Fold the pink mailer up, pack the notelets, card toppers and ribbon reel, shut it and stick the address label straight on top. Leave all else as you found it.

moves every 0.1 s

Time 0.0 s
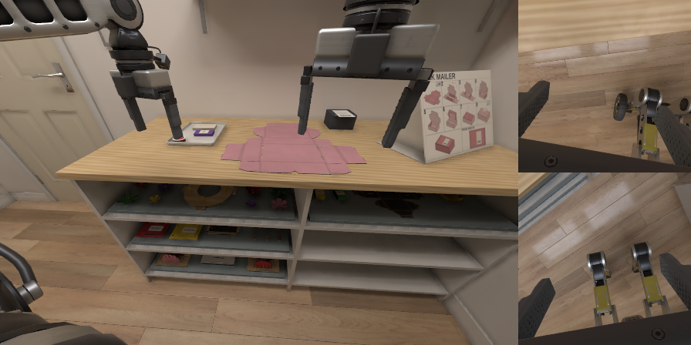C533 R533525315500600500592500460110e578483260 L441537350500600500592500460110e400495292 E524534

hold
B500500505
B498500518
R499500500 B496500535
L498500499 B495500550
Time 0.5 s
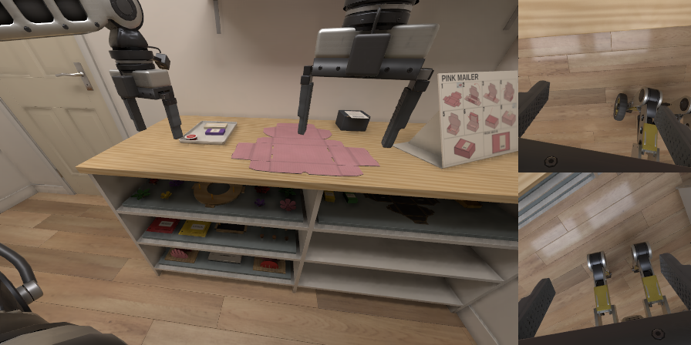C533 R533525315500600500592500460110e578483258 L441537350500600500592500460110e401495295 E524534

B495500560
R499500500 B494499565
B493499565
B494500561
B495500551
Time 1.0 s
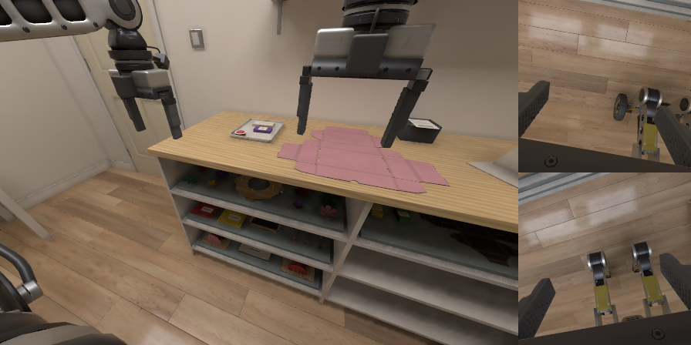C533 R532524315500600500592500460110e578483258 L441537350500600500592500460110e401495294 E524534

B497500537
R501500500 B498500520
B503500510
R502500500 L502500501 B515500517
R501501501 L501500501 B530501534
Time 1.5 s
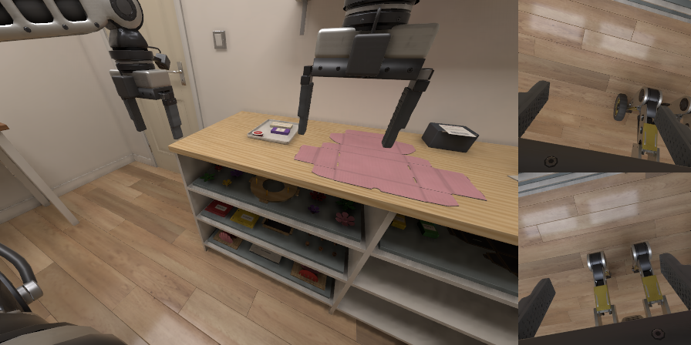C533 R533524315500600501592500460110e577483257 L442536350500600500592500460110e400495293 E524534

B542502550
B550503560
L499501500 B552503563
B549502559
B540502548
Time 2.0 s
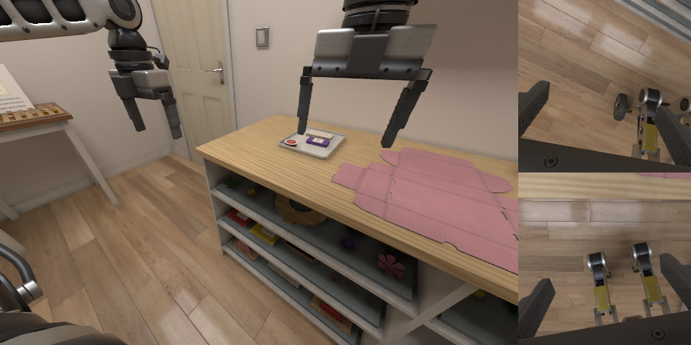C533 R533525315500600500592500460110e577483260 L441537350500600500592500460110e399495292 E524534

L500499499 B527501533
L500499499 B512500514
R500499498 L501498499 B508500494
B517500474
R502500501 L502501502 B532499458
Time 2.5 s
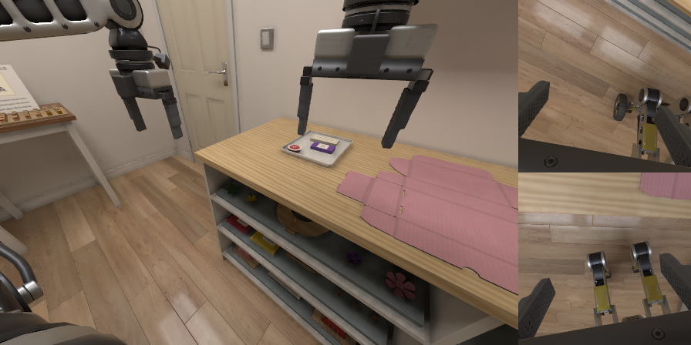C533 R533524315500600500592500460110e576483260 L442536350500600500592500460110e398495290 E524534

B544498446
L502500501 B551497438
R501500500 B552497436
L501500500 B547497441
B539498452
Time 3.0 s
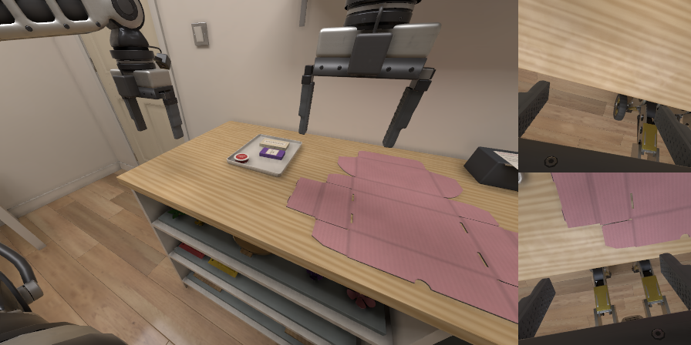C533 R533525315500600500592500460110e576483259 L442537350500600500592500460110e398494289 E524534

B527499467
B512500484
R498500499 L498499498
L498499498
R499500500
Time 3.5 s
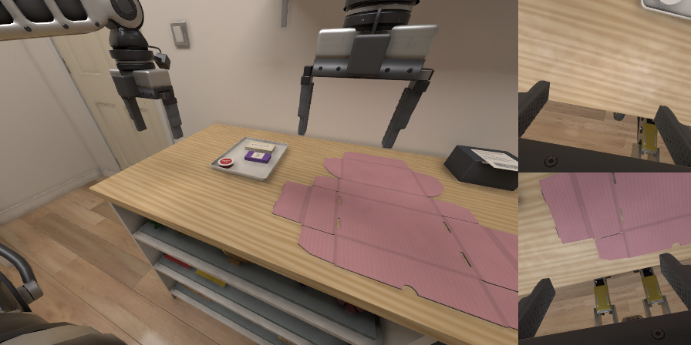C533 R533525315500600500592500460110e578483260 L442537350500600500592500460110e400494293 E524534

L500501501
hold
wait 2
R500499500 L500499500
R500495500e500495500 L500495500e500495500
R500488500e500487500 L500488500e500487500
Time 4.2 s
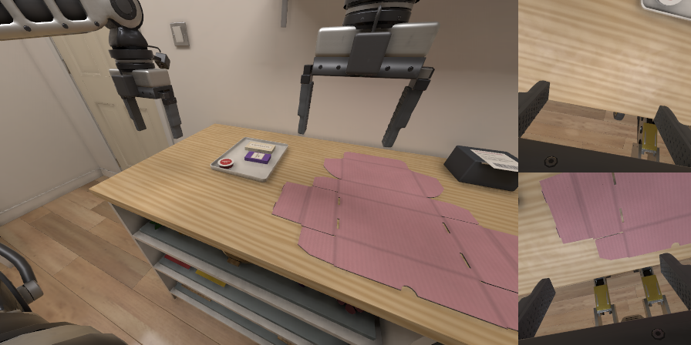C533 R533524315500600500592500460110e578484260 L441536350500600500592500460110e400495292 E524534

R500481500e500481500 L500481500e500481500
R500476500e499479500 L500476500e501478500
R500474500e499479500 L500474500e501477500
R500476500e499478500 L500476500e501478500
R500479500e500479500 L500479500e500479500
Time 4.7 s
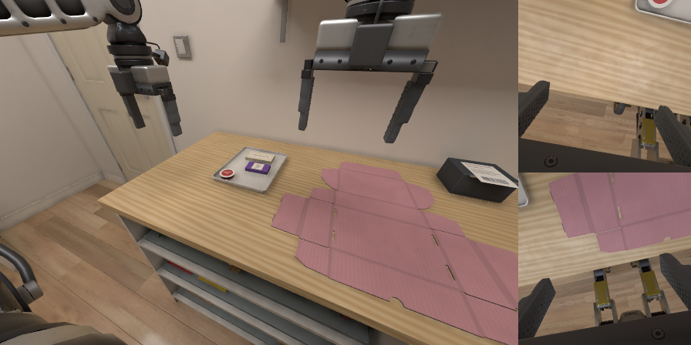C533 R533523315500600500592500460110e577484260 L441535350500600500592500460110e400495292 E524534

R500481500e500479500 L500480500e500479500
R500480500e500479500 L500479500e500479500
R500478500e500479500 L500479500e500479500
R500479500e500479500 L500480500e500479500
R500481500e500479500 L500480500e500480500
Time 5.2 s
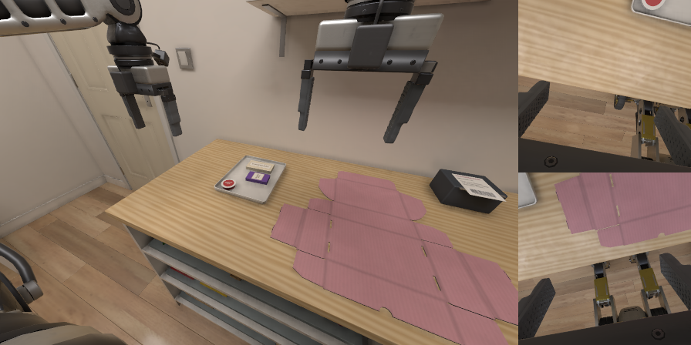C533 R533523315500600500592500460110e577484260 L441535350500600500592500460110e400495292 E524534

R500481500e501480500 L500480500e500480500
R500483500e502481500 L500484500e499481501
R500490500e502485500 L500491500e498486501
L500497500
hold
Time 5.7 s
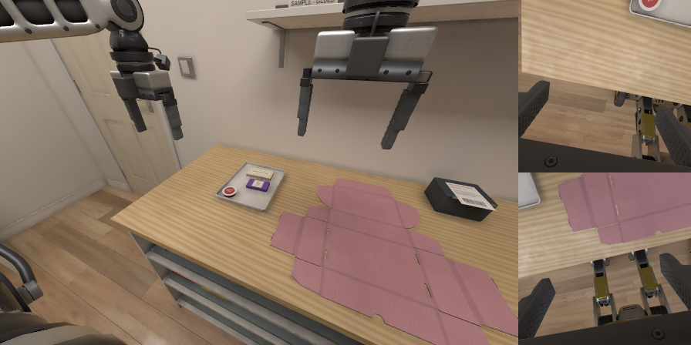C533 R533525315500600500592500460110e578483260 L441537350500600500592500460110e400495292 E524534

hold
hold
hold
R500499500 E494503
E474512
E445525
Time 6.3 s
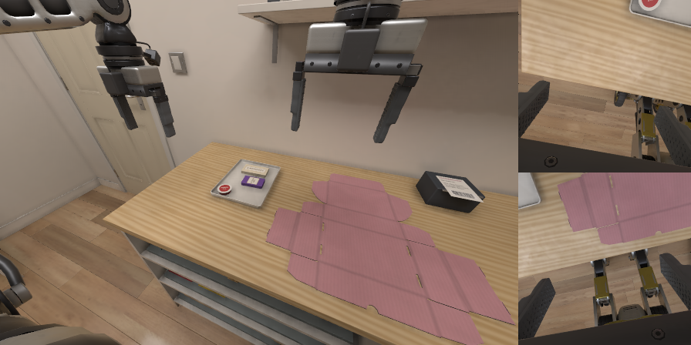C534 R530524316500600500593500463110e577483262 L438537348500600500593500463110e398494289 E522535

E421536
E416538
E433530
hold
hold
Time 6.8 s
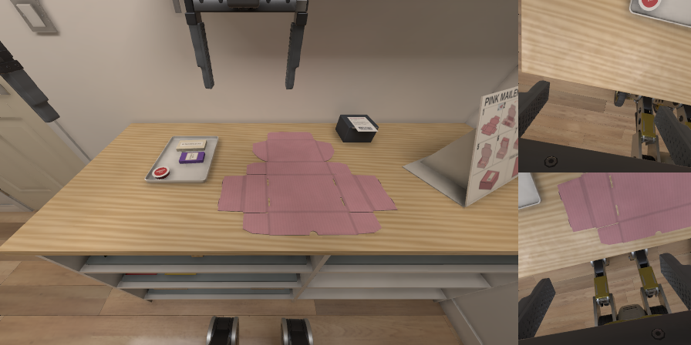C544 R496521322500600500600500499110e559480290 L399533319500600500600500499110e383491249 E501545

hold
hold
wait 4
L498501499500499500500
L495503496500497499500
L493506493500495499500
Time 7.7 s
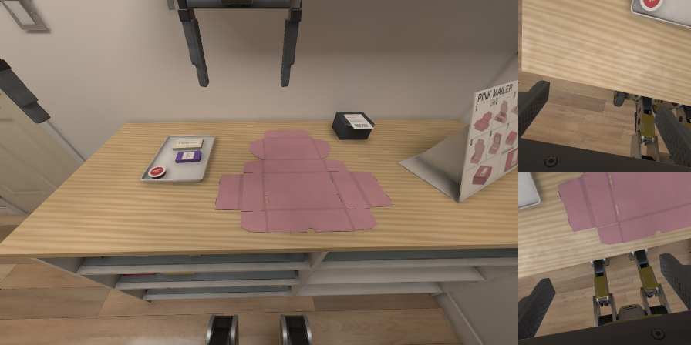C544 R495521322500600500600500500110e559479290 L397534317501600500600499502110e382492247 E500545

L490509490499493499500
L489511488499492498500e492511487
L489515486499491496500e491514485
L490519484499490496500e490518485
L492522484498489495500e489523485
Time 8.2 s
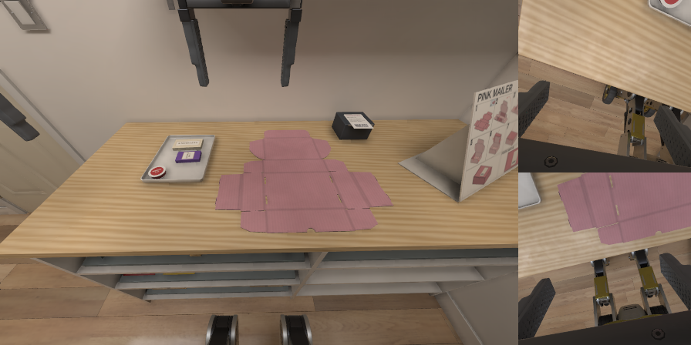C544 R495521322500600500600500500110e559479290 L391541310506600499598495518110e377499240 E500545

L497526485497490494500e489526487
L502529486497490494500e490530490
L508531488497491494500e491533493
L516533491496493493500e492536497
L523533494496495493500e494537503
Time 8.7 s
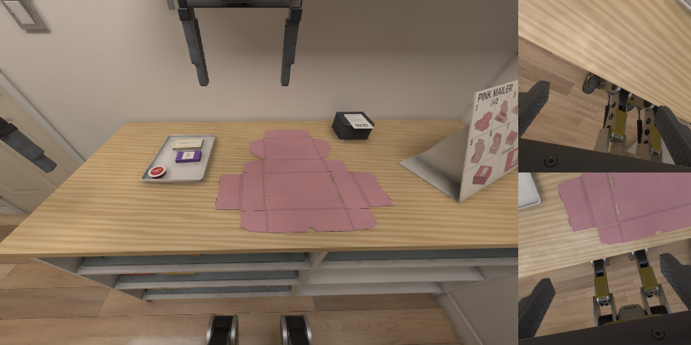C544 R495521322500600500600500500110e559479290 L393555303517599496593486534110e372517236 E500545

L530531497496497493500e496537509
L537527500496500494500e498538515
L543524503497502495500e501536521
L547520505498504497500e504531525
L550515505499505498500e508528531
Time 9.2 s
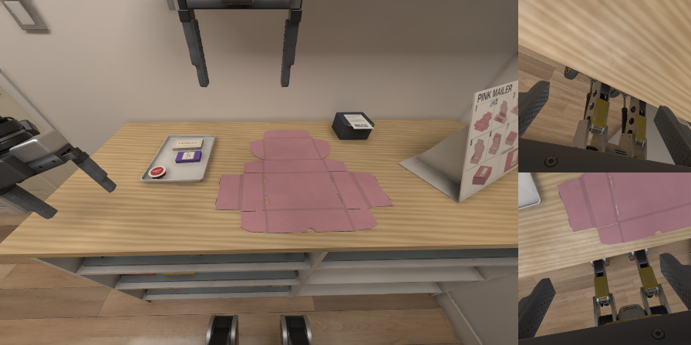C544 R495521322500600500600500500110e559480290 L412571303527596490590478537110e372536245 E500545

L551510503499507500500e510522534
L550506502500508501500e512515536
L548502501502509503500e514509537
L544500499503509504500e515505535
L539498497504509505500e516499534
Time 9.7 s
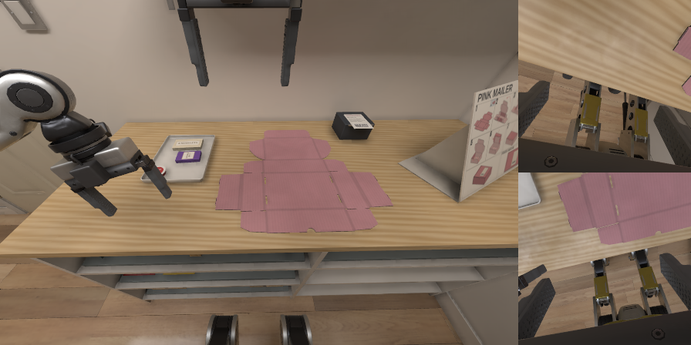C544 R495521322500600500600500500110e559479290 L441574304521597487596482522110e379544265 E500545

L535498496505508506500e516495532
L530497496505508507500e516492530
L525497495505507507500e515491526
L520497495505506506500e513489521
L516498495505506505500e511489517
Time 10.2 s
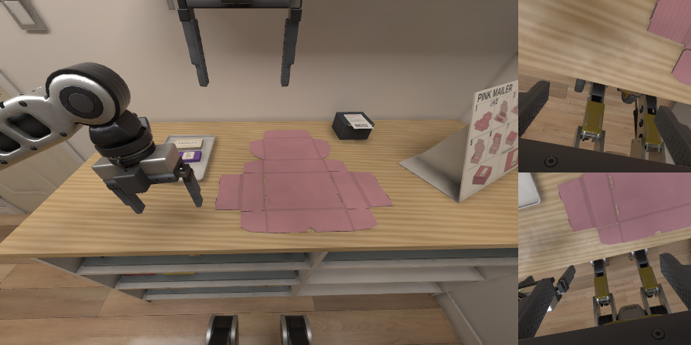C544 R495521322500600500600500500110e559479290 L457573302507600494600493507110e388539280 E500545

L512498496504505505500e511490515
L508499497503503504500e509492511
L505499498503502503500e506494507
L503499499502502502500e504496505
hold
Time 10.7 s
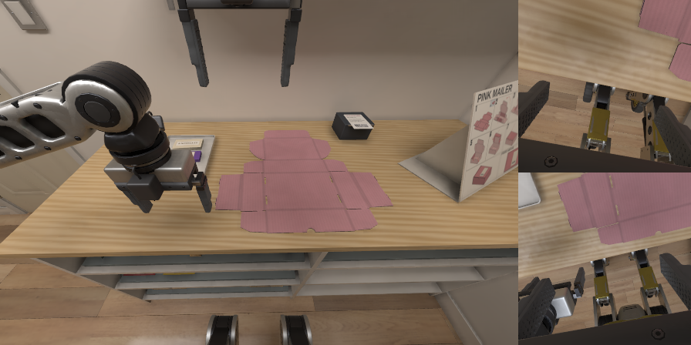C544 R496521322500600500600500500110e559479290 L461572300500600500600500500110e393535286 E500545

L501500500
hold
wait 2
R499501500
R497501499499501502500
R493502497498503505500
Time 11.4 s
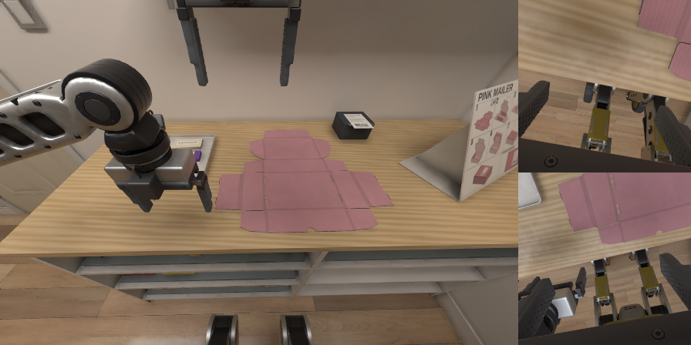C544 R495521322499600500600501500110e559480290 L461572300500600500600500500110e393535286 E500545

R489502495497505507500
R485503493495506509500
R480503491494508512500e505502503
R477501489492510514500e507502502
R474498487489513516500e508505504
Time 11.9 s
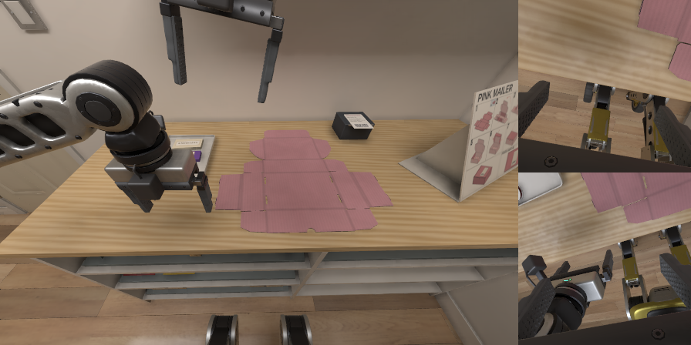C544 R486522318479597491597519485110e561481292 L461572300500600500600500500110e393535286 E500545

R471496485486515518500e509508505
R469492484483517519500e510509505
R468486484480519520500e511510506
R468481484476521520500e512511506
R469475486472523521500e513511506
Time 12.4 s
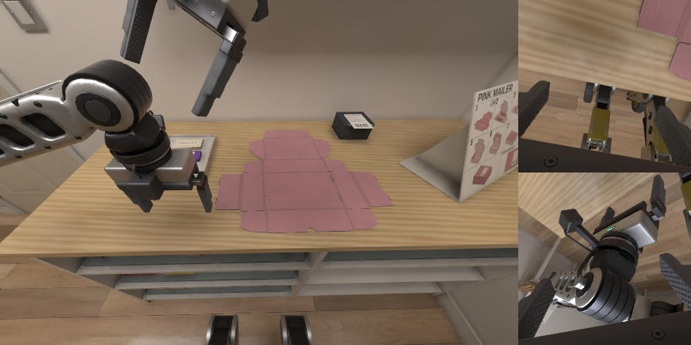C544 R469516309441577474574538445110e566486295 L461572300500600500600500500110e393535286 E500545

R471470489467524520500e513513507
R475464495462524520500e514515507
R480461501458525519500
R486460509455525518500
R493461517451524518500
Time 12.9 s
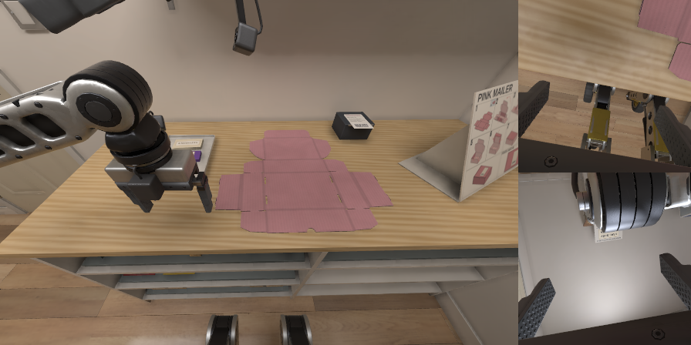C544 R456497308408528472529498404110e574494298 L461572300500600500600500500110e393535286 E500545

R499465526447524517500
R506471534444523516500
R513480540442521515500
R519491546441521515500
R523504548440520515500
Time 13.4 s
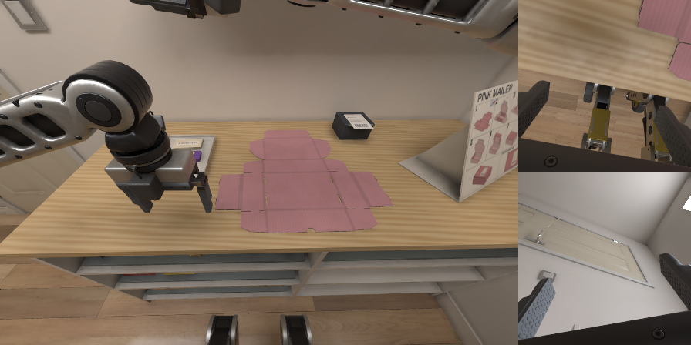C544 R461484327401487510507414449110e583504299 L461572300500600500600500500110e393535286 E500545

R527517547439520515500
R531530544439520514500e516521499
R534542537441520513500e516518497
R536551529442521512500
R537560520443522511500
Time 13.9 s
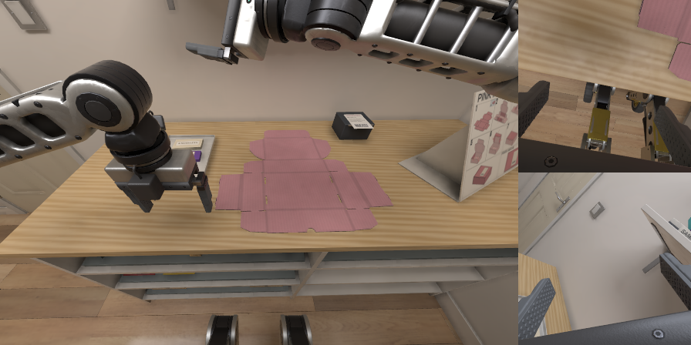C544 R476499347415498553528413541110e592515299 L461572300500600500600500500110e393535286 E500545

R538565509446523509500
R539567498449523507500
R539567488452524505500
R540565479455524502500e512514493
R540560471458523499500e511514493
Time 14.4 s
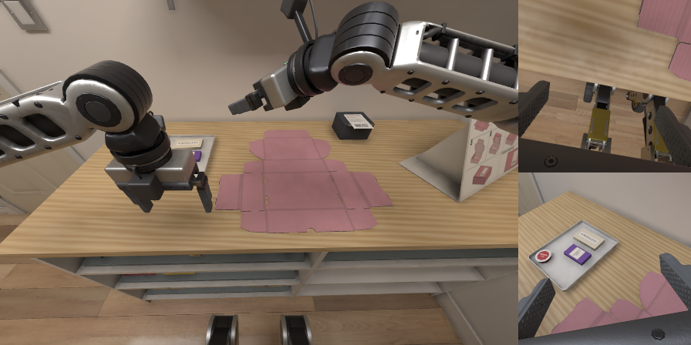C544 R499538346442553562568490572110e600524295 L461572300500600500600500500110e393535286 E500545

R539554465461523497500e511514493
R539548461465522495500e509511493
R538541459469521493500e508510493
R537534459472519491500e509508493
R534528460476517490500e507508494
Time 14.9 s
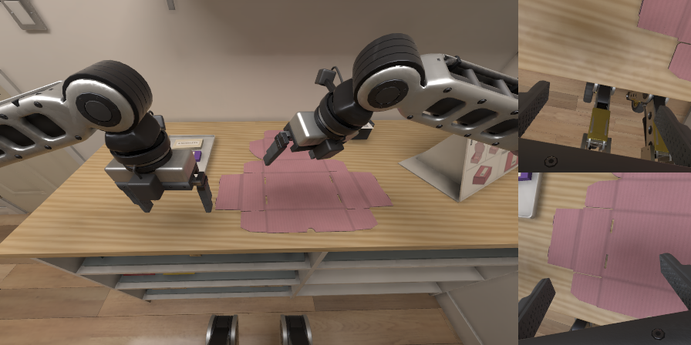C544 R518561327467587537590518539110e605531291 L461572300500600500600500500110e393535286 E500545

R532521462479515489500e506508495
R529515466482513490500e505506495
R526512470485511490500e506504495
R523509475488509491500e503504496
R519506479491508492500e502503497
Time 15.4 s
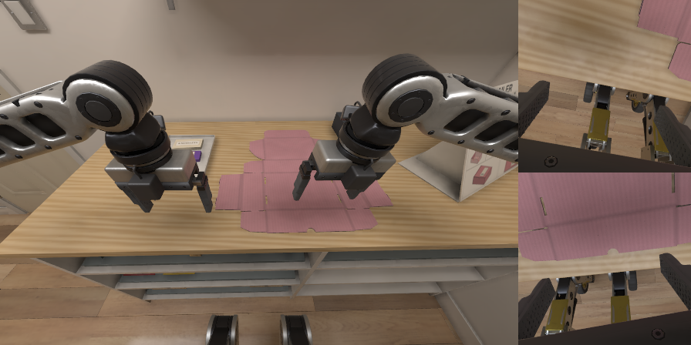C544 R536571306492599508599508508110e609534287 L461572300500600500600500500110e393535286 E500545

R515504484493506493500e502502498
R511502488495504495500e500502499
R506501493497502497500
R502500497
hold
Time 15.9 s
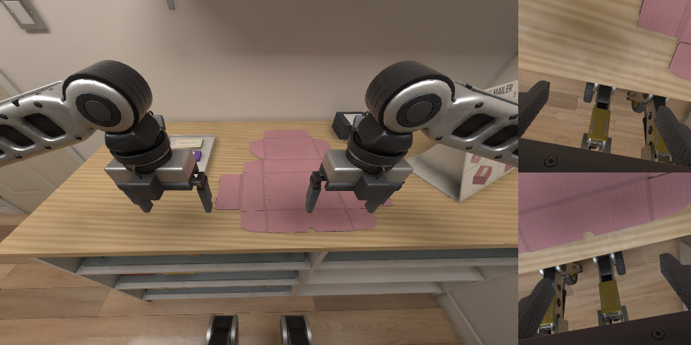C544 R541572301500600500600500500110e610535287 L461572300500600500600500500110e393535286 E500545

hold
R515506521501500500470e511493489 L505506522501514501470e508494508
R530512542503500500500e518494481 L509511544502528502500e515495515
R537515551504500501500 L511513553503534503500e521500518
R536515550504499500500 L511514552504535503500e521502517
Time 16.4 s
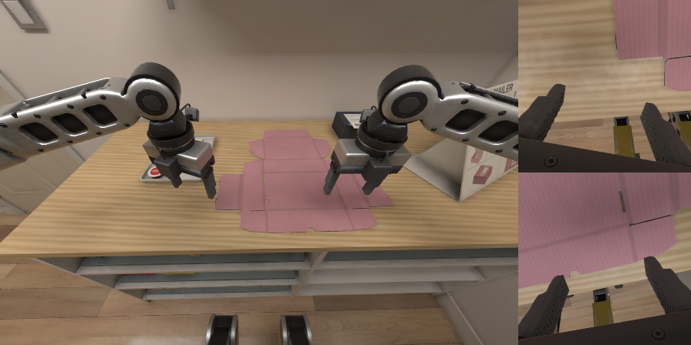C544 R553577317499600504600501501080e615534281 L465577318497600503592504461080e398534291 E500545

R536514550504499500500 L511514552504534503500e521502516
R536515551504500500500 L511513553504534503500
R537515551505500500500 L512513553504535503500
R536514550505499500500 L512513552504535503500
R536514550505499500500 L512513552504534503500
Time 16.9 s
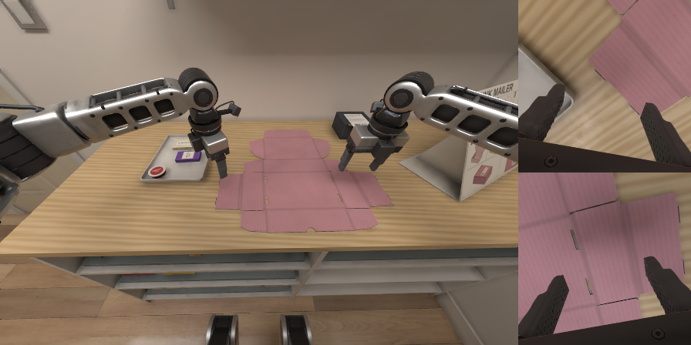C544 R573584344499599511600501502080e615536280 L471584346497599511550511414080e411535300 E500545

R536515550505500499500 L512514553504534503500
R536515551505500499500 L512514553504535503500
R533513547504499500500 L511512549503532503500
R521508529 L507508530502520501500
R507503511 L503503511502508500500
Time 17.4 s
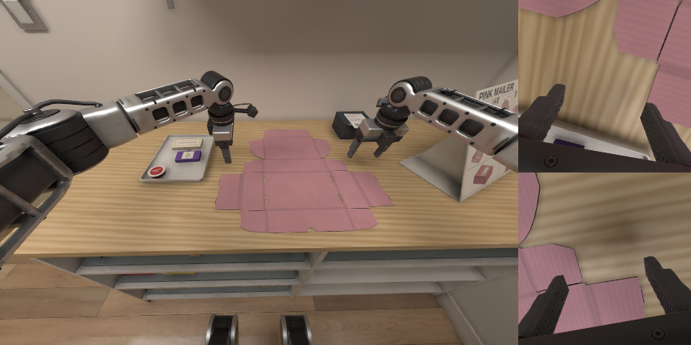C544 R588591365499599516600500502080e608539287 L476590368500599516503516401080e427536306 E500545

hold
hold
R502515496501500500460 L502515495500499500464
R503529493501500500460 L504528491
R503530495500500500460 L503528493
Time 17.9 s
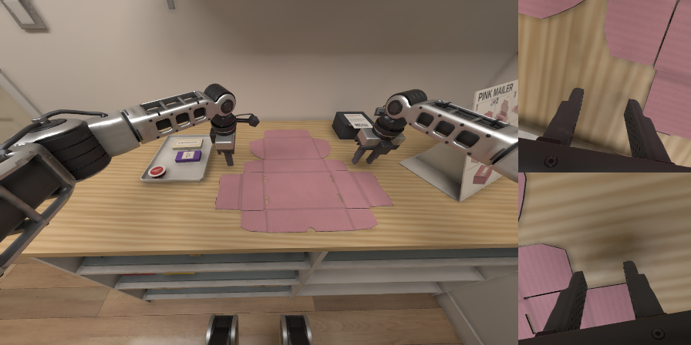C544 R589598364499599517600500502027e610541285 L477597366500599517503517401044e427540305 E500545

R501521498500500500481 L501520497
R500514499 L500515499
R499510499 L500511499
R499506500
L500503500
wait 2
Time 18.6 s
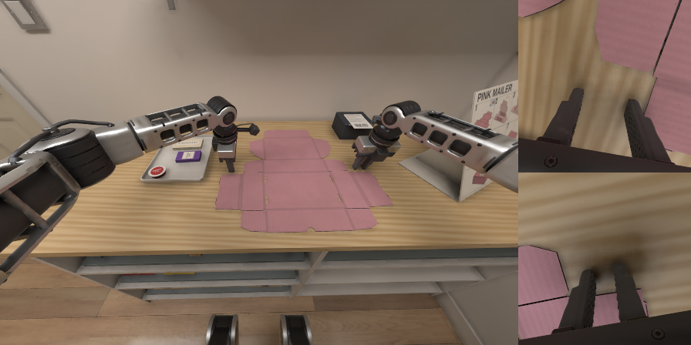C544 R589603364500598518600500502021e610544285 L477602366500598517503517402044e427543305 E500545

R500504497 L500502497
R500503492 L501501493
R500502482 L501501484
R501502473 L501501476
R501502469 L501501472
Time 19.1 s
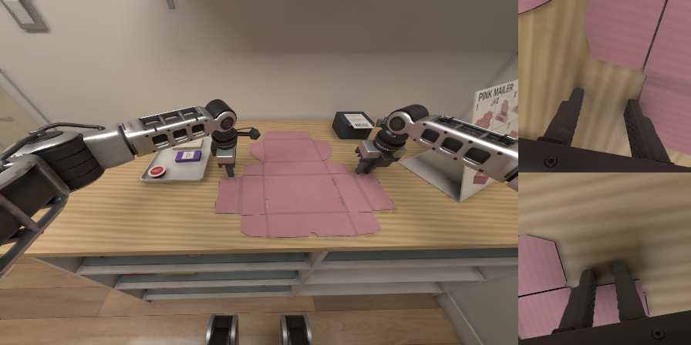C544 R589603356500598519600500502021e614544280 L477602358500598517503517402043e423544303 E500545

R501502469e516494479 L501501472
R501502472 L501501475
R501502477 L500501480500501500500
R501502486 L500501488
R500500494 L500499496
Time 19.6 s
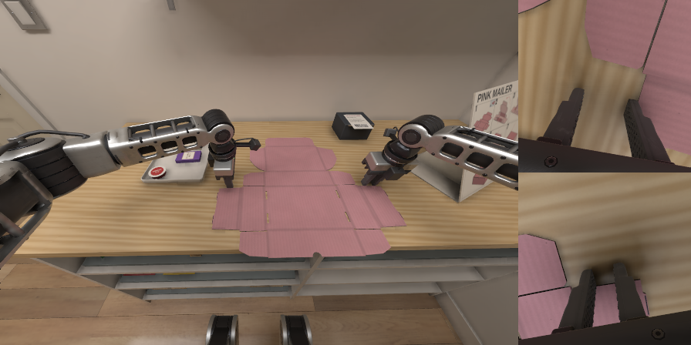C544 R589603345500598518600500502020e621542270 L478603348500598518502518402044e417545301 E500545

R500492501 L500491502
R498481504499500500500 L502479504
R486470497497501500500 L510470493501500500500
R472467485494500500500 L520469479503500500500e505485505
R458476475491500500500 L531479467505500500500e510489506
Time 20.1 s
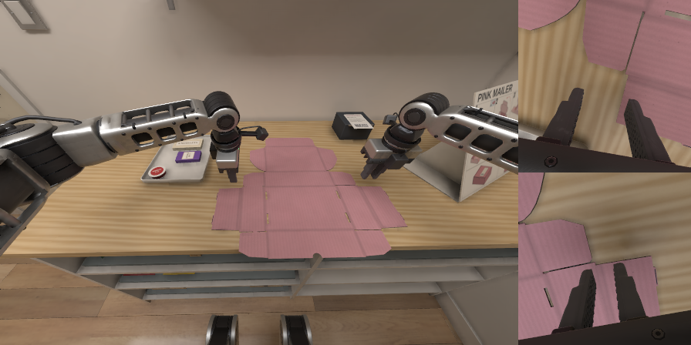C544 R581591341500599511600500502021e620539273 L484590343500598520502520402044e418540302 E500545

R449488470488500500500 L538491460505500500500
R445495468487500500500e483499524 L540497457505500500500
R449496470488500500500e481500524 L541498456506500500500
R468497481492500500500 L541498456506500500500
R489499493497500500500 L541499457505500500500
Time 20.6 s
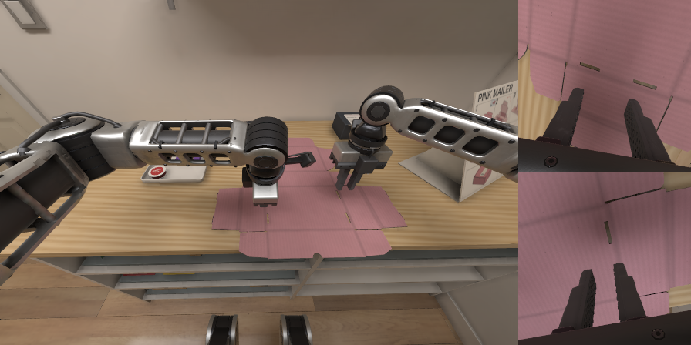C544 R558588327500600493600500502021e612540283 L506588319499595531502531405044e432540306 E500545

L541499457505500500500
L541498456505500500500e552490503
L541498456505500500500e555481500
L537498460505500500500e554480495
L523499475503500500500e534487495
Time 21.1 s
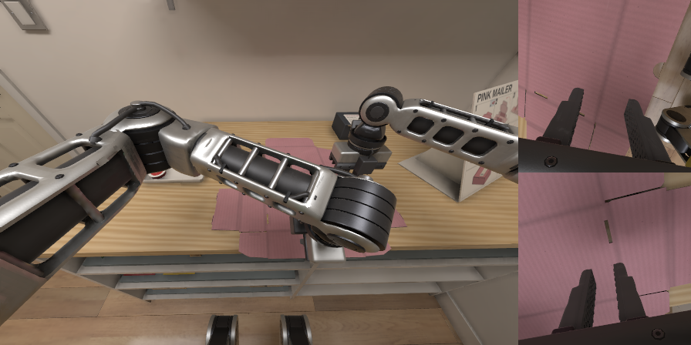C544 R558589327500600493600500502021e612540283 L527588297499591540502540409044e460535307 E500545

hold
L500500500
hold
R500503500500500500540 L500503498
R500520499500500500540 L500517494
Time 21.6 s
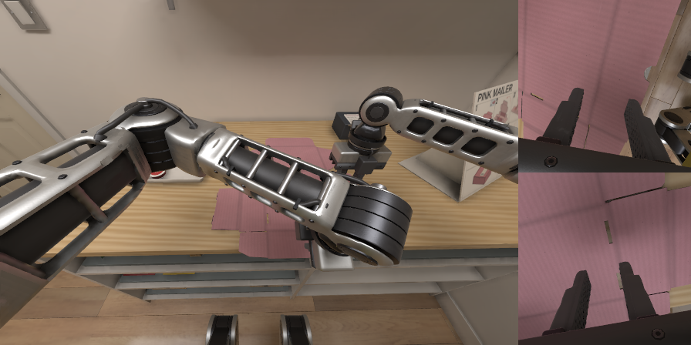C544 R558589328500600493600500502047e612540283 L527589296499591540502540409044e464533306 E500545

R500536498500500500540 L500530489
R501535498500500500527 L501531491
R500525498 L500525495
R500517499 L500518498
R500512499 L500513500
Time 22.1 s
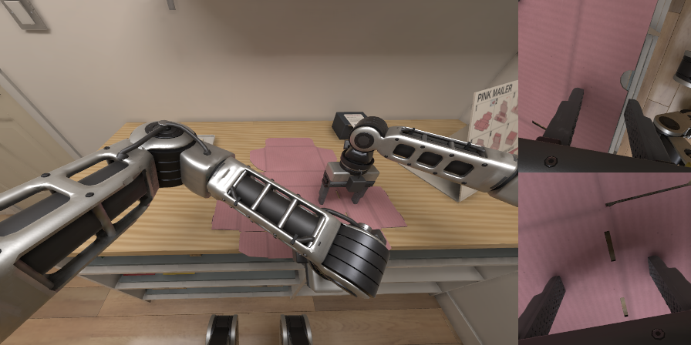C544 R558603327500600493600500502088e612546282 L528602292499591541502541409044e466541305 E500545

R500510500 L500508505
L500503509500500500500
L500493508502500500500
L500484506503500500500
L500478509503500500500
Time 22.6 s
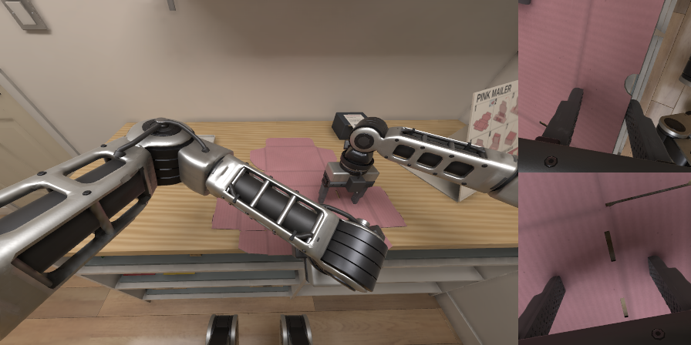C544 R558603327500600494600500502088e612546282 L527600295499591542502542409045e465540306 E500545

L501476514501500500500
L501477520497500500500
L501480525493499499500
L501484529492499499500
L500488530492500500500
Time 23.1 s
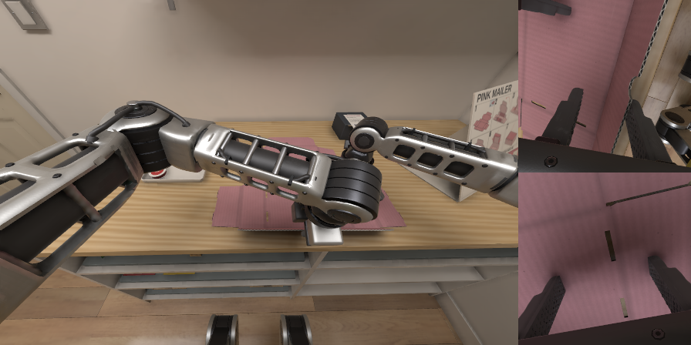C544 R558603328500600495600500501088e612546282 L527590304500594535502535406045e459535308 E500545

L500494530
L499500528500499500500
L499505525505499500500
L499509522509500500500e500498500
L500514519505500500500e499501500
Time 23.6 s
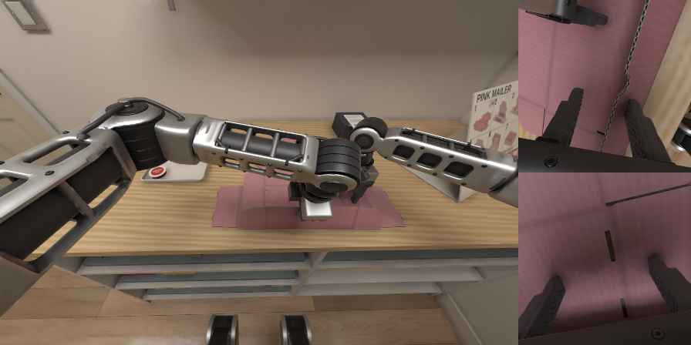C544 R558603328500600495600500501088e612546282 L527591317500593537501537407044e456534308 E500545

L500518516498499500500
L499518511
L499512504
L499498494502500501500
L499485485
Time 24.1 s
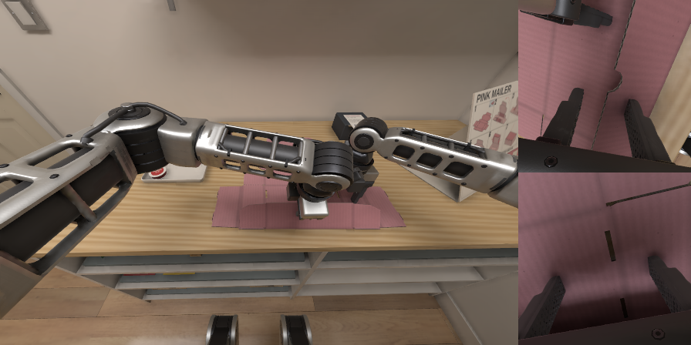C544 R558603327500600495600500501088e612546282 L527593317499594535502535406044e456536308 E500545

L501485478495500500500
L501497475486500500500
L501517476477500500500
L501530480472500499500
L501528488481500499500
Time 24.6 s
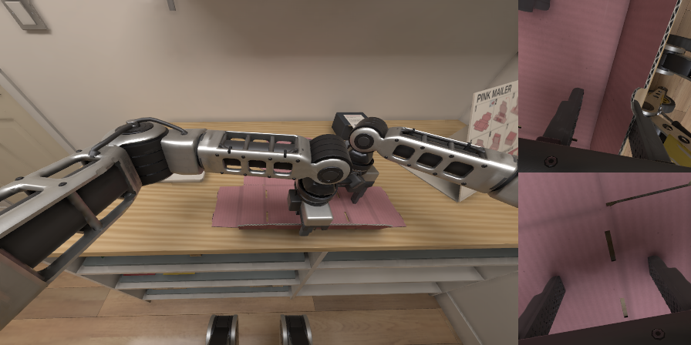C544 R558603327500600494600500501088e612546282 L527598305500600502502502400044e455542307 E500545

L500520496
L500511499499500500500
hold
hold
hold
R501484499498500501500 L500500504500501500460
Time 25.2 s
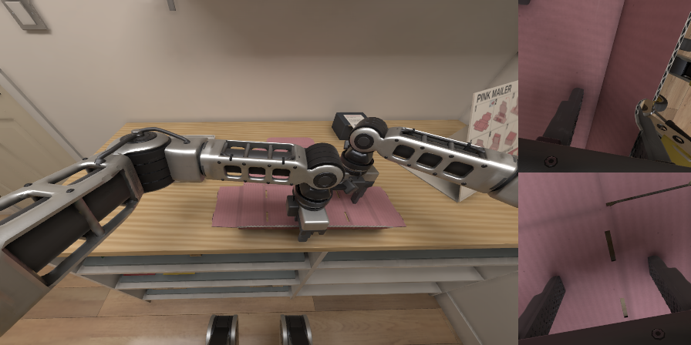C544 R558603327500600494600500501088e612546282 L527602305500600500502500400044e455546306 E500545

R502462501499500501500 L499500506500502500460
R501465503 L498500504500501500463
R500486500 L499500500
hold
R500500501
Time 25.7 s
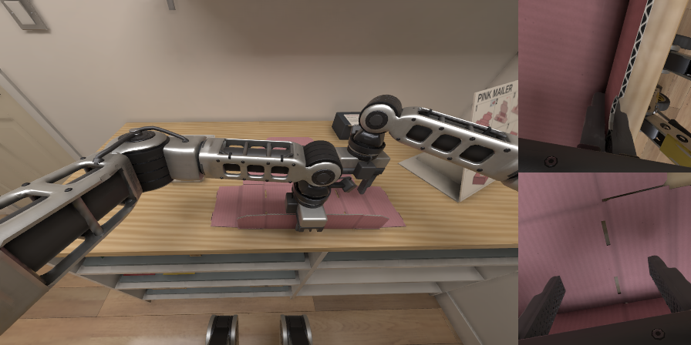C544 R559592327499600494600501501088e612542282 L527602306501600500500500400003e454545306 E500545

hold
R501498503500500502500 L500499500
R511487516501500509500 L500495500500500498500
R522476531502501517500 L500489500500500495500
R529477541503502523500 L500486500500500493500e486493503
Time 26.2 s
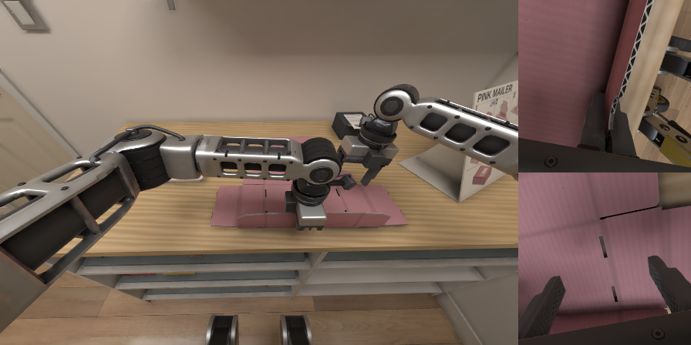C544 R563586334486599495599514500088e615540280 L527599306504600500500500400003e452545307 E500545

R529488544503502525500 L500486500500500493500e486495502
R518508538503501523500 L500491500500500495500e491498501
R502524529503501519500 L500497500
R491529516501501511500
R487524505501500504500
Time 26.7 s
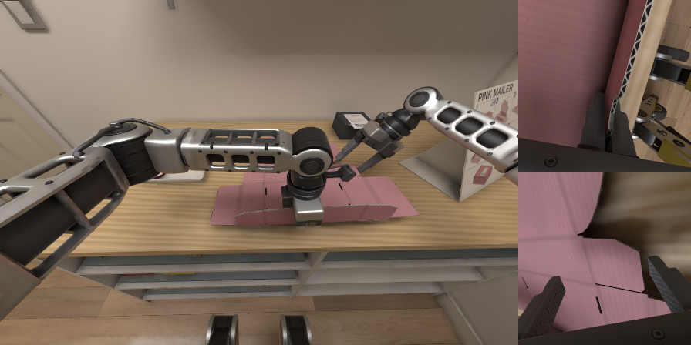C544 R570590352451587499587549500088e612546281 L526595306510599500500500400003e449543307 E500545

R487513500e498503501
R490503499500500500500 L500501500
R493498500 L500506500499500502500
R494499500 L501511500499500504500
R493499500500500497500 L502513500500501505500
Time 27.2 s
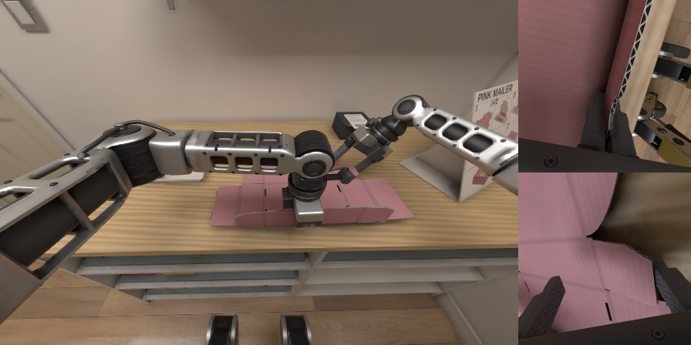C544 R565593352450587500587550500088e611546282 L526598306507600499501499400003e450543307 E500545

R491500499500500493500 L501513500501501506500
R490500499500500486500 L500512500500501504500
R491501500500500482500 L500511500
R494500501500500487500 L500507500
L500507500500500500500
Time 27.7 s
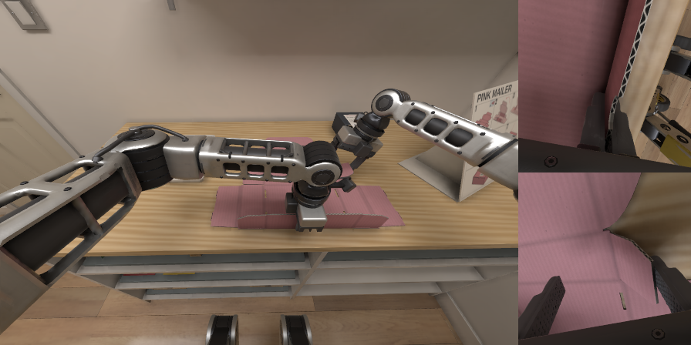C544 R561593352471596500596529500088e608544287 L527602306501600500500500400003e455545307 E500545

hold
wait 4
R500501500
hold
hold
hold
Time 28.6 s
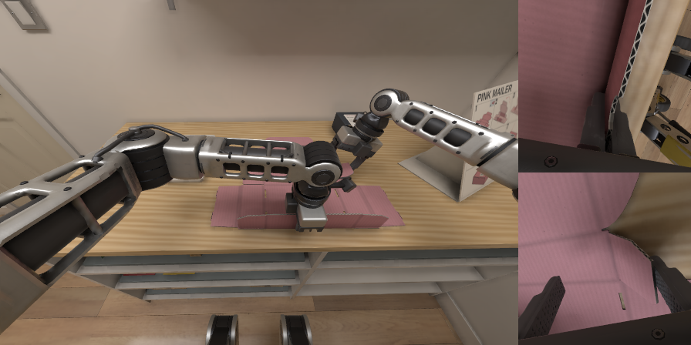C544 R561593352471596500596529500088e608544287 L527602306501600500501500400003e454545307 E500545

R500502504501500492460
R500504508502500484460
R500503510502500481460
R500504509502500482460
R501501506502500488460
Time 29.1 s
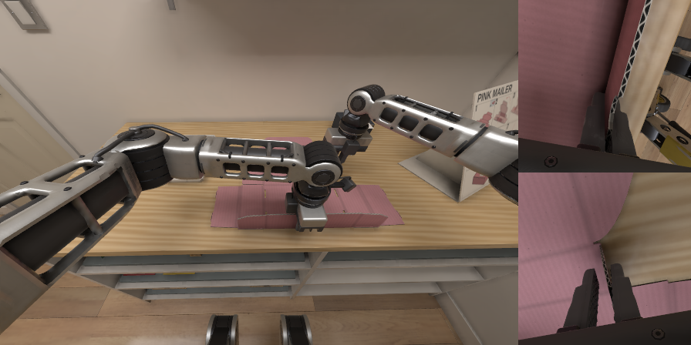C544 R561595355498600503600502501003e602542293 L527602306501600501501501400003e455544307 E500545

R500501502501500495485
hold
hold
R502500500
R502499497501500500504
R501495492502500500500
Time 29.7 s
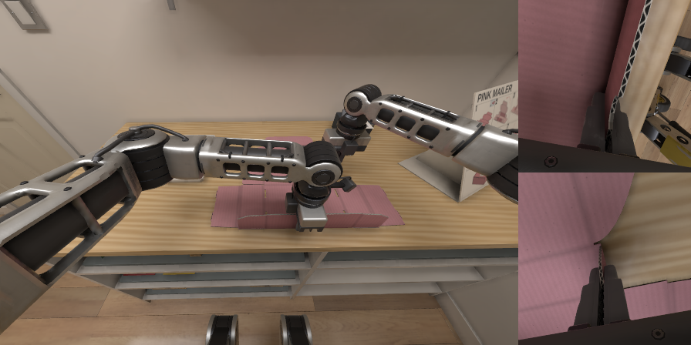C544 R561594355500600504600500501002e602541293 L527602306501600500501500400003e455544307 E500545

R500492487503500500500
R499492481504500500500
R498494477506499501504e520496482
R497497473507498501500e522495479
R497500471507498501500e521500477
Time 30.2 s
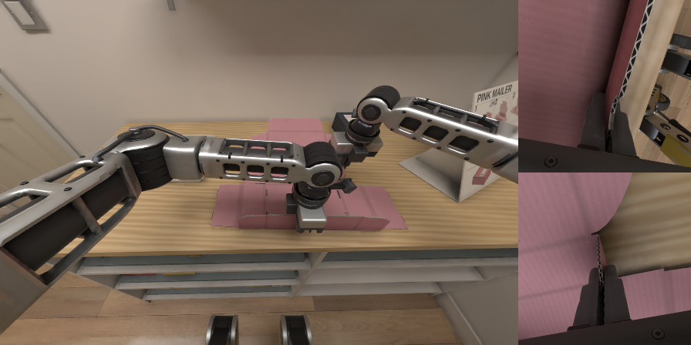C544 R562590347501598519600499499003e611539284 L527602306501600499499499400003e454545306 E500545

R496506469507498501500e519504476
R496510470507498502500e518501476
R496514472507498501504e515502478
R496516476507498501500
R496519482504498501500
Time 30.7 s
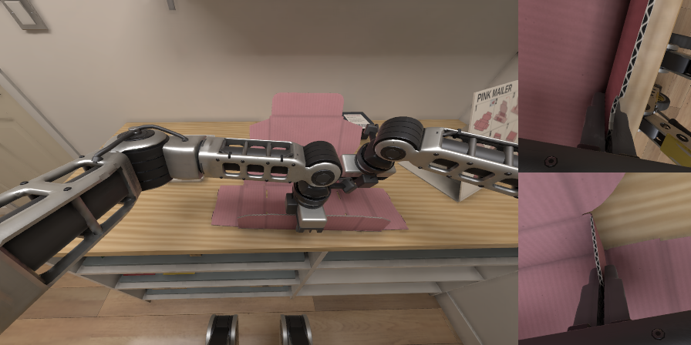C544 R562593335501593538600499499003e620540272 L527602306501600499499499400003e454545307 E500545

R497520488501498501500
R497523491
R497524493
R497524495
R498521497
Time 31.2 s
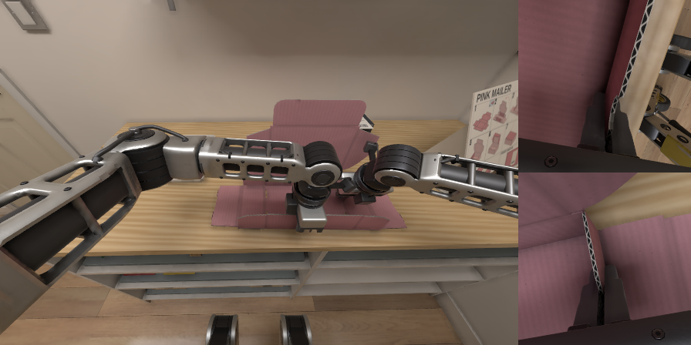C544 R562601331501591541600500499003e622543269 L527602306501600500500500400003e454545307 E500545

R498516499
hold
hold
R498512499498499500490 L499507502500499501540
L499507502500499501540
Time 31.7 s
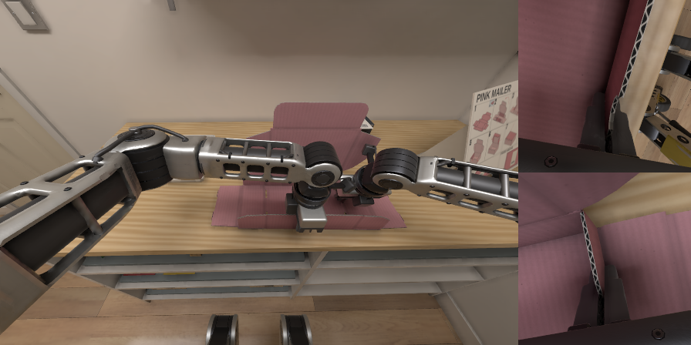C544 R562602331500591541600500499003e621543269 L527603306501600501500501400017e454545307 E500545

L499507502499499501540
L500502501500500500513
L500502501500500500500
hold
L500494502
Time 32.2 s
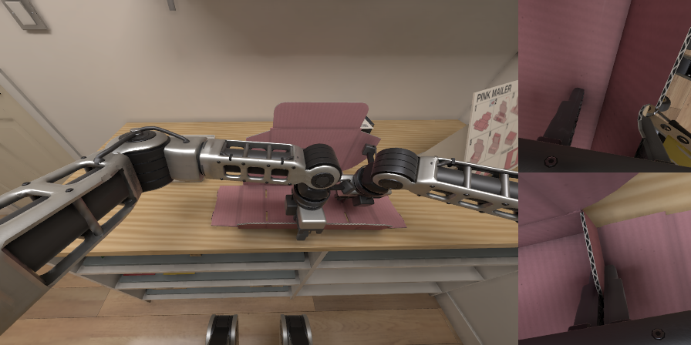C544 R562602331500591541600500499002e621544269 L527603306500600500500500400044e455545307 E500545

L500479502
L500467501
L499464500
L495466496500494500500
L489468490501483498500
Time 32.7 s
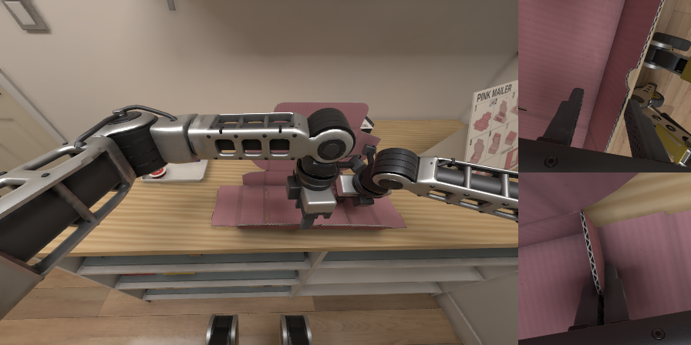C544 R562602331500591541600500499002e621544269 L526587305501600500504500400044e454538308 E500545

L484477485502472496500e481491502
L483490483502462495500e480498501
L484500484501457494500e480505500
L483505486500455493500e478510499
L480508490498455493500e476513497
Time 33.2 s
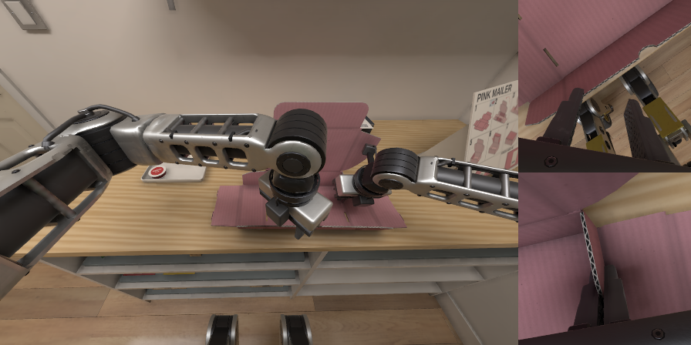C544 R562602331500591541600500499002e621543269 L516582296510599508573499432044e442538308 E500545

L477512492495455493500e470517495
L475514495493455492500
L474516498492456491500
L480513500494466493500
L490507500497484497500
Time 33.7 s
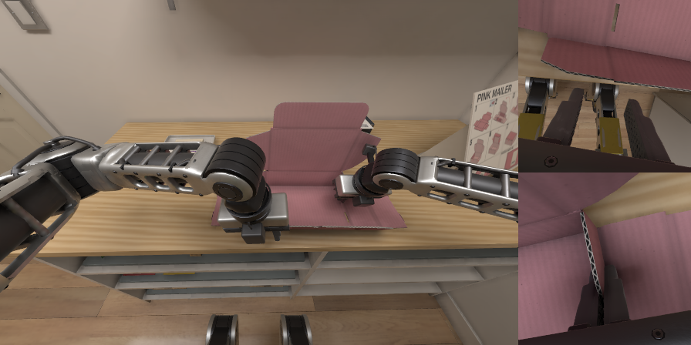C544 R562602331500591541600500499002e622543269 L504589294518598507598482498044e425548303 E500545

L498502500499496500500
hold
hold
L491517506496500497460
L482531511492500494460
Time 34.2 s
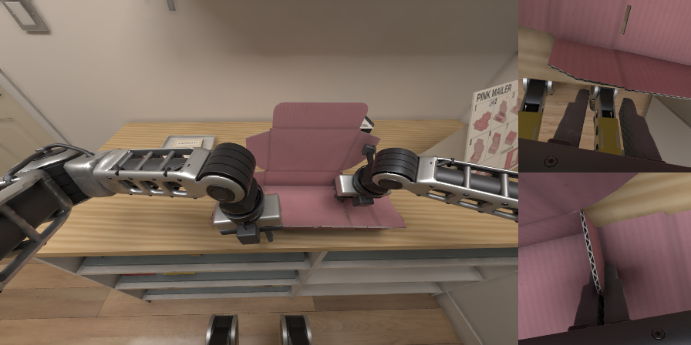C544 R562602331500591541600500499002e621544269 L501594295520598503598480500017e421550301 E500545

L478526520494500494467
L480512528498500495500
L487506531
L496506531
L509504532
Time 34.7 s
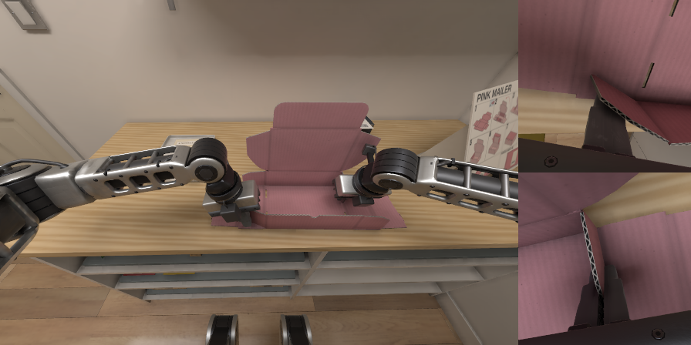C544 R562602331501591541600500499002e621544269 L494600309526596500596474500000e409553295 E500545

L519503531
L528503523498500502500e533496517
L533503514495500504500
L534502502491500505500
L531501492490500504500
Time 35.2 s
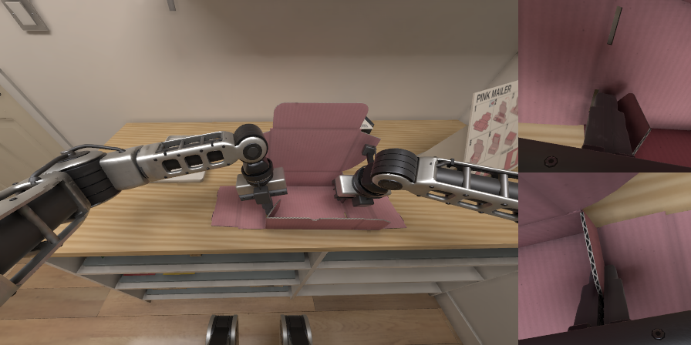C544 R562602331501591541600500499002e621544269 L510601316520597490598480503000e427553303 E500545

L525500484494500503500
L518501481498501502500
L510501487
L503498497501500500500
L495485510506500500500
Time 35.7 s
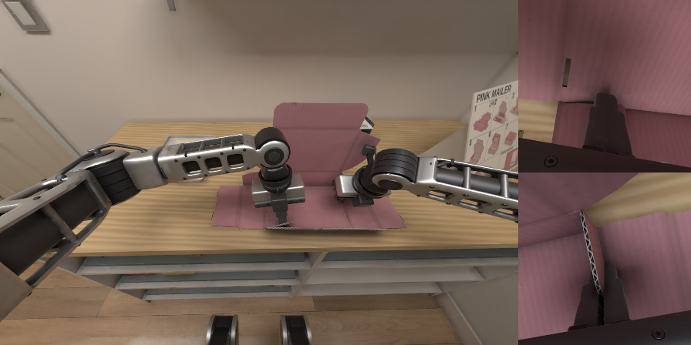C544 R562602331501591541600500499002e621544269 L516600310518598488598482502000e436553304 E500545

L489469519511500500500
L492453519513500498500
L494447517513500496500
L476466517510500491500e463486494
L456492518507501486500e434505478
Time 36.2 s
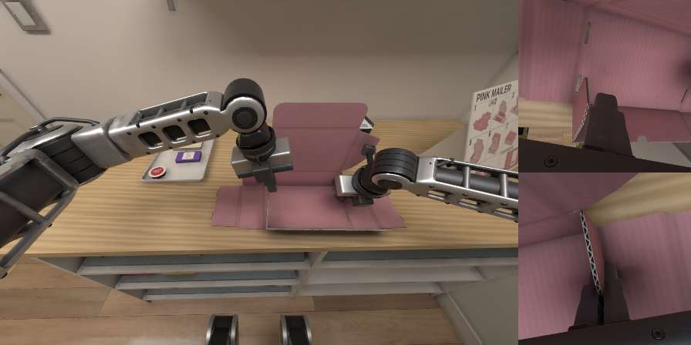C544 R562602331500591541600500499002e621544269 L506579320528596509596472497000e426542305 E500545

L447508521504502482500
L451515524503502480500
L456521529501503479500
L463525534500503479500
L477526543500502482500
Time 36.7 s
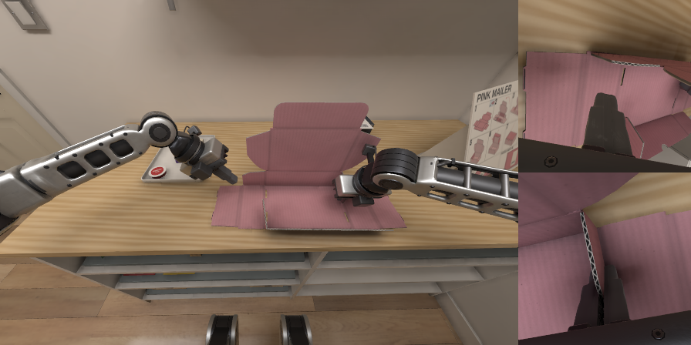C544 R562602331500591541600500499002e622544269 L484587333559580511581442492000e395553284 E500545

L494526547501502486500
L520523538501501491500
L538519522500501495500
L528511498502501499500e512505507
L508504479505500501500
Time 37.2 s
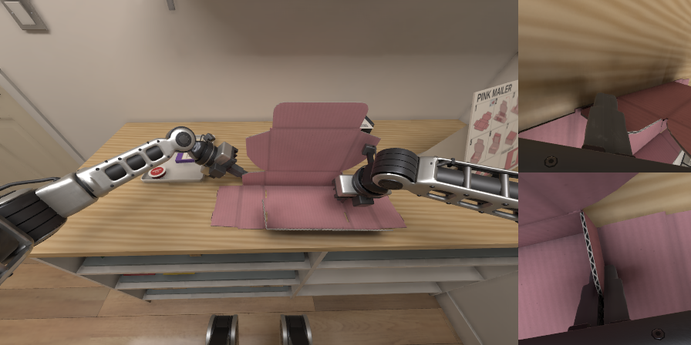C544 R562602330500591541600500499002e621544269 L492597347571570510570430490000e405561288 E500545

L502500473510498507500
L508501474512497514500
L515501477511495520500
L519501481508493524500
L522500486504492525500
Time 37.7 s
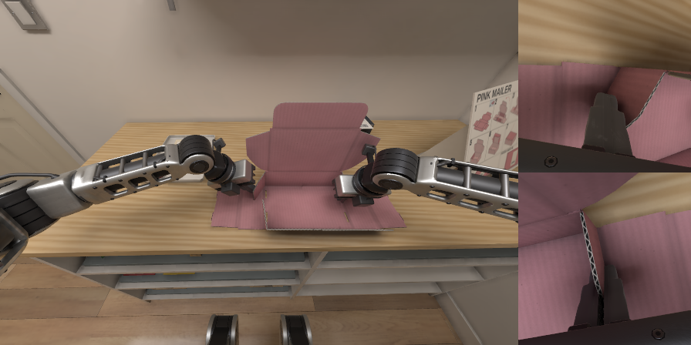C544 R562602331500591541600500500002e621544269 L497597334548583529588455484000e405557290 E500545

L524500491502491523500
L524500495504493516500
L525500499507497508500
L527501504506499504500
L525502510504499504500
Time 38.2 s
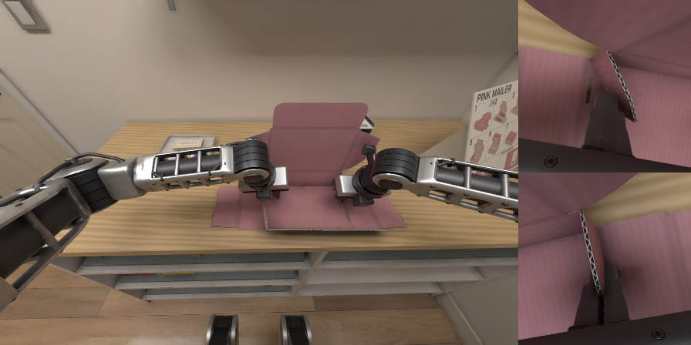C544 R562602331500591541600500500002e621544269 L511597332520589541598482492000e427556301 E500545

L521501517502499503500
L516500521501499502500
L510500514
L504501505
hold
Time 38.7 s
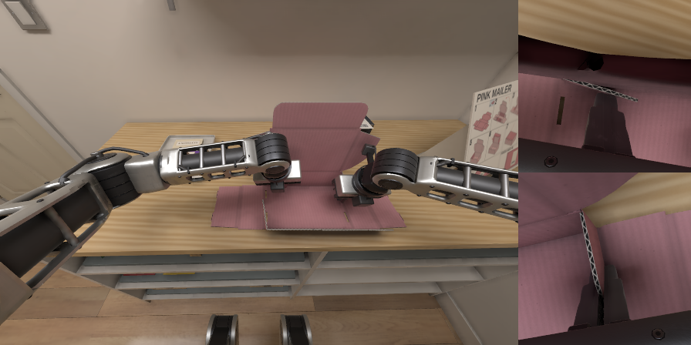C544 R562602331500591541600500500002e621544269 L517597338517589543599484493000e436554304 E500545

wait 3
L500502502
hold
L500502502
hold
hold
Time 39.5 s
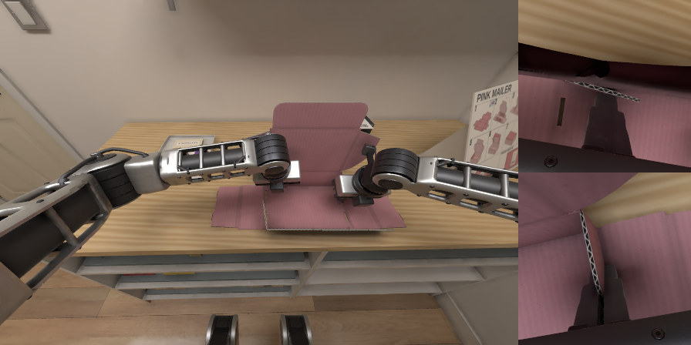C544 R562602331500591541600500500002e621544269 L516597338517589543598484493000e436555304 E500545

L494488493498500500540
L488474484497499501540
L485463474502497504540e494481505
L484461467508496508516e503476507
L483480462513494510500e508484506
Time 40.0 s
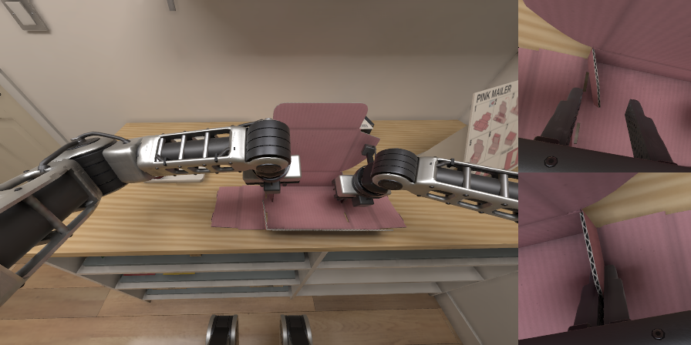C544 R562602331500591541600500500002e621544269 L510583328511588547599490496046e434548305 E500545

L483507464515494510500e511489505
L489531482510496506500e507500501
L495543502504498503500
L498539509
L500527508
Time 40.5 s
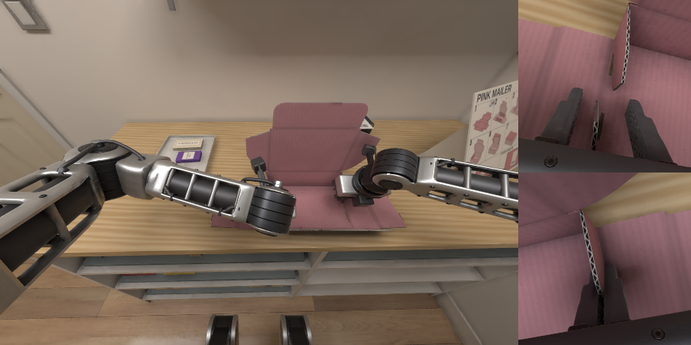C544 R562602331500591541600500500002e621544269 L505598321499580560600500501046e436550305 E500545

L501515511
L500507514
L499504516
L499505516
L499506515e498497501
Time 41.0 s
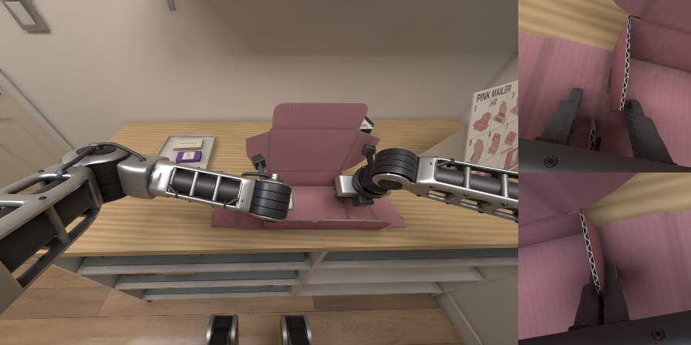C544 R562602331500591541600500500002e621544269 L505600327499580560600500501046e435551305 E500545

L500507514
L500508510
L500509506
hold
hold
R499511498 L499507504501500500460
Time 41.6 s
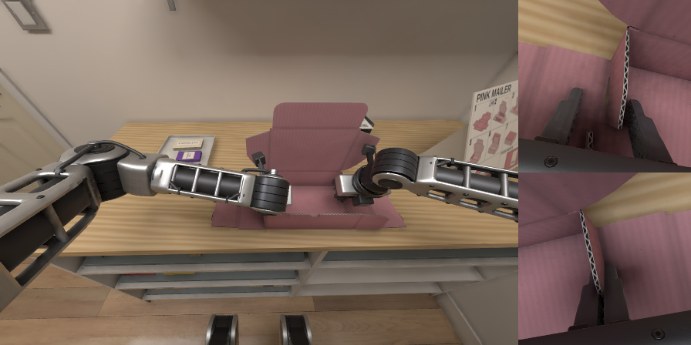C544 R562602331500591541600500500002e621544269 L506602331500581559600500501046e434550305 E500545

L499507504501500500460
L499507503501500500468
L499509502
hold
hold
R499511498498499500512
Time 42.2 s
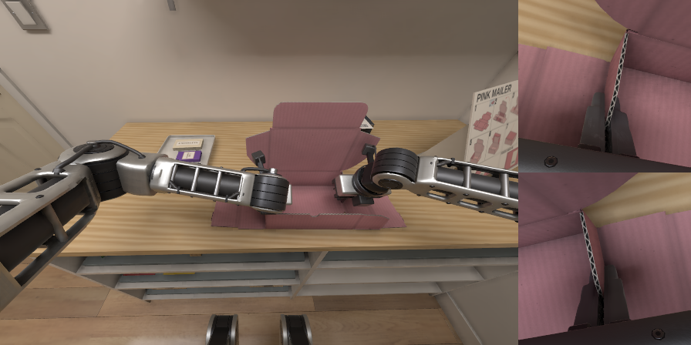C544 R562602331500591541600500500002e621544269 L506601331500580560600499501003e434550305 E500545

hold
hold
hold
R499500497
R499480494
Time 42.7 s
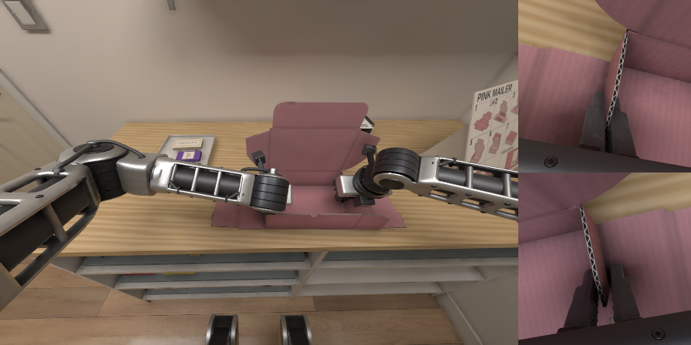C544 R562601329500592539600500500014e621543269 L506601331500580560600500500003e434550305 E500545

R502460494500499502500 L499506501
R506453495501499504500 L499500501500500500500
R510462501500496510500 L495498501500499500500
R510477510501492517500 L486498500
R508494519504489520500 L478498499
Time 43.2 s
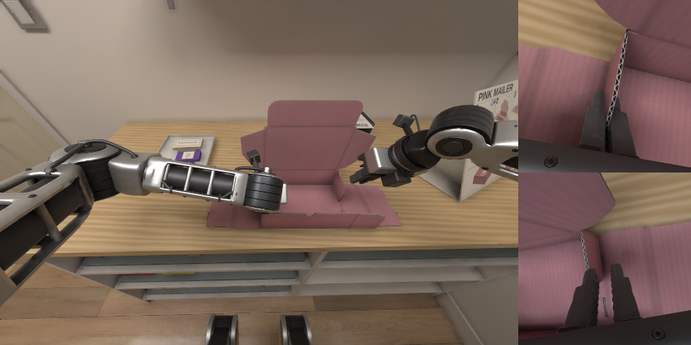C544 R565582330480589541598518509014e627535259 L501600331499580560600500501003e431549304 E500545

R503510525508489519500 L471500500500499499500e471494494
R492514523509493514500 L467500500
R477509512505496506500 L465500499499499500500
R466503504 L465500499
R465500502500499500500e491507523 L466500500500498500500
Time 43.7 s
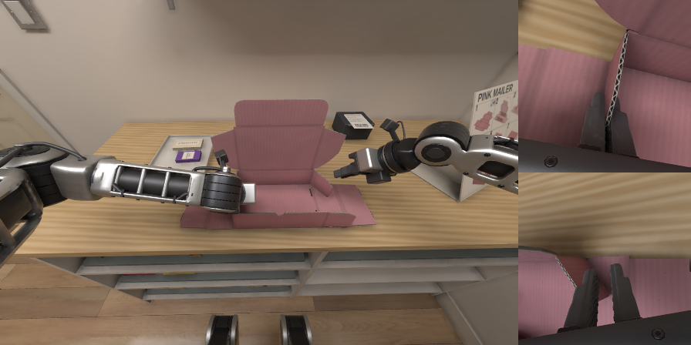C544 R555586338461581545592533521014e626538259 L483601331499581559600499503003e414547299 E500545

R469500502e491503522 L470501499
R473501502e491506519 L474501499
R482501501e493505513 L482502500
R492501500500499500500 L492504500500499500500
L498505500
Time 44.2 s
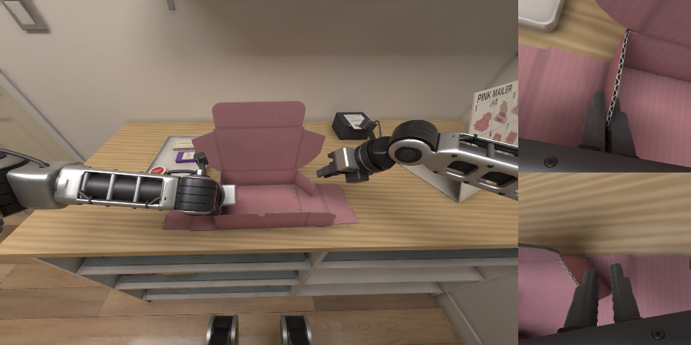C544 R546586339461580545592533522014e622541268 L473602330498580560600499505003e404546293 E500545

hold
hold
R494521508497500500486
R487538513494500499500
R484531501492501496500
R484513485492502493500
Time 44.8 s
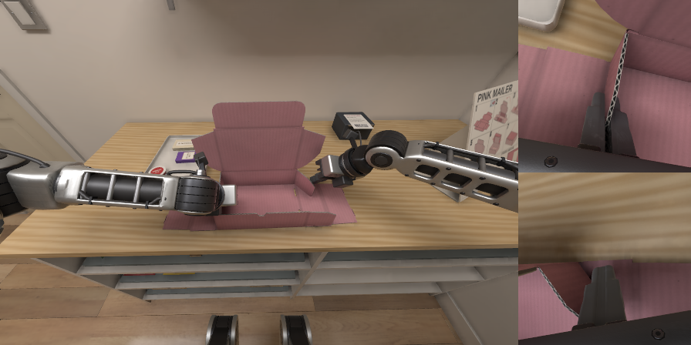C544 R542596342462584539592533520000e617546274 L473602330498580560600499505003e404546293 E500545

R479503479493503492500
R473501481494503493500
R473500488500502494500
R475500495506502495500
R475500502507502496500e480504519
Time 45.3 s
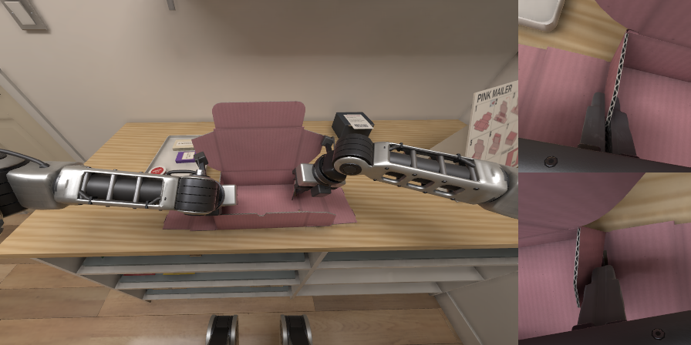C544 R528598333476590537597521513000e608548285 L473602331498580560600499504003e403546293 E500545

R475500509505502497500
R479500516503501497500
R483500518501500498500
R490500513500500499500
R497498504
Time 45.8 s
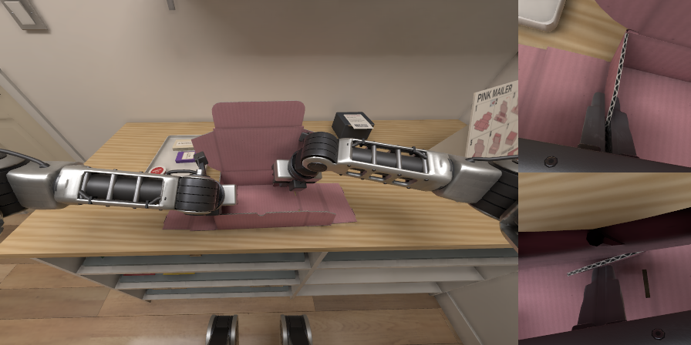C544 R518598340481589542598516512000e597549293 L473602331498580560600499505003e404546293 E500545

R507488492498500500500
R513476483495500500500
R516467475490500500500
R519465468486500500500
R524473461484500501500
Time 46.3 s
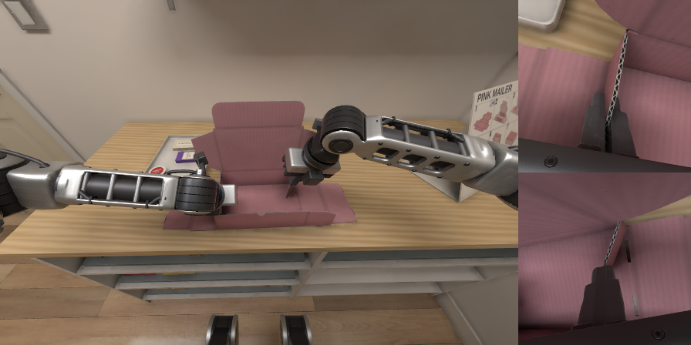C544 R525585330480593530598517510000e604543291 L473602331498580560600499505003e404546293 E500545

R528485456485499503500e529487475
R530495453487499504500
R529503452488499503500
R523515453488499501500
R515526458488500499500
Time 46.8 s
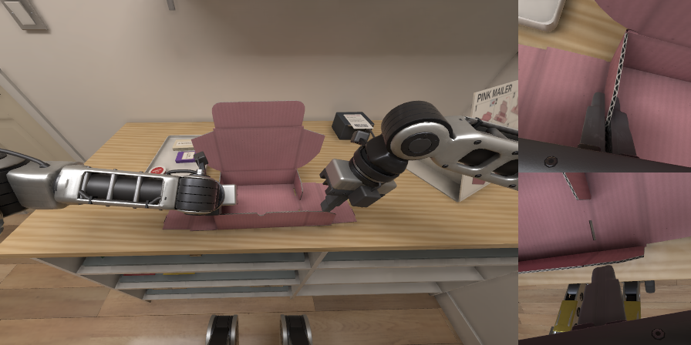C544 R539583305476597507597524507000e619539274 L473602331498580560600499505003e404546293 E500545

R502537473491500499500
R493542492495500499500
R500530512498500501500
R511513526499500503500
R512505531
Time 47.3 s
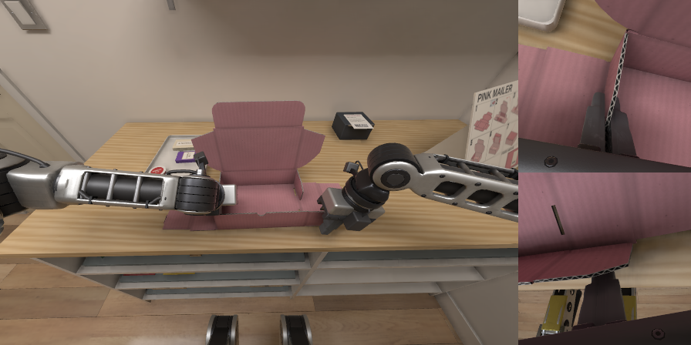C544 R541599302476597499597524504000e619545271 L473602331498580560600499505003e404546293 E500545

R503504531
R490504530e486502521
R480503529
R471502521498500498500
R467502512495500496500
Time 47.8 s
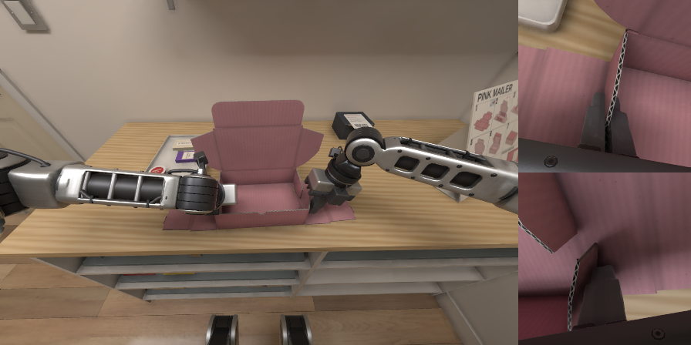C544 R537600318475597497597526504000e610547283 L473601331497580559600500506003e404546293 E500545

R466502500492500495500
R468501490491500495500
R476500482494500496500
R484500480498500498500
R492500486
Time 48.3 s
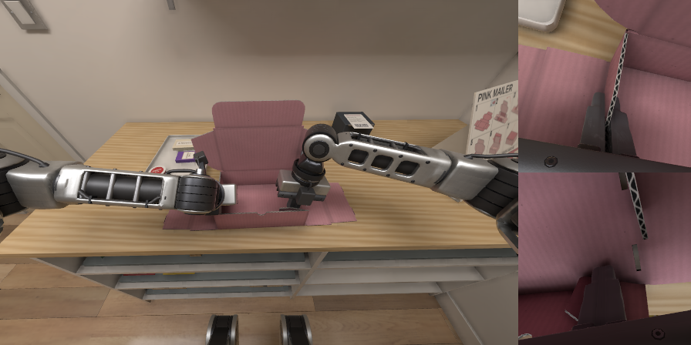C544 R521601313483597485598517502000e597550294 L473601331498580559600499505003e404546293 E500545

R497500495
hold
hold
hold
R505484509505500500500
R510467517510500501500
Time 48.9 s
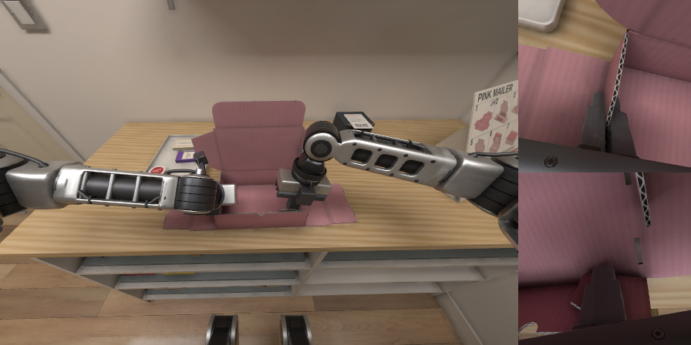C544 R521596314483598491598518503000e597548294 L473601331498580559600499504003e403546293 E500545

R512455518510501504500
R516454515506501508500
R530466515502500511500
R544483517500500512500e537491466
R551496517500500511500
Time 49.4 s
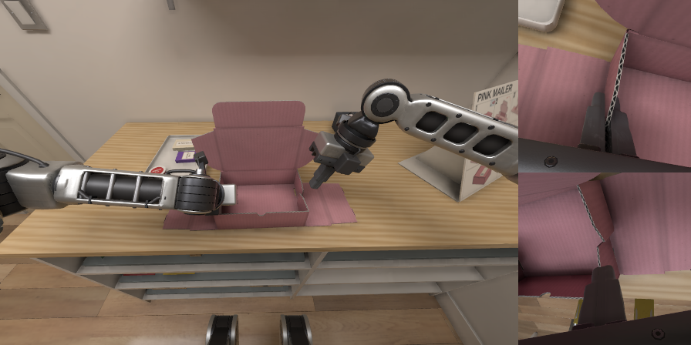C544 R537579323466594498594534504000e611541284 L473601331498580559600499504003e403546293 E500545

R553502515500500511500
R553510511501500510500 L500503499500500497500
R553515507503500509500 L500503499500500494500
R551521504503500508500 L500503499500500493500
R547526503503499507500 L500503499500500494500
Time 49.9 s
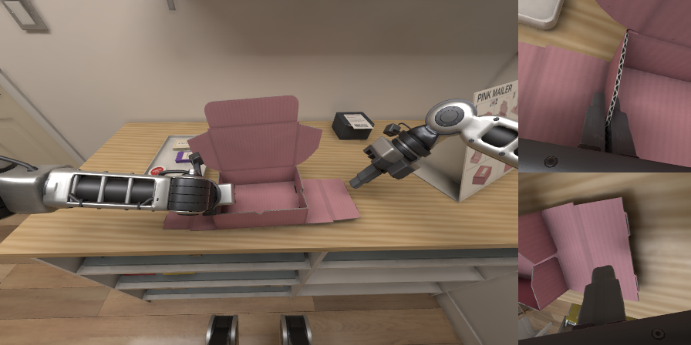C544 R563585327451587501587549505000e624540264 L473601331503580560600493504003e401546291 E500545

R533533502503499505500
R516536501
R505531500 L501503499500500499500
R497523499500500500500
R486512499
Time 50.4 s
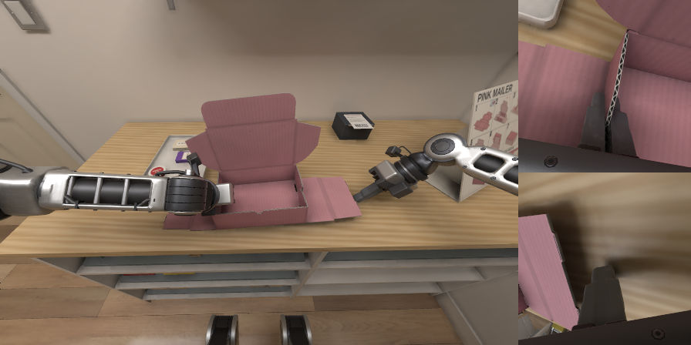C544 R572601328447584503584553507000e626544259 L473601331505580560599490504003e399546290 E500545

R477501499
R480488500
R488477500501500500500
R489471500503500500500e503489499 L501503500500500502500
R483471499505500500500 L501503500500500504500
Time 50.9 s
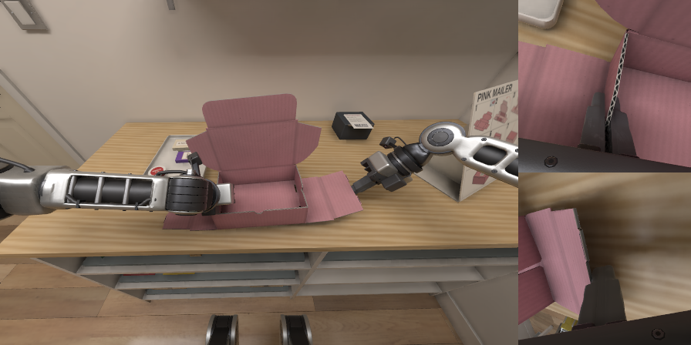C544 R562592328447585506585552509000e625542261 L473601331504580560600492504003e400546290 E500545

R477472499506500501500 L501503500499500505500e510498508
R475475499506500501500 L501503500499500506500
R483485500504500500500
R494494500 L500504499499500502500
hold
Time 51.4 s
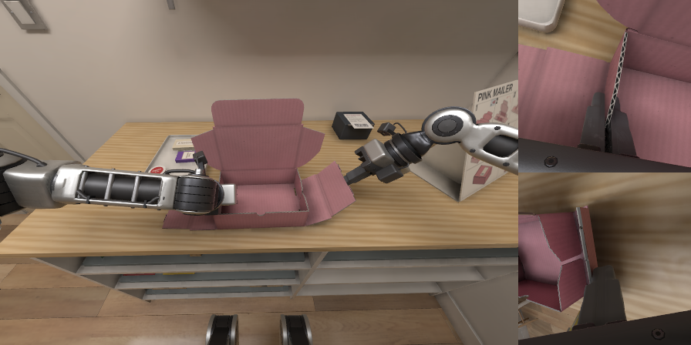C544 R555583327447584512585552512000e625540262 L473601331499580560600499504003e403545293 E500545

R500500500500499501500
hold
hold
R491499503502499506540
R482497506503497511540
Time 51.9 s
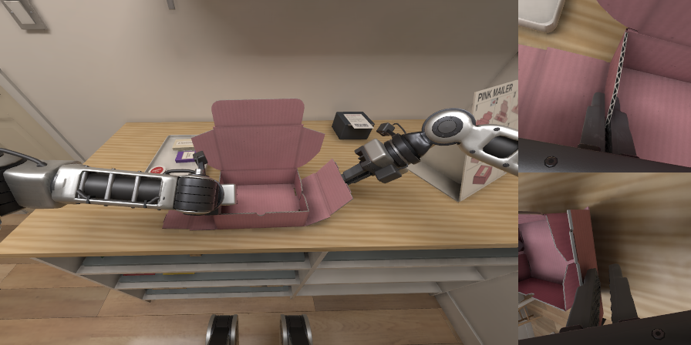C544 R552583328441580513581557515027e625540261 L473601331498580560600499504003e403545293 E500545

R471497504502497513540
R464498501500497513500
R465502499499498511500
R471505499500499508500
R477506499
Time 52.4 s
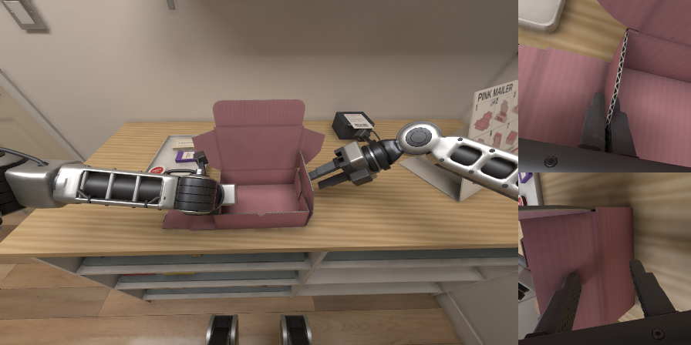C544 R537583328427567511568571518052e622546266 L473601331498580560600500504003e403545293 E500545

R481506498500500498500
R485506498500502489500
R487506498501503481500
R488506500505505475500
R490506502508507473500e481490531
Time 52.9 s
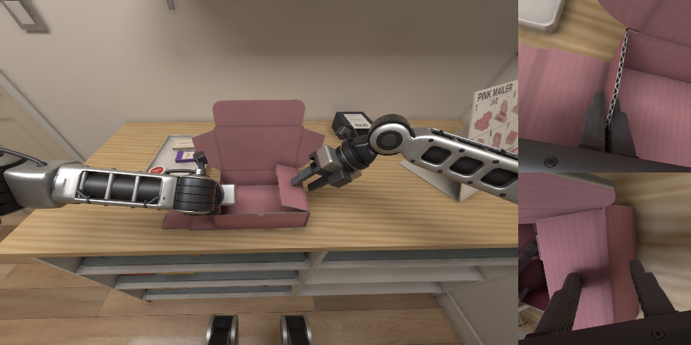C544 R528586328450585518586548516051e616546276 L473601331498580560600499504003e403545293 E500545

R492507502509507477500
R494508501509506482500
R495509500508505484500
R496510501508506484500
R497518504512508483500
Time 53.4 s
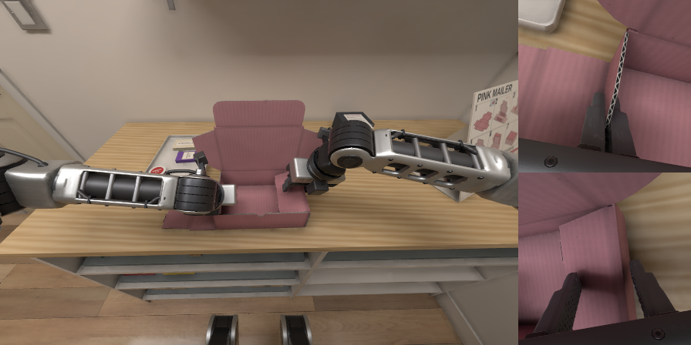C544 R526589328479591535598518512052e606545288 L473601331498580560600500504003e403545293 E500545

R498525508516509482500
R499528507513506488500
R502526504508502495500
R503517501
hold
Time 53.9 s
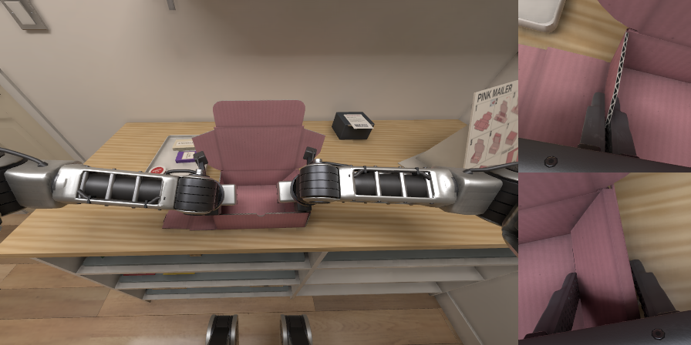C544 R525601330497585553600500505052e598551292 L473601331498580560600499504003e403545293 E500545

hold
R509503502501500500460e508496496
R516502503502500500460
R514501504503501500490
R504501502503500501491
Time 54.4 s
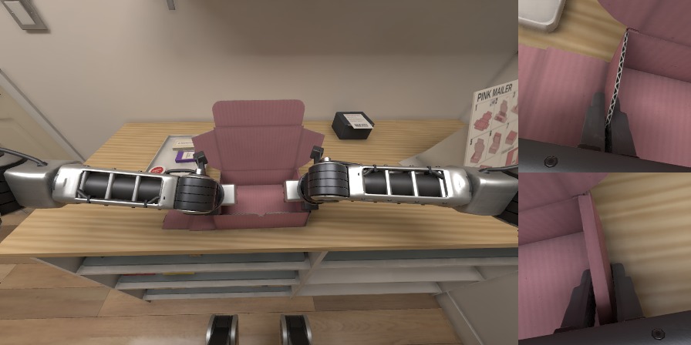C544 R529600331498585553600500505033e602549291 L473601331498580560600500504003e403545293 E500545

R502501502502500500491 L501504500
R501500502501500500466
hold
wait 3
R500502501501499500506
R500505501
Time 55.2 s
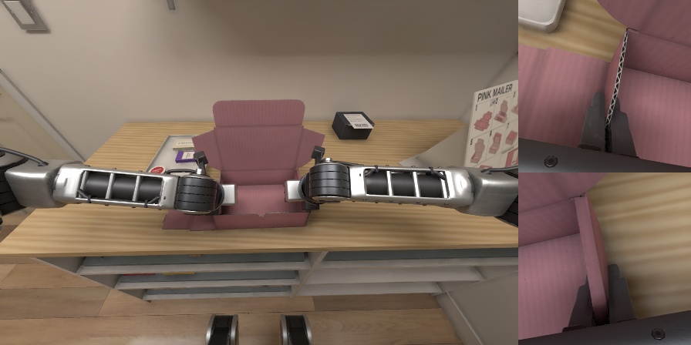C544 R530600331498585553600500504009e602549290 L473601331498580560600500504003e404545294 E500545

R500509501
R500513501
R500516501501499500506
R500518500
R500518500
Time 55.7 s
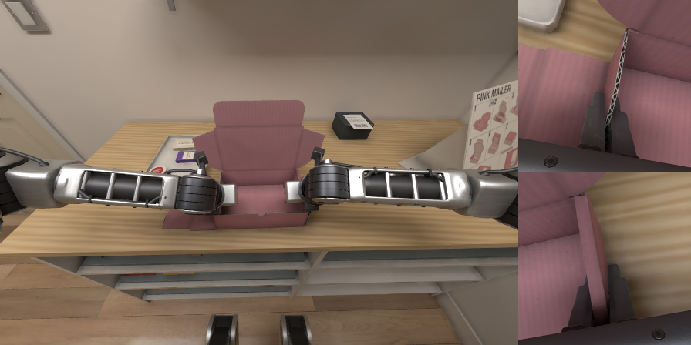C544 R530601331498584554600500504010e602550290 L473601331498580560600500504003e404545294 E500545

R500516500500499500500
R500511501
R500506501
R500505501
hold
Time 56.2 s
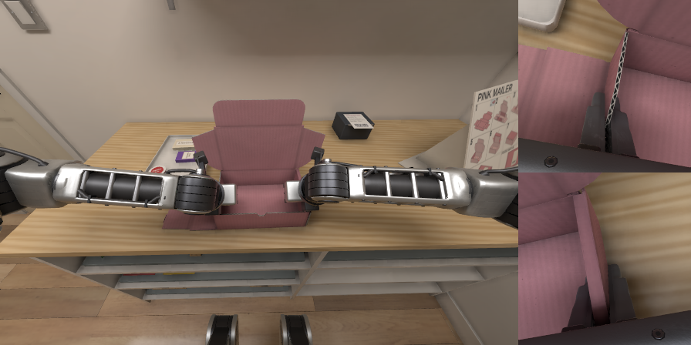C544 R530601331498585552600500504009e602550290 L473601331498580560600500504003e404545294 E500545

hold
R500505501502499500490 L501504500500500500510
L501504500500500500507
hold
hold
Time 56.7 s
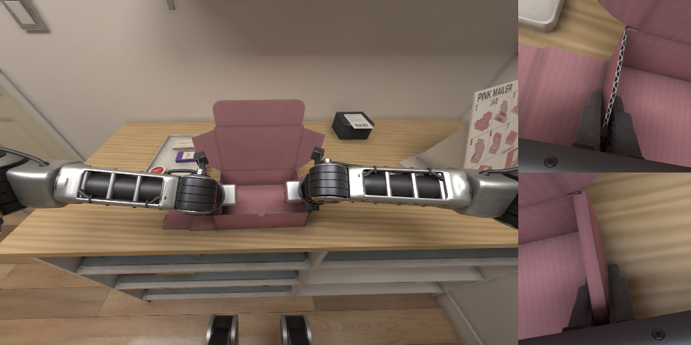C544 R530601331498585552600500504009e602550290 L474601330498580559600500504009e404545294 E500545

L500493495498500500500
L501474486494499500500
R500505501 L501458480491499500500e498476504
L501454478490500500500e499472504
L493459483489502495500
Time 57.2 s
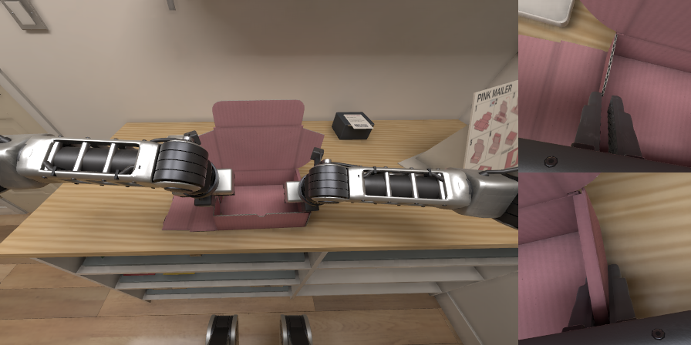C544 R529602331497585552600500505009e602550290 L474584322499588548600499504009e403537295 E500545

L479469491488506485500
L466480499486509478500
L458491505484508476500
R500505501502500502500 L453501508484506478500
R500504501502500505500 L449510506486504482500
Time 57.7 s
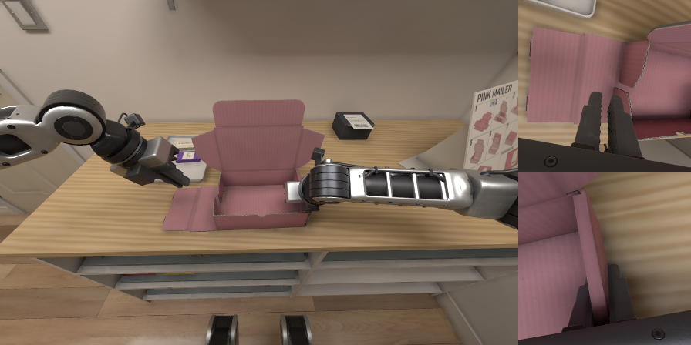C544 R530601331496585552600502505009e602550290 L453578322538590521592461498009e379534266 E500545

R501504502502500507500 L448519502489503486500
R501504502502501508500 L449526500492503489500
R501504502502501507500 L457533499494502492500
L472540499496501496500
L487539499498500498500
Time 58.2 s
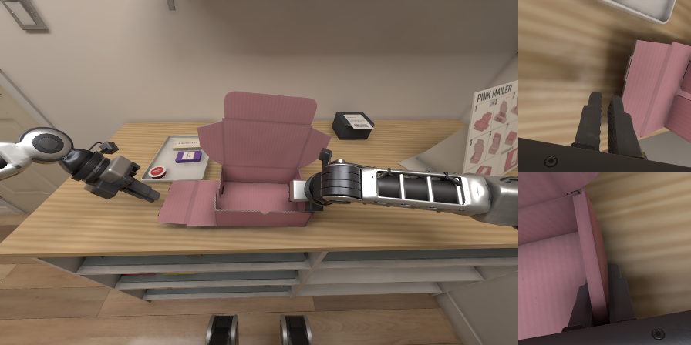C544 R530601331488585552599511505009e607550286 L432593322553585509585447501009e374535252 E500545

L497531500
L506519501
L519508501
L524498501
L516487501
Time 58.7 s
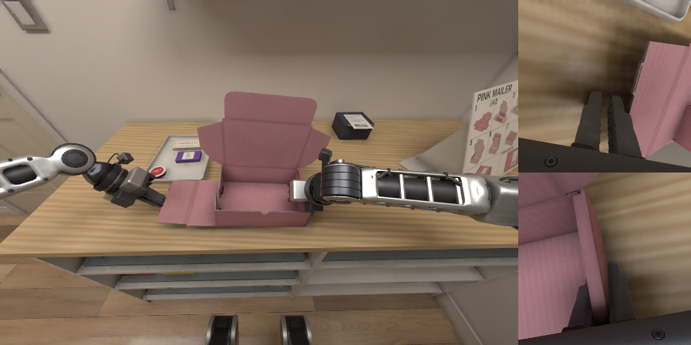C544 R530601331488585552599511505009e606550286 L437601322553584509585447501009e375539255 E500545

R500504501502500499500 L510478501501500501500e500492503
R500504501502500497500 L513473501504500500500
R500505501503500495500 L520472501506501500500
R499505502503500493500 L525473501507501500500
R500505502503500493500 L523478502506500500500
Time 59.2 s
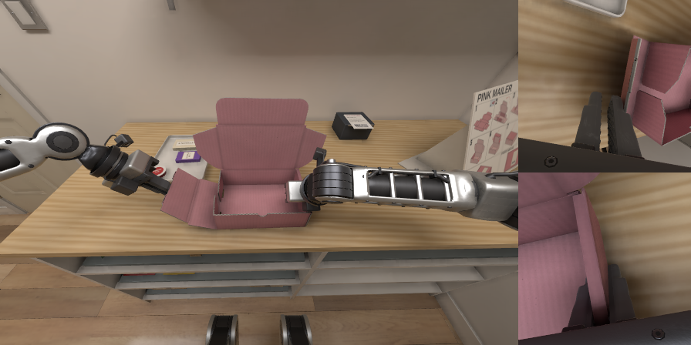C544 R529601331496585552600502505009e603550289 L447586323552584516585447496009e375535256 E500545

L512489501
L503497501
hold
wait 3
L500500500
hold
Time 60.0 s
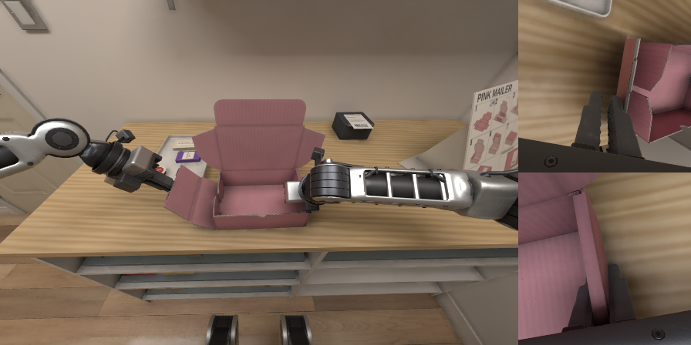C544 R529601331496585552600501505009e602550289 L448584323552583518585447495009e375535257 E500545

hold
L509497504502502495540
L520494507504504489540
L530495505503504486532
L536498503501503487500
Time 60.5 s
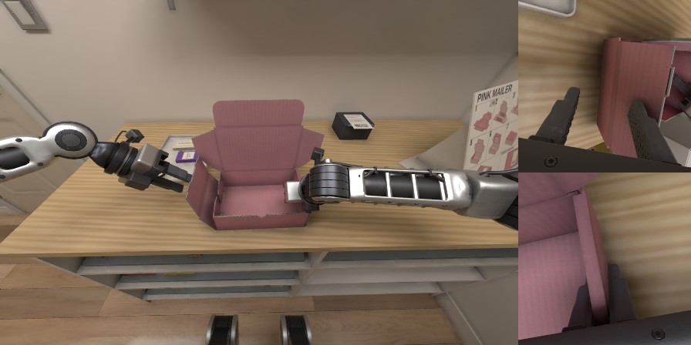C544 R530601331497585552600500505009e602550290 L458582325566573518575435489052e376537259 E500545

L535502502500503489500
L530505502500502492500
L523506502500500497500
L518506501500499502500
L515506500500498511500e510496520
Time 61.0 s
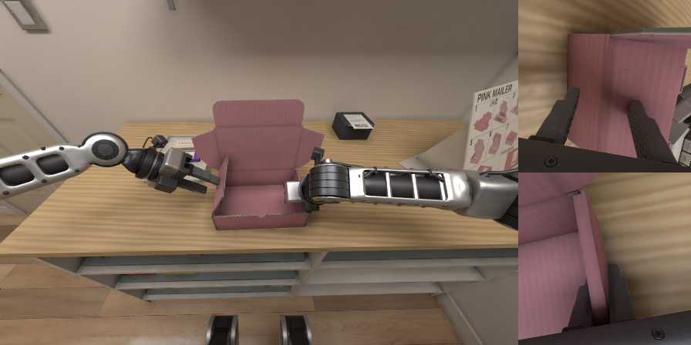C544 R530601331497585552600500505009e602550290 L470584325571568517570429488051e380541266 E500545

L514506499500497519500e514490528
L512506500503495526500
L510507502506493528500
L508507503507493524500
L506507503507494518500
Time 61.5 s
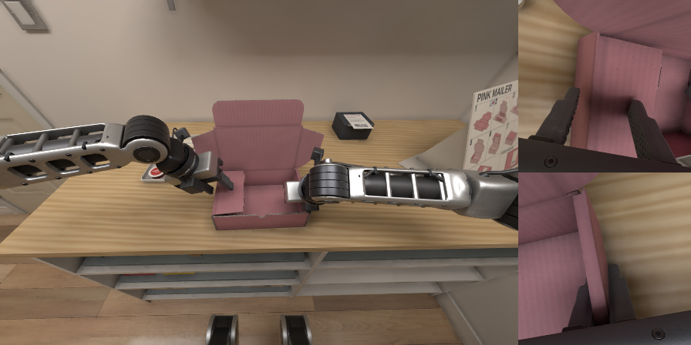C544 R530601331497585552600500505009e602550290 L477587326533590529594468493052e390537283 E500545

L505508502507494516500
L504510501507494516500
L504516504511493518500
L502523508514492519500
L501526507512494512500
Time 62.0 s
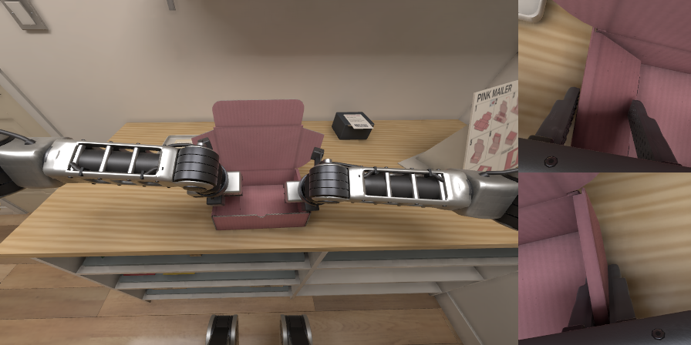C544 R529601331497585552600500505009e602550290 L478595328500587549600498503052e405538296 E500545

L498526504507497504500e510512504
L498518501503500501500
L499508501
hold
hold
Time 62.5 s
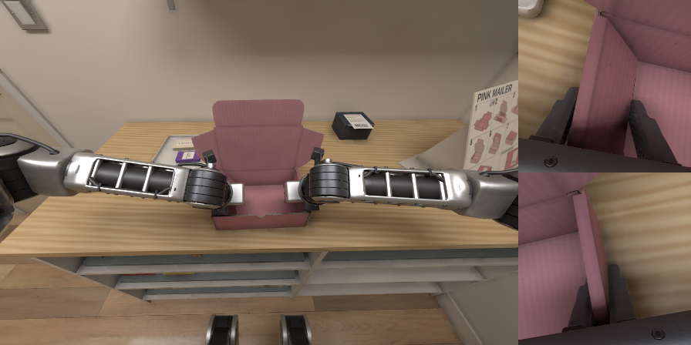C544 R530601331497585552600500505009e602550290 L478601328499585553600500503052e408542297 E500545

L491501501500500500460
L484500502501500500460
L486499502501499500460
L494499502501500501490
L498500502501500502492
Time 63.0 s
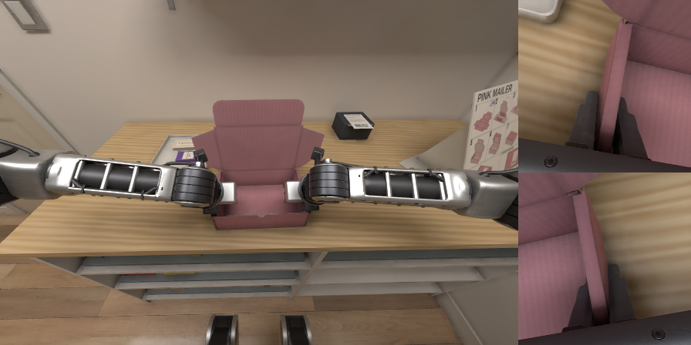C544 R530601331497585552600500505009e602550290 L474600328499585553600499504016e403541294 E500545

L500500502501500501484
hold
R500505501
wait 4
L502502501501501500506
L502504501
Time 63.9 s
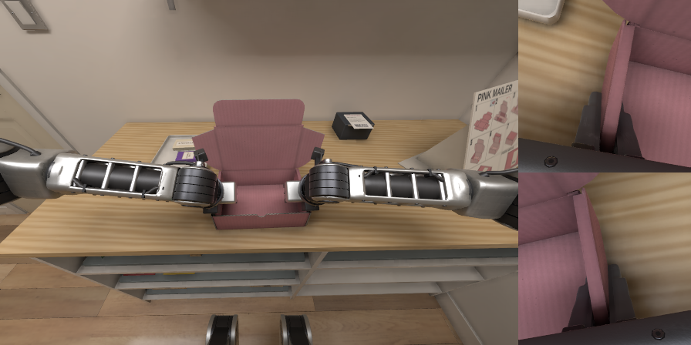C544 R530601331498585552600500504009e602550290 L473600329498585553600500504009e404541295 E500545

L501508500
L501512500
L501515500500500499506
L501516500
L501516500
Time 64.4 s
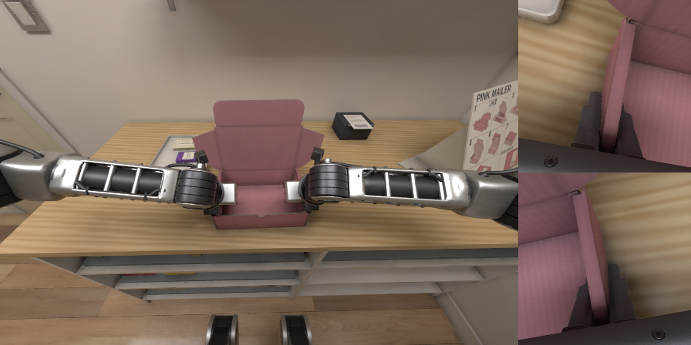C544 R530602331498585552600500504009e602551290 L473601329498584554600500504010e404542295 E500545

L501514500
L501510500501501500500
L501505500
L501504500
hold
hold
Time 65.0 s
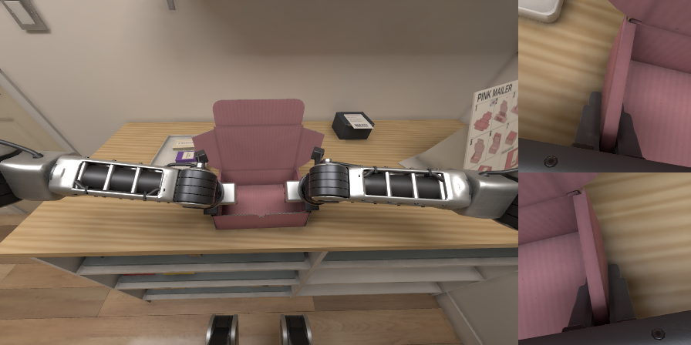C544 R530601331498585552600500504009e602550290 L473601329498585553600500504009e404542295 E500545

R500505501502499500515 L502504500501501500490
hold
hold
R501505501502500500500
R501495496500500500500e501494501
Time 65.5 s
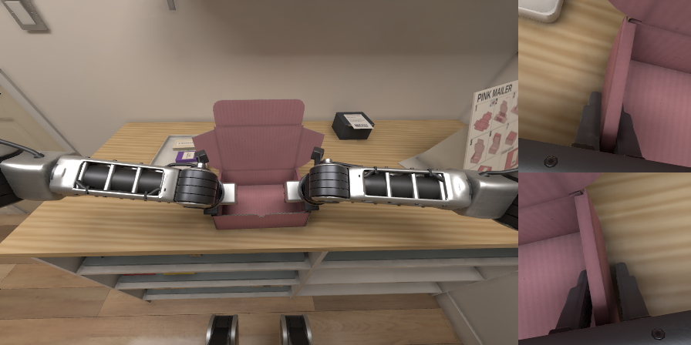C544 R529601331497585553600500505024e602550290 L473601329497585553600500504009e404542295 E500545

R501476489498500500500
R501458484497501500500 L500502500
R501452481495501499500 L499499500500499499500
R507458491493498504500 L499497505
R518466508491493514500 L498497514e500494501
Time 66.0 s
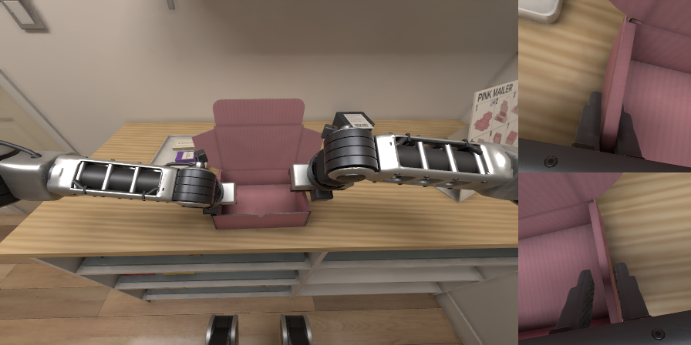C544 R530584324497588547600501505024e605541290 L473601328498585553600500504009e404542294 E500545

R529476526489491521500 L498498522e502493502
R536483540490491523500 L497499527
R528489544494493519500 L496500530500501500500
R512495538 L496500531
R500499529500500502500 L497500529500501499500
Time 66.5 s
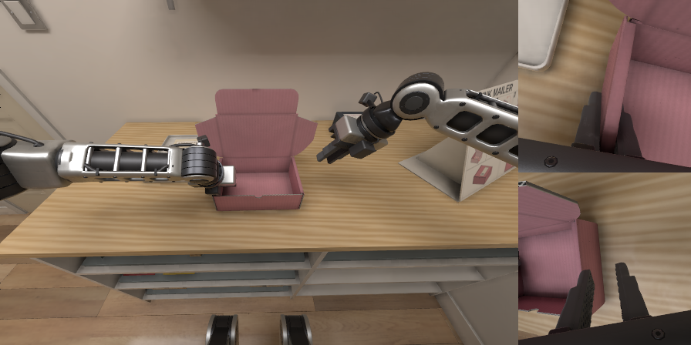C544 R544574342461587530592536515024e617539277 L471600343498585553600501503009e404539295 E500545

R496500523 L497500525
R497500515e493499509 L498502516501501499500
R499501507e497498504 L499507507502501500500
Re500497501 L500508501502500500500
L500507499
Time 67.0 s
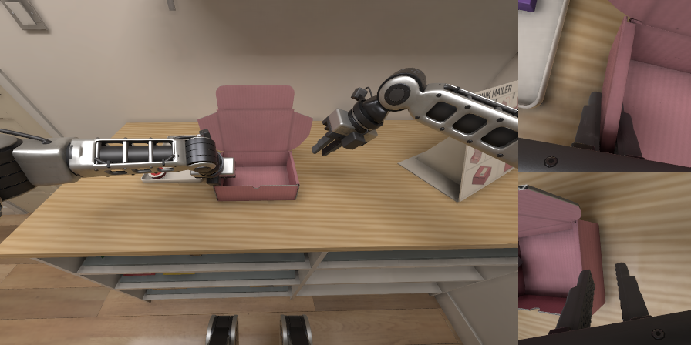C544 R543574349462587530592535515024e614538282 L470601351499585553600500502009e405540296 E500545

hold
hold
R504503515495498507500
R508506531491496515500
R509506539491496516500
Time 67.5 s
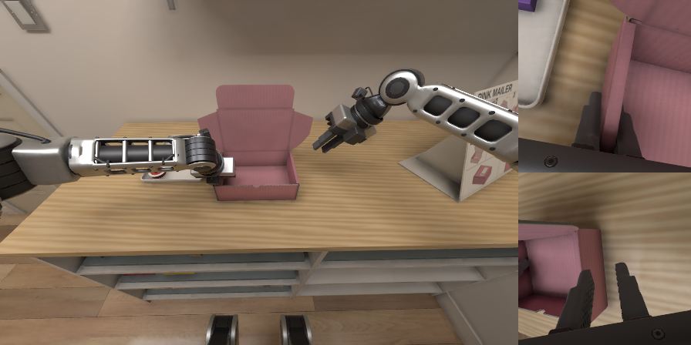C544 R544575354455586525589542515024e611540284 L471601351499585553600500502009e405540296 E500545

R506504541493497513500
R500502542495498507500
R494502540498499502500
R479500524500500500500
R469501504
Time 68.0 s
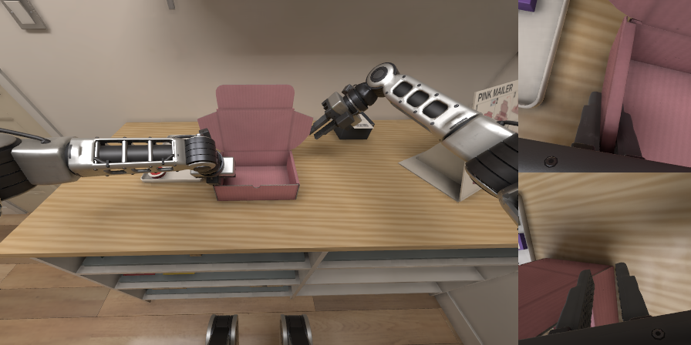C544 R544576374440579515580558514024e594541298 L471601351499585553600500502009e405540296 E500545

R479500480
R495501463e533504476
R502501462501501497500
R498501470502501494500
R492498477504501492500
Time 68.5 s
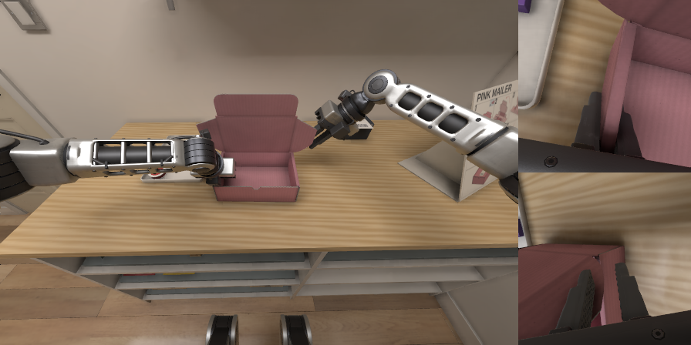C544 R537576360445581518583553514024e605542290 L471601351501584554600499499009e405540296 E500545

R488494481506502490500
R484488486507503488500 L496508500
R479484492508503488500
R474486498509503489500
R471490504509503491500
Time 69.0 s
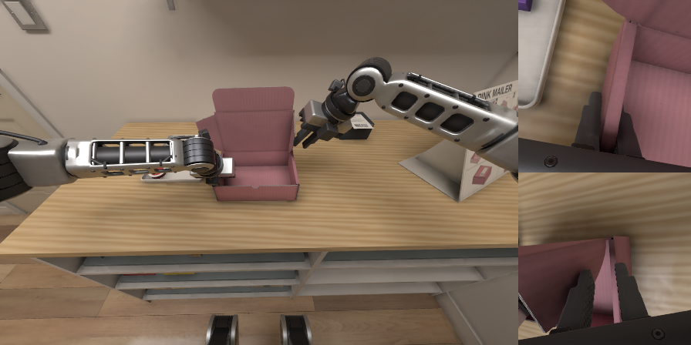C544 R530571354462587532593535514023e603537292 L471601351502584554600498500009e404540295 E500545

R468494513509503492500
R467497521509503492500
R473500526507502494500e468494519
R481503527505502496500e475495513
R490503518503501498500
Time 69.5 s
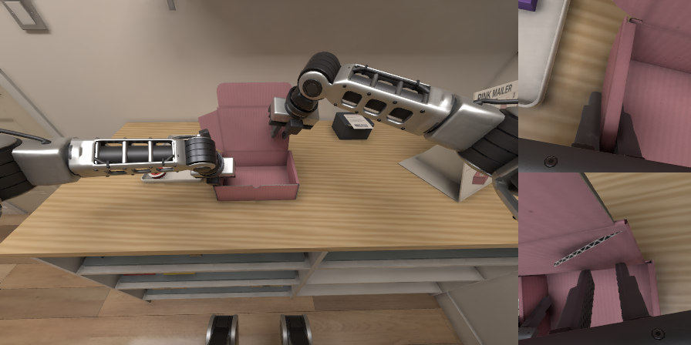C544 R515570363477586546597520513024e588534302 L470601351499585553600499502009e406540296 E500545

R498501504
R506501479499501498500
R511503458498502497500
R515511451499504494500
R519520456500505491500
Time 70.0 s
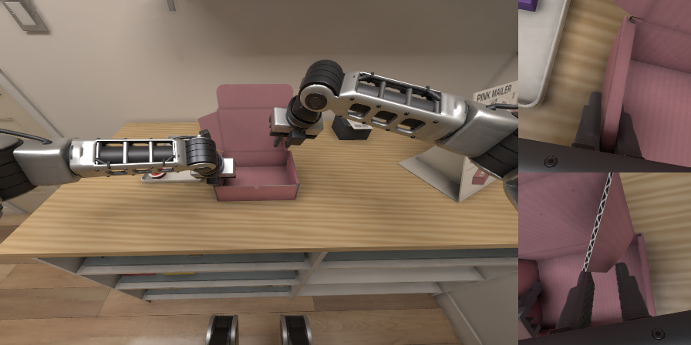C544 R518572351484587547599514509024e593534299 L470602351499585553600500502009e405540296 E500545

R523531473502506489500e512504493
R526539491503506490500e508510494
R518543506503504494500e503517496
R506543515503501498500
R500537516
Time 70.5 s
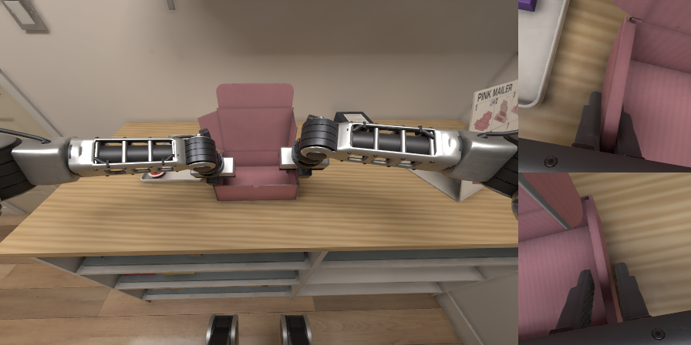C544 R527589346499585552600500502024e596541297 L470601351499585553600500502009e405540296 E500545

R500528512501500500500
R500520509501500500500
R500514506
R499507503
R500505502
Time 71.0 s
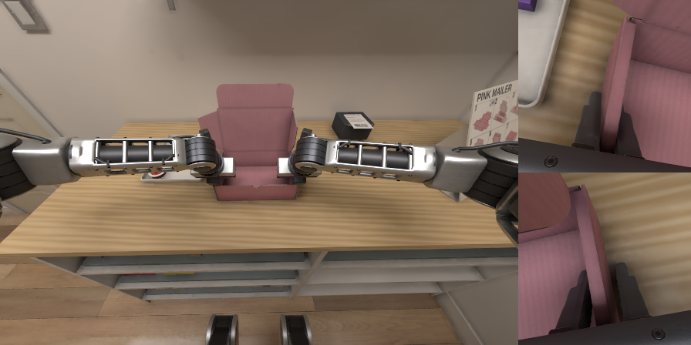C544 R527601352499584554600500502024e594545297 L470601351499585553600500502009e406540296 E500545

hold
hold
R501504502501500500476 L500507500502500500515
hold
hold
R500505502500500499500
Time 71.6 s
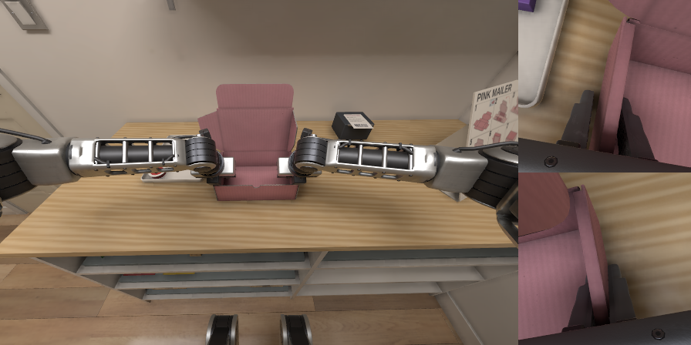C544 R527601352498584554600501502009e595546297 L471601351499584554600499502024e405540296 E500545

L499497495500500500500e497494499
L499477488497500500500e495483499
R500506501 L499458484496500500500
R500509501 L500451482495500501500
R500510501 L492457487493503495500
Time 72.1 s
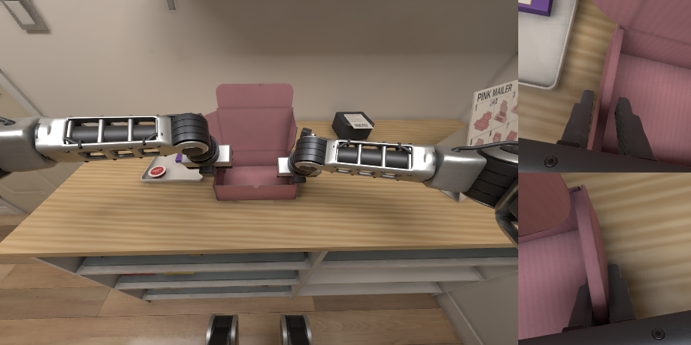C544 R527601352499584554600500502009e594546297 L471586345500587548600499502024e403531295 E500545

L477466495491507484500
L465476507490510477500
L461486520489511474500
L466495531490509475500
L476501539491507478500
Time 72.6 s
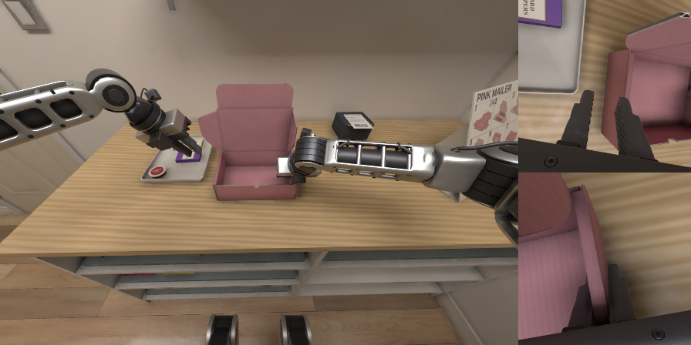C544 R527601352499584554600500502009e594546297 L454575351541587529591461490024e386532279 E500545

L486504543491506482500
L495504546493503488500e529506531
L500503549497501494500
L514502535499501498500
L530502514
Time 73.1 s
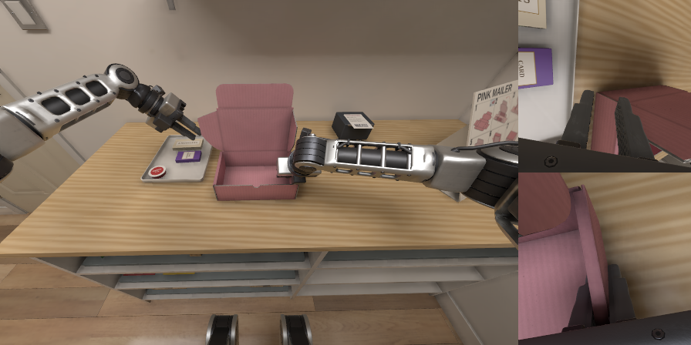C544 R527601352499584554600500502009e594545297 L453576373559579517580441489024e401536294 E500545

L526501488
L510501467
L500502462501499502500e468496473
L502502468502498505500
L507499476503498508500
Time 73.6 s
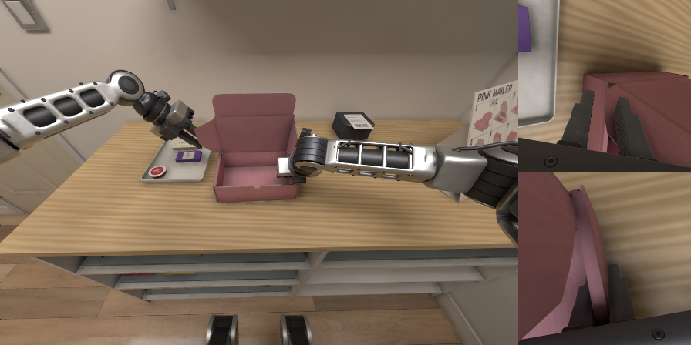C544 R526601352498584554600500504009e595545297 L460576361557580520582444490024e393535286 E500545

L511496481504499510500
L516490486506498512500
L520484491507497513500
L525485497508497512500
L528489503509497510500
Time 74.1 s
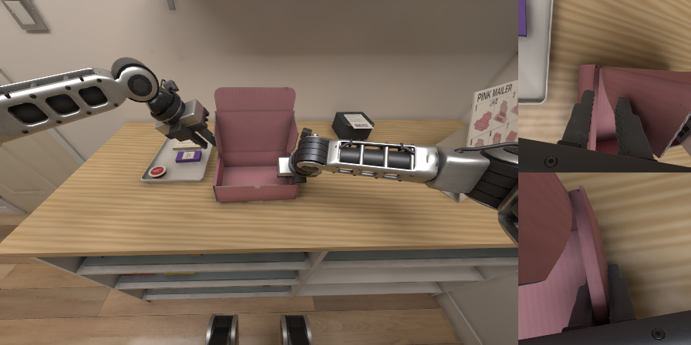C544 R526601352496584554600502505009e595546296 L467571353538587532593464490023e394528288 E500545

L531494512509497508500
L533496521509497508500
L528500527508497507500
L521503530506497505500e531495519
L511504523503498503500
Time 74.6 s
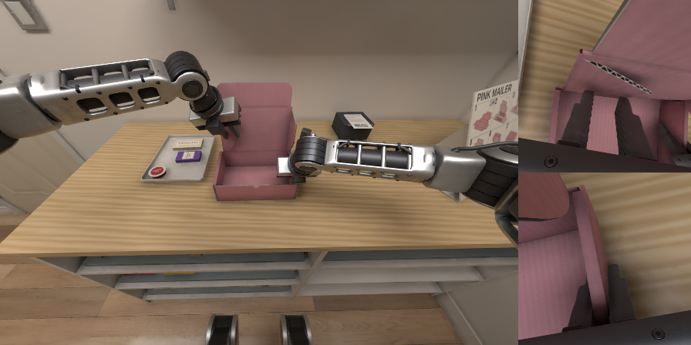C544 R527601352499584554600500503009e594546297 L482570363521585548598480492024e409524299 E500545

hold
L497502489500500501500
L494502469498499502500
L493504459498498503500
L495507457498498504500
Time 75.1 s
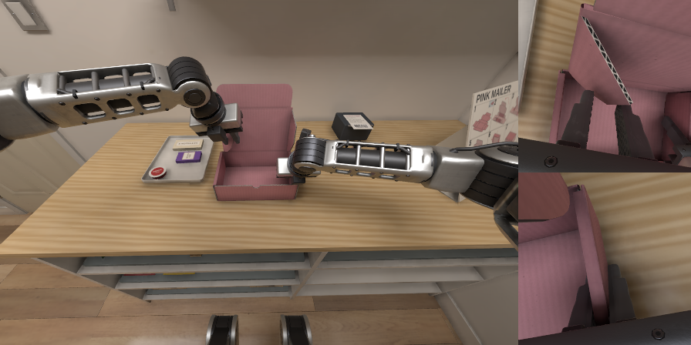C544 R527601352499584554600500502009e594546297 L481571355517586548599484494024e407524298 E500545

L488508459497498503500e484497489
L477505464497499502500e476495482
L479503477e479498484
L491502491e491501493
hold
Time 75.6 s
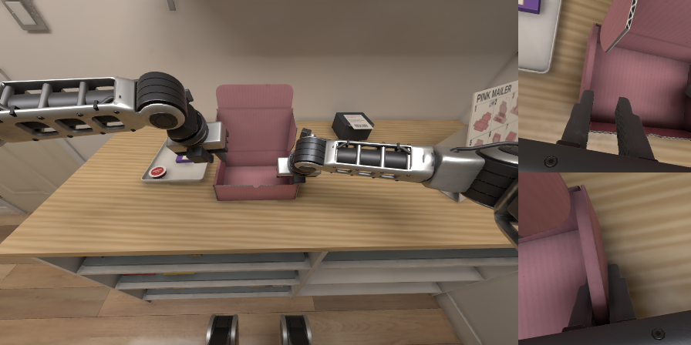C544 R527601352499584554600500502009e594546297 L474573339514588546599487496024e398523291 E500545

hold
hold
R501510500500500500515 L500501501499500500540
L500501501500500500540
L500500501500500500525
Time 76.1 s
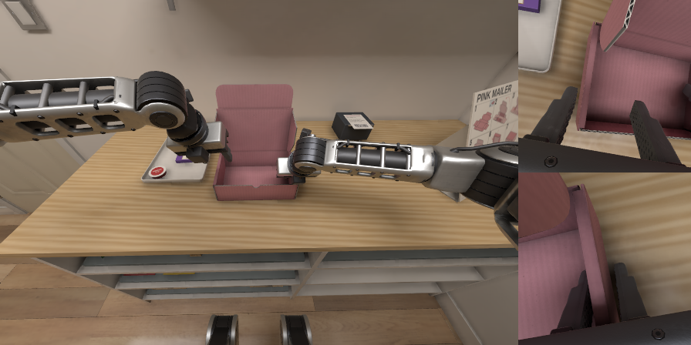C544 R527601352499584554600500502024e594546297 L474573339514588545599487496064e398523291 E500545

R501509500
hold
L490503510499510503500e493498494
L477507523497524506500e488498489
R501502498 L469509532497533507500e488502489
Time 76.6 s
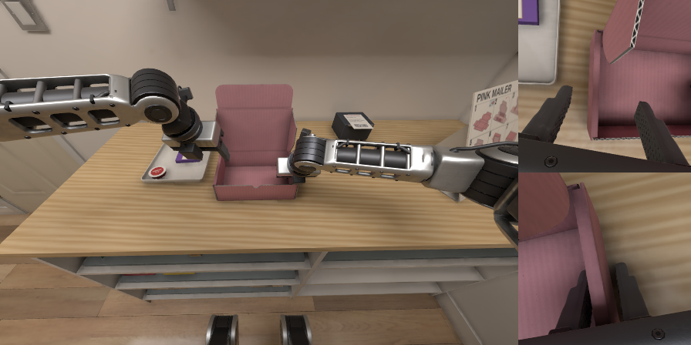C544 R526601352498585553600501502024e594546297 L469574343517590541597491479066e395522289 E500545

R501487493499500499500 L468509533497535507500
R500470488497500500500e505483501 L467508531497535508500
R500458487497500500500e504477502 L466507531497536508500
R500457486496500500500e505477501 L465508532497537509500
R501465487494497505500 L466509532497535508500
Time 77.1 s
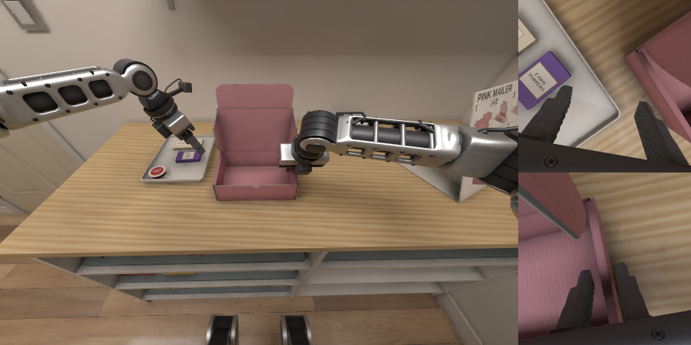C544 R527586346499588548600500502024e596537297 L451578361524595520565499424066e397525290 E500545

R503477488492494512500 L468508529498533508500
R504485489491492517500 L470509527498531508500
R503492491490492519500 L474516524498527507500
R502498493490493520500 L478526520498522506500
R501502494490493521500 L483526515499516504500
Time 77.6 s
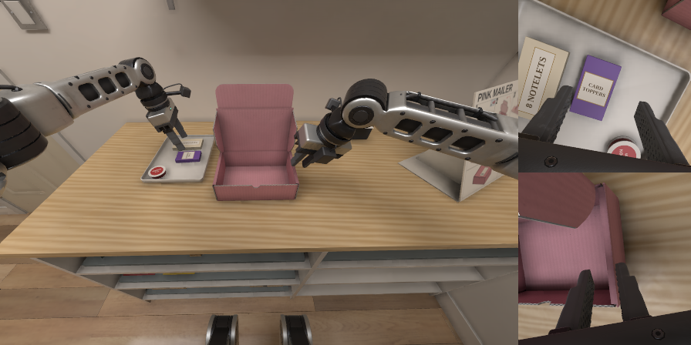C544 R528578341470590533595527512024e608538287 L437584373520598504520500402066e414530302 E500545

R501506495488493523500 L491515507500508503500
R501507496489494521500
R501504498494497512500 L499500501
R500501500499499504500 L499500501
hold
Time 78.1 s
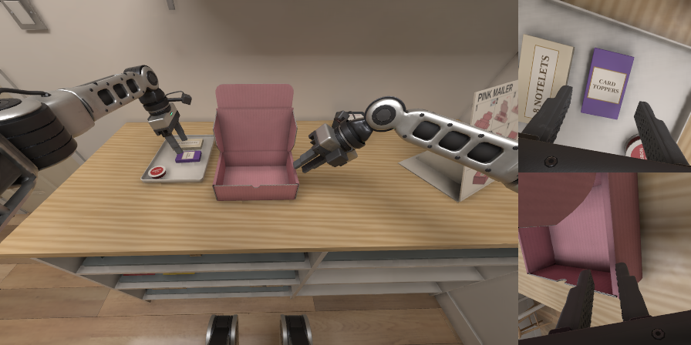C544 R528580339441579515581558514024e613543281 L433590376518598501510500400066e419532303 E500545

hold
R500511499500500500476 L503516499
R500520499 L505531498
R500519500 L505530498
R500512500 L504519499
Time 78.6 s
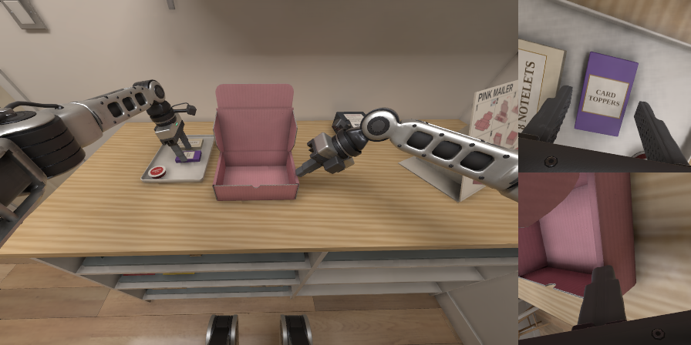C544 R529585338441579515580558514000e613545280 L435598376517598501510499401066e419536303 E500545

R500507499 L502509500
hold
hold
hold
L500501500500500500475
hold
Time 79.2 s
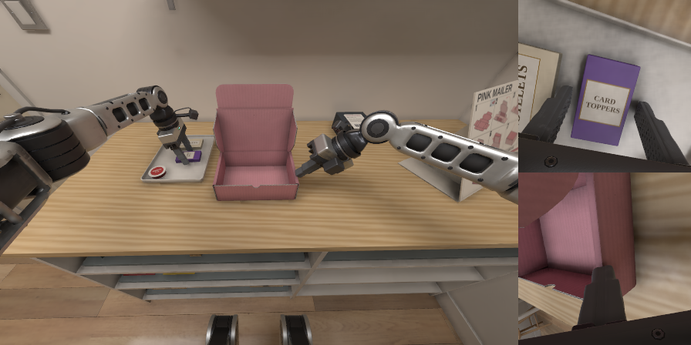C544 R528586339440578516580559514000e613546280 L436601376517598502510500401059e420538304 E500545

hold
hold
L500487499
L501462495e483476495
L502453487
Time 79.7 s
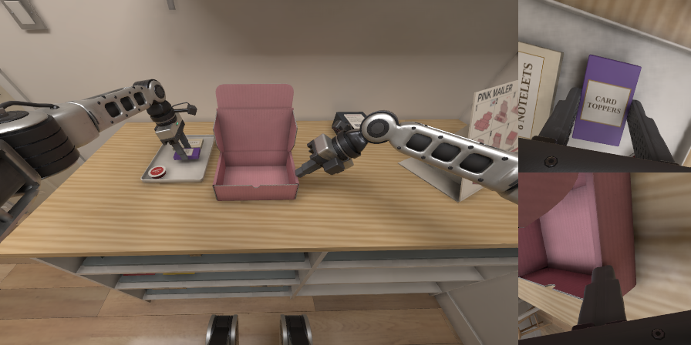C544 R528586339440578516580559514000e613546280 L436597375517598502510500401048e416533302 E500545

L505467473
L506481464499501499500
L508484456499502499500
L511486447499502500500
L515487443499502500500e467491469
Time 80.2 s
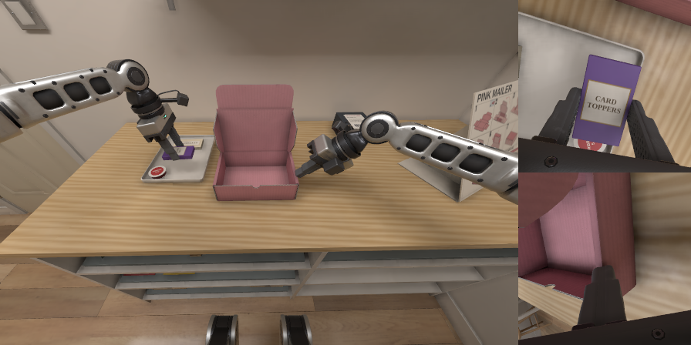C544 R528586339440578516580559514000e613546280 L440581354517599502508501400048e396527290 E500545

Re500499501 L520488444499502499500e475491475
L533489456499502499500
L549491472499502500500
L559495486499502500500
L562497496499502500500e535494531
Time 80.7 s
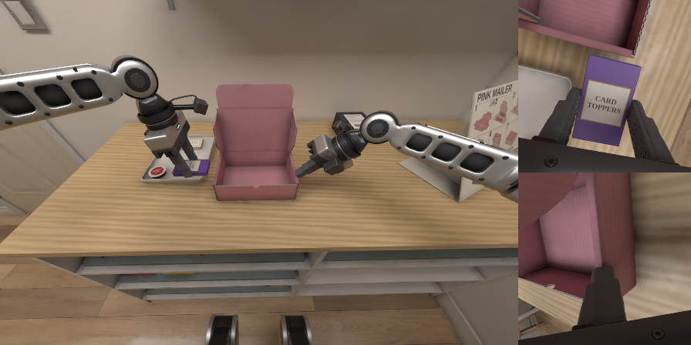C544 R528586339440578516580559514000e613545280 L460576334517599501505500400048e395523288 E500545

L562499503e540494531
L562501509500501499500e547498531
L562503512e549500527
L562503513e554500524
L555511512501501500500e550505518
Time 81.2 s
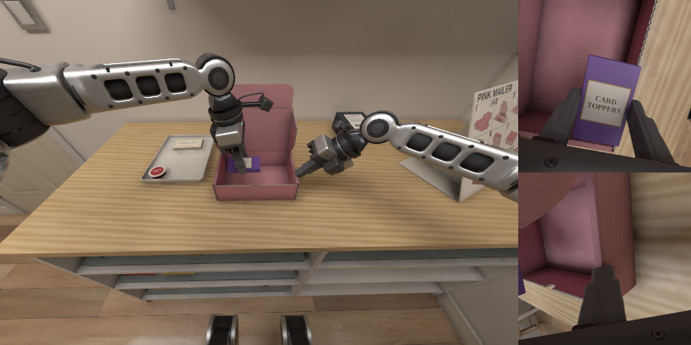C544 R528586339440578516580558514000e613545280 L494576338518598500503499400048e421522304 E500545

L546523511e545510513
L530535508
L512541504
L501541502
L499534501
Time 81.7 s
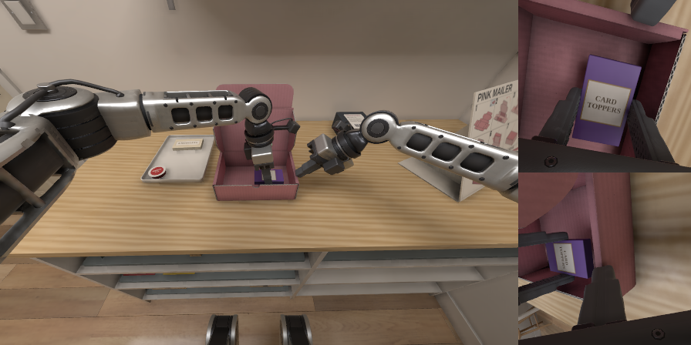C544 R529586339440578516580558514000e614545280 L508593341518598500502500400048e435531308 E500545

L500525501
L499517500
L499510500
hold
L500501501
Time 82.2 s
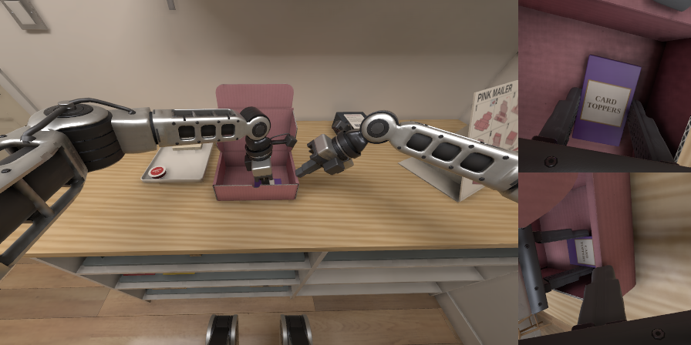C544 R528586339440578516580558514000e613545280 L508602341518598500502500400048e435535308 E500545

hold
L500500500500500500510
L500500500500500500508
hold
L500481501
L500450501e496472501
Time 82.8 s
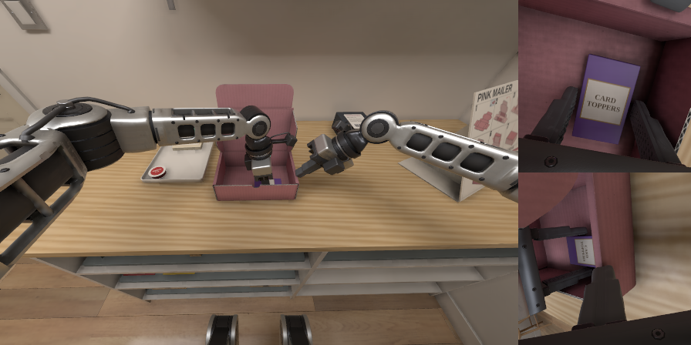C544 R528586339440578516580559514000e613545280 L508601341517598500502500400056e435534308 E500545

L492439494e487464498
L479449483
L462469480
L448486484
L440498488499499500500
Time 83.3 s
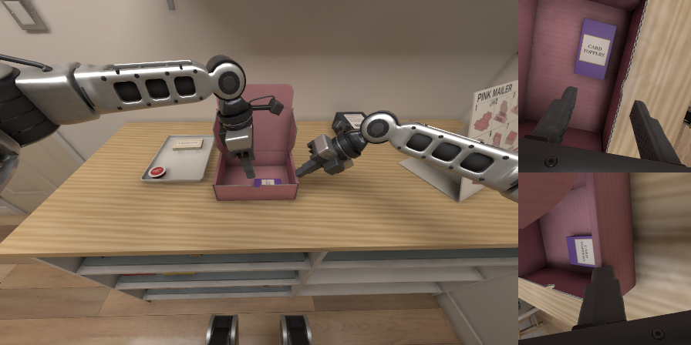C544 R528586339440578516580559514000e613545280 L493576334518598501502501400056e418521303 E500545

L439502493499496500500e448502473
L443503507500488499500e458502474
L449504527502477498500e469502478
L456505543503468497500
L462504552503464497500
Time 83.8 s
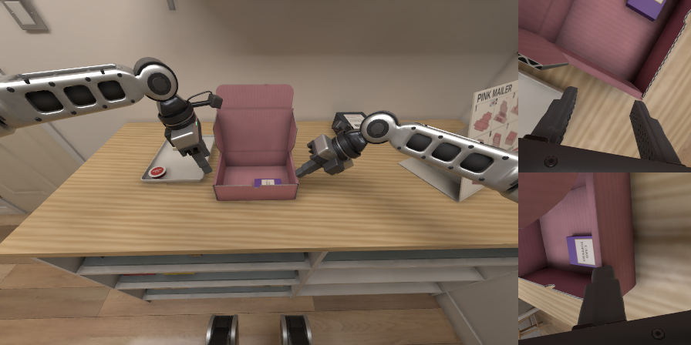C544 R529586339440578516580558514000e614545280 L464577342520598510534503406056e398523291 E500545

L465504555503462497500
L466504556504461497500
L466504556504461497500e510500507
L466503556505461497500e516498512
L465503556505462497500
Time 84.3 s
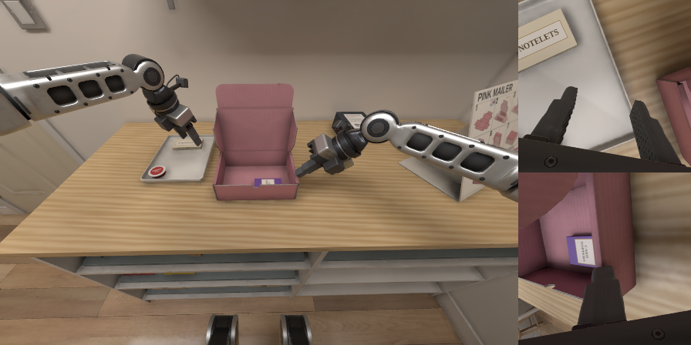C544 R528586339440578516580559514000e614545280 L447578369513596526584503446056e402524294 E500545

L465504555504462497500
L469513549504465497500
L475526540504471498500
L484525526503481499500
L494513512
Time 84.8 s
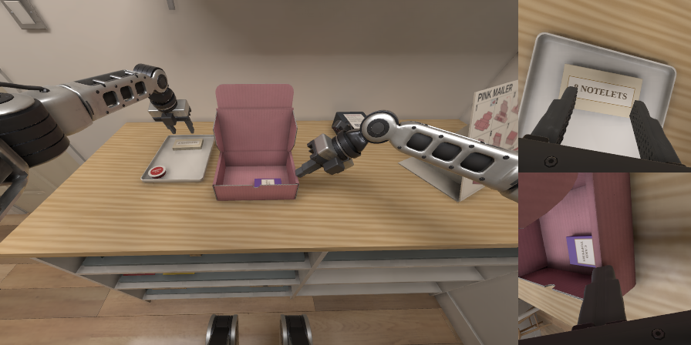C544 R528586339440578516580559514000e614545280 L430586394498593536600500507056e419530304 E500545

hold
L500501501
L500501500500500500500
L500509502
L500521506
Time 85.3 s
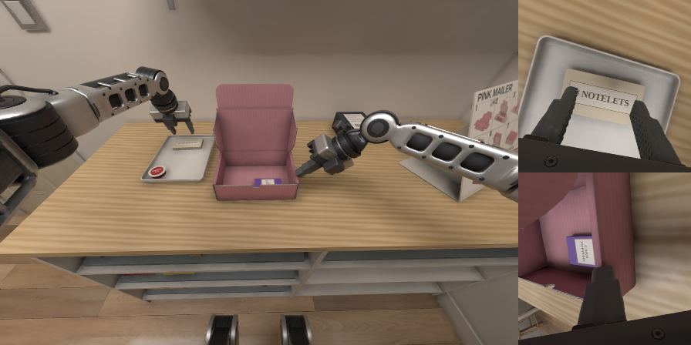C544 R529586339440578516580558514000e613545280 L429588396497593537600500508056e420531304 E500545

L501526507
L501521505
L500515502
L500512501
L500507495
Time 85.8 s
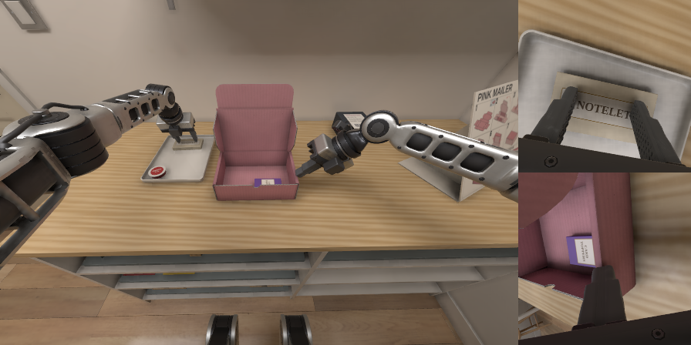C544 R529586339440578516580558514000e614545280 L429598398497593537600500508056e427538306 E500545

L501504485
L499504477e459491486
L500504474
L500504473
L500504472
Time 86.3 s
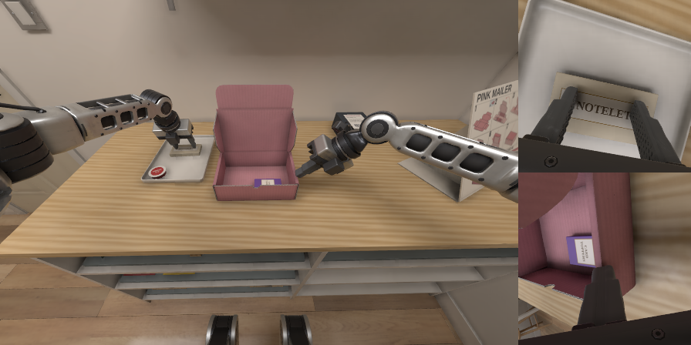C544 R528586339440578516580558514000e613545280 L430599387497592538600500508056e409534299 E500545

L500504472
L501504472
L500499477
L500489487
L500481497499507500500e493489494
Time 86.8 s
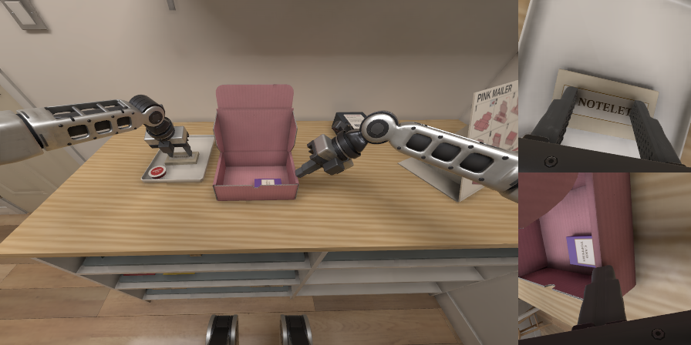C544 R529586339440578516580558514000e614545280 L430597375497593537600500508056e399531292 E500545

L499481500500521500500e491491493
L497486500500533500500e491498493
L496493499499540500500e493503494
L497498499499543500500
L497501498500543500500
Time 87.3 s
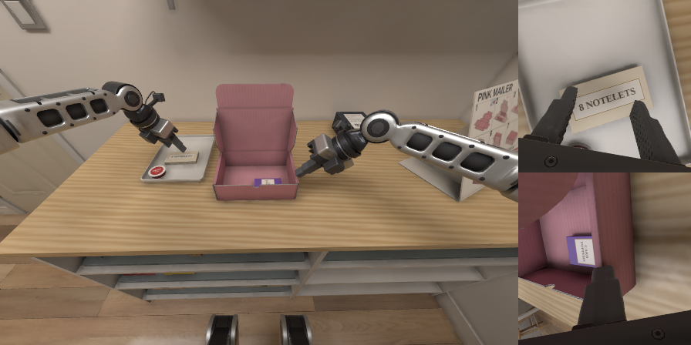C544 R528586339440578516580559514000e613545280 L429590375519593532587500451056e396530289 E500545

L497501498501543499500
L496501497500544500500
L495501497500544500500
L495501497501542500500
L495502497501535500500
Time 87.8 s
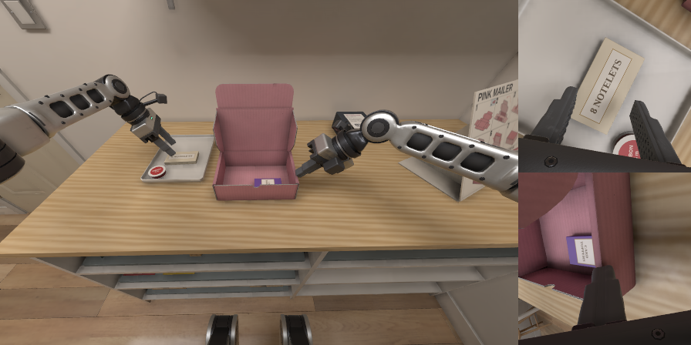C544 R528586339440578516580558514000e613545280 L426590373536592511532499405056e404535296 E500545

L498501499500519501500
L499500500500506501500
hold
hold
L500501501500500500528
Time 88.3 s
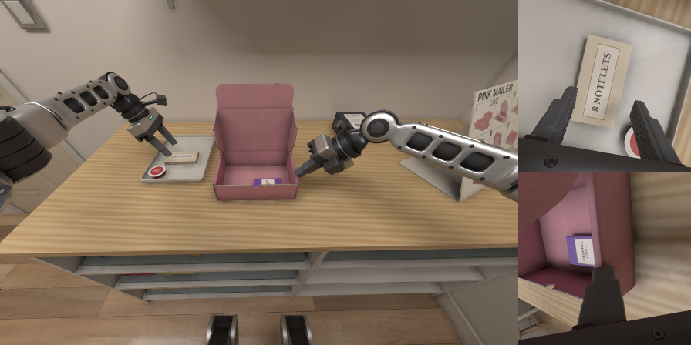C544 R529586339440578516580558514000e614545280 L426590372538593503508500400056e410535299 E500545

hold
hold
hold
L503506501
L508520502
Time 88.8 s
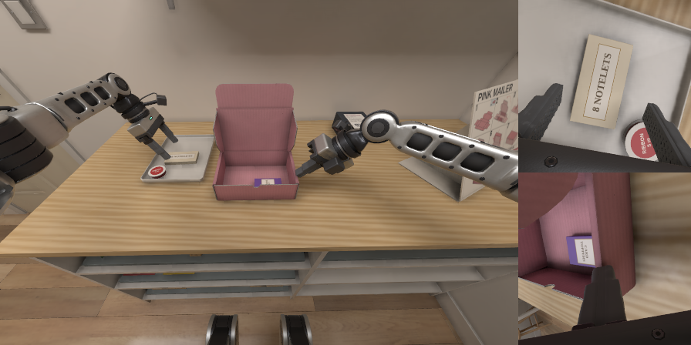C544 R529586339440578516580558514000e613545280 L426591372538593503508500400084e410535299 E500545

L512528503
L510525503e511508504
L506516502
L502507501
hold
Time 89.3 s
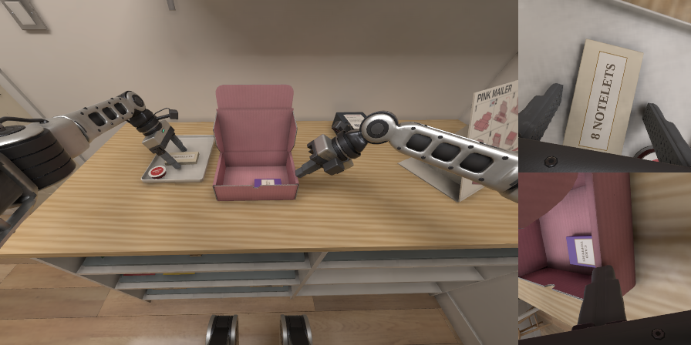C544 R528586339440578516580558514000e613545280 L430602373538592502508500400084e414540301 E500545

hold
L500500501500500500465
hold
L500501500
hold
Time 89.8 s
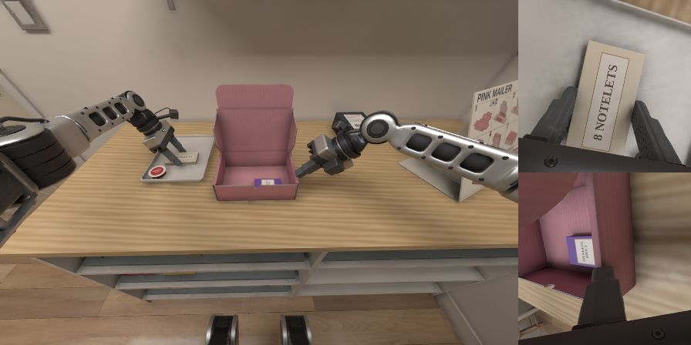C544 R528586339440578516580558514000e613545280 L430601373538592503508500400057e414540301 E500545

L499499500
L501480498500499500492
L502457495500496500500
L504458488500492500500
L507475480500487500500
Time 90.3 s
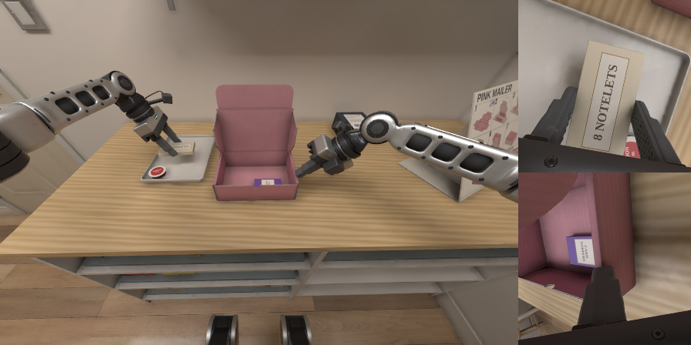C544 R528586339440578516580559514000e613545280 L431587370537593506517500401056e404534296 E500545

L509486475499485500500
L510488474499484499500e470490474
L512489468500480499500e470490471
L514490460500476499500e469492466
L517490456499473499500e474493466
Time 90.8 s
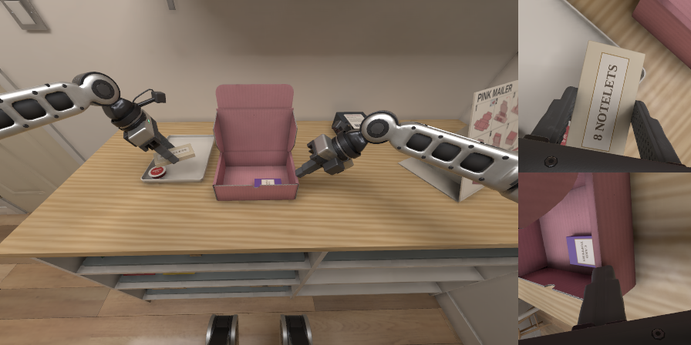C544 R529586339440578516580558514000e614545280 L438581352532592520553501415056e386529279 E500545

L521489454499469500500e482491473
L527490456499467500500e490490483
L538491467499468499500e503492504
L547494479499469499500
L554496489499470500500
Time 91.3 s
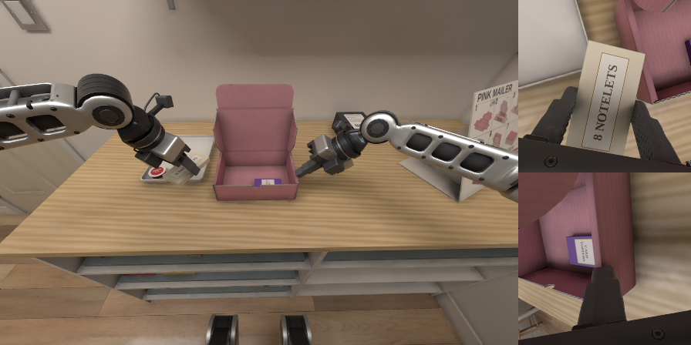C544 R528586339440578516580558514000e613545280 L457576334515593534591500459056e384524276 E500545

L558497497499471500500
L559500504499473499500
L554506512500476499500e560496544
L540518526500483500500e549503531
L524529533500490500500e537514520
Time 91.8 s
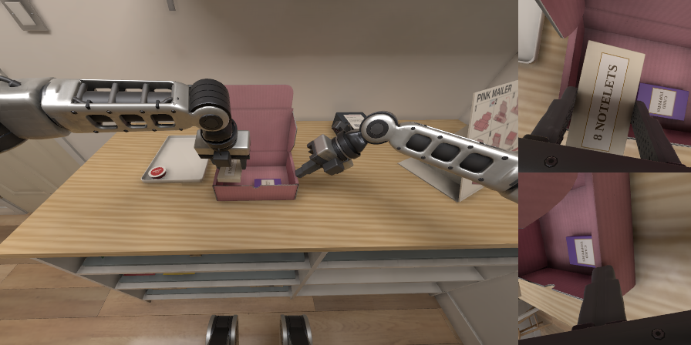C544 R528586339440578516580558514000e613545280 L483581341500593537600500499056e412523301 E500545

L510539523500495499500e517519509
L502542510
L499538503
L499530501
L499521500
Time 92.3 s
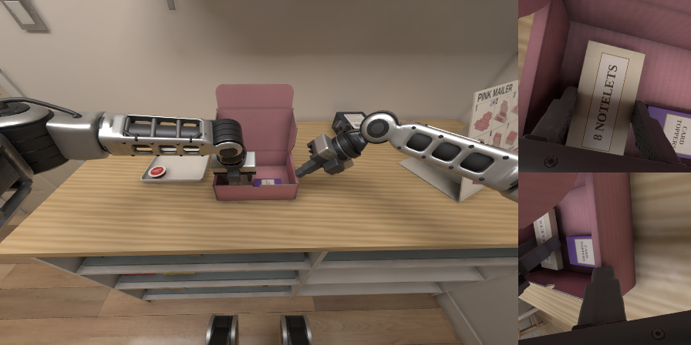C544 R528586339440578516580558514000e613545280 L485599345500593537600500502056e418533303 E500545

L499514500
hold
L500502501
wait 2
L500501500500500500510
L500501500500500500509
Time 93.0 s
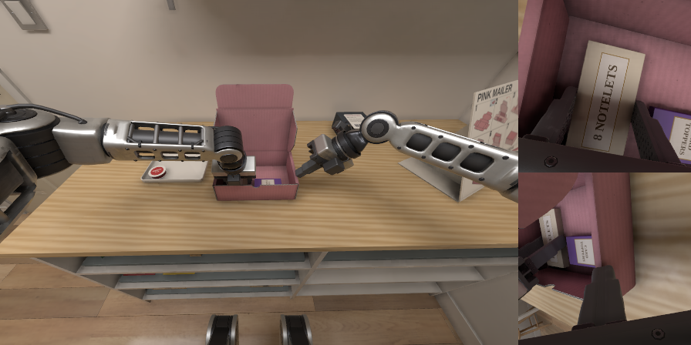C544 R528586339440578516580558514000e613545280 L485602345500593538600500502058e418535303 E500545

hold
hold
L500493501
L500465501
Re499500501 L497441498e493468498
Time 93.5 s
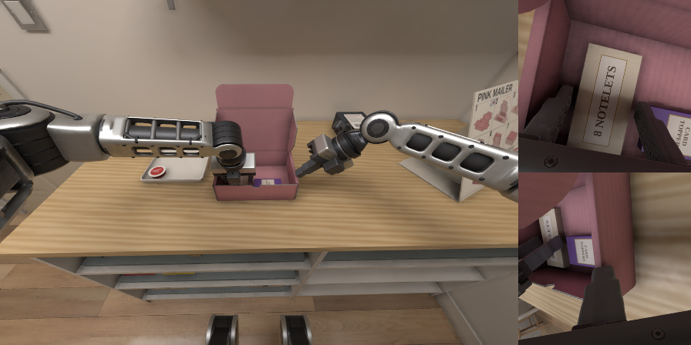C544 R528586339440578516580558514000e613545280 L485599345500593537600500502065e417532303 E500545

L488442487e484466492
L475458479499498500500
L458480482499493500500
L446496491499486500500
R500506499 L440506504499476501500
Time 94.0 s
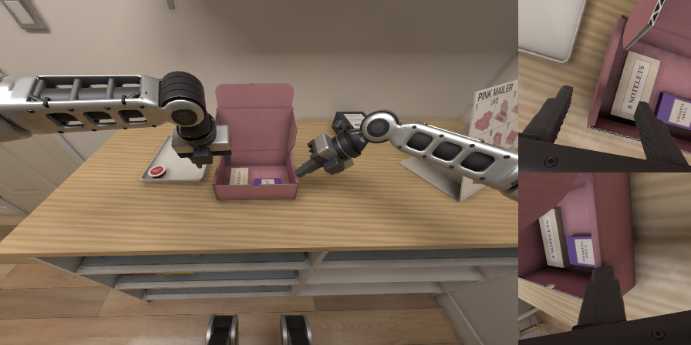C544 R529586339440578516580558514000e614545280 L468576338496593537599499512065e402522294 E500545

L440508515499469501500e479503484
L441509521500466500500e486502488
L441508521500465500500e490503491
L441509521500465501500e492505493
L444511520500467501500e495506496
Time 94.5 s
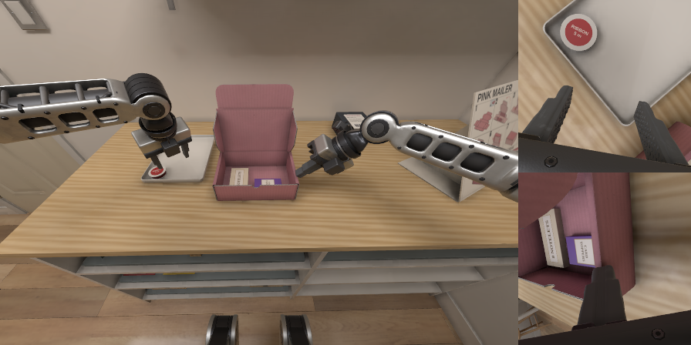C544 R529586339440578516580558514000e614545280 L436581348475593527573500568065e394524287 E500545

L453522516500472500500e498511499
L465530512500479500500e501513501
L482522506500489501500e502509502
Le501500500
hold
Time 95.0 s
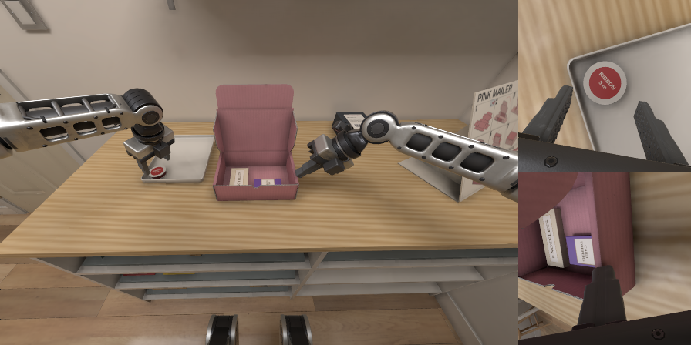C544 R529586339440578516580558514000e614545280 L420591353467593517547500588065e394528288 E500545

hold
L500501501
L500501501500501500497
L498501502500513500500
L495501503500531500500
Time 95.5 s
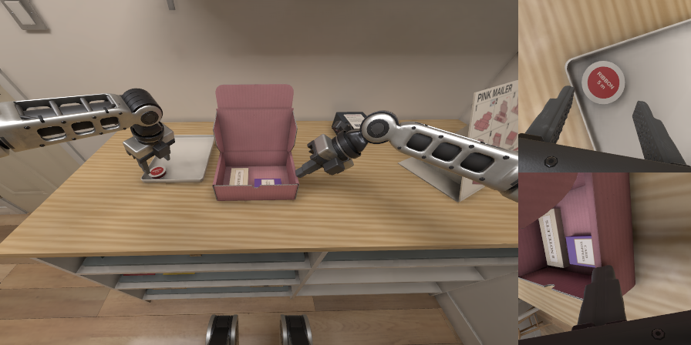C544 R529586339440578516580559514000e613545280 L420590353469593520554500584062e392528286 E500545

L494501502500544500500
L494501502500548499500
L494501502500548499500
L495501501500548500500e484500478
L495501500500547500500e488500481
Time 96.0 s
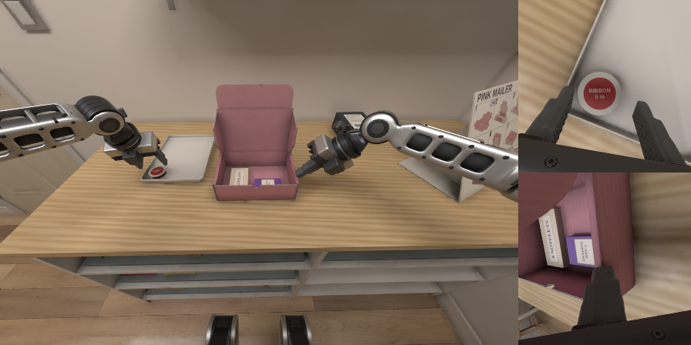C544 R529586339440578516580558514000e614545280 L417591354496593537599499513062e382529273 E500545

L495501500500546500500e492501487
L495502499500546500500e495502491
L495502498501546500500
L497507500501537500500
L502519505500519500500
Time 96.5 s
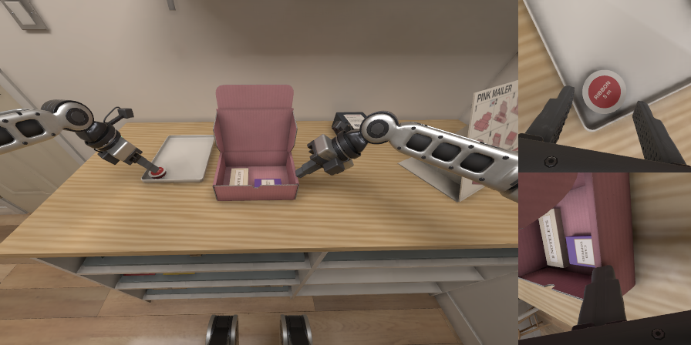C544 R529586339440578516580558514000e614545280 L414592353524593529578499437062e380531269 E500545

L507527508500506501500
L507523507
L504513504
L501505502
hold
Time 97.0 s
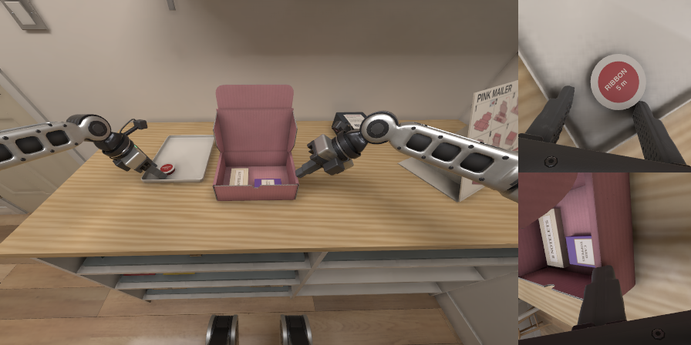C544 R529586339440578516580558514000e614545280 L417602356525593528575500433062e383534273 E500545

hold
hold
L499482496500493500500
L501465493500484500500
L509471496500474500500e496486495
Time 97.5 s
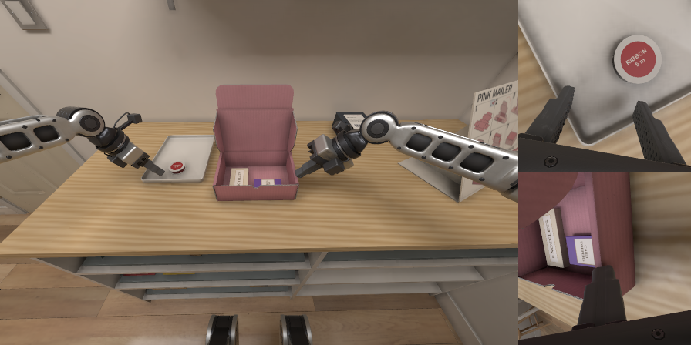C544 R529586339440578516580558514000e614545280 L417594354522593531582500442062e381532271 E500545

L519488502499465500500e503490507
L524497506499461500500e510493517
L524499505500461500500
L516499504500474499500
L506500501500489499500
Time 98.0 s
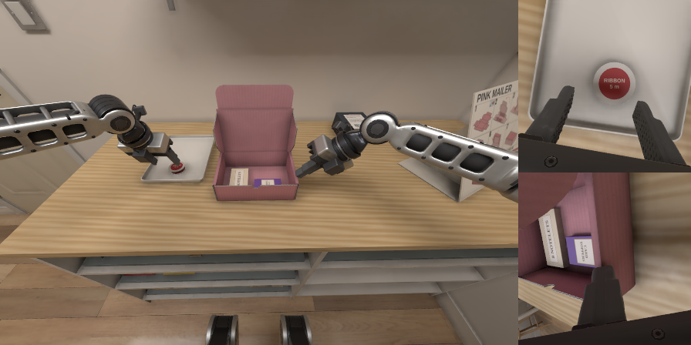C544 R529587339440578516580558514000e613545280 L427591356501593537600500498062e385528278 E500545

hold
L500501500
hold
hold
L506501502500500500518
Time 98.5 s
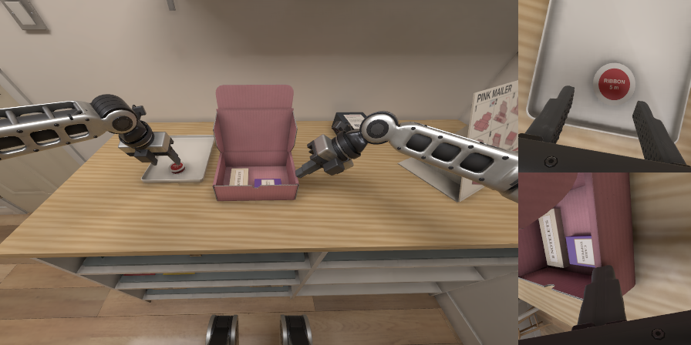C544 R529587339440578516580558514000e614545280 L427591356500593537600499503062e385528278 E500545

L510503504
L508515509
L502527512
L500527511
L500519508
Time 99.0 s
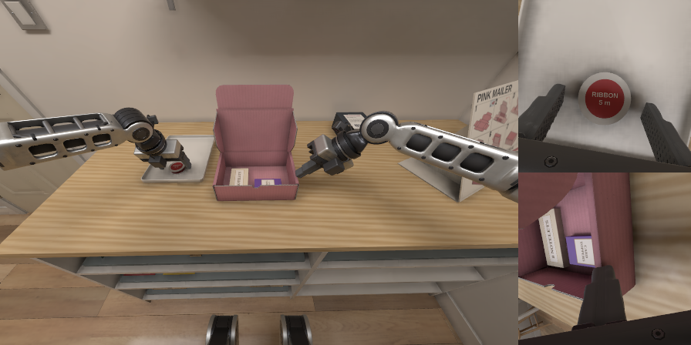C544 R529587339440578516580558514000e614545280 L430600361499593537600499503080e389532283 E500545

L500509504
hold
hold
L500501500500500500465
hold
hold
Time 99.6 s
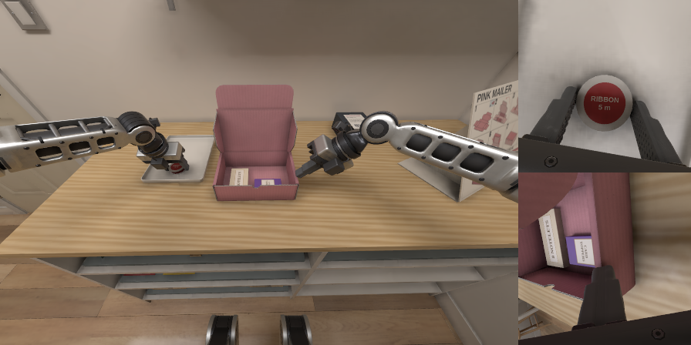C544 R529587339440578516580558514000e614545280 L430602361499593537600500503053e390533284 E500545

hold
L500496500
L501475499500500500492e497487498
L503455494e494478493
L511455479e491482489
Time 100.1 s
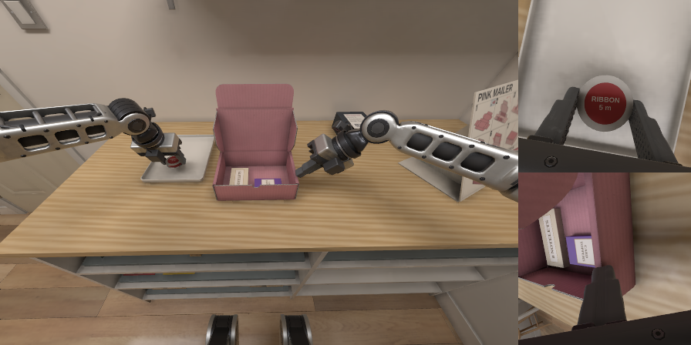C544 R529586339440578516580558514000e614545280 L431591360499593538600499503052e389528282 E500545

L518466464e489486485
L524476455e490491486
L529482453e494493491
L538486461
L547490471
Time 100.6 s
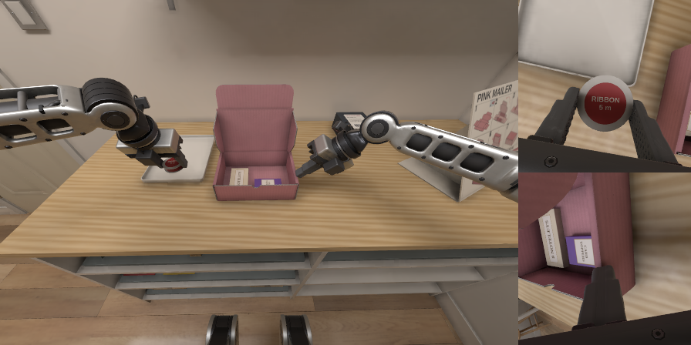C544 R529586339440578516580558514000e614545280 L443578340499592538600500503052e385523278 E500545

L555493483
L558496493e538490538
L558499502
L558500509
L557501515
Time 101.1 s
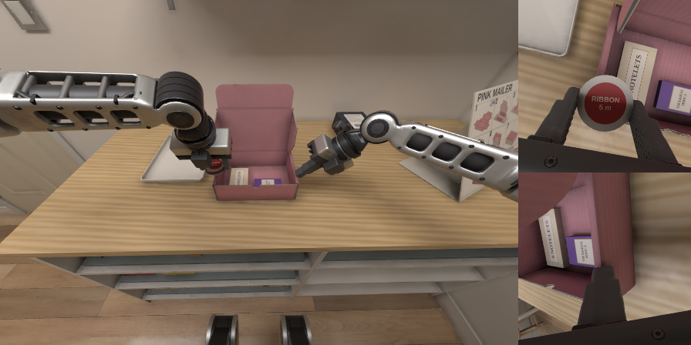C544 R529586339440578516580558514000e614545280 L476575335499593537600500503052e407519297 E500545

L556503518
L555505522e554502521
L551507526e553503516
L535515536e540510510
L517525541e527517506
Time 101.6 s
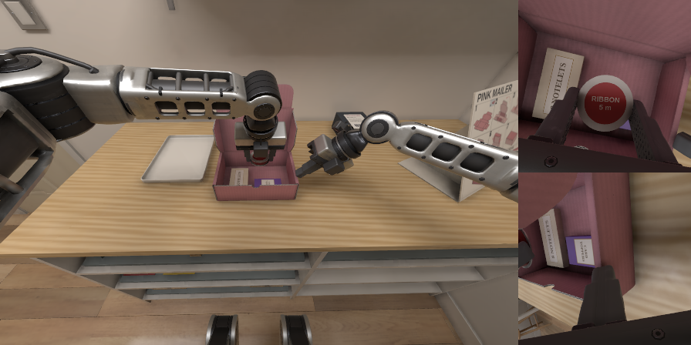C544 R528586339440578516580558514000e613545280 L502579348499593537600500503052e434521308 E500545

L505536529e514520503
L501542512
L499538503
L499530500500501500500
L499521500
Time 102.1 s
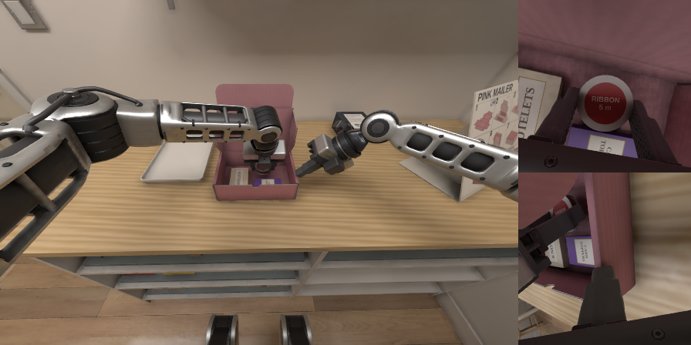C544 R529586339440578516580558514000e614545280 L504598356499593537600500502052e439532308 E500545

L499514501
L499507501
L499503500
hold
L500501500
hold
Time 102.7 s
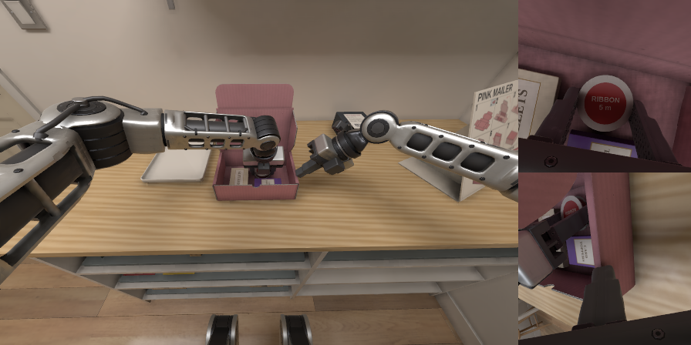C544 R529586339440578516580558514000e614545280 L504601356500593537600500502052e439534308 E500545

hold
L500500500500500500514
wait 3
R500506499
R500508499
R500509499 L500483501
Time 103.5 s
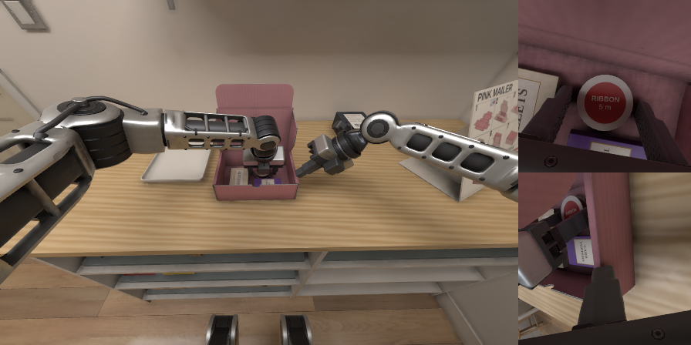C544 R529586339440578516580559514000e614545280 L504601356500593537600500502066e439534308 E500545

L500453501
L499442498499508503500e493466499
L496456491498524508500
L493469488498535512500
L493473487498539513500
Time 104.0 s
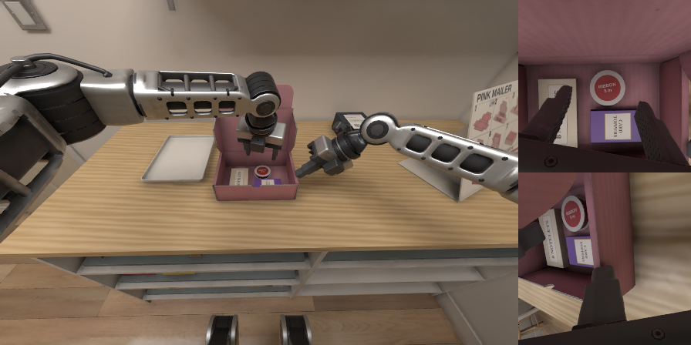C544 R529587339439578516580559514000e614545280 L502579352501593536595509472066e434521308 E500545

L493473486497539514500
L494473486497539514500e492480495
L493473486498539514500e493481495
L493472486498539513500e494483495
L493467489497538513500e495481494
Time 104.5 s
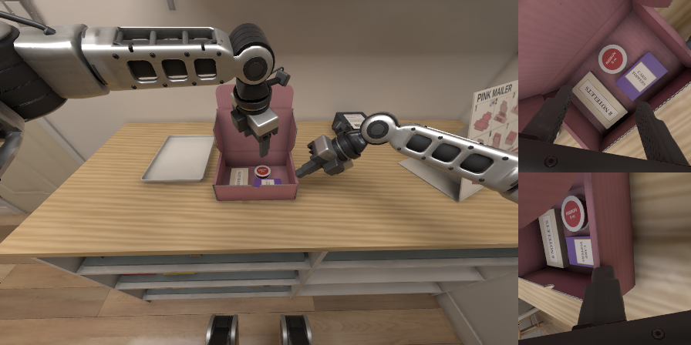C544 R529587339439578516580559514000e614545280 L498563344502595531547526416066e429511305 E500545

L495460492497536513500
L497453497498529510500
L500448505499517506500
L503450517500507503500
L504456529
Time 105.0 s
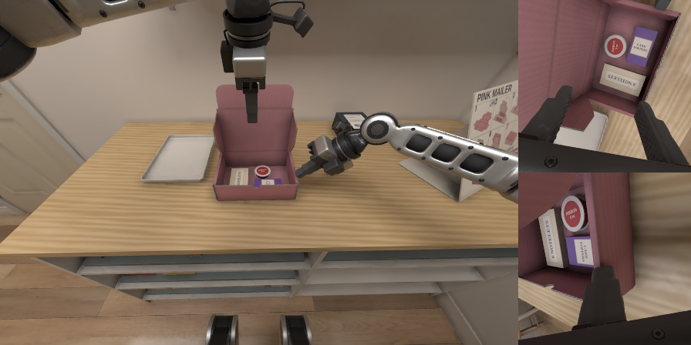C544 R529587339439578516580559514000e614545280 L497538345500596528503528404066e433500302 E500545

L502472540
L500494550500500500500e533500503
L500515544
L500530523
L500538508
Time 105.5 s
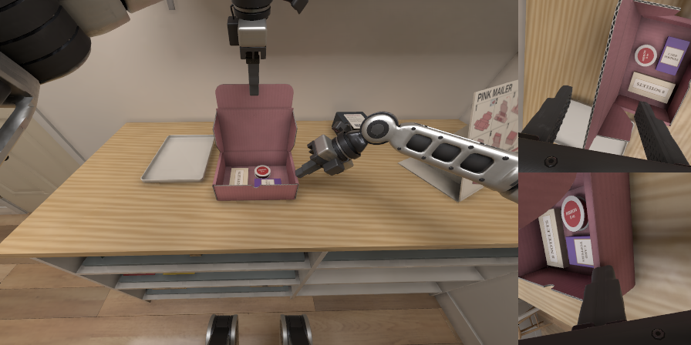C544 R528587339439578516580559514000e613545280 L498536364500596527502527404066e445502304 E500545

L499540503
L500531502
L500515501
hold
hold
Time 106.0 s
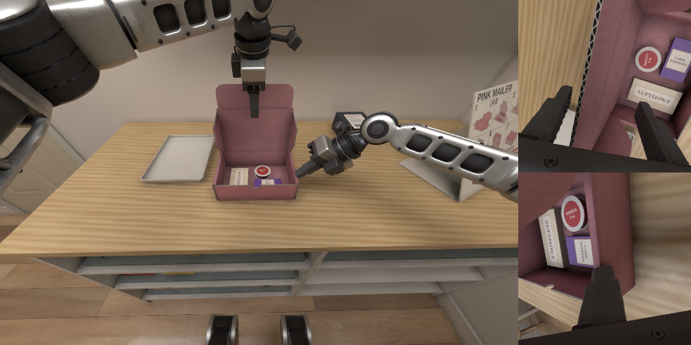C544 R529587339439578516580559514000e614545280 L498548365500596528503528404066e442508306 E500545

L500501501500500500460
L500501501500500500460
L500501501500500500460
L500502500499500500482
L500501501
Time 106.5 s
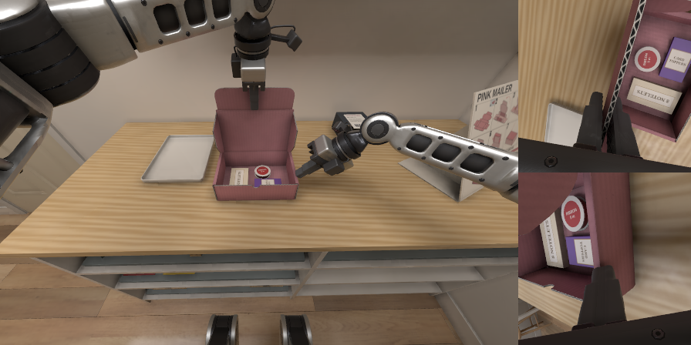C544 R529587339439578516580559514000e614545280 L498548364500596527503527404007e442508306 E500545

hold
L500501503508500501500
L500501505521499501500e478492496
L499502505530499501500
L499502504533500501500
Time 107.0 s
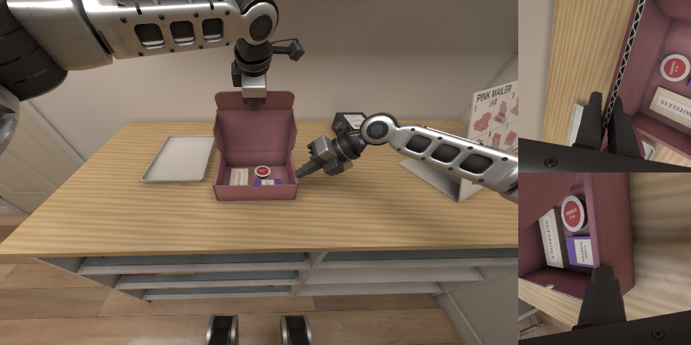C544 R529587339439578516580559514000e614545280 L498549366498583556503556417008e435506304 E500545

L499503503533500501500
L499504503532500501500
L499504503532500501500
L499505504533500501500
L499505504533499501500e511513506
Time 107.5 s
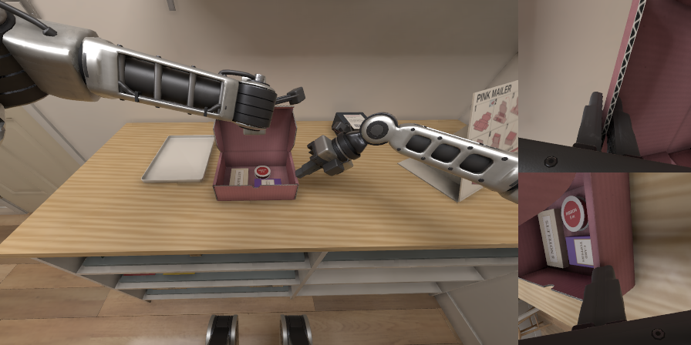C544 R529587339439578516580559514000e614545280 L498549366498541591501591459007e431507304 E500545

L500504504533499500500
L501503503526500500500
hold
L500502502503500501500
hold
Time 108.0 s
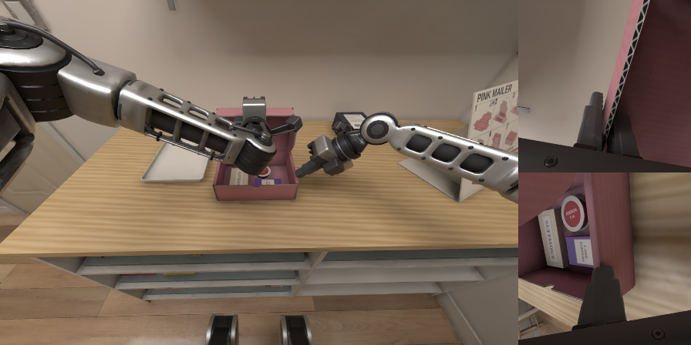C544 R529587339440578516580559514000e614545280 L498550367498508600501600492006e435513306 E500545

hold
hold
R500501501500500500500 L500501501500500500500
hold
hold
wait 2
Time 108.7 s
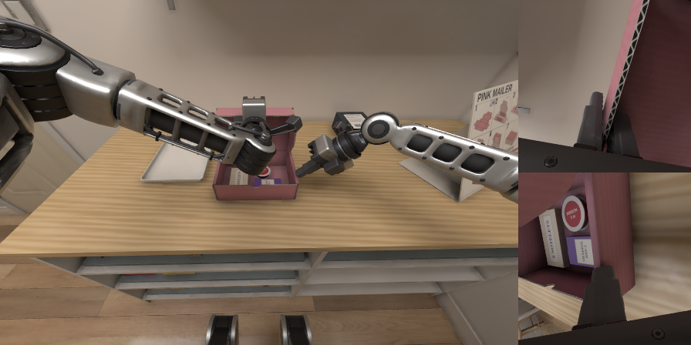C544 R529586339439578516579559514000e614545280 L498550366498508600501600492006e435513306 E500545

L500501501500500500540
L500501501500500500540
L500501501500500500540
L500501501500500500521
hold
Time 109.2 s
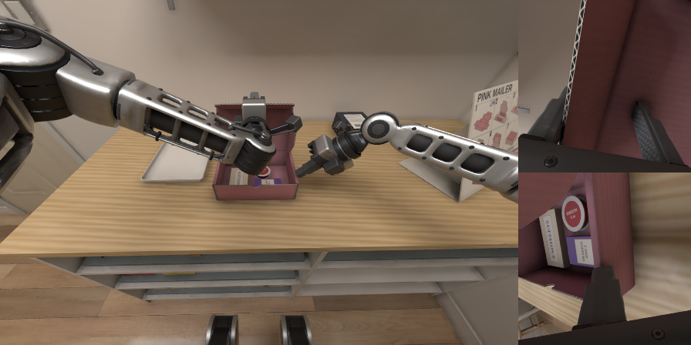C544 R529586339439578516579559514000e614545280 L498550367498508600501600492060e435513306 E500545

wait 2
R499504500499500499500
R499508499499500497500
R499509499 L500494488491500500500
R500509499 L501485470477500500500
L501475469469500500500
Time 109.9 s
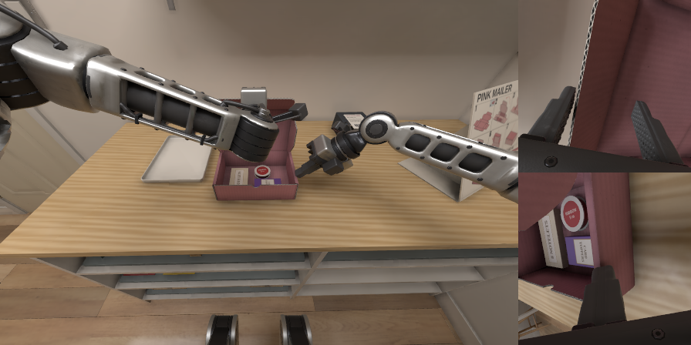C544 R528587339440578516580558514000e613545280 L498546358498529596501596471060e432508305 E500545

L500469481467500500500
L500468495466500500500
L501472505466500500500
L501481513468500499500
L501491520471500499500
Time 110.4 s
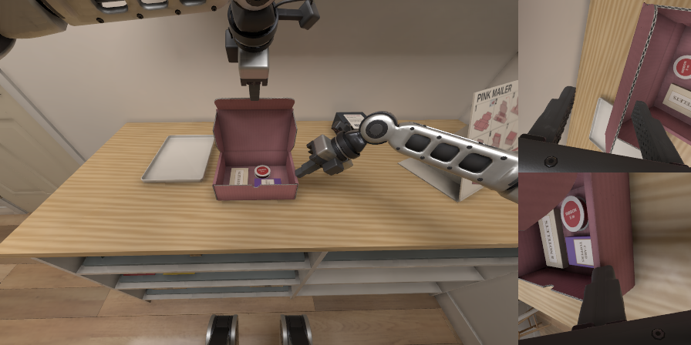C544 R528587339440578516580558514000e613545280 L498532359499579562501562421060e431498300 E500545

L500499522474500499500
L500507520478500500500
L499512517481500500500
L500514517482500500500
L500519504482500499500
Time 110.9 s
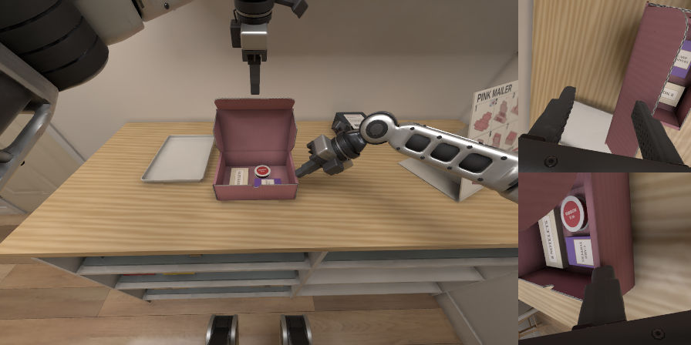C544 R528587339440578516580558514000e613545280 L499536368499597526501526403060e449503304 E500545

L500528483481500499500
L498532472485500500500e488512505
L499533472
L499532476
L499532478
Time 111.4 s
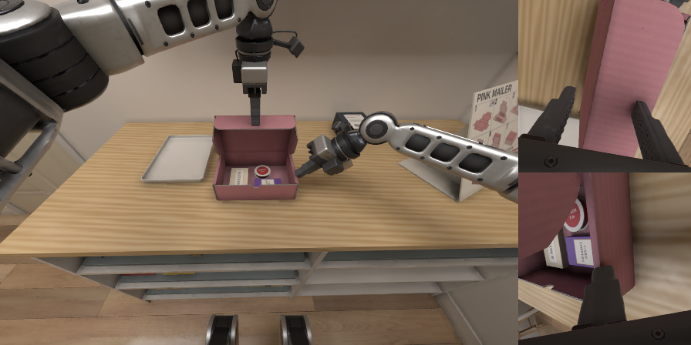C544 R528587339440578516580558514000e613545280 L499551355500600509501509400060e443510306 E500545

L499533481
L499535483
L499535485e487512501
L499532487
L499529489506499501500
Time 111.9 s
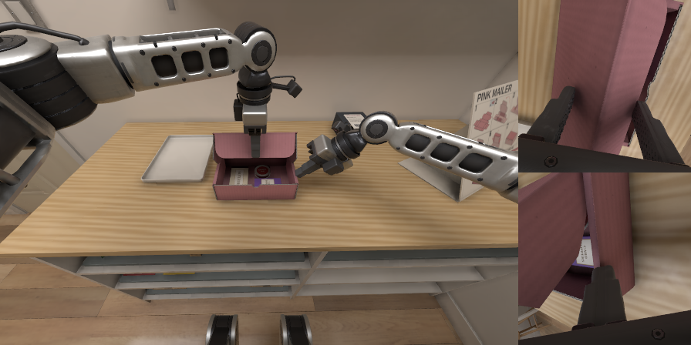C544 R528587339440578516580558514000e613545280 L499568344500600510501510400061e435516307 E500545

L499527489517499501500
L499528490525500501500
L499529492528500500500
L500524493519500499500
L500516494501500499500
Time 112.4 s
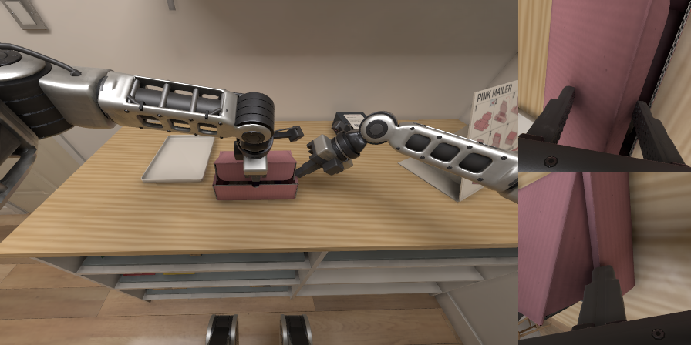C544 R528587339440578516580558514000e613545280 L499581339500589545502545411061e429519306 E500545

L500509496492500500500
L500505499
hold
hold
hold
L500507497489500500507
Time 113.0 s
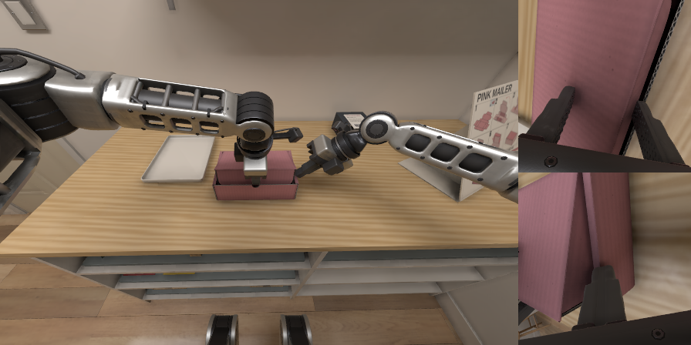C544 R528587339440578516580558514000e613545280 L499582338499592540502540408061e429520306 E500545

L500512493479500500500e505508502
L500515491478500500500e505509502
L500515491482501499500
L500510493489501499500
L500504497496500500500
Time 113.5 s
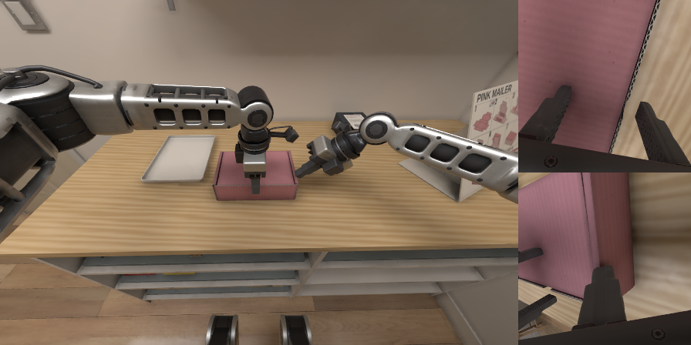C544 R528587339440578516580558514000e613545280 L499588334500600509501509400069e430525307 E500545

hold
hold
hold
R510488506502498493524 L501479505499500500460
R522471514506495486500 L502458512498500500460
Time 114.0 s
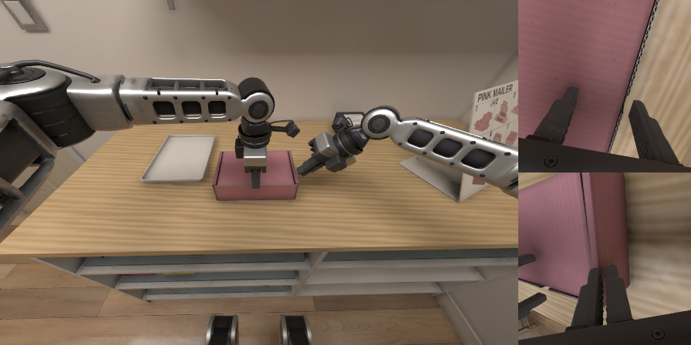C544 R532583341445582517583553517021e613544280 L499582335500600508501508400039e431524307 E500545

R537468526513491478500 L505456527497500500460
R549481533517488471500 L508469540496500500472
R550490535516488471500 L509479544496500500500
R546494533515489474500 L508484541496500500500
R546494533515489474500e499486503 L506488532
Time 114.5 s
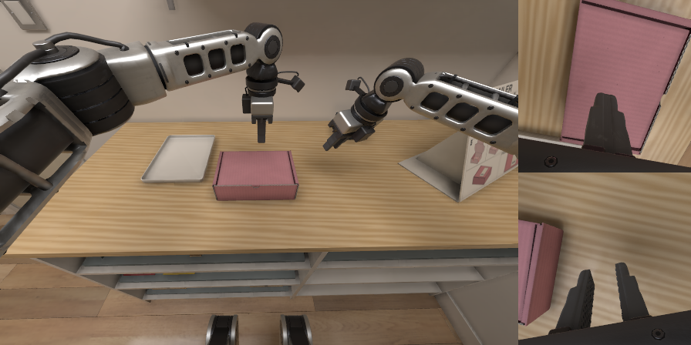C544 R553575356479592532591506542024e612535284 L503568353500600500501500400000e446519308 E500545

R551494536517488471500 L504494517499500500500e522495498
R556492540519487468500 Le507495499
R557491541520486467500
R556490542519485467500
R555489542519486467500
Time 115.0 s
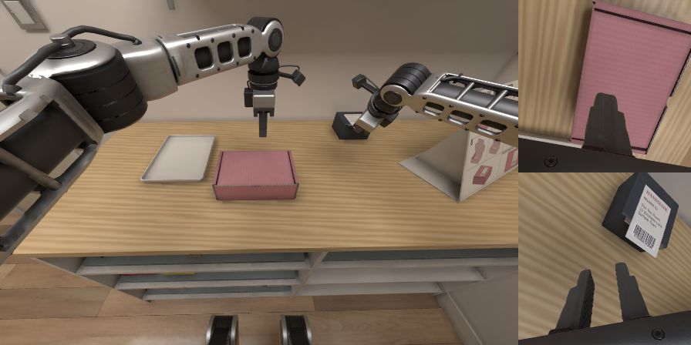C544 R586569380521573565558437552024e613530283 L504566357500600499501499400000e452517307 E500545

R555489541520486467500
R554489541520485467500
R544490534517488472500
R523495518509493485500
hold
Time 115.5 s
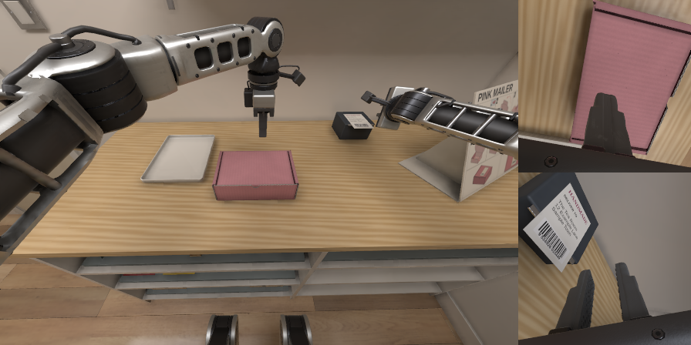C544 R606564396532541585513409539024e614533282 L503566357500600500501500400000e452517307 E500545

hold
hold
R495522500506488499500
R490541500512477498500
R489545504512475499500
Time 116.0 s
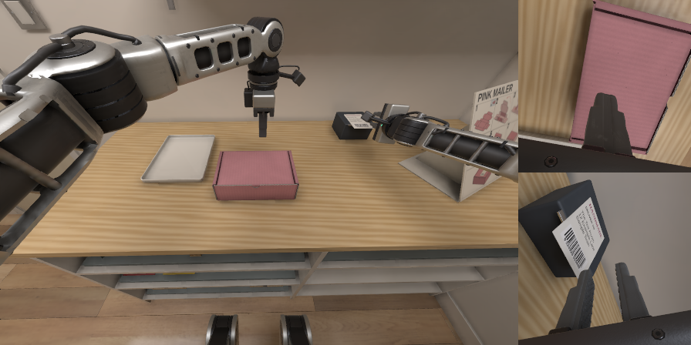C544 R605573396518533593506406532024e616539278 L503566357500600500501500400000e452517307 E500545

R488536512509479499500
R491524516505487499500
R497512517
R500502512
hold
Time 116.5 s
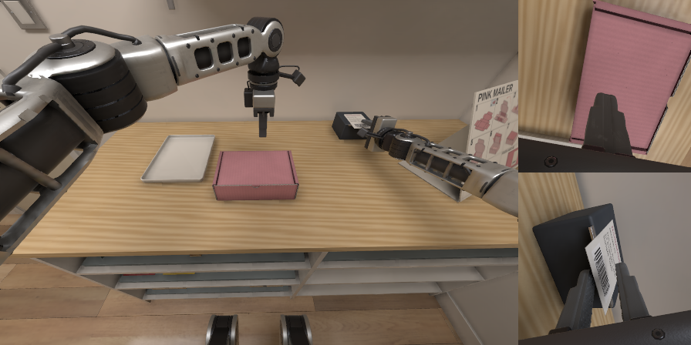C544 R601584403499524597499403524024e611551281 L503566357500600500501500400000e452517307 E500545

hold
L500500500
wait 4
R500499500
hold
hold
hold
R500500500500500500476
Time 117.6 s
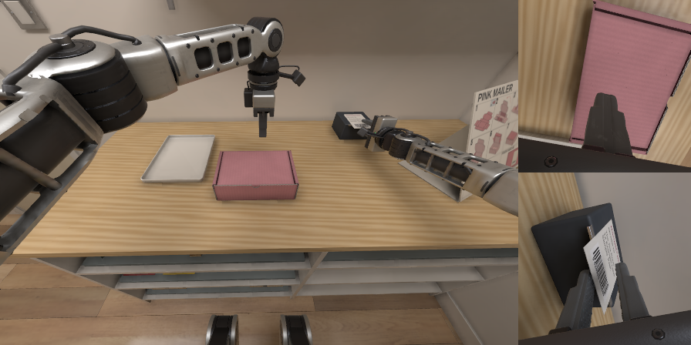C544 R601583403499524597499403524024e611551281 L503566357500600500501500400000e452517307 E500545

hold
hold
hold
R500498500
R500493499
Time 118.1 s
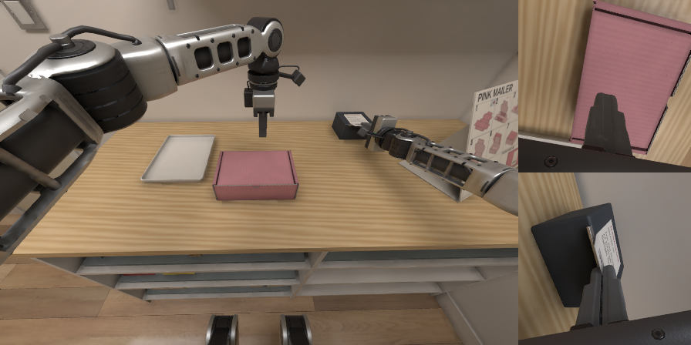C544 R601583403499524597499403524000e611550281 L503566357500600500501500400000e452517307 E500545

R500482493
R500466482
R495462472
R479475464e520476477
R463489462
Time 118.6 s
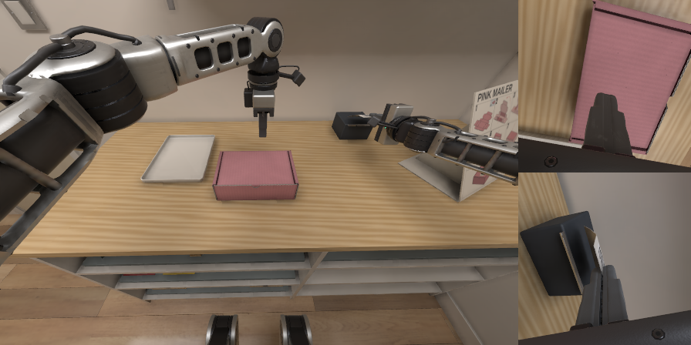C544 R597569392499524597499403524000e620538272 L503566357500600500501500400000e452517307 E500545

R454495464
R451497466500499500500
R449498468
R449499469
R448499470
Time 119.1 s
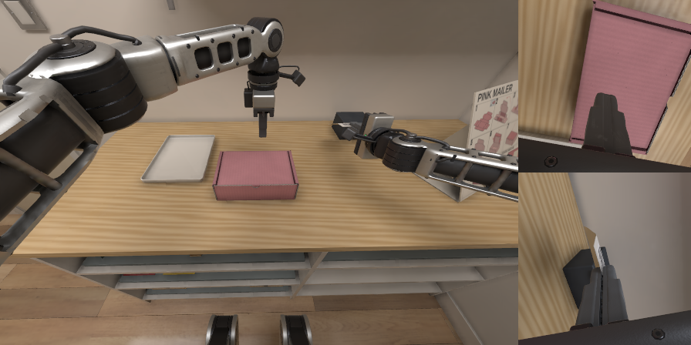C544 R574567375498525597499403525000e622539269 L503566357500600500501500400000e452517307 E500545

R448498470e489506517
R449499469e486506521
R449499469e481509525
R449499470e476512528
R449499470e469514531
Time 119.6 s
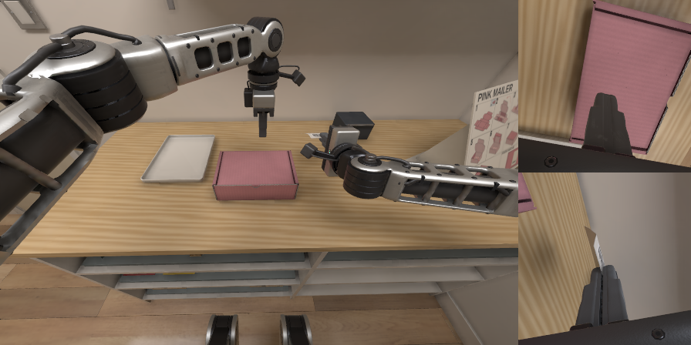C544 R544567356498524597499403524000e613543281 L503566357500600500501500400000e452517307 E500545

R449500471e463517532
R448501472e456519532
R448502473e450519530
R448506477e445519526
R447514486e443518521
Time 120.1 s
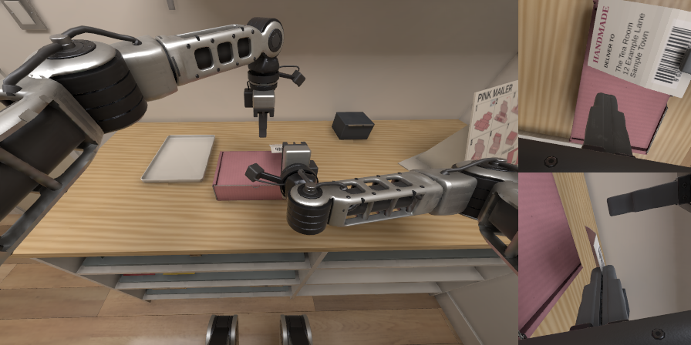C544 R516568341498524597499403524000e588553297 L503566357500600500501500400000e452517307 E500545

R455515494
R476509498
hold
R500501500
hold
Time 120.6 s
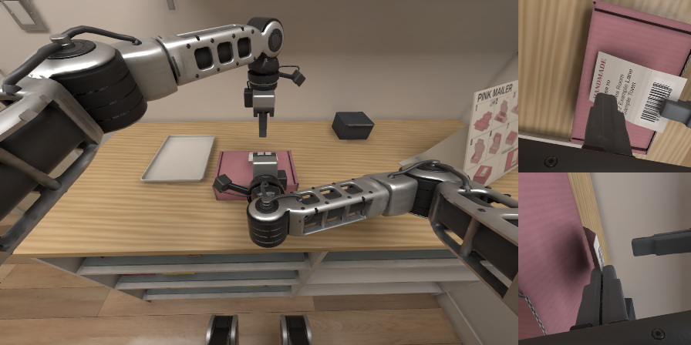C544 R504572340499524597499403524000e575557301 L503566357500600500501500400000e452517307 E500545

R499503501
R500511502500502500500
R500517502500503500500 L500507500
R499518498500502500500 L500525500500499500500
R500517494 L501541500
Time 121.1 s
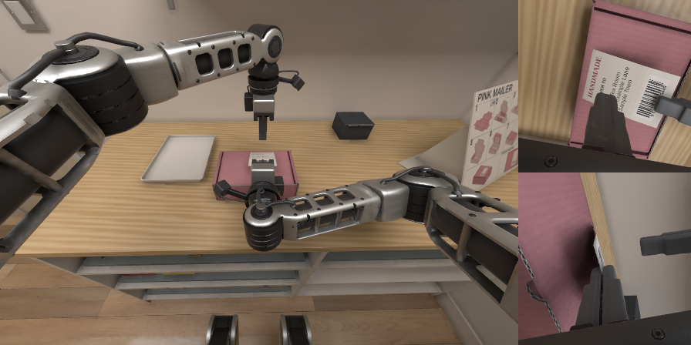C544 R503578340501524597500403524000e573561300 L503571357500600500502500400000e451520308 E500545

R501515493 L500546500
R501511495 L500540499
R500506497 L500526499
L500513500
hold
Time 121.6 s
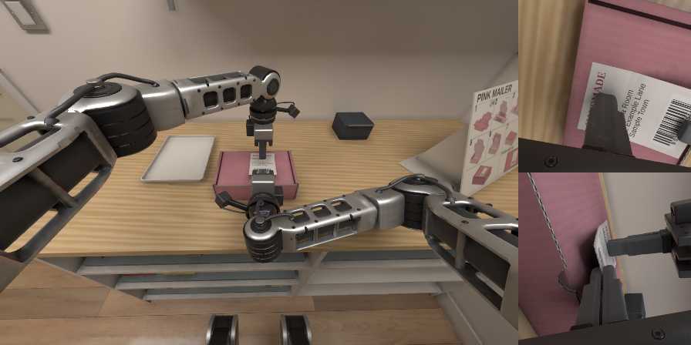C544 R504583338501524597500403524000e573563299 L504586357500600500502500400000e450528309 E500545

hold
hold
hold
hold
L500506500
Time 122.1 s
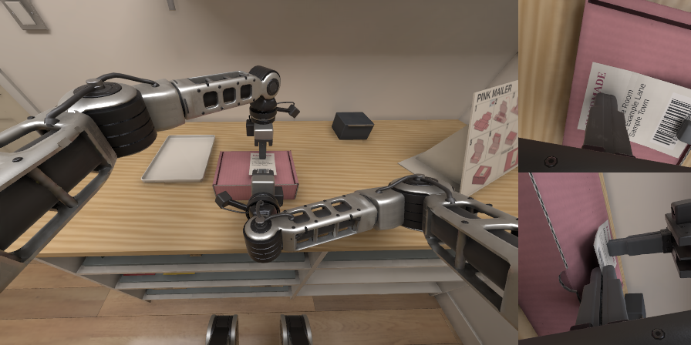C544 R504583338501524597500403524000e573563299 L504586357500600500502500400000e450528309 E500545

L500496501
L500490494e494491500
L501490476e480489500
L500497468e476493500
L500507480
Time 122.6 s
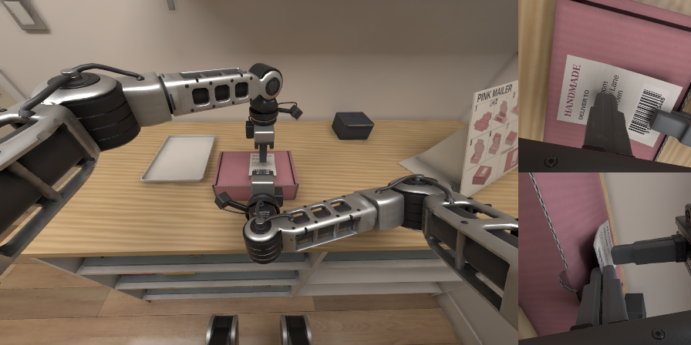C544 R503583338501524597500403524000e573564298 L504584350500600500502500400000e444525309 E500545

L500511495
L500512500
L500512500
hold
hold
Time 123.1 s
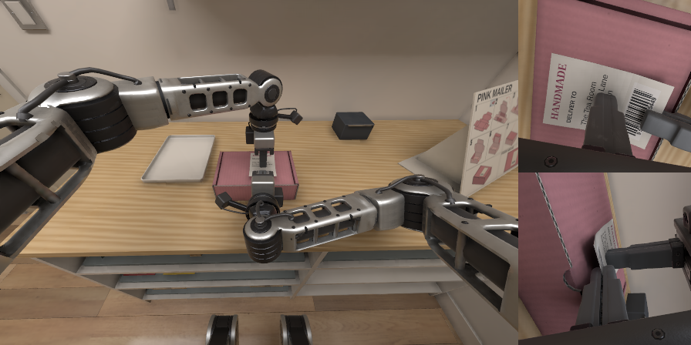C544 R504584338501526596500404526000e573564298 L504586348501600500502500400000e443527309 E500545

hold
R500496501502500500513
hold
hold
hold
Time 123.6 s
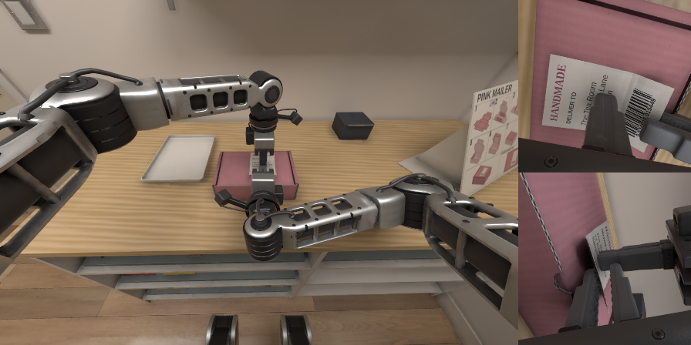C544 R503582338501525597500403525013e573563299 L504587348500600500502500400000e443527309 E500545

Re497494504
Re494482510
Re492475513
R500503500e490472513
Re488471512
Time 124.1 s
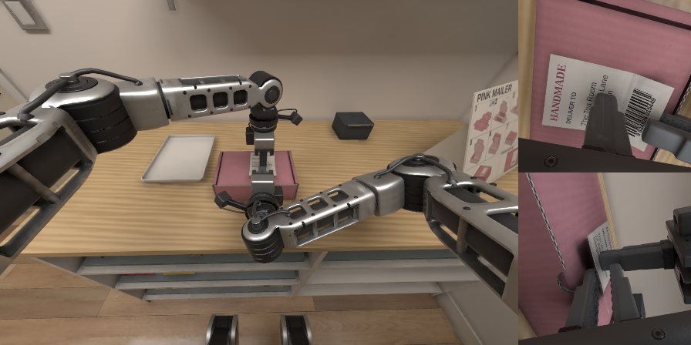C544 R503583338501524597500403524013e570553304 L504587348500600500502500400000e443527309 E500545

Re486469511
Re485468510
Re487474507
R501499501
R501498499
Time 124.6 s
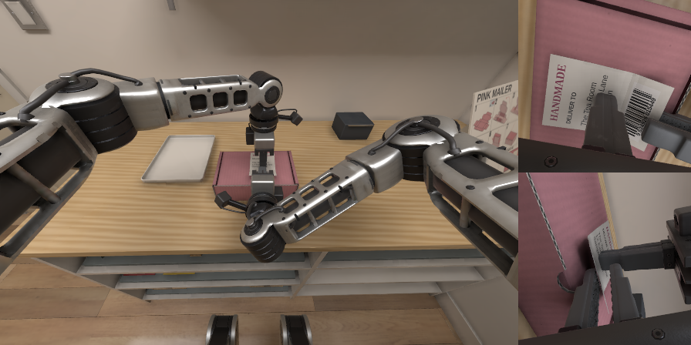C544 R503583338501524597500403524013e564540308 L504587348500600500502500400000e443527309 E500545

R500498494
R500498488
R499499482
R497500479e483492503
R496502481500499501500e465466505
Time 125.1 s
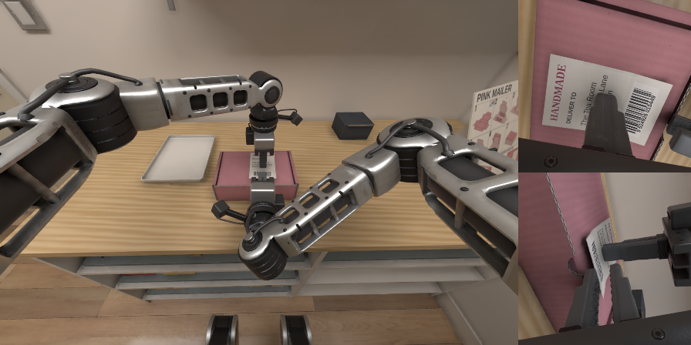C544 R503582331501525597500403525013e561540308 L504587348500600500502500400000e443527309 E500545

R502495487500500500500 L500504500
R509480490e482455499 L500495500e500502501
R515472491496502500500e496449498 L500489493e496492500
R522473494491501499500e522457495 L500489476
R530480498486501499500e543462492 L501498469
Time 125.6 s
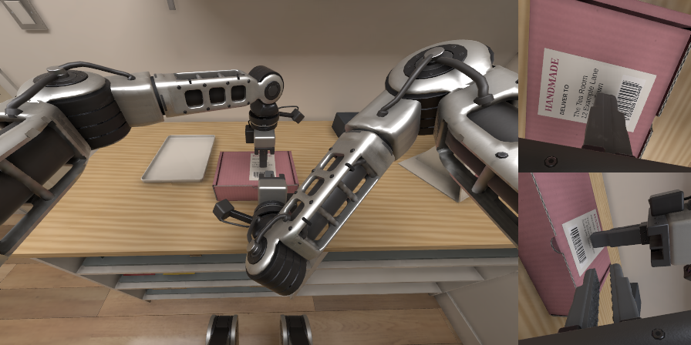C544 R509572324501531595500405531013e557517308 L504583343500600500502500400000e441524308 E500545

R535486502484500500500e557465486 L501508481
R536490503482500500500 L499512495
R537492503481500500500e570483472 L500512500
R537491503482500499500e568490466 L501509500
R537491502482500499500e561493461 L501507500
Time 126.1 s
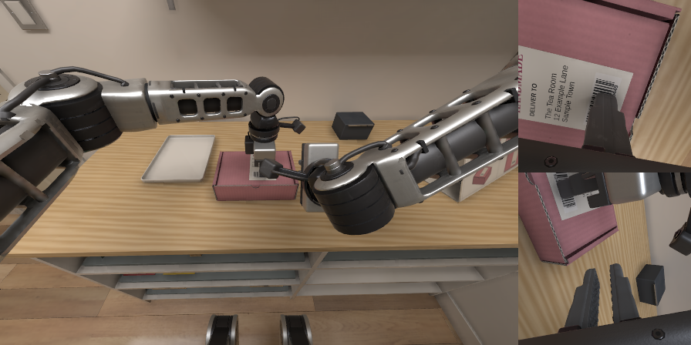C544 R528566325502560580499420560013e592503295 L504587338500600500502500400000e438526308 E500545

R531493502484500500500e547495464
R517496502
R505499502498501500500
R500501501
R500501501500500500500 L501501500
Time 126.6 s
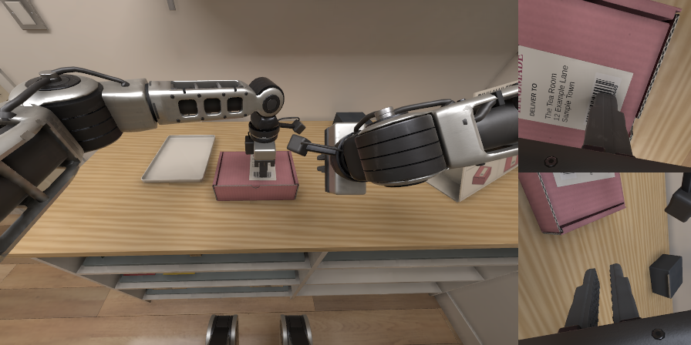C544 R537564326502571571499429571013e604502286 L504587338500600500502500400000e439526308 E500545

R500501501 L501488500
L501478500500500500500
L500483500
hold
hold
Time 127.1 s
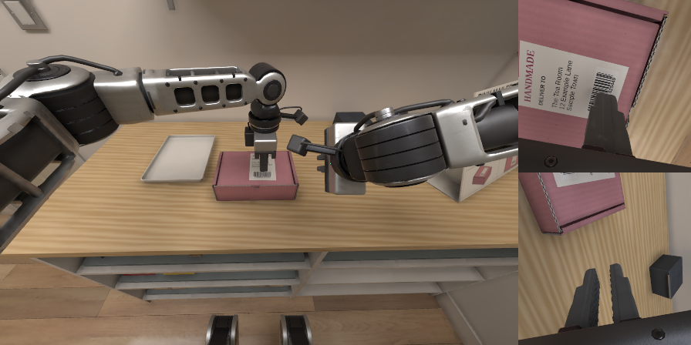C544 R536564326502571571499429571013e604502286 L504581338500600500502500400000e439523308 E500545

hold
R500499500500500500527 L494480502500500500540
R500497500 L486463506
L473464511
L461475515e475486494
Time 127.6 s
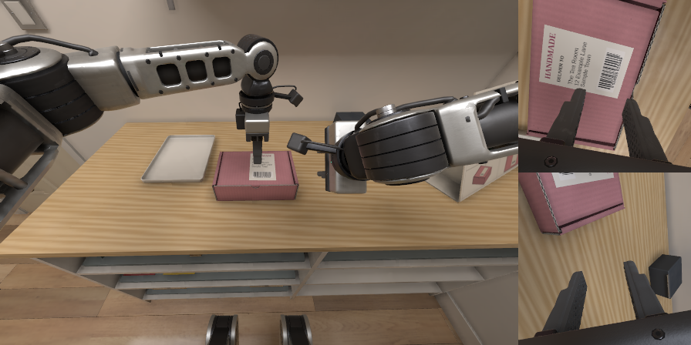C544 R536563326502571571499429571040e604502285 L500571340500600500502500400040e434518307 E500545

L455481518
L457484517
L474490511
hold
L500500500
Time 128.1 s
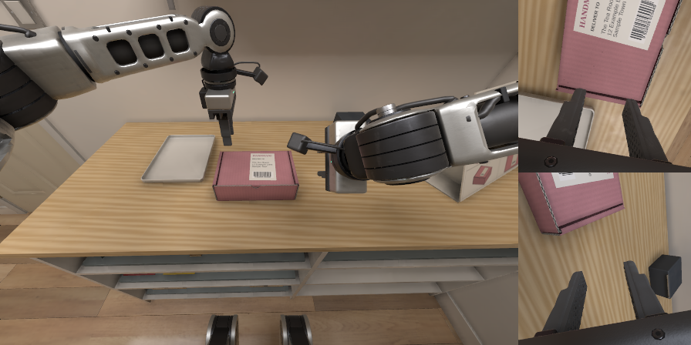C544 R536563326502571571499429571040e604502285 L481562347500600500502500400040e424515304 E500545

hold
hold
hold
hold
hold
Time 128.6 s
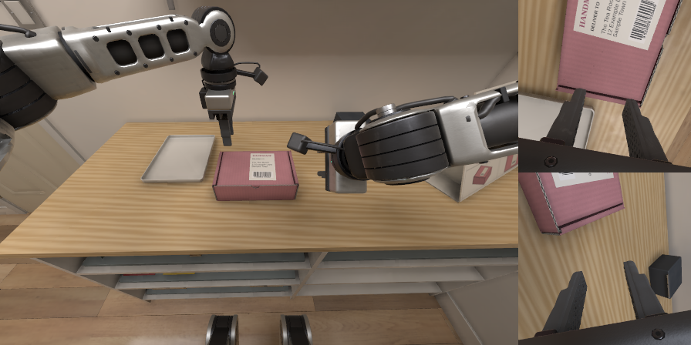C544 R536563326502571571499429571040e604502285 L481563347500600500502500400040e424515304 E500545

hold
hold
hold
hold
hold
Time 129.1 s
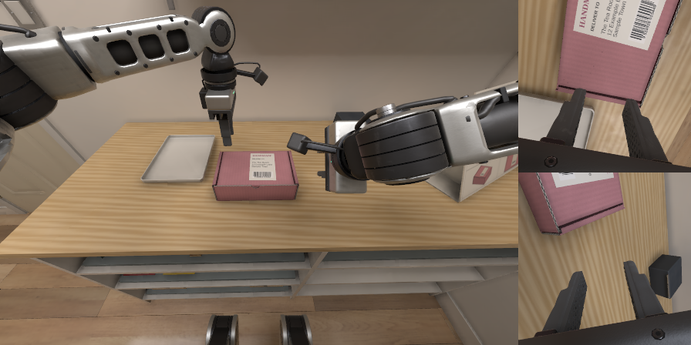C544 R536563326502571571499429571040e604502285 L481563347500600500502500400040e424515304 E500545

done
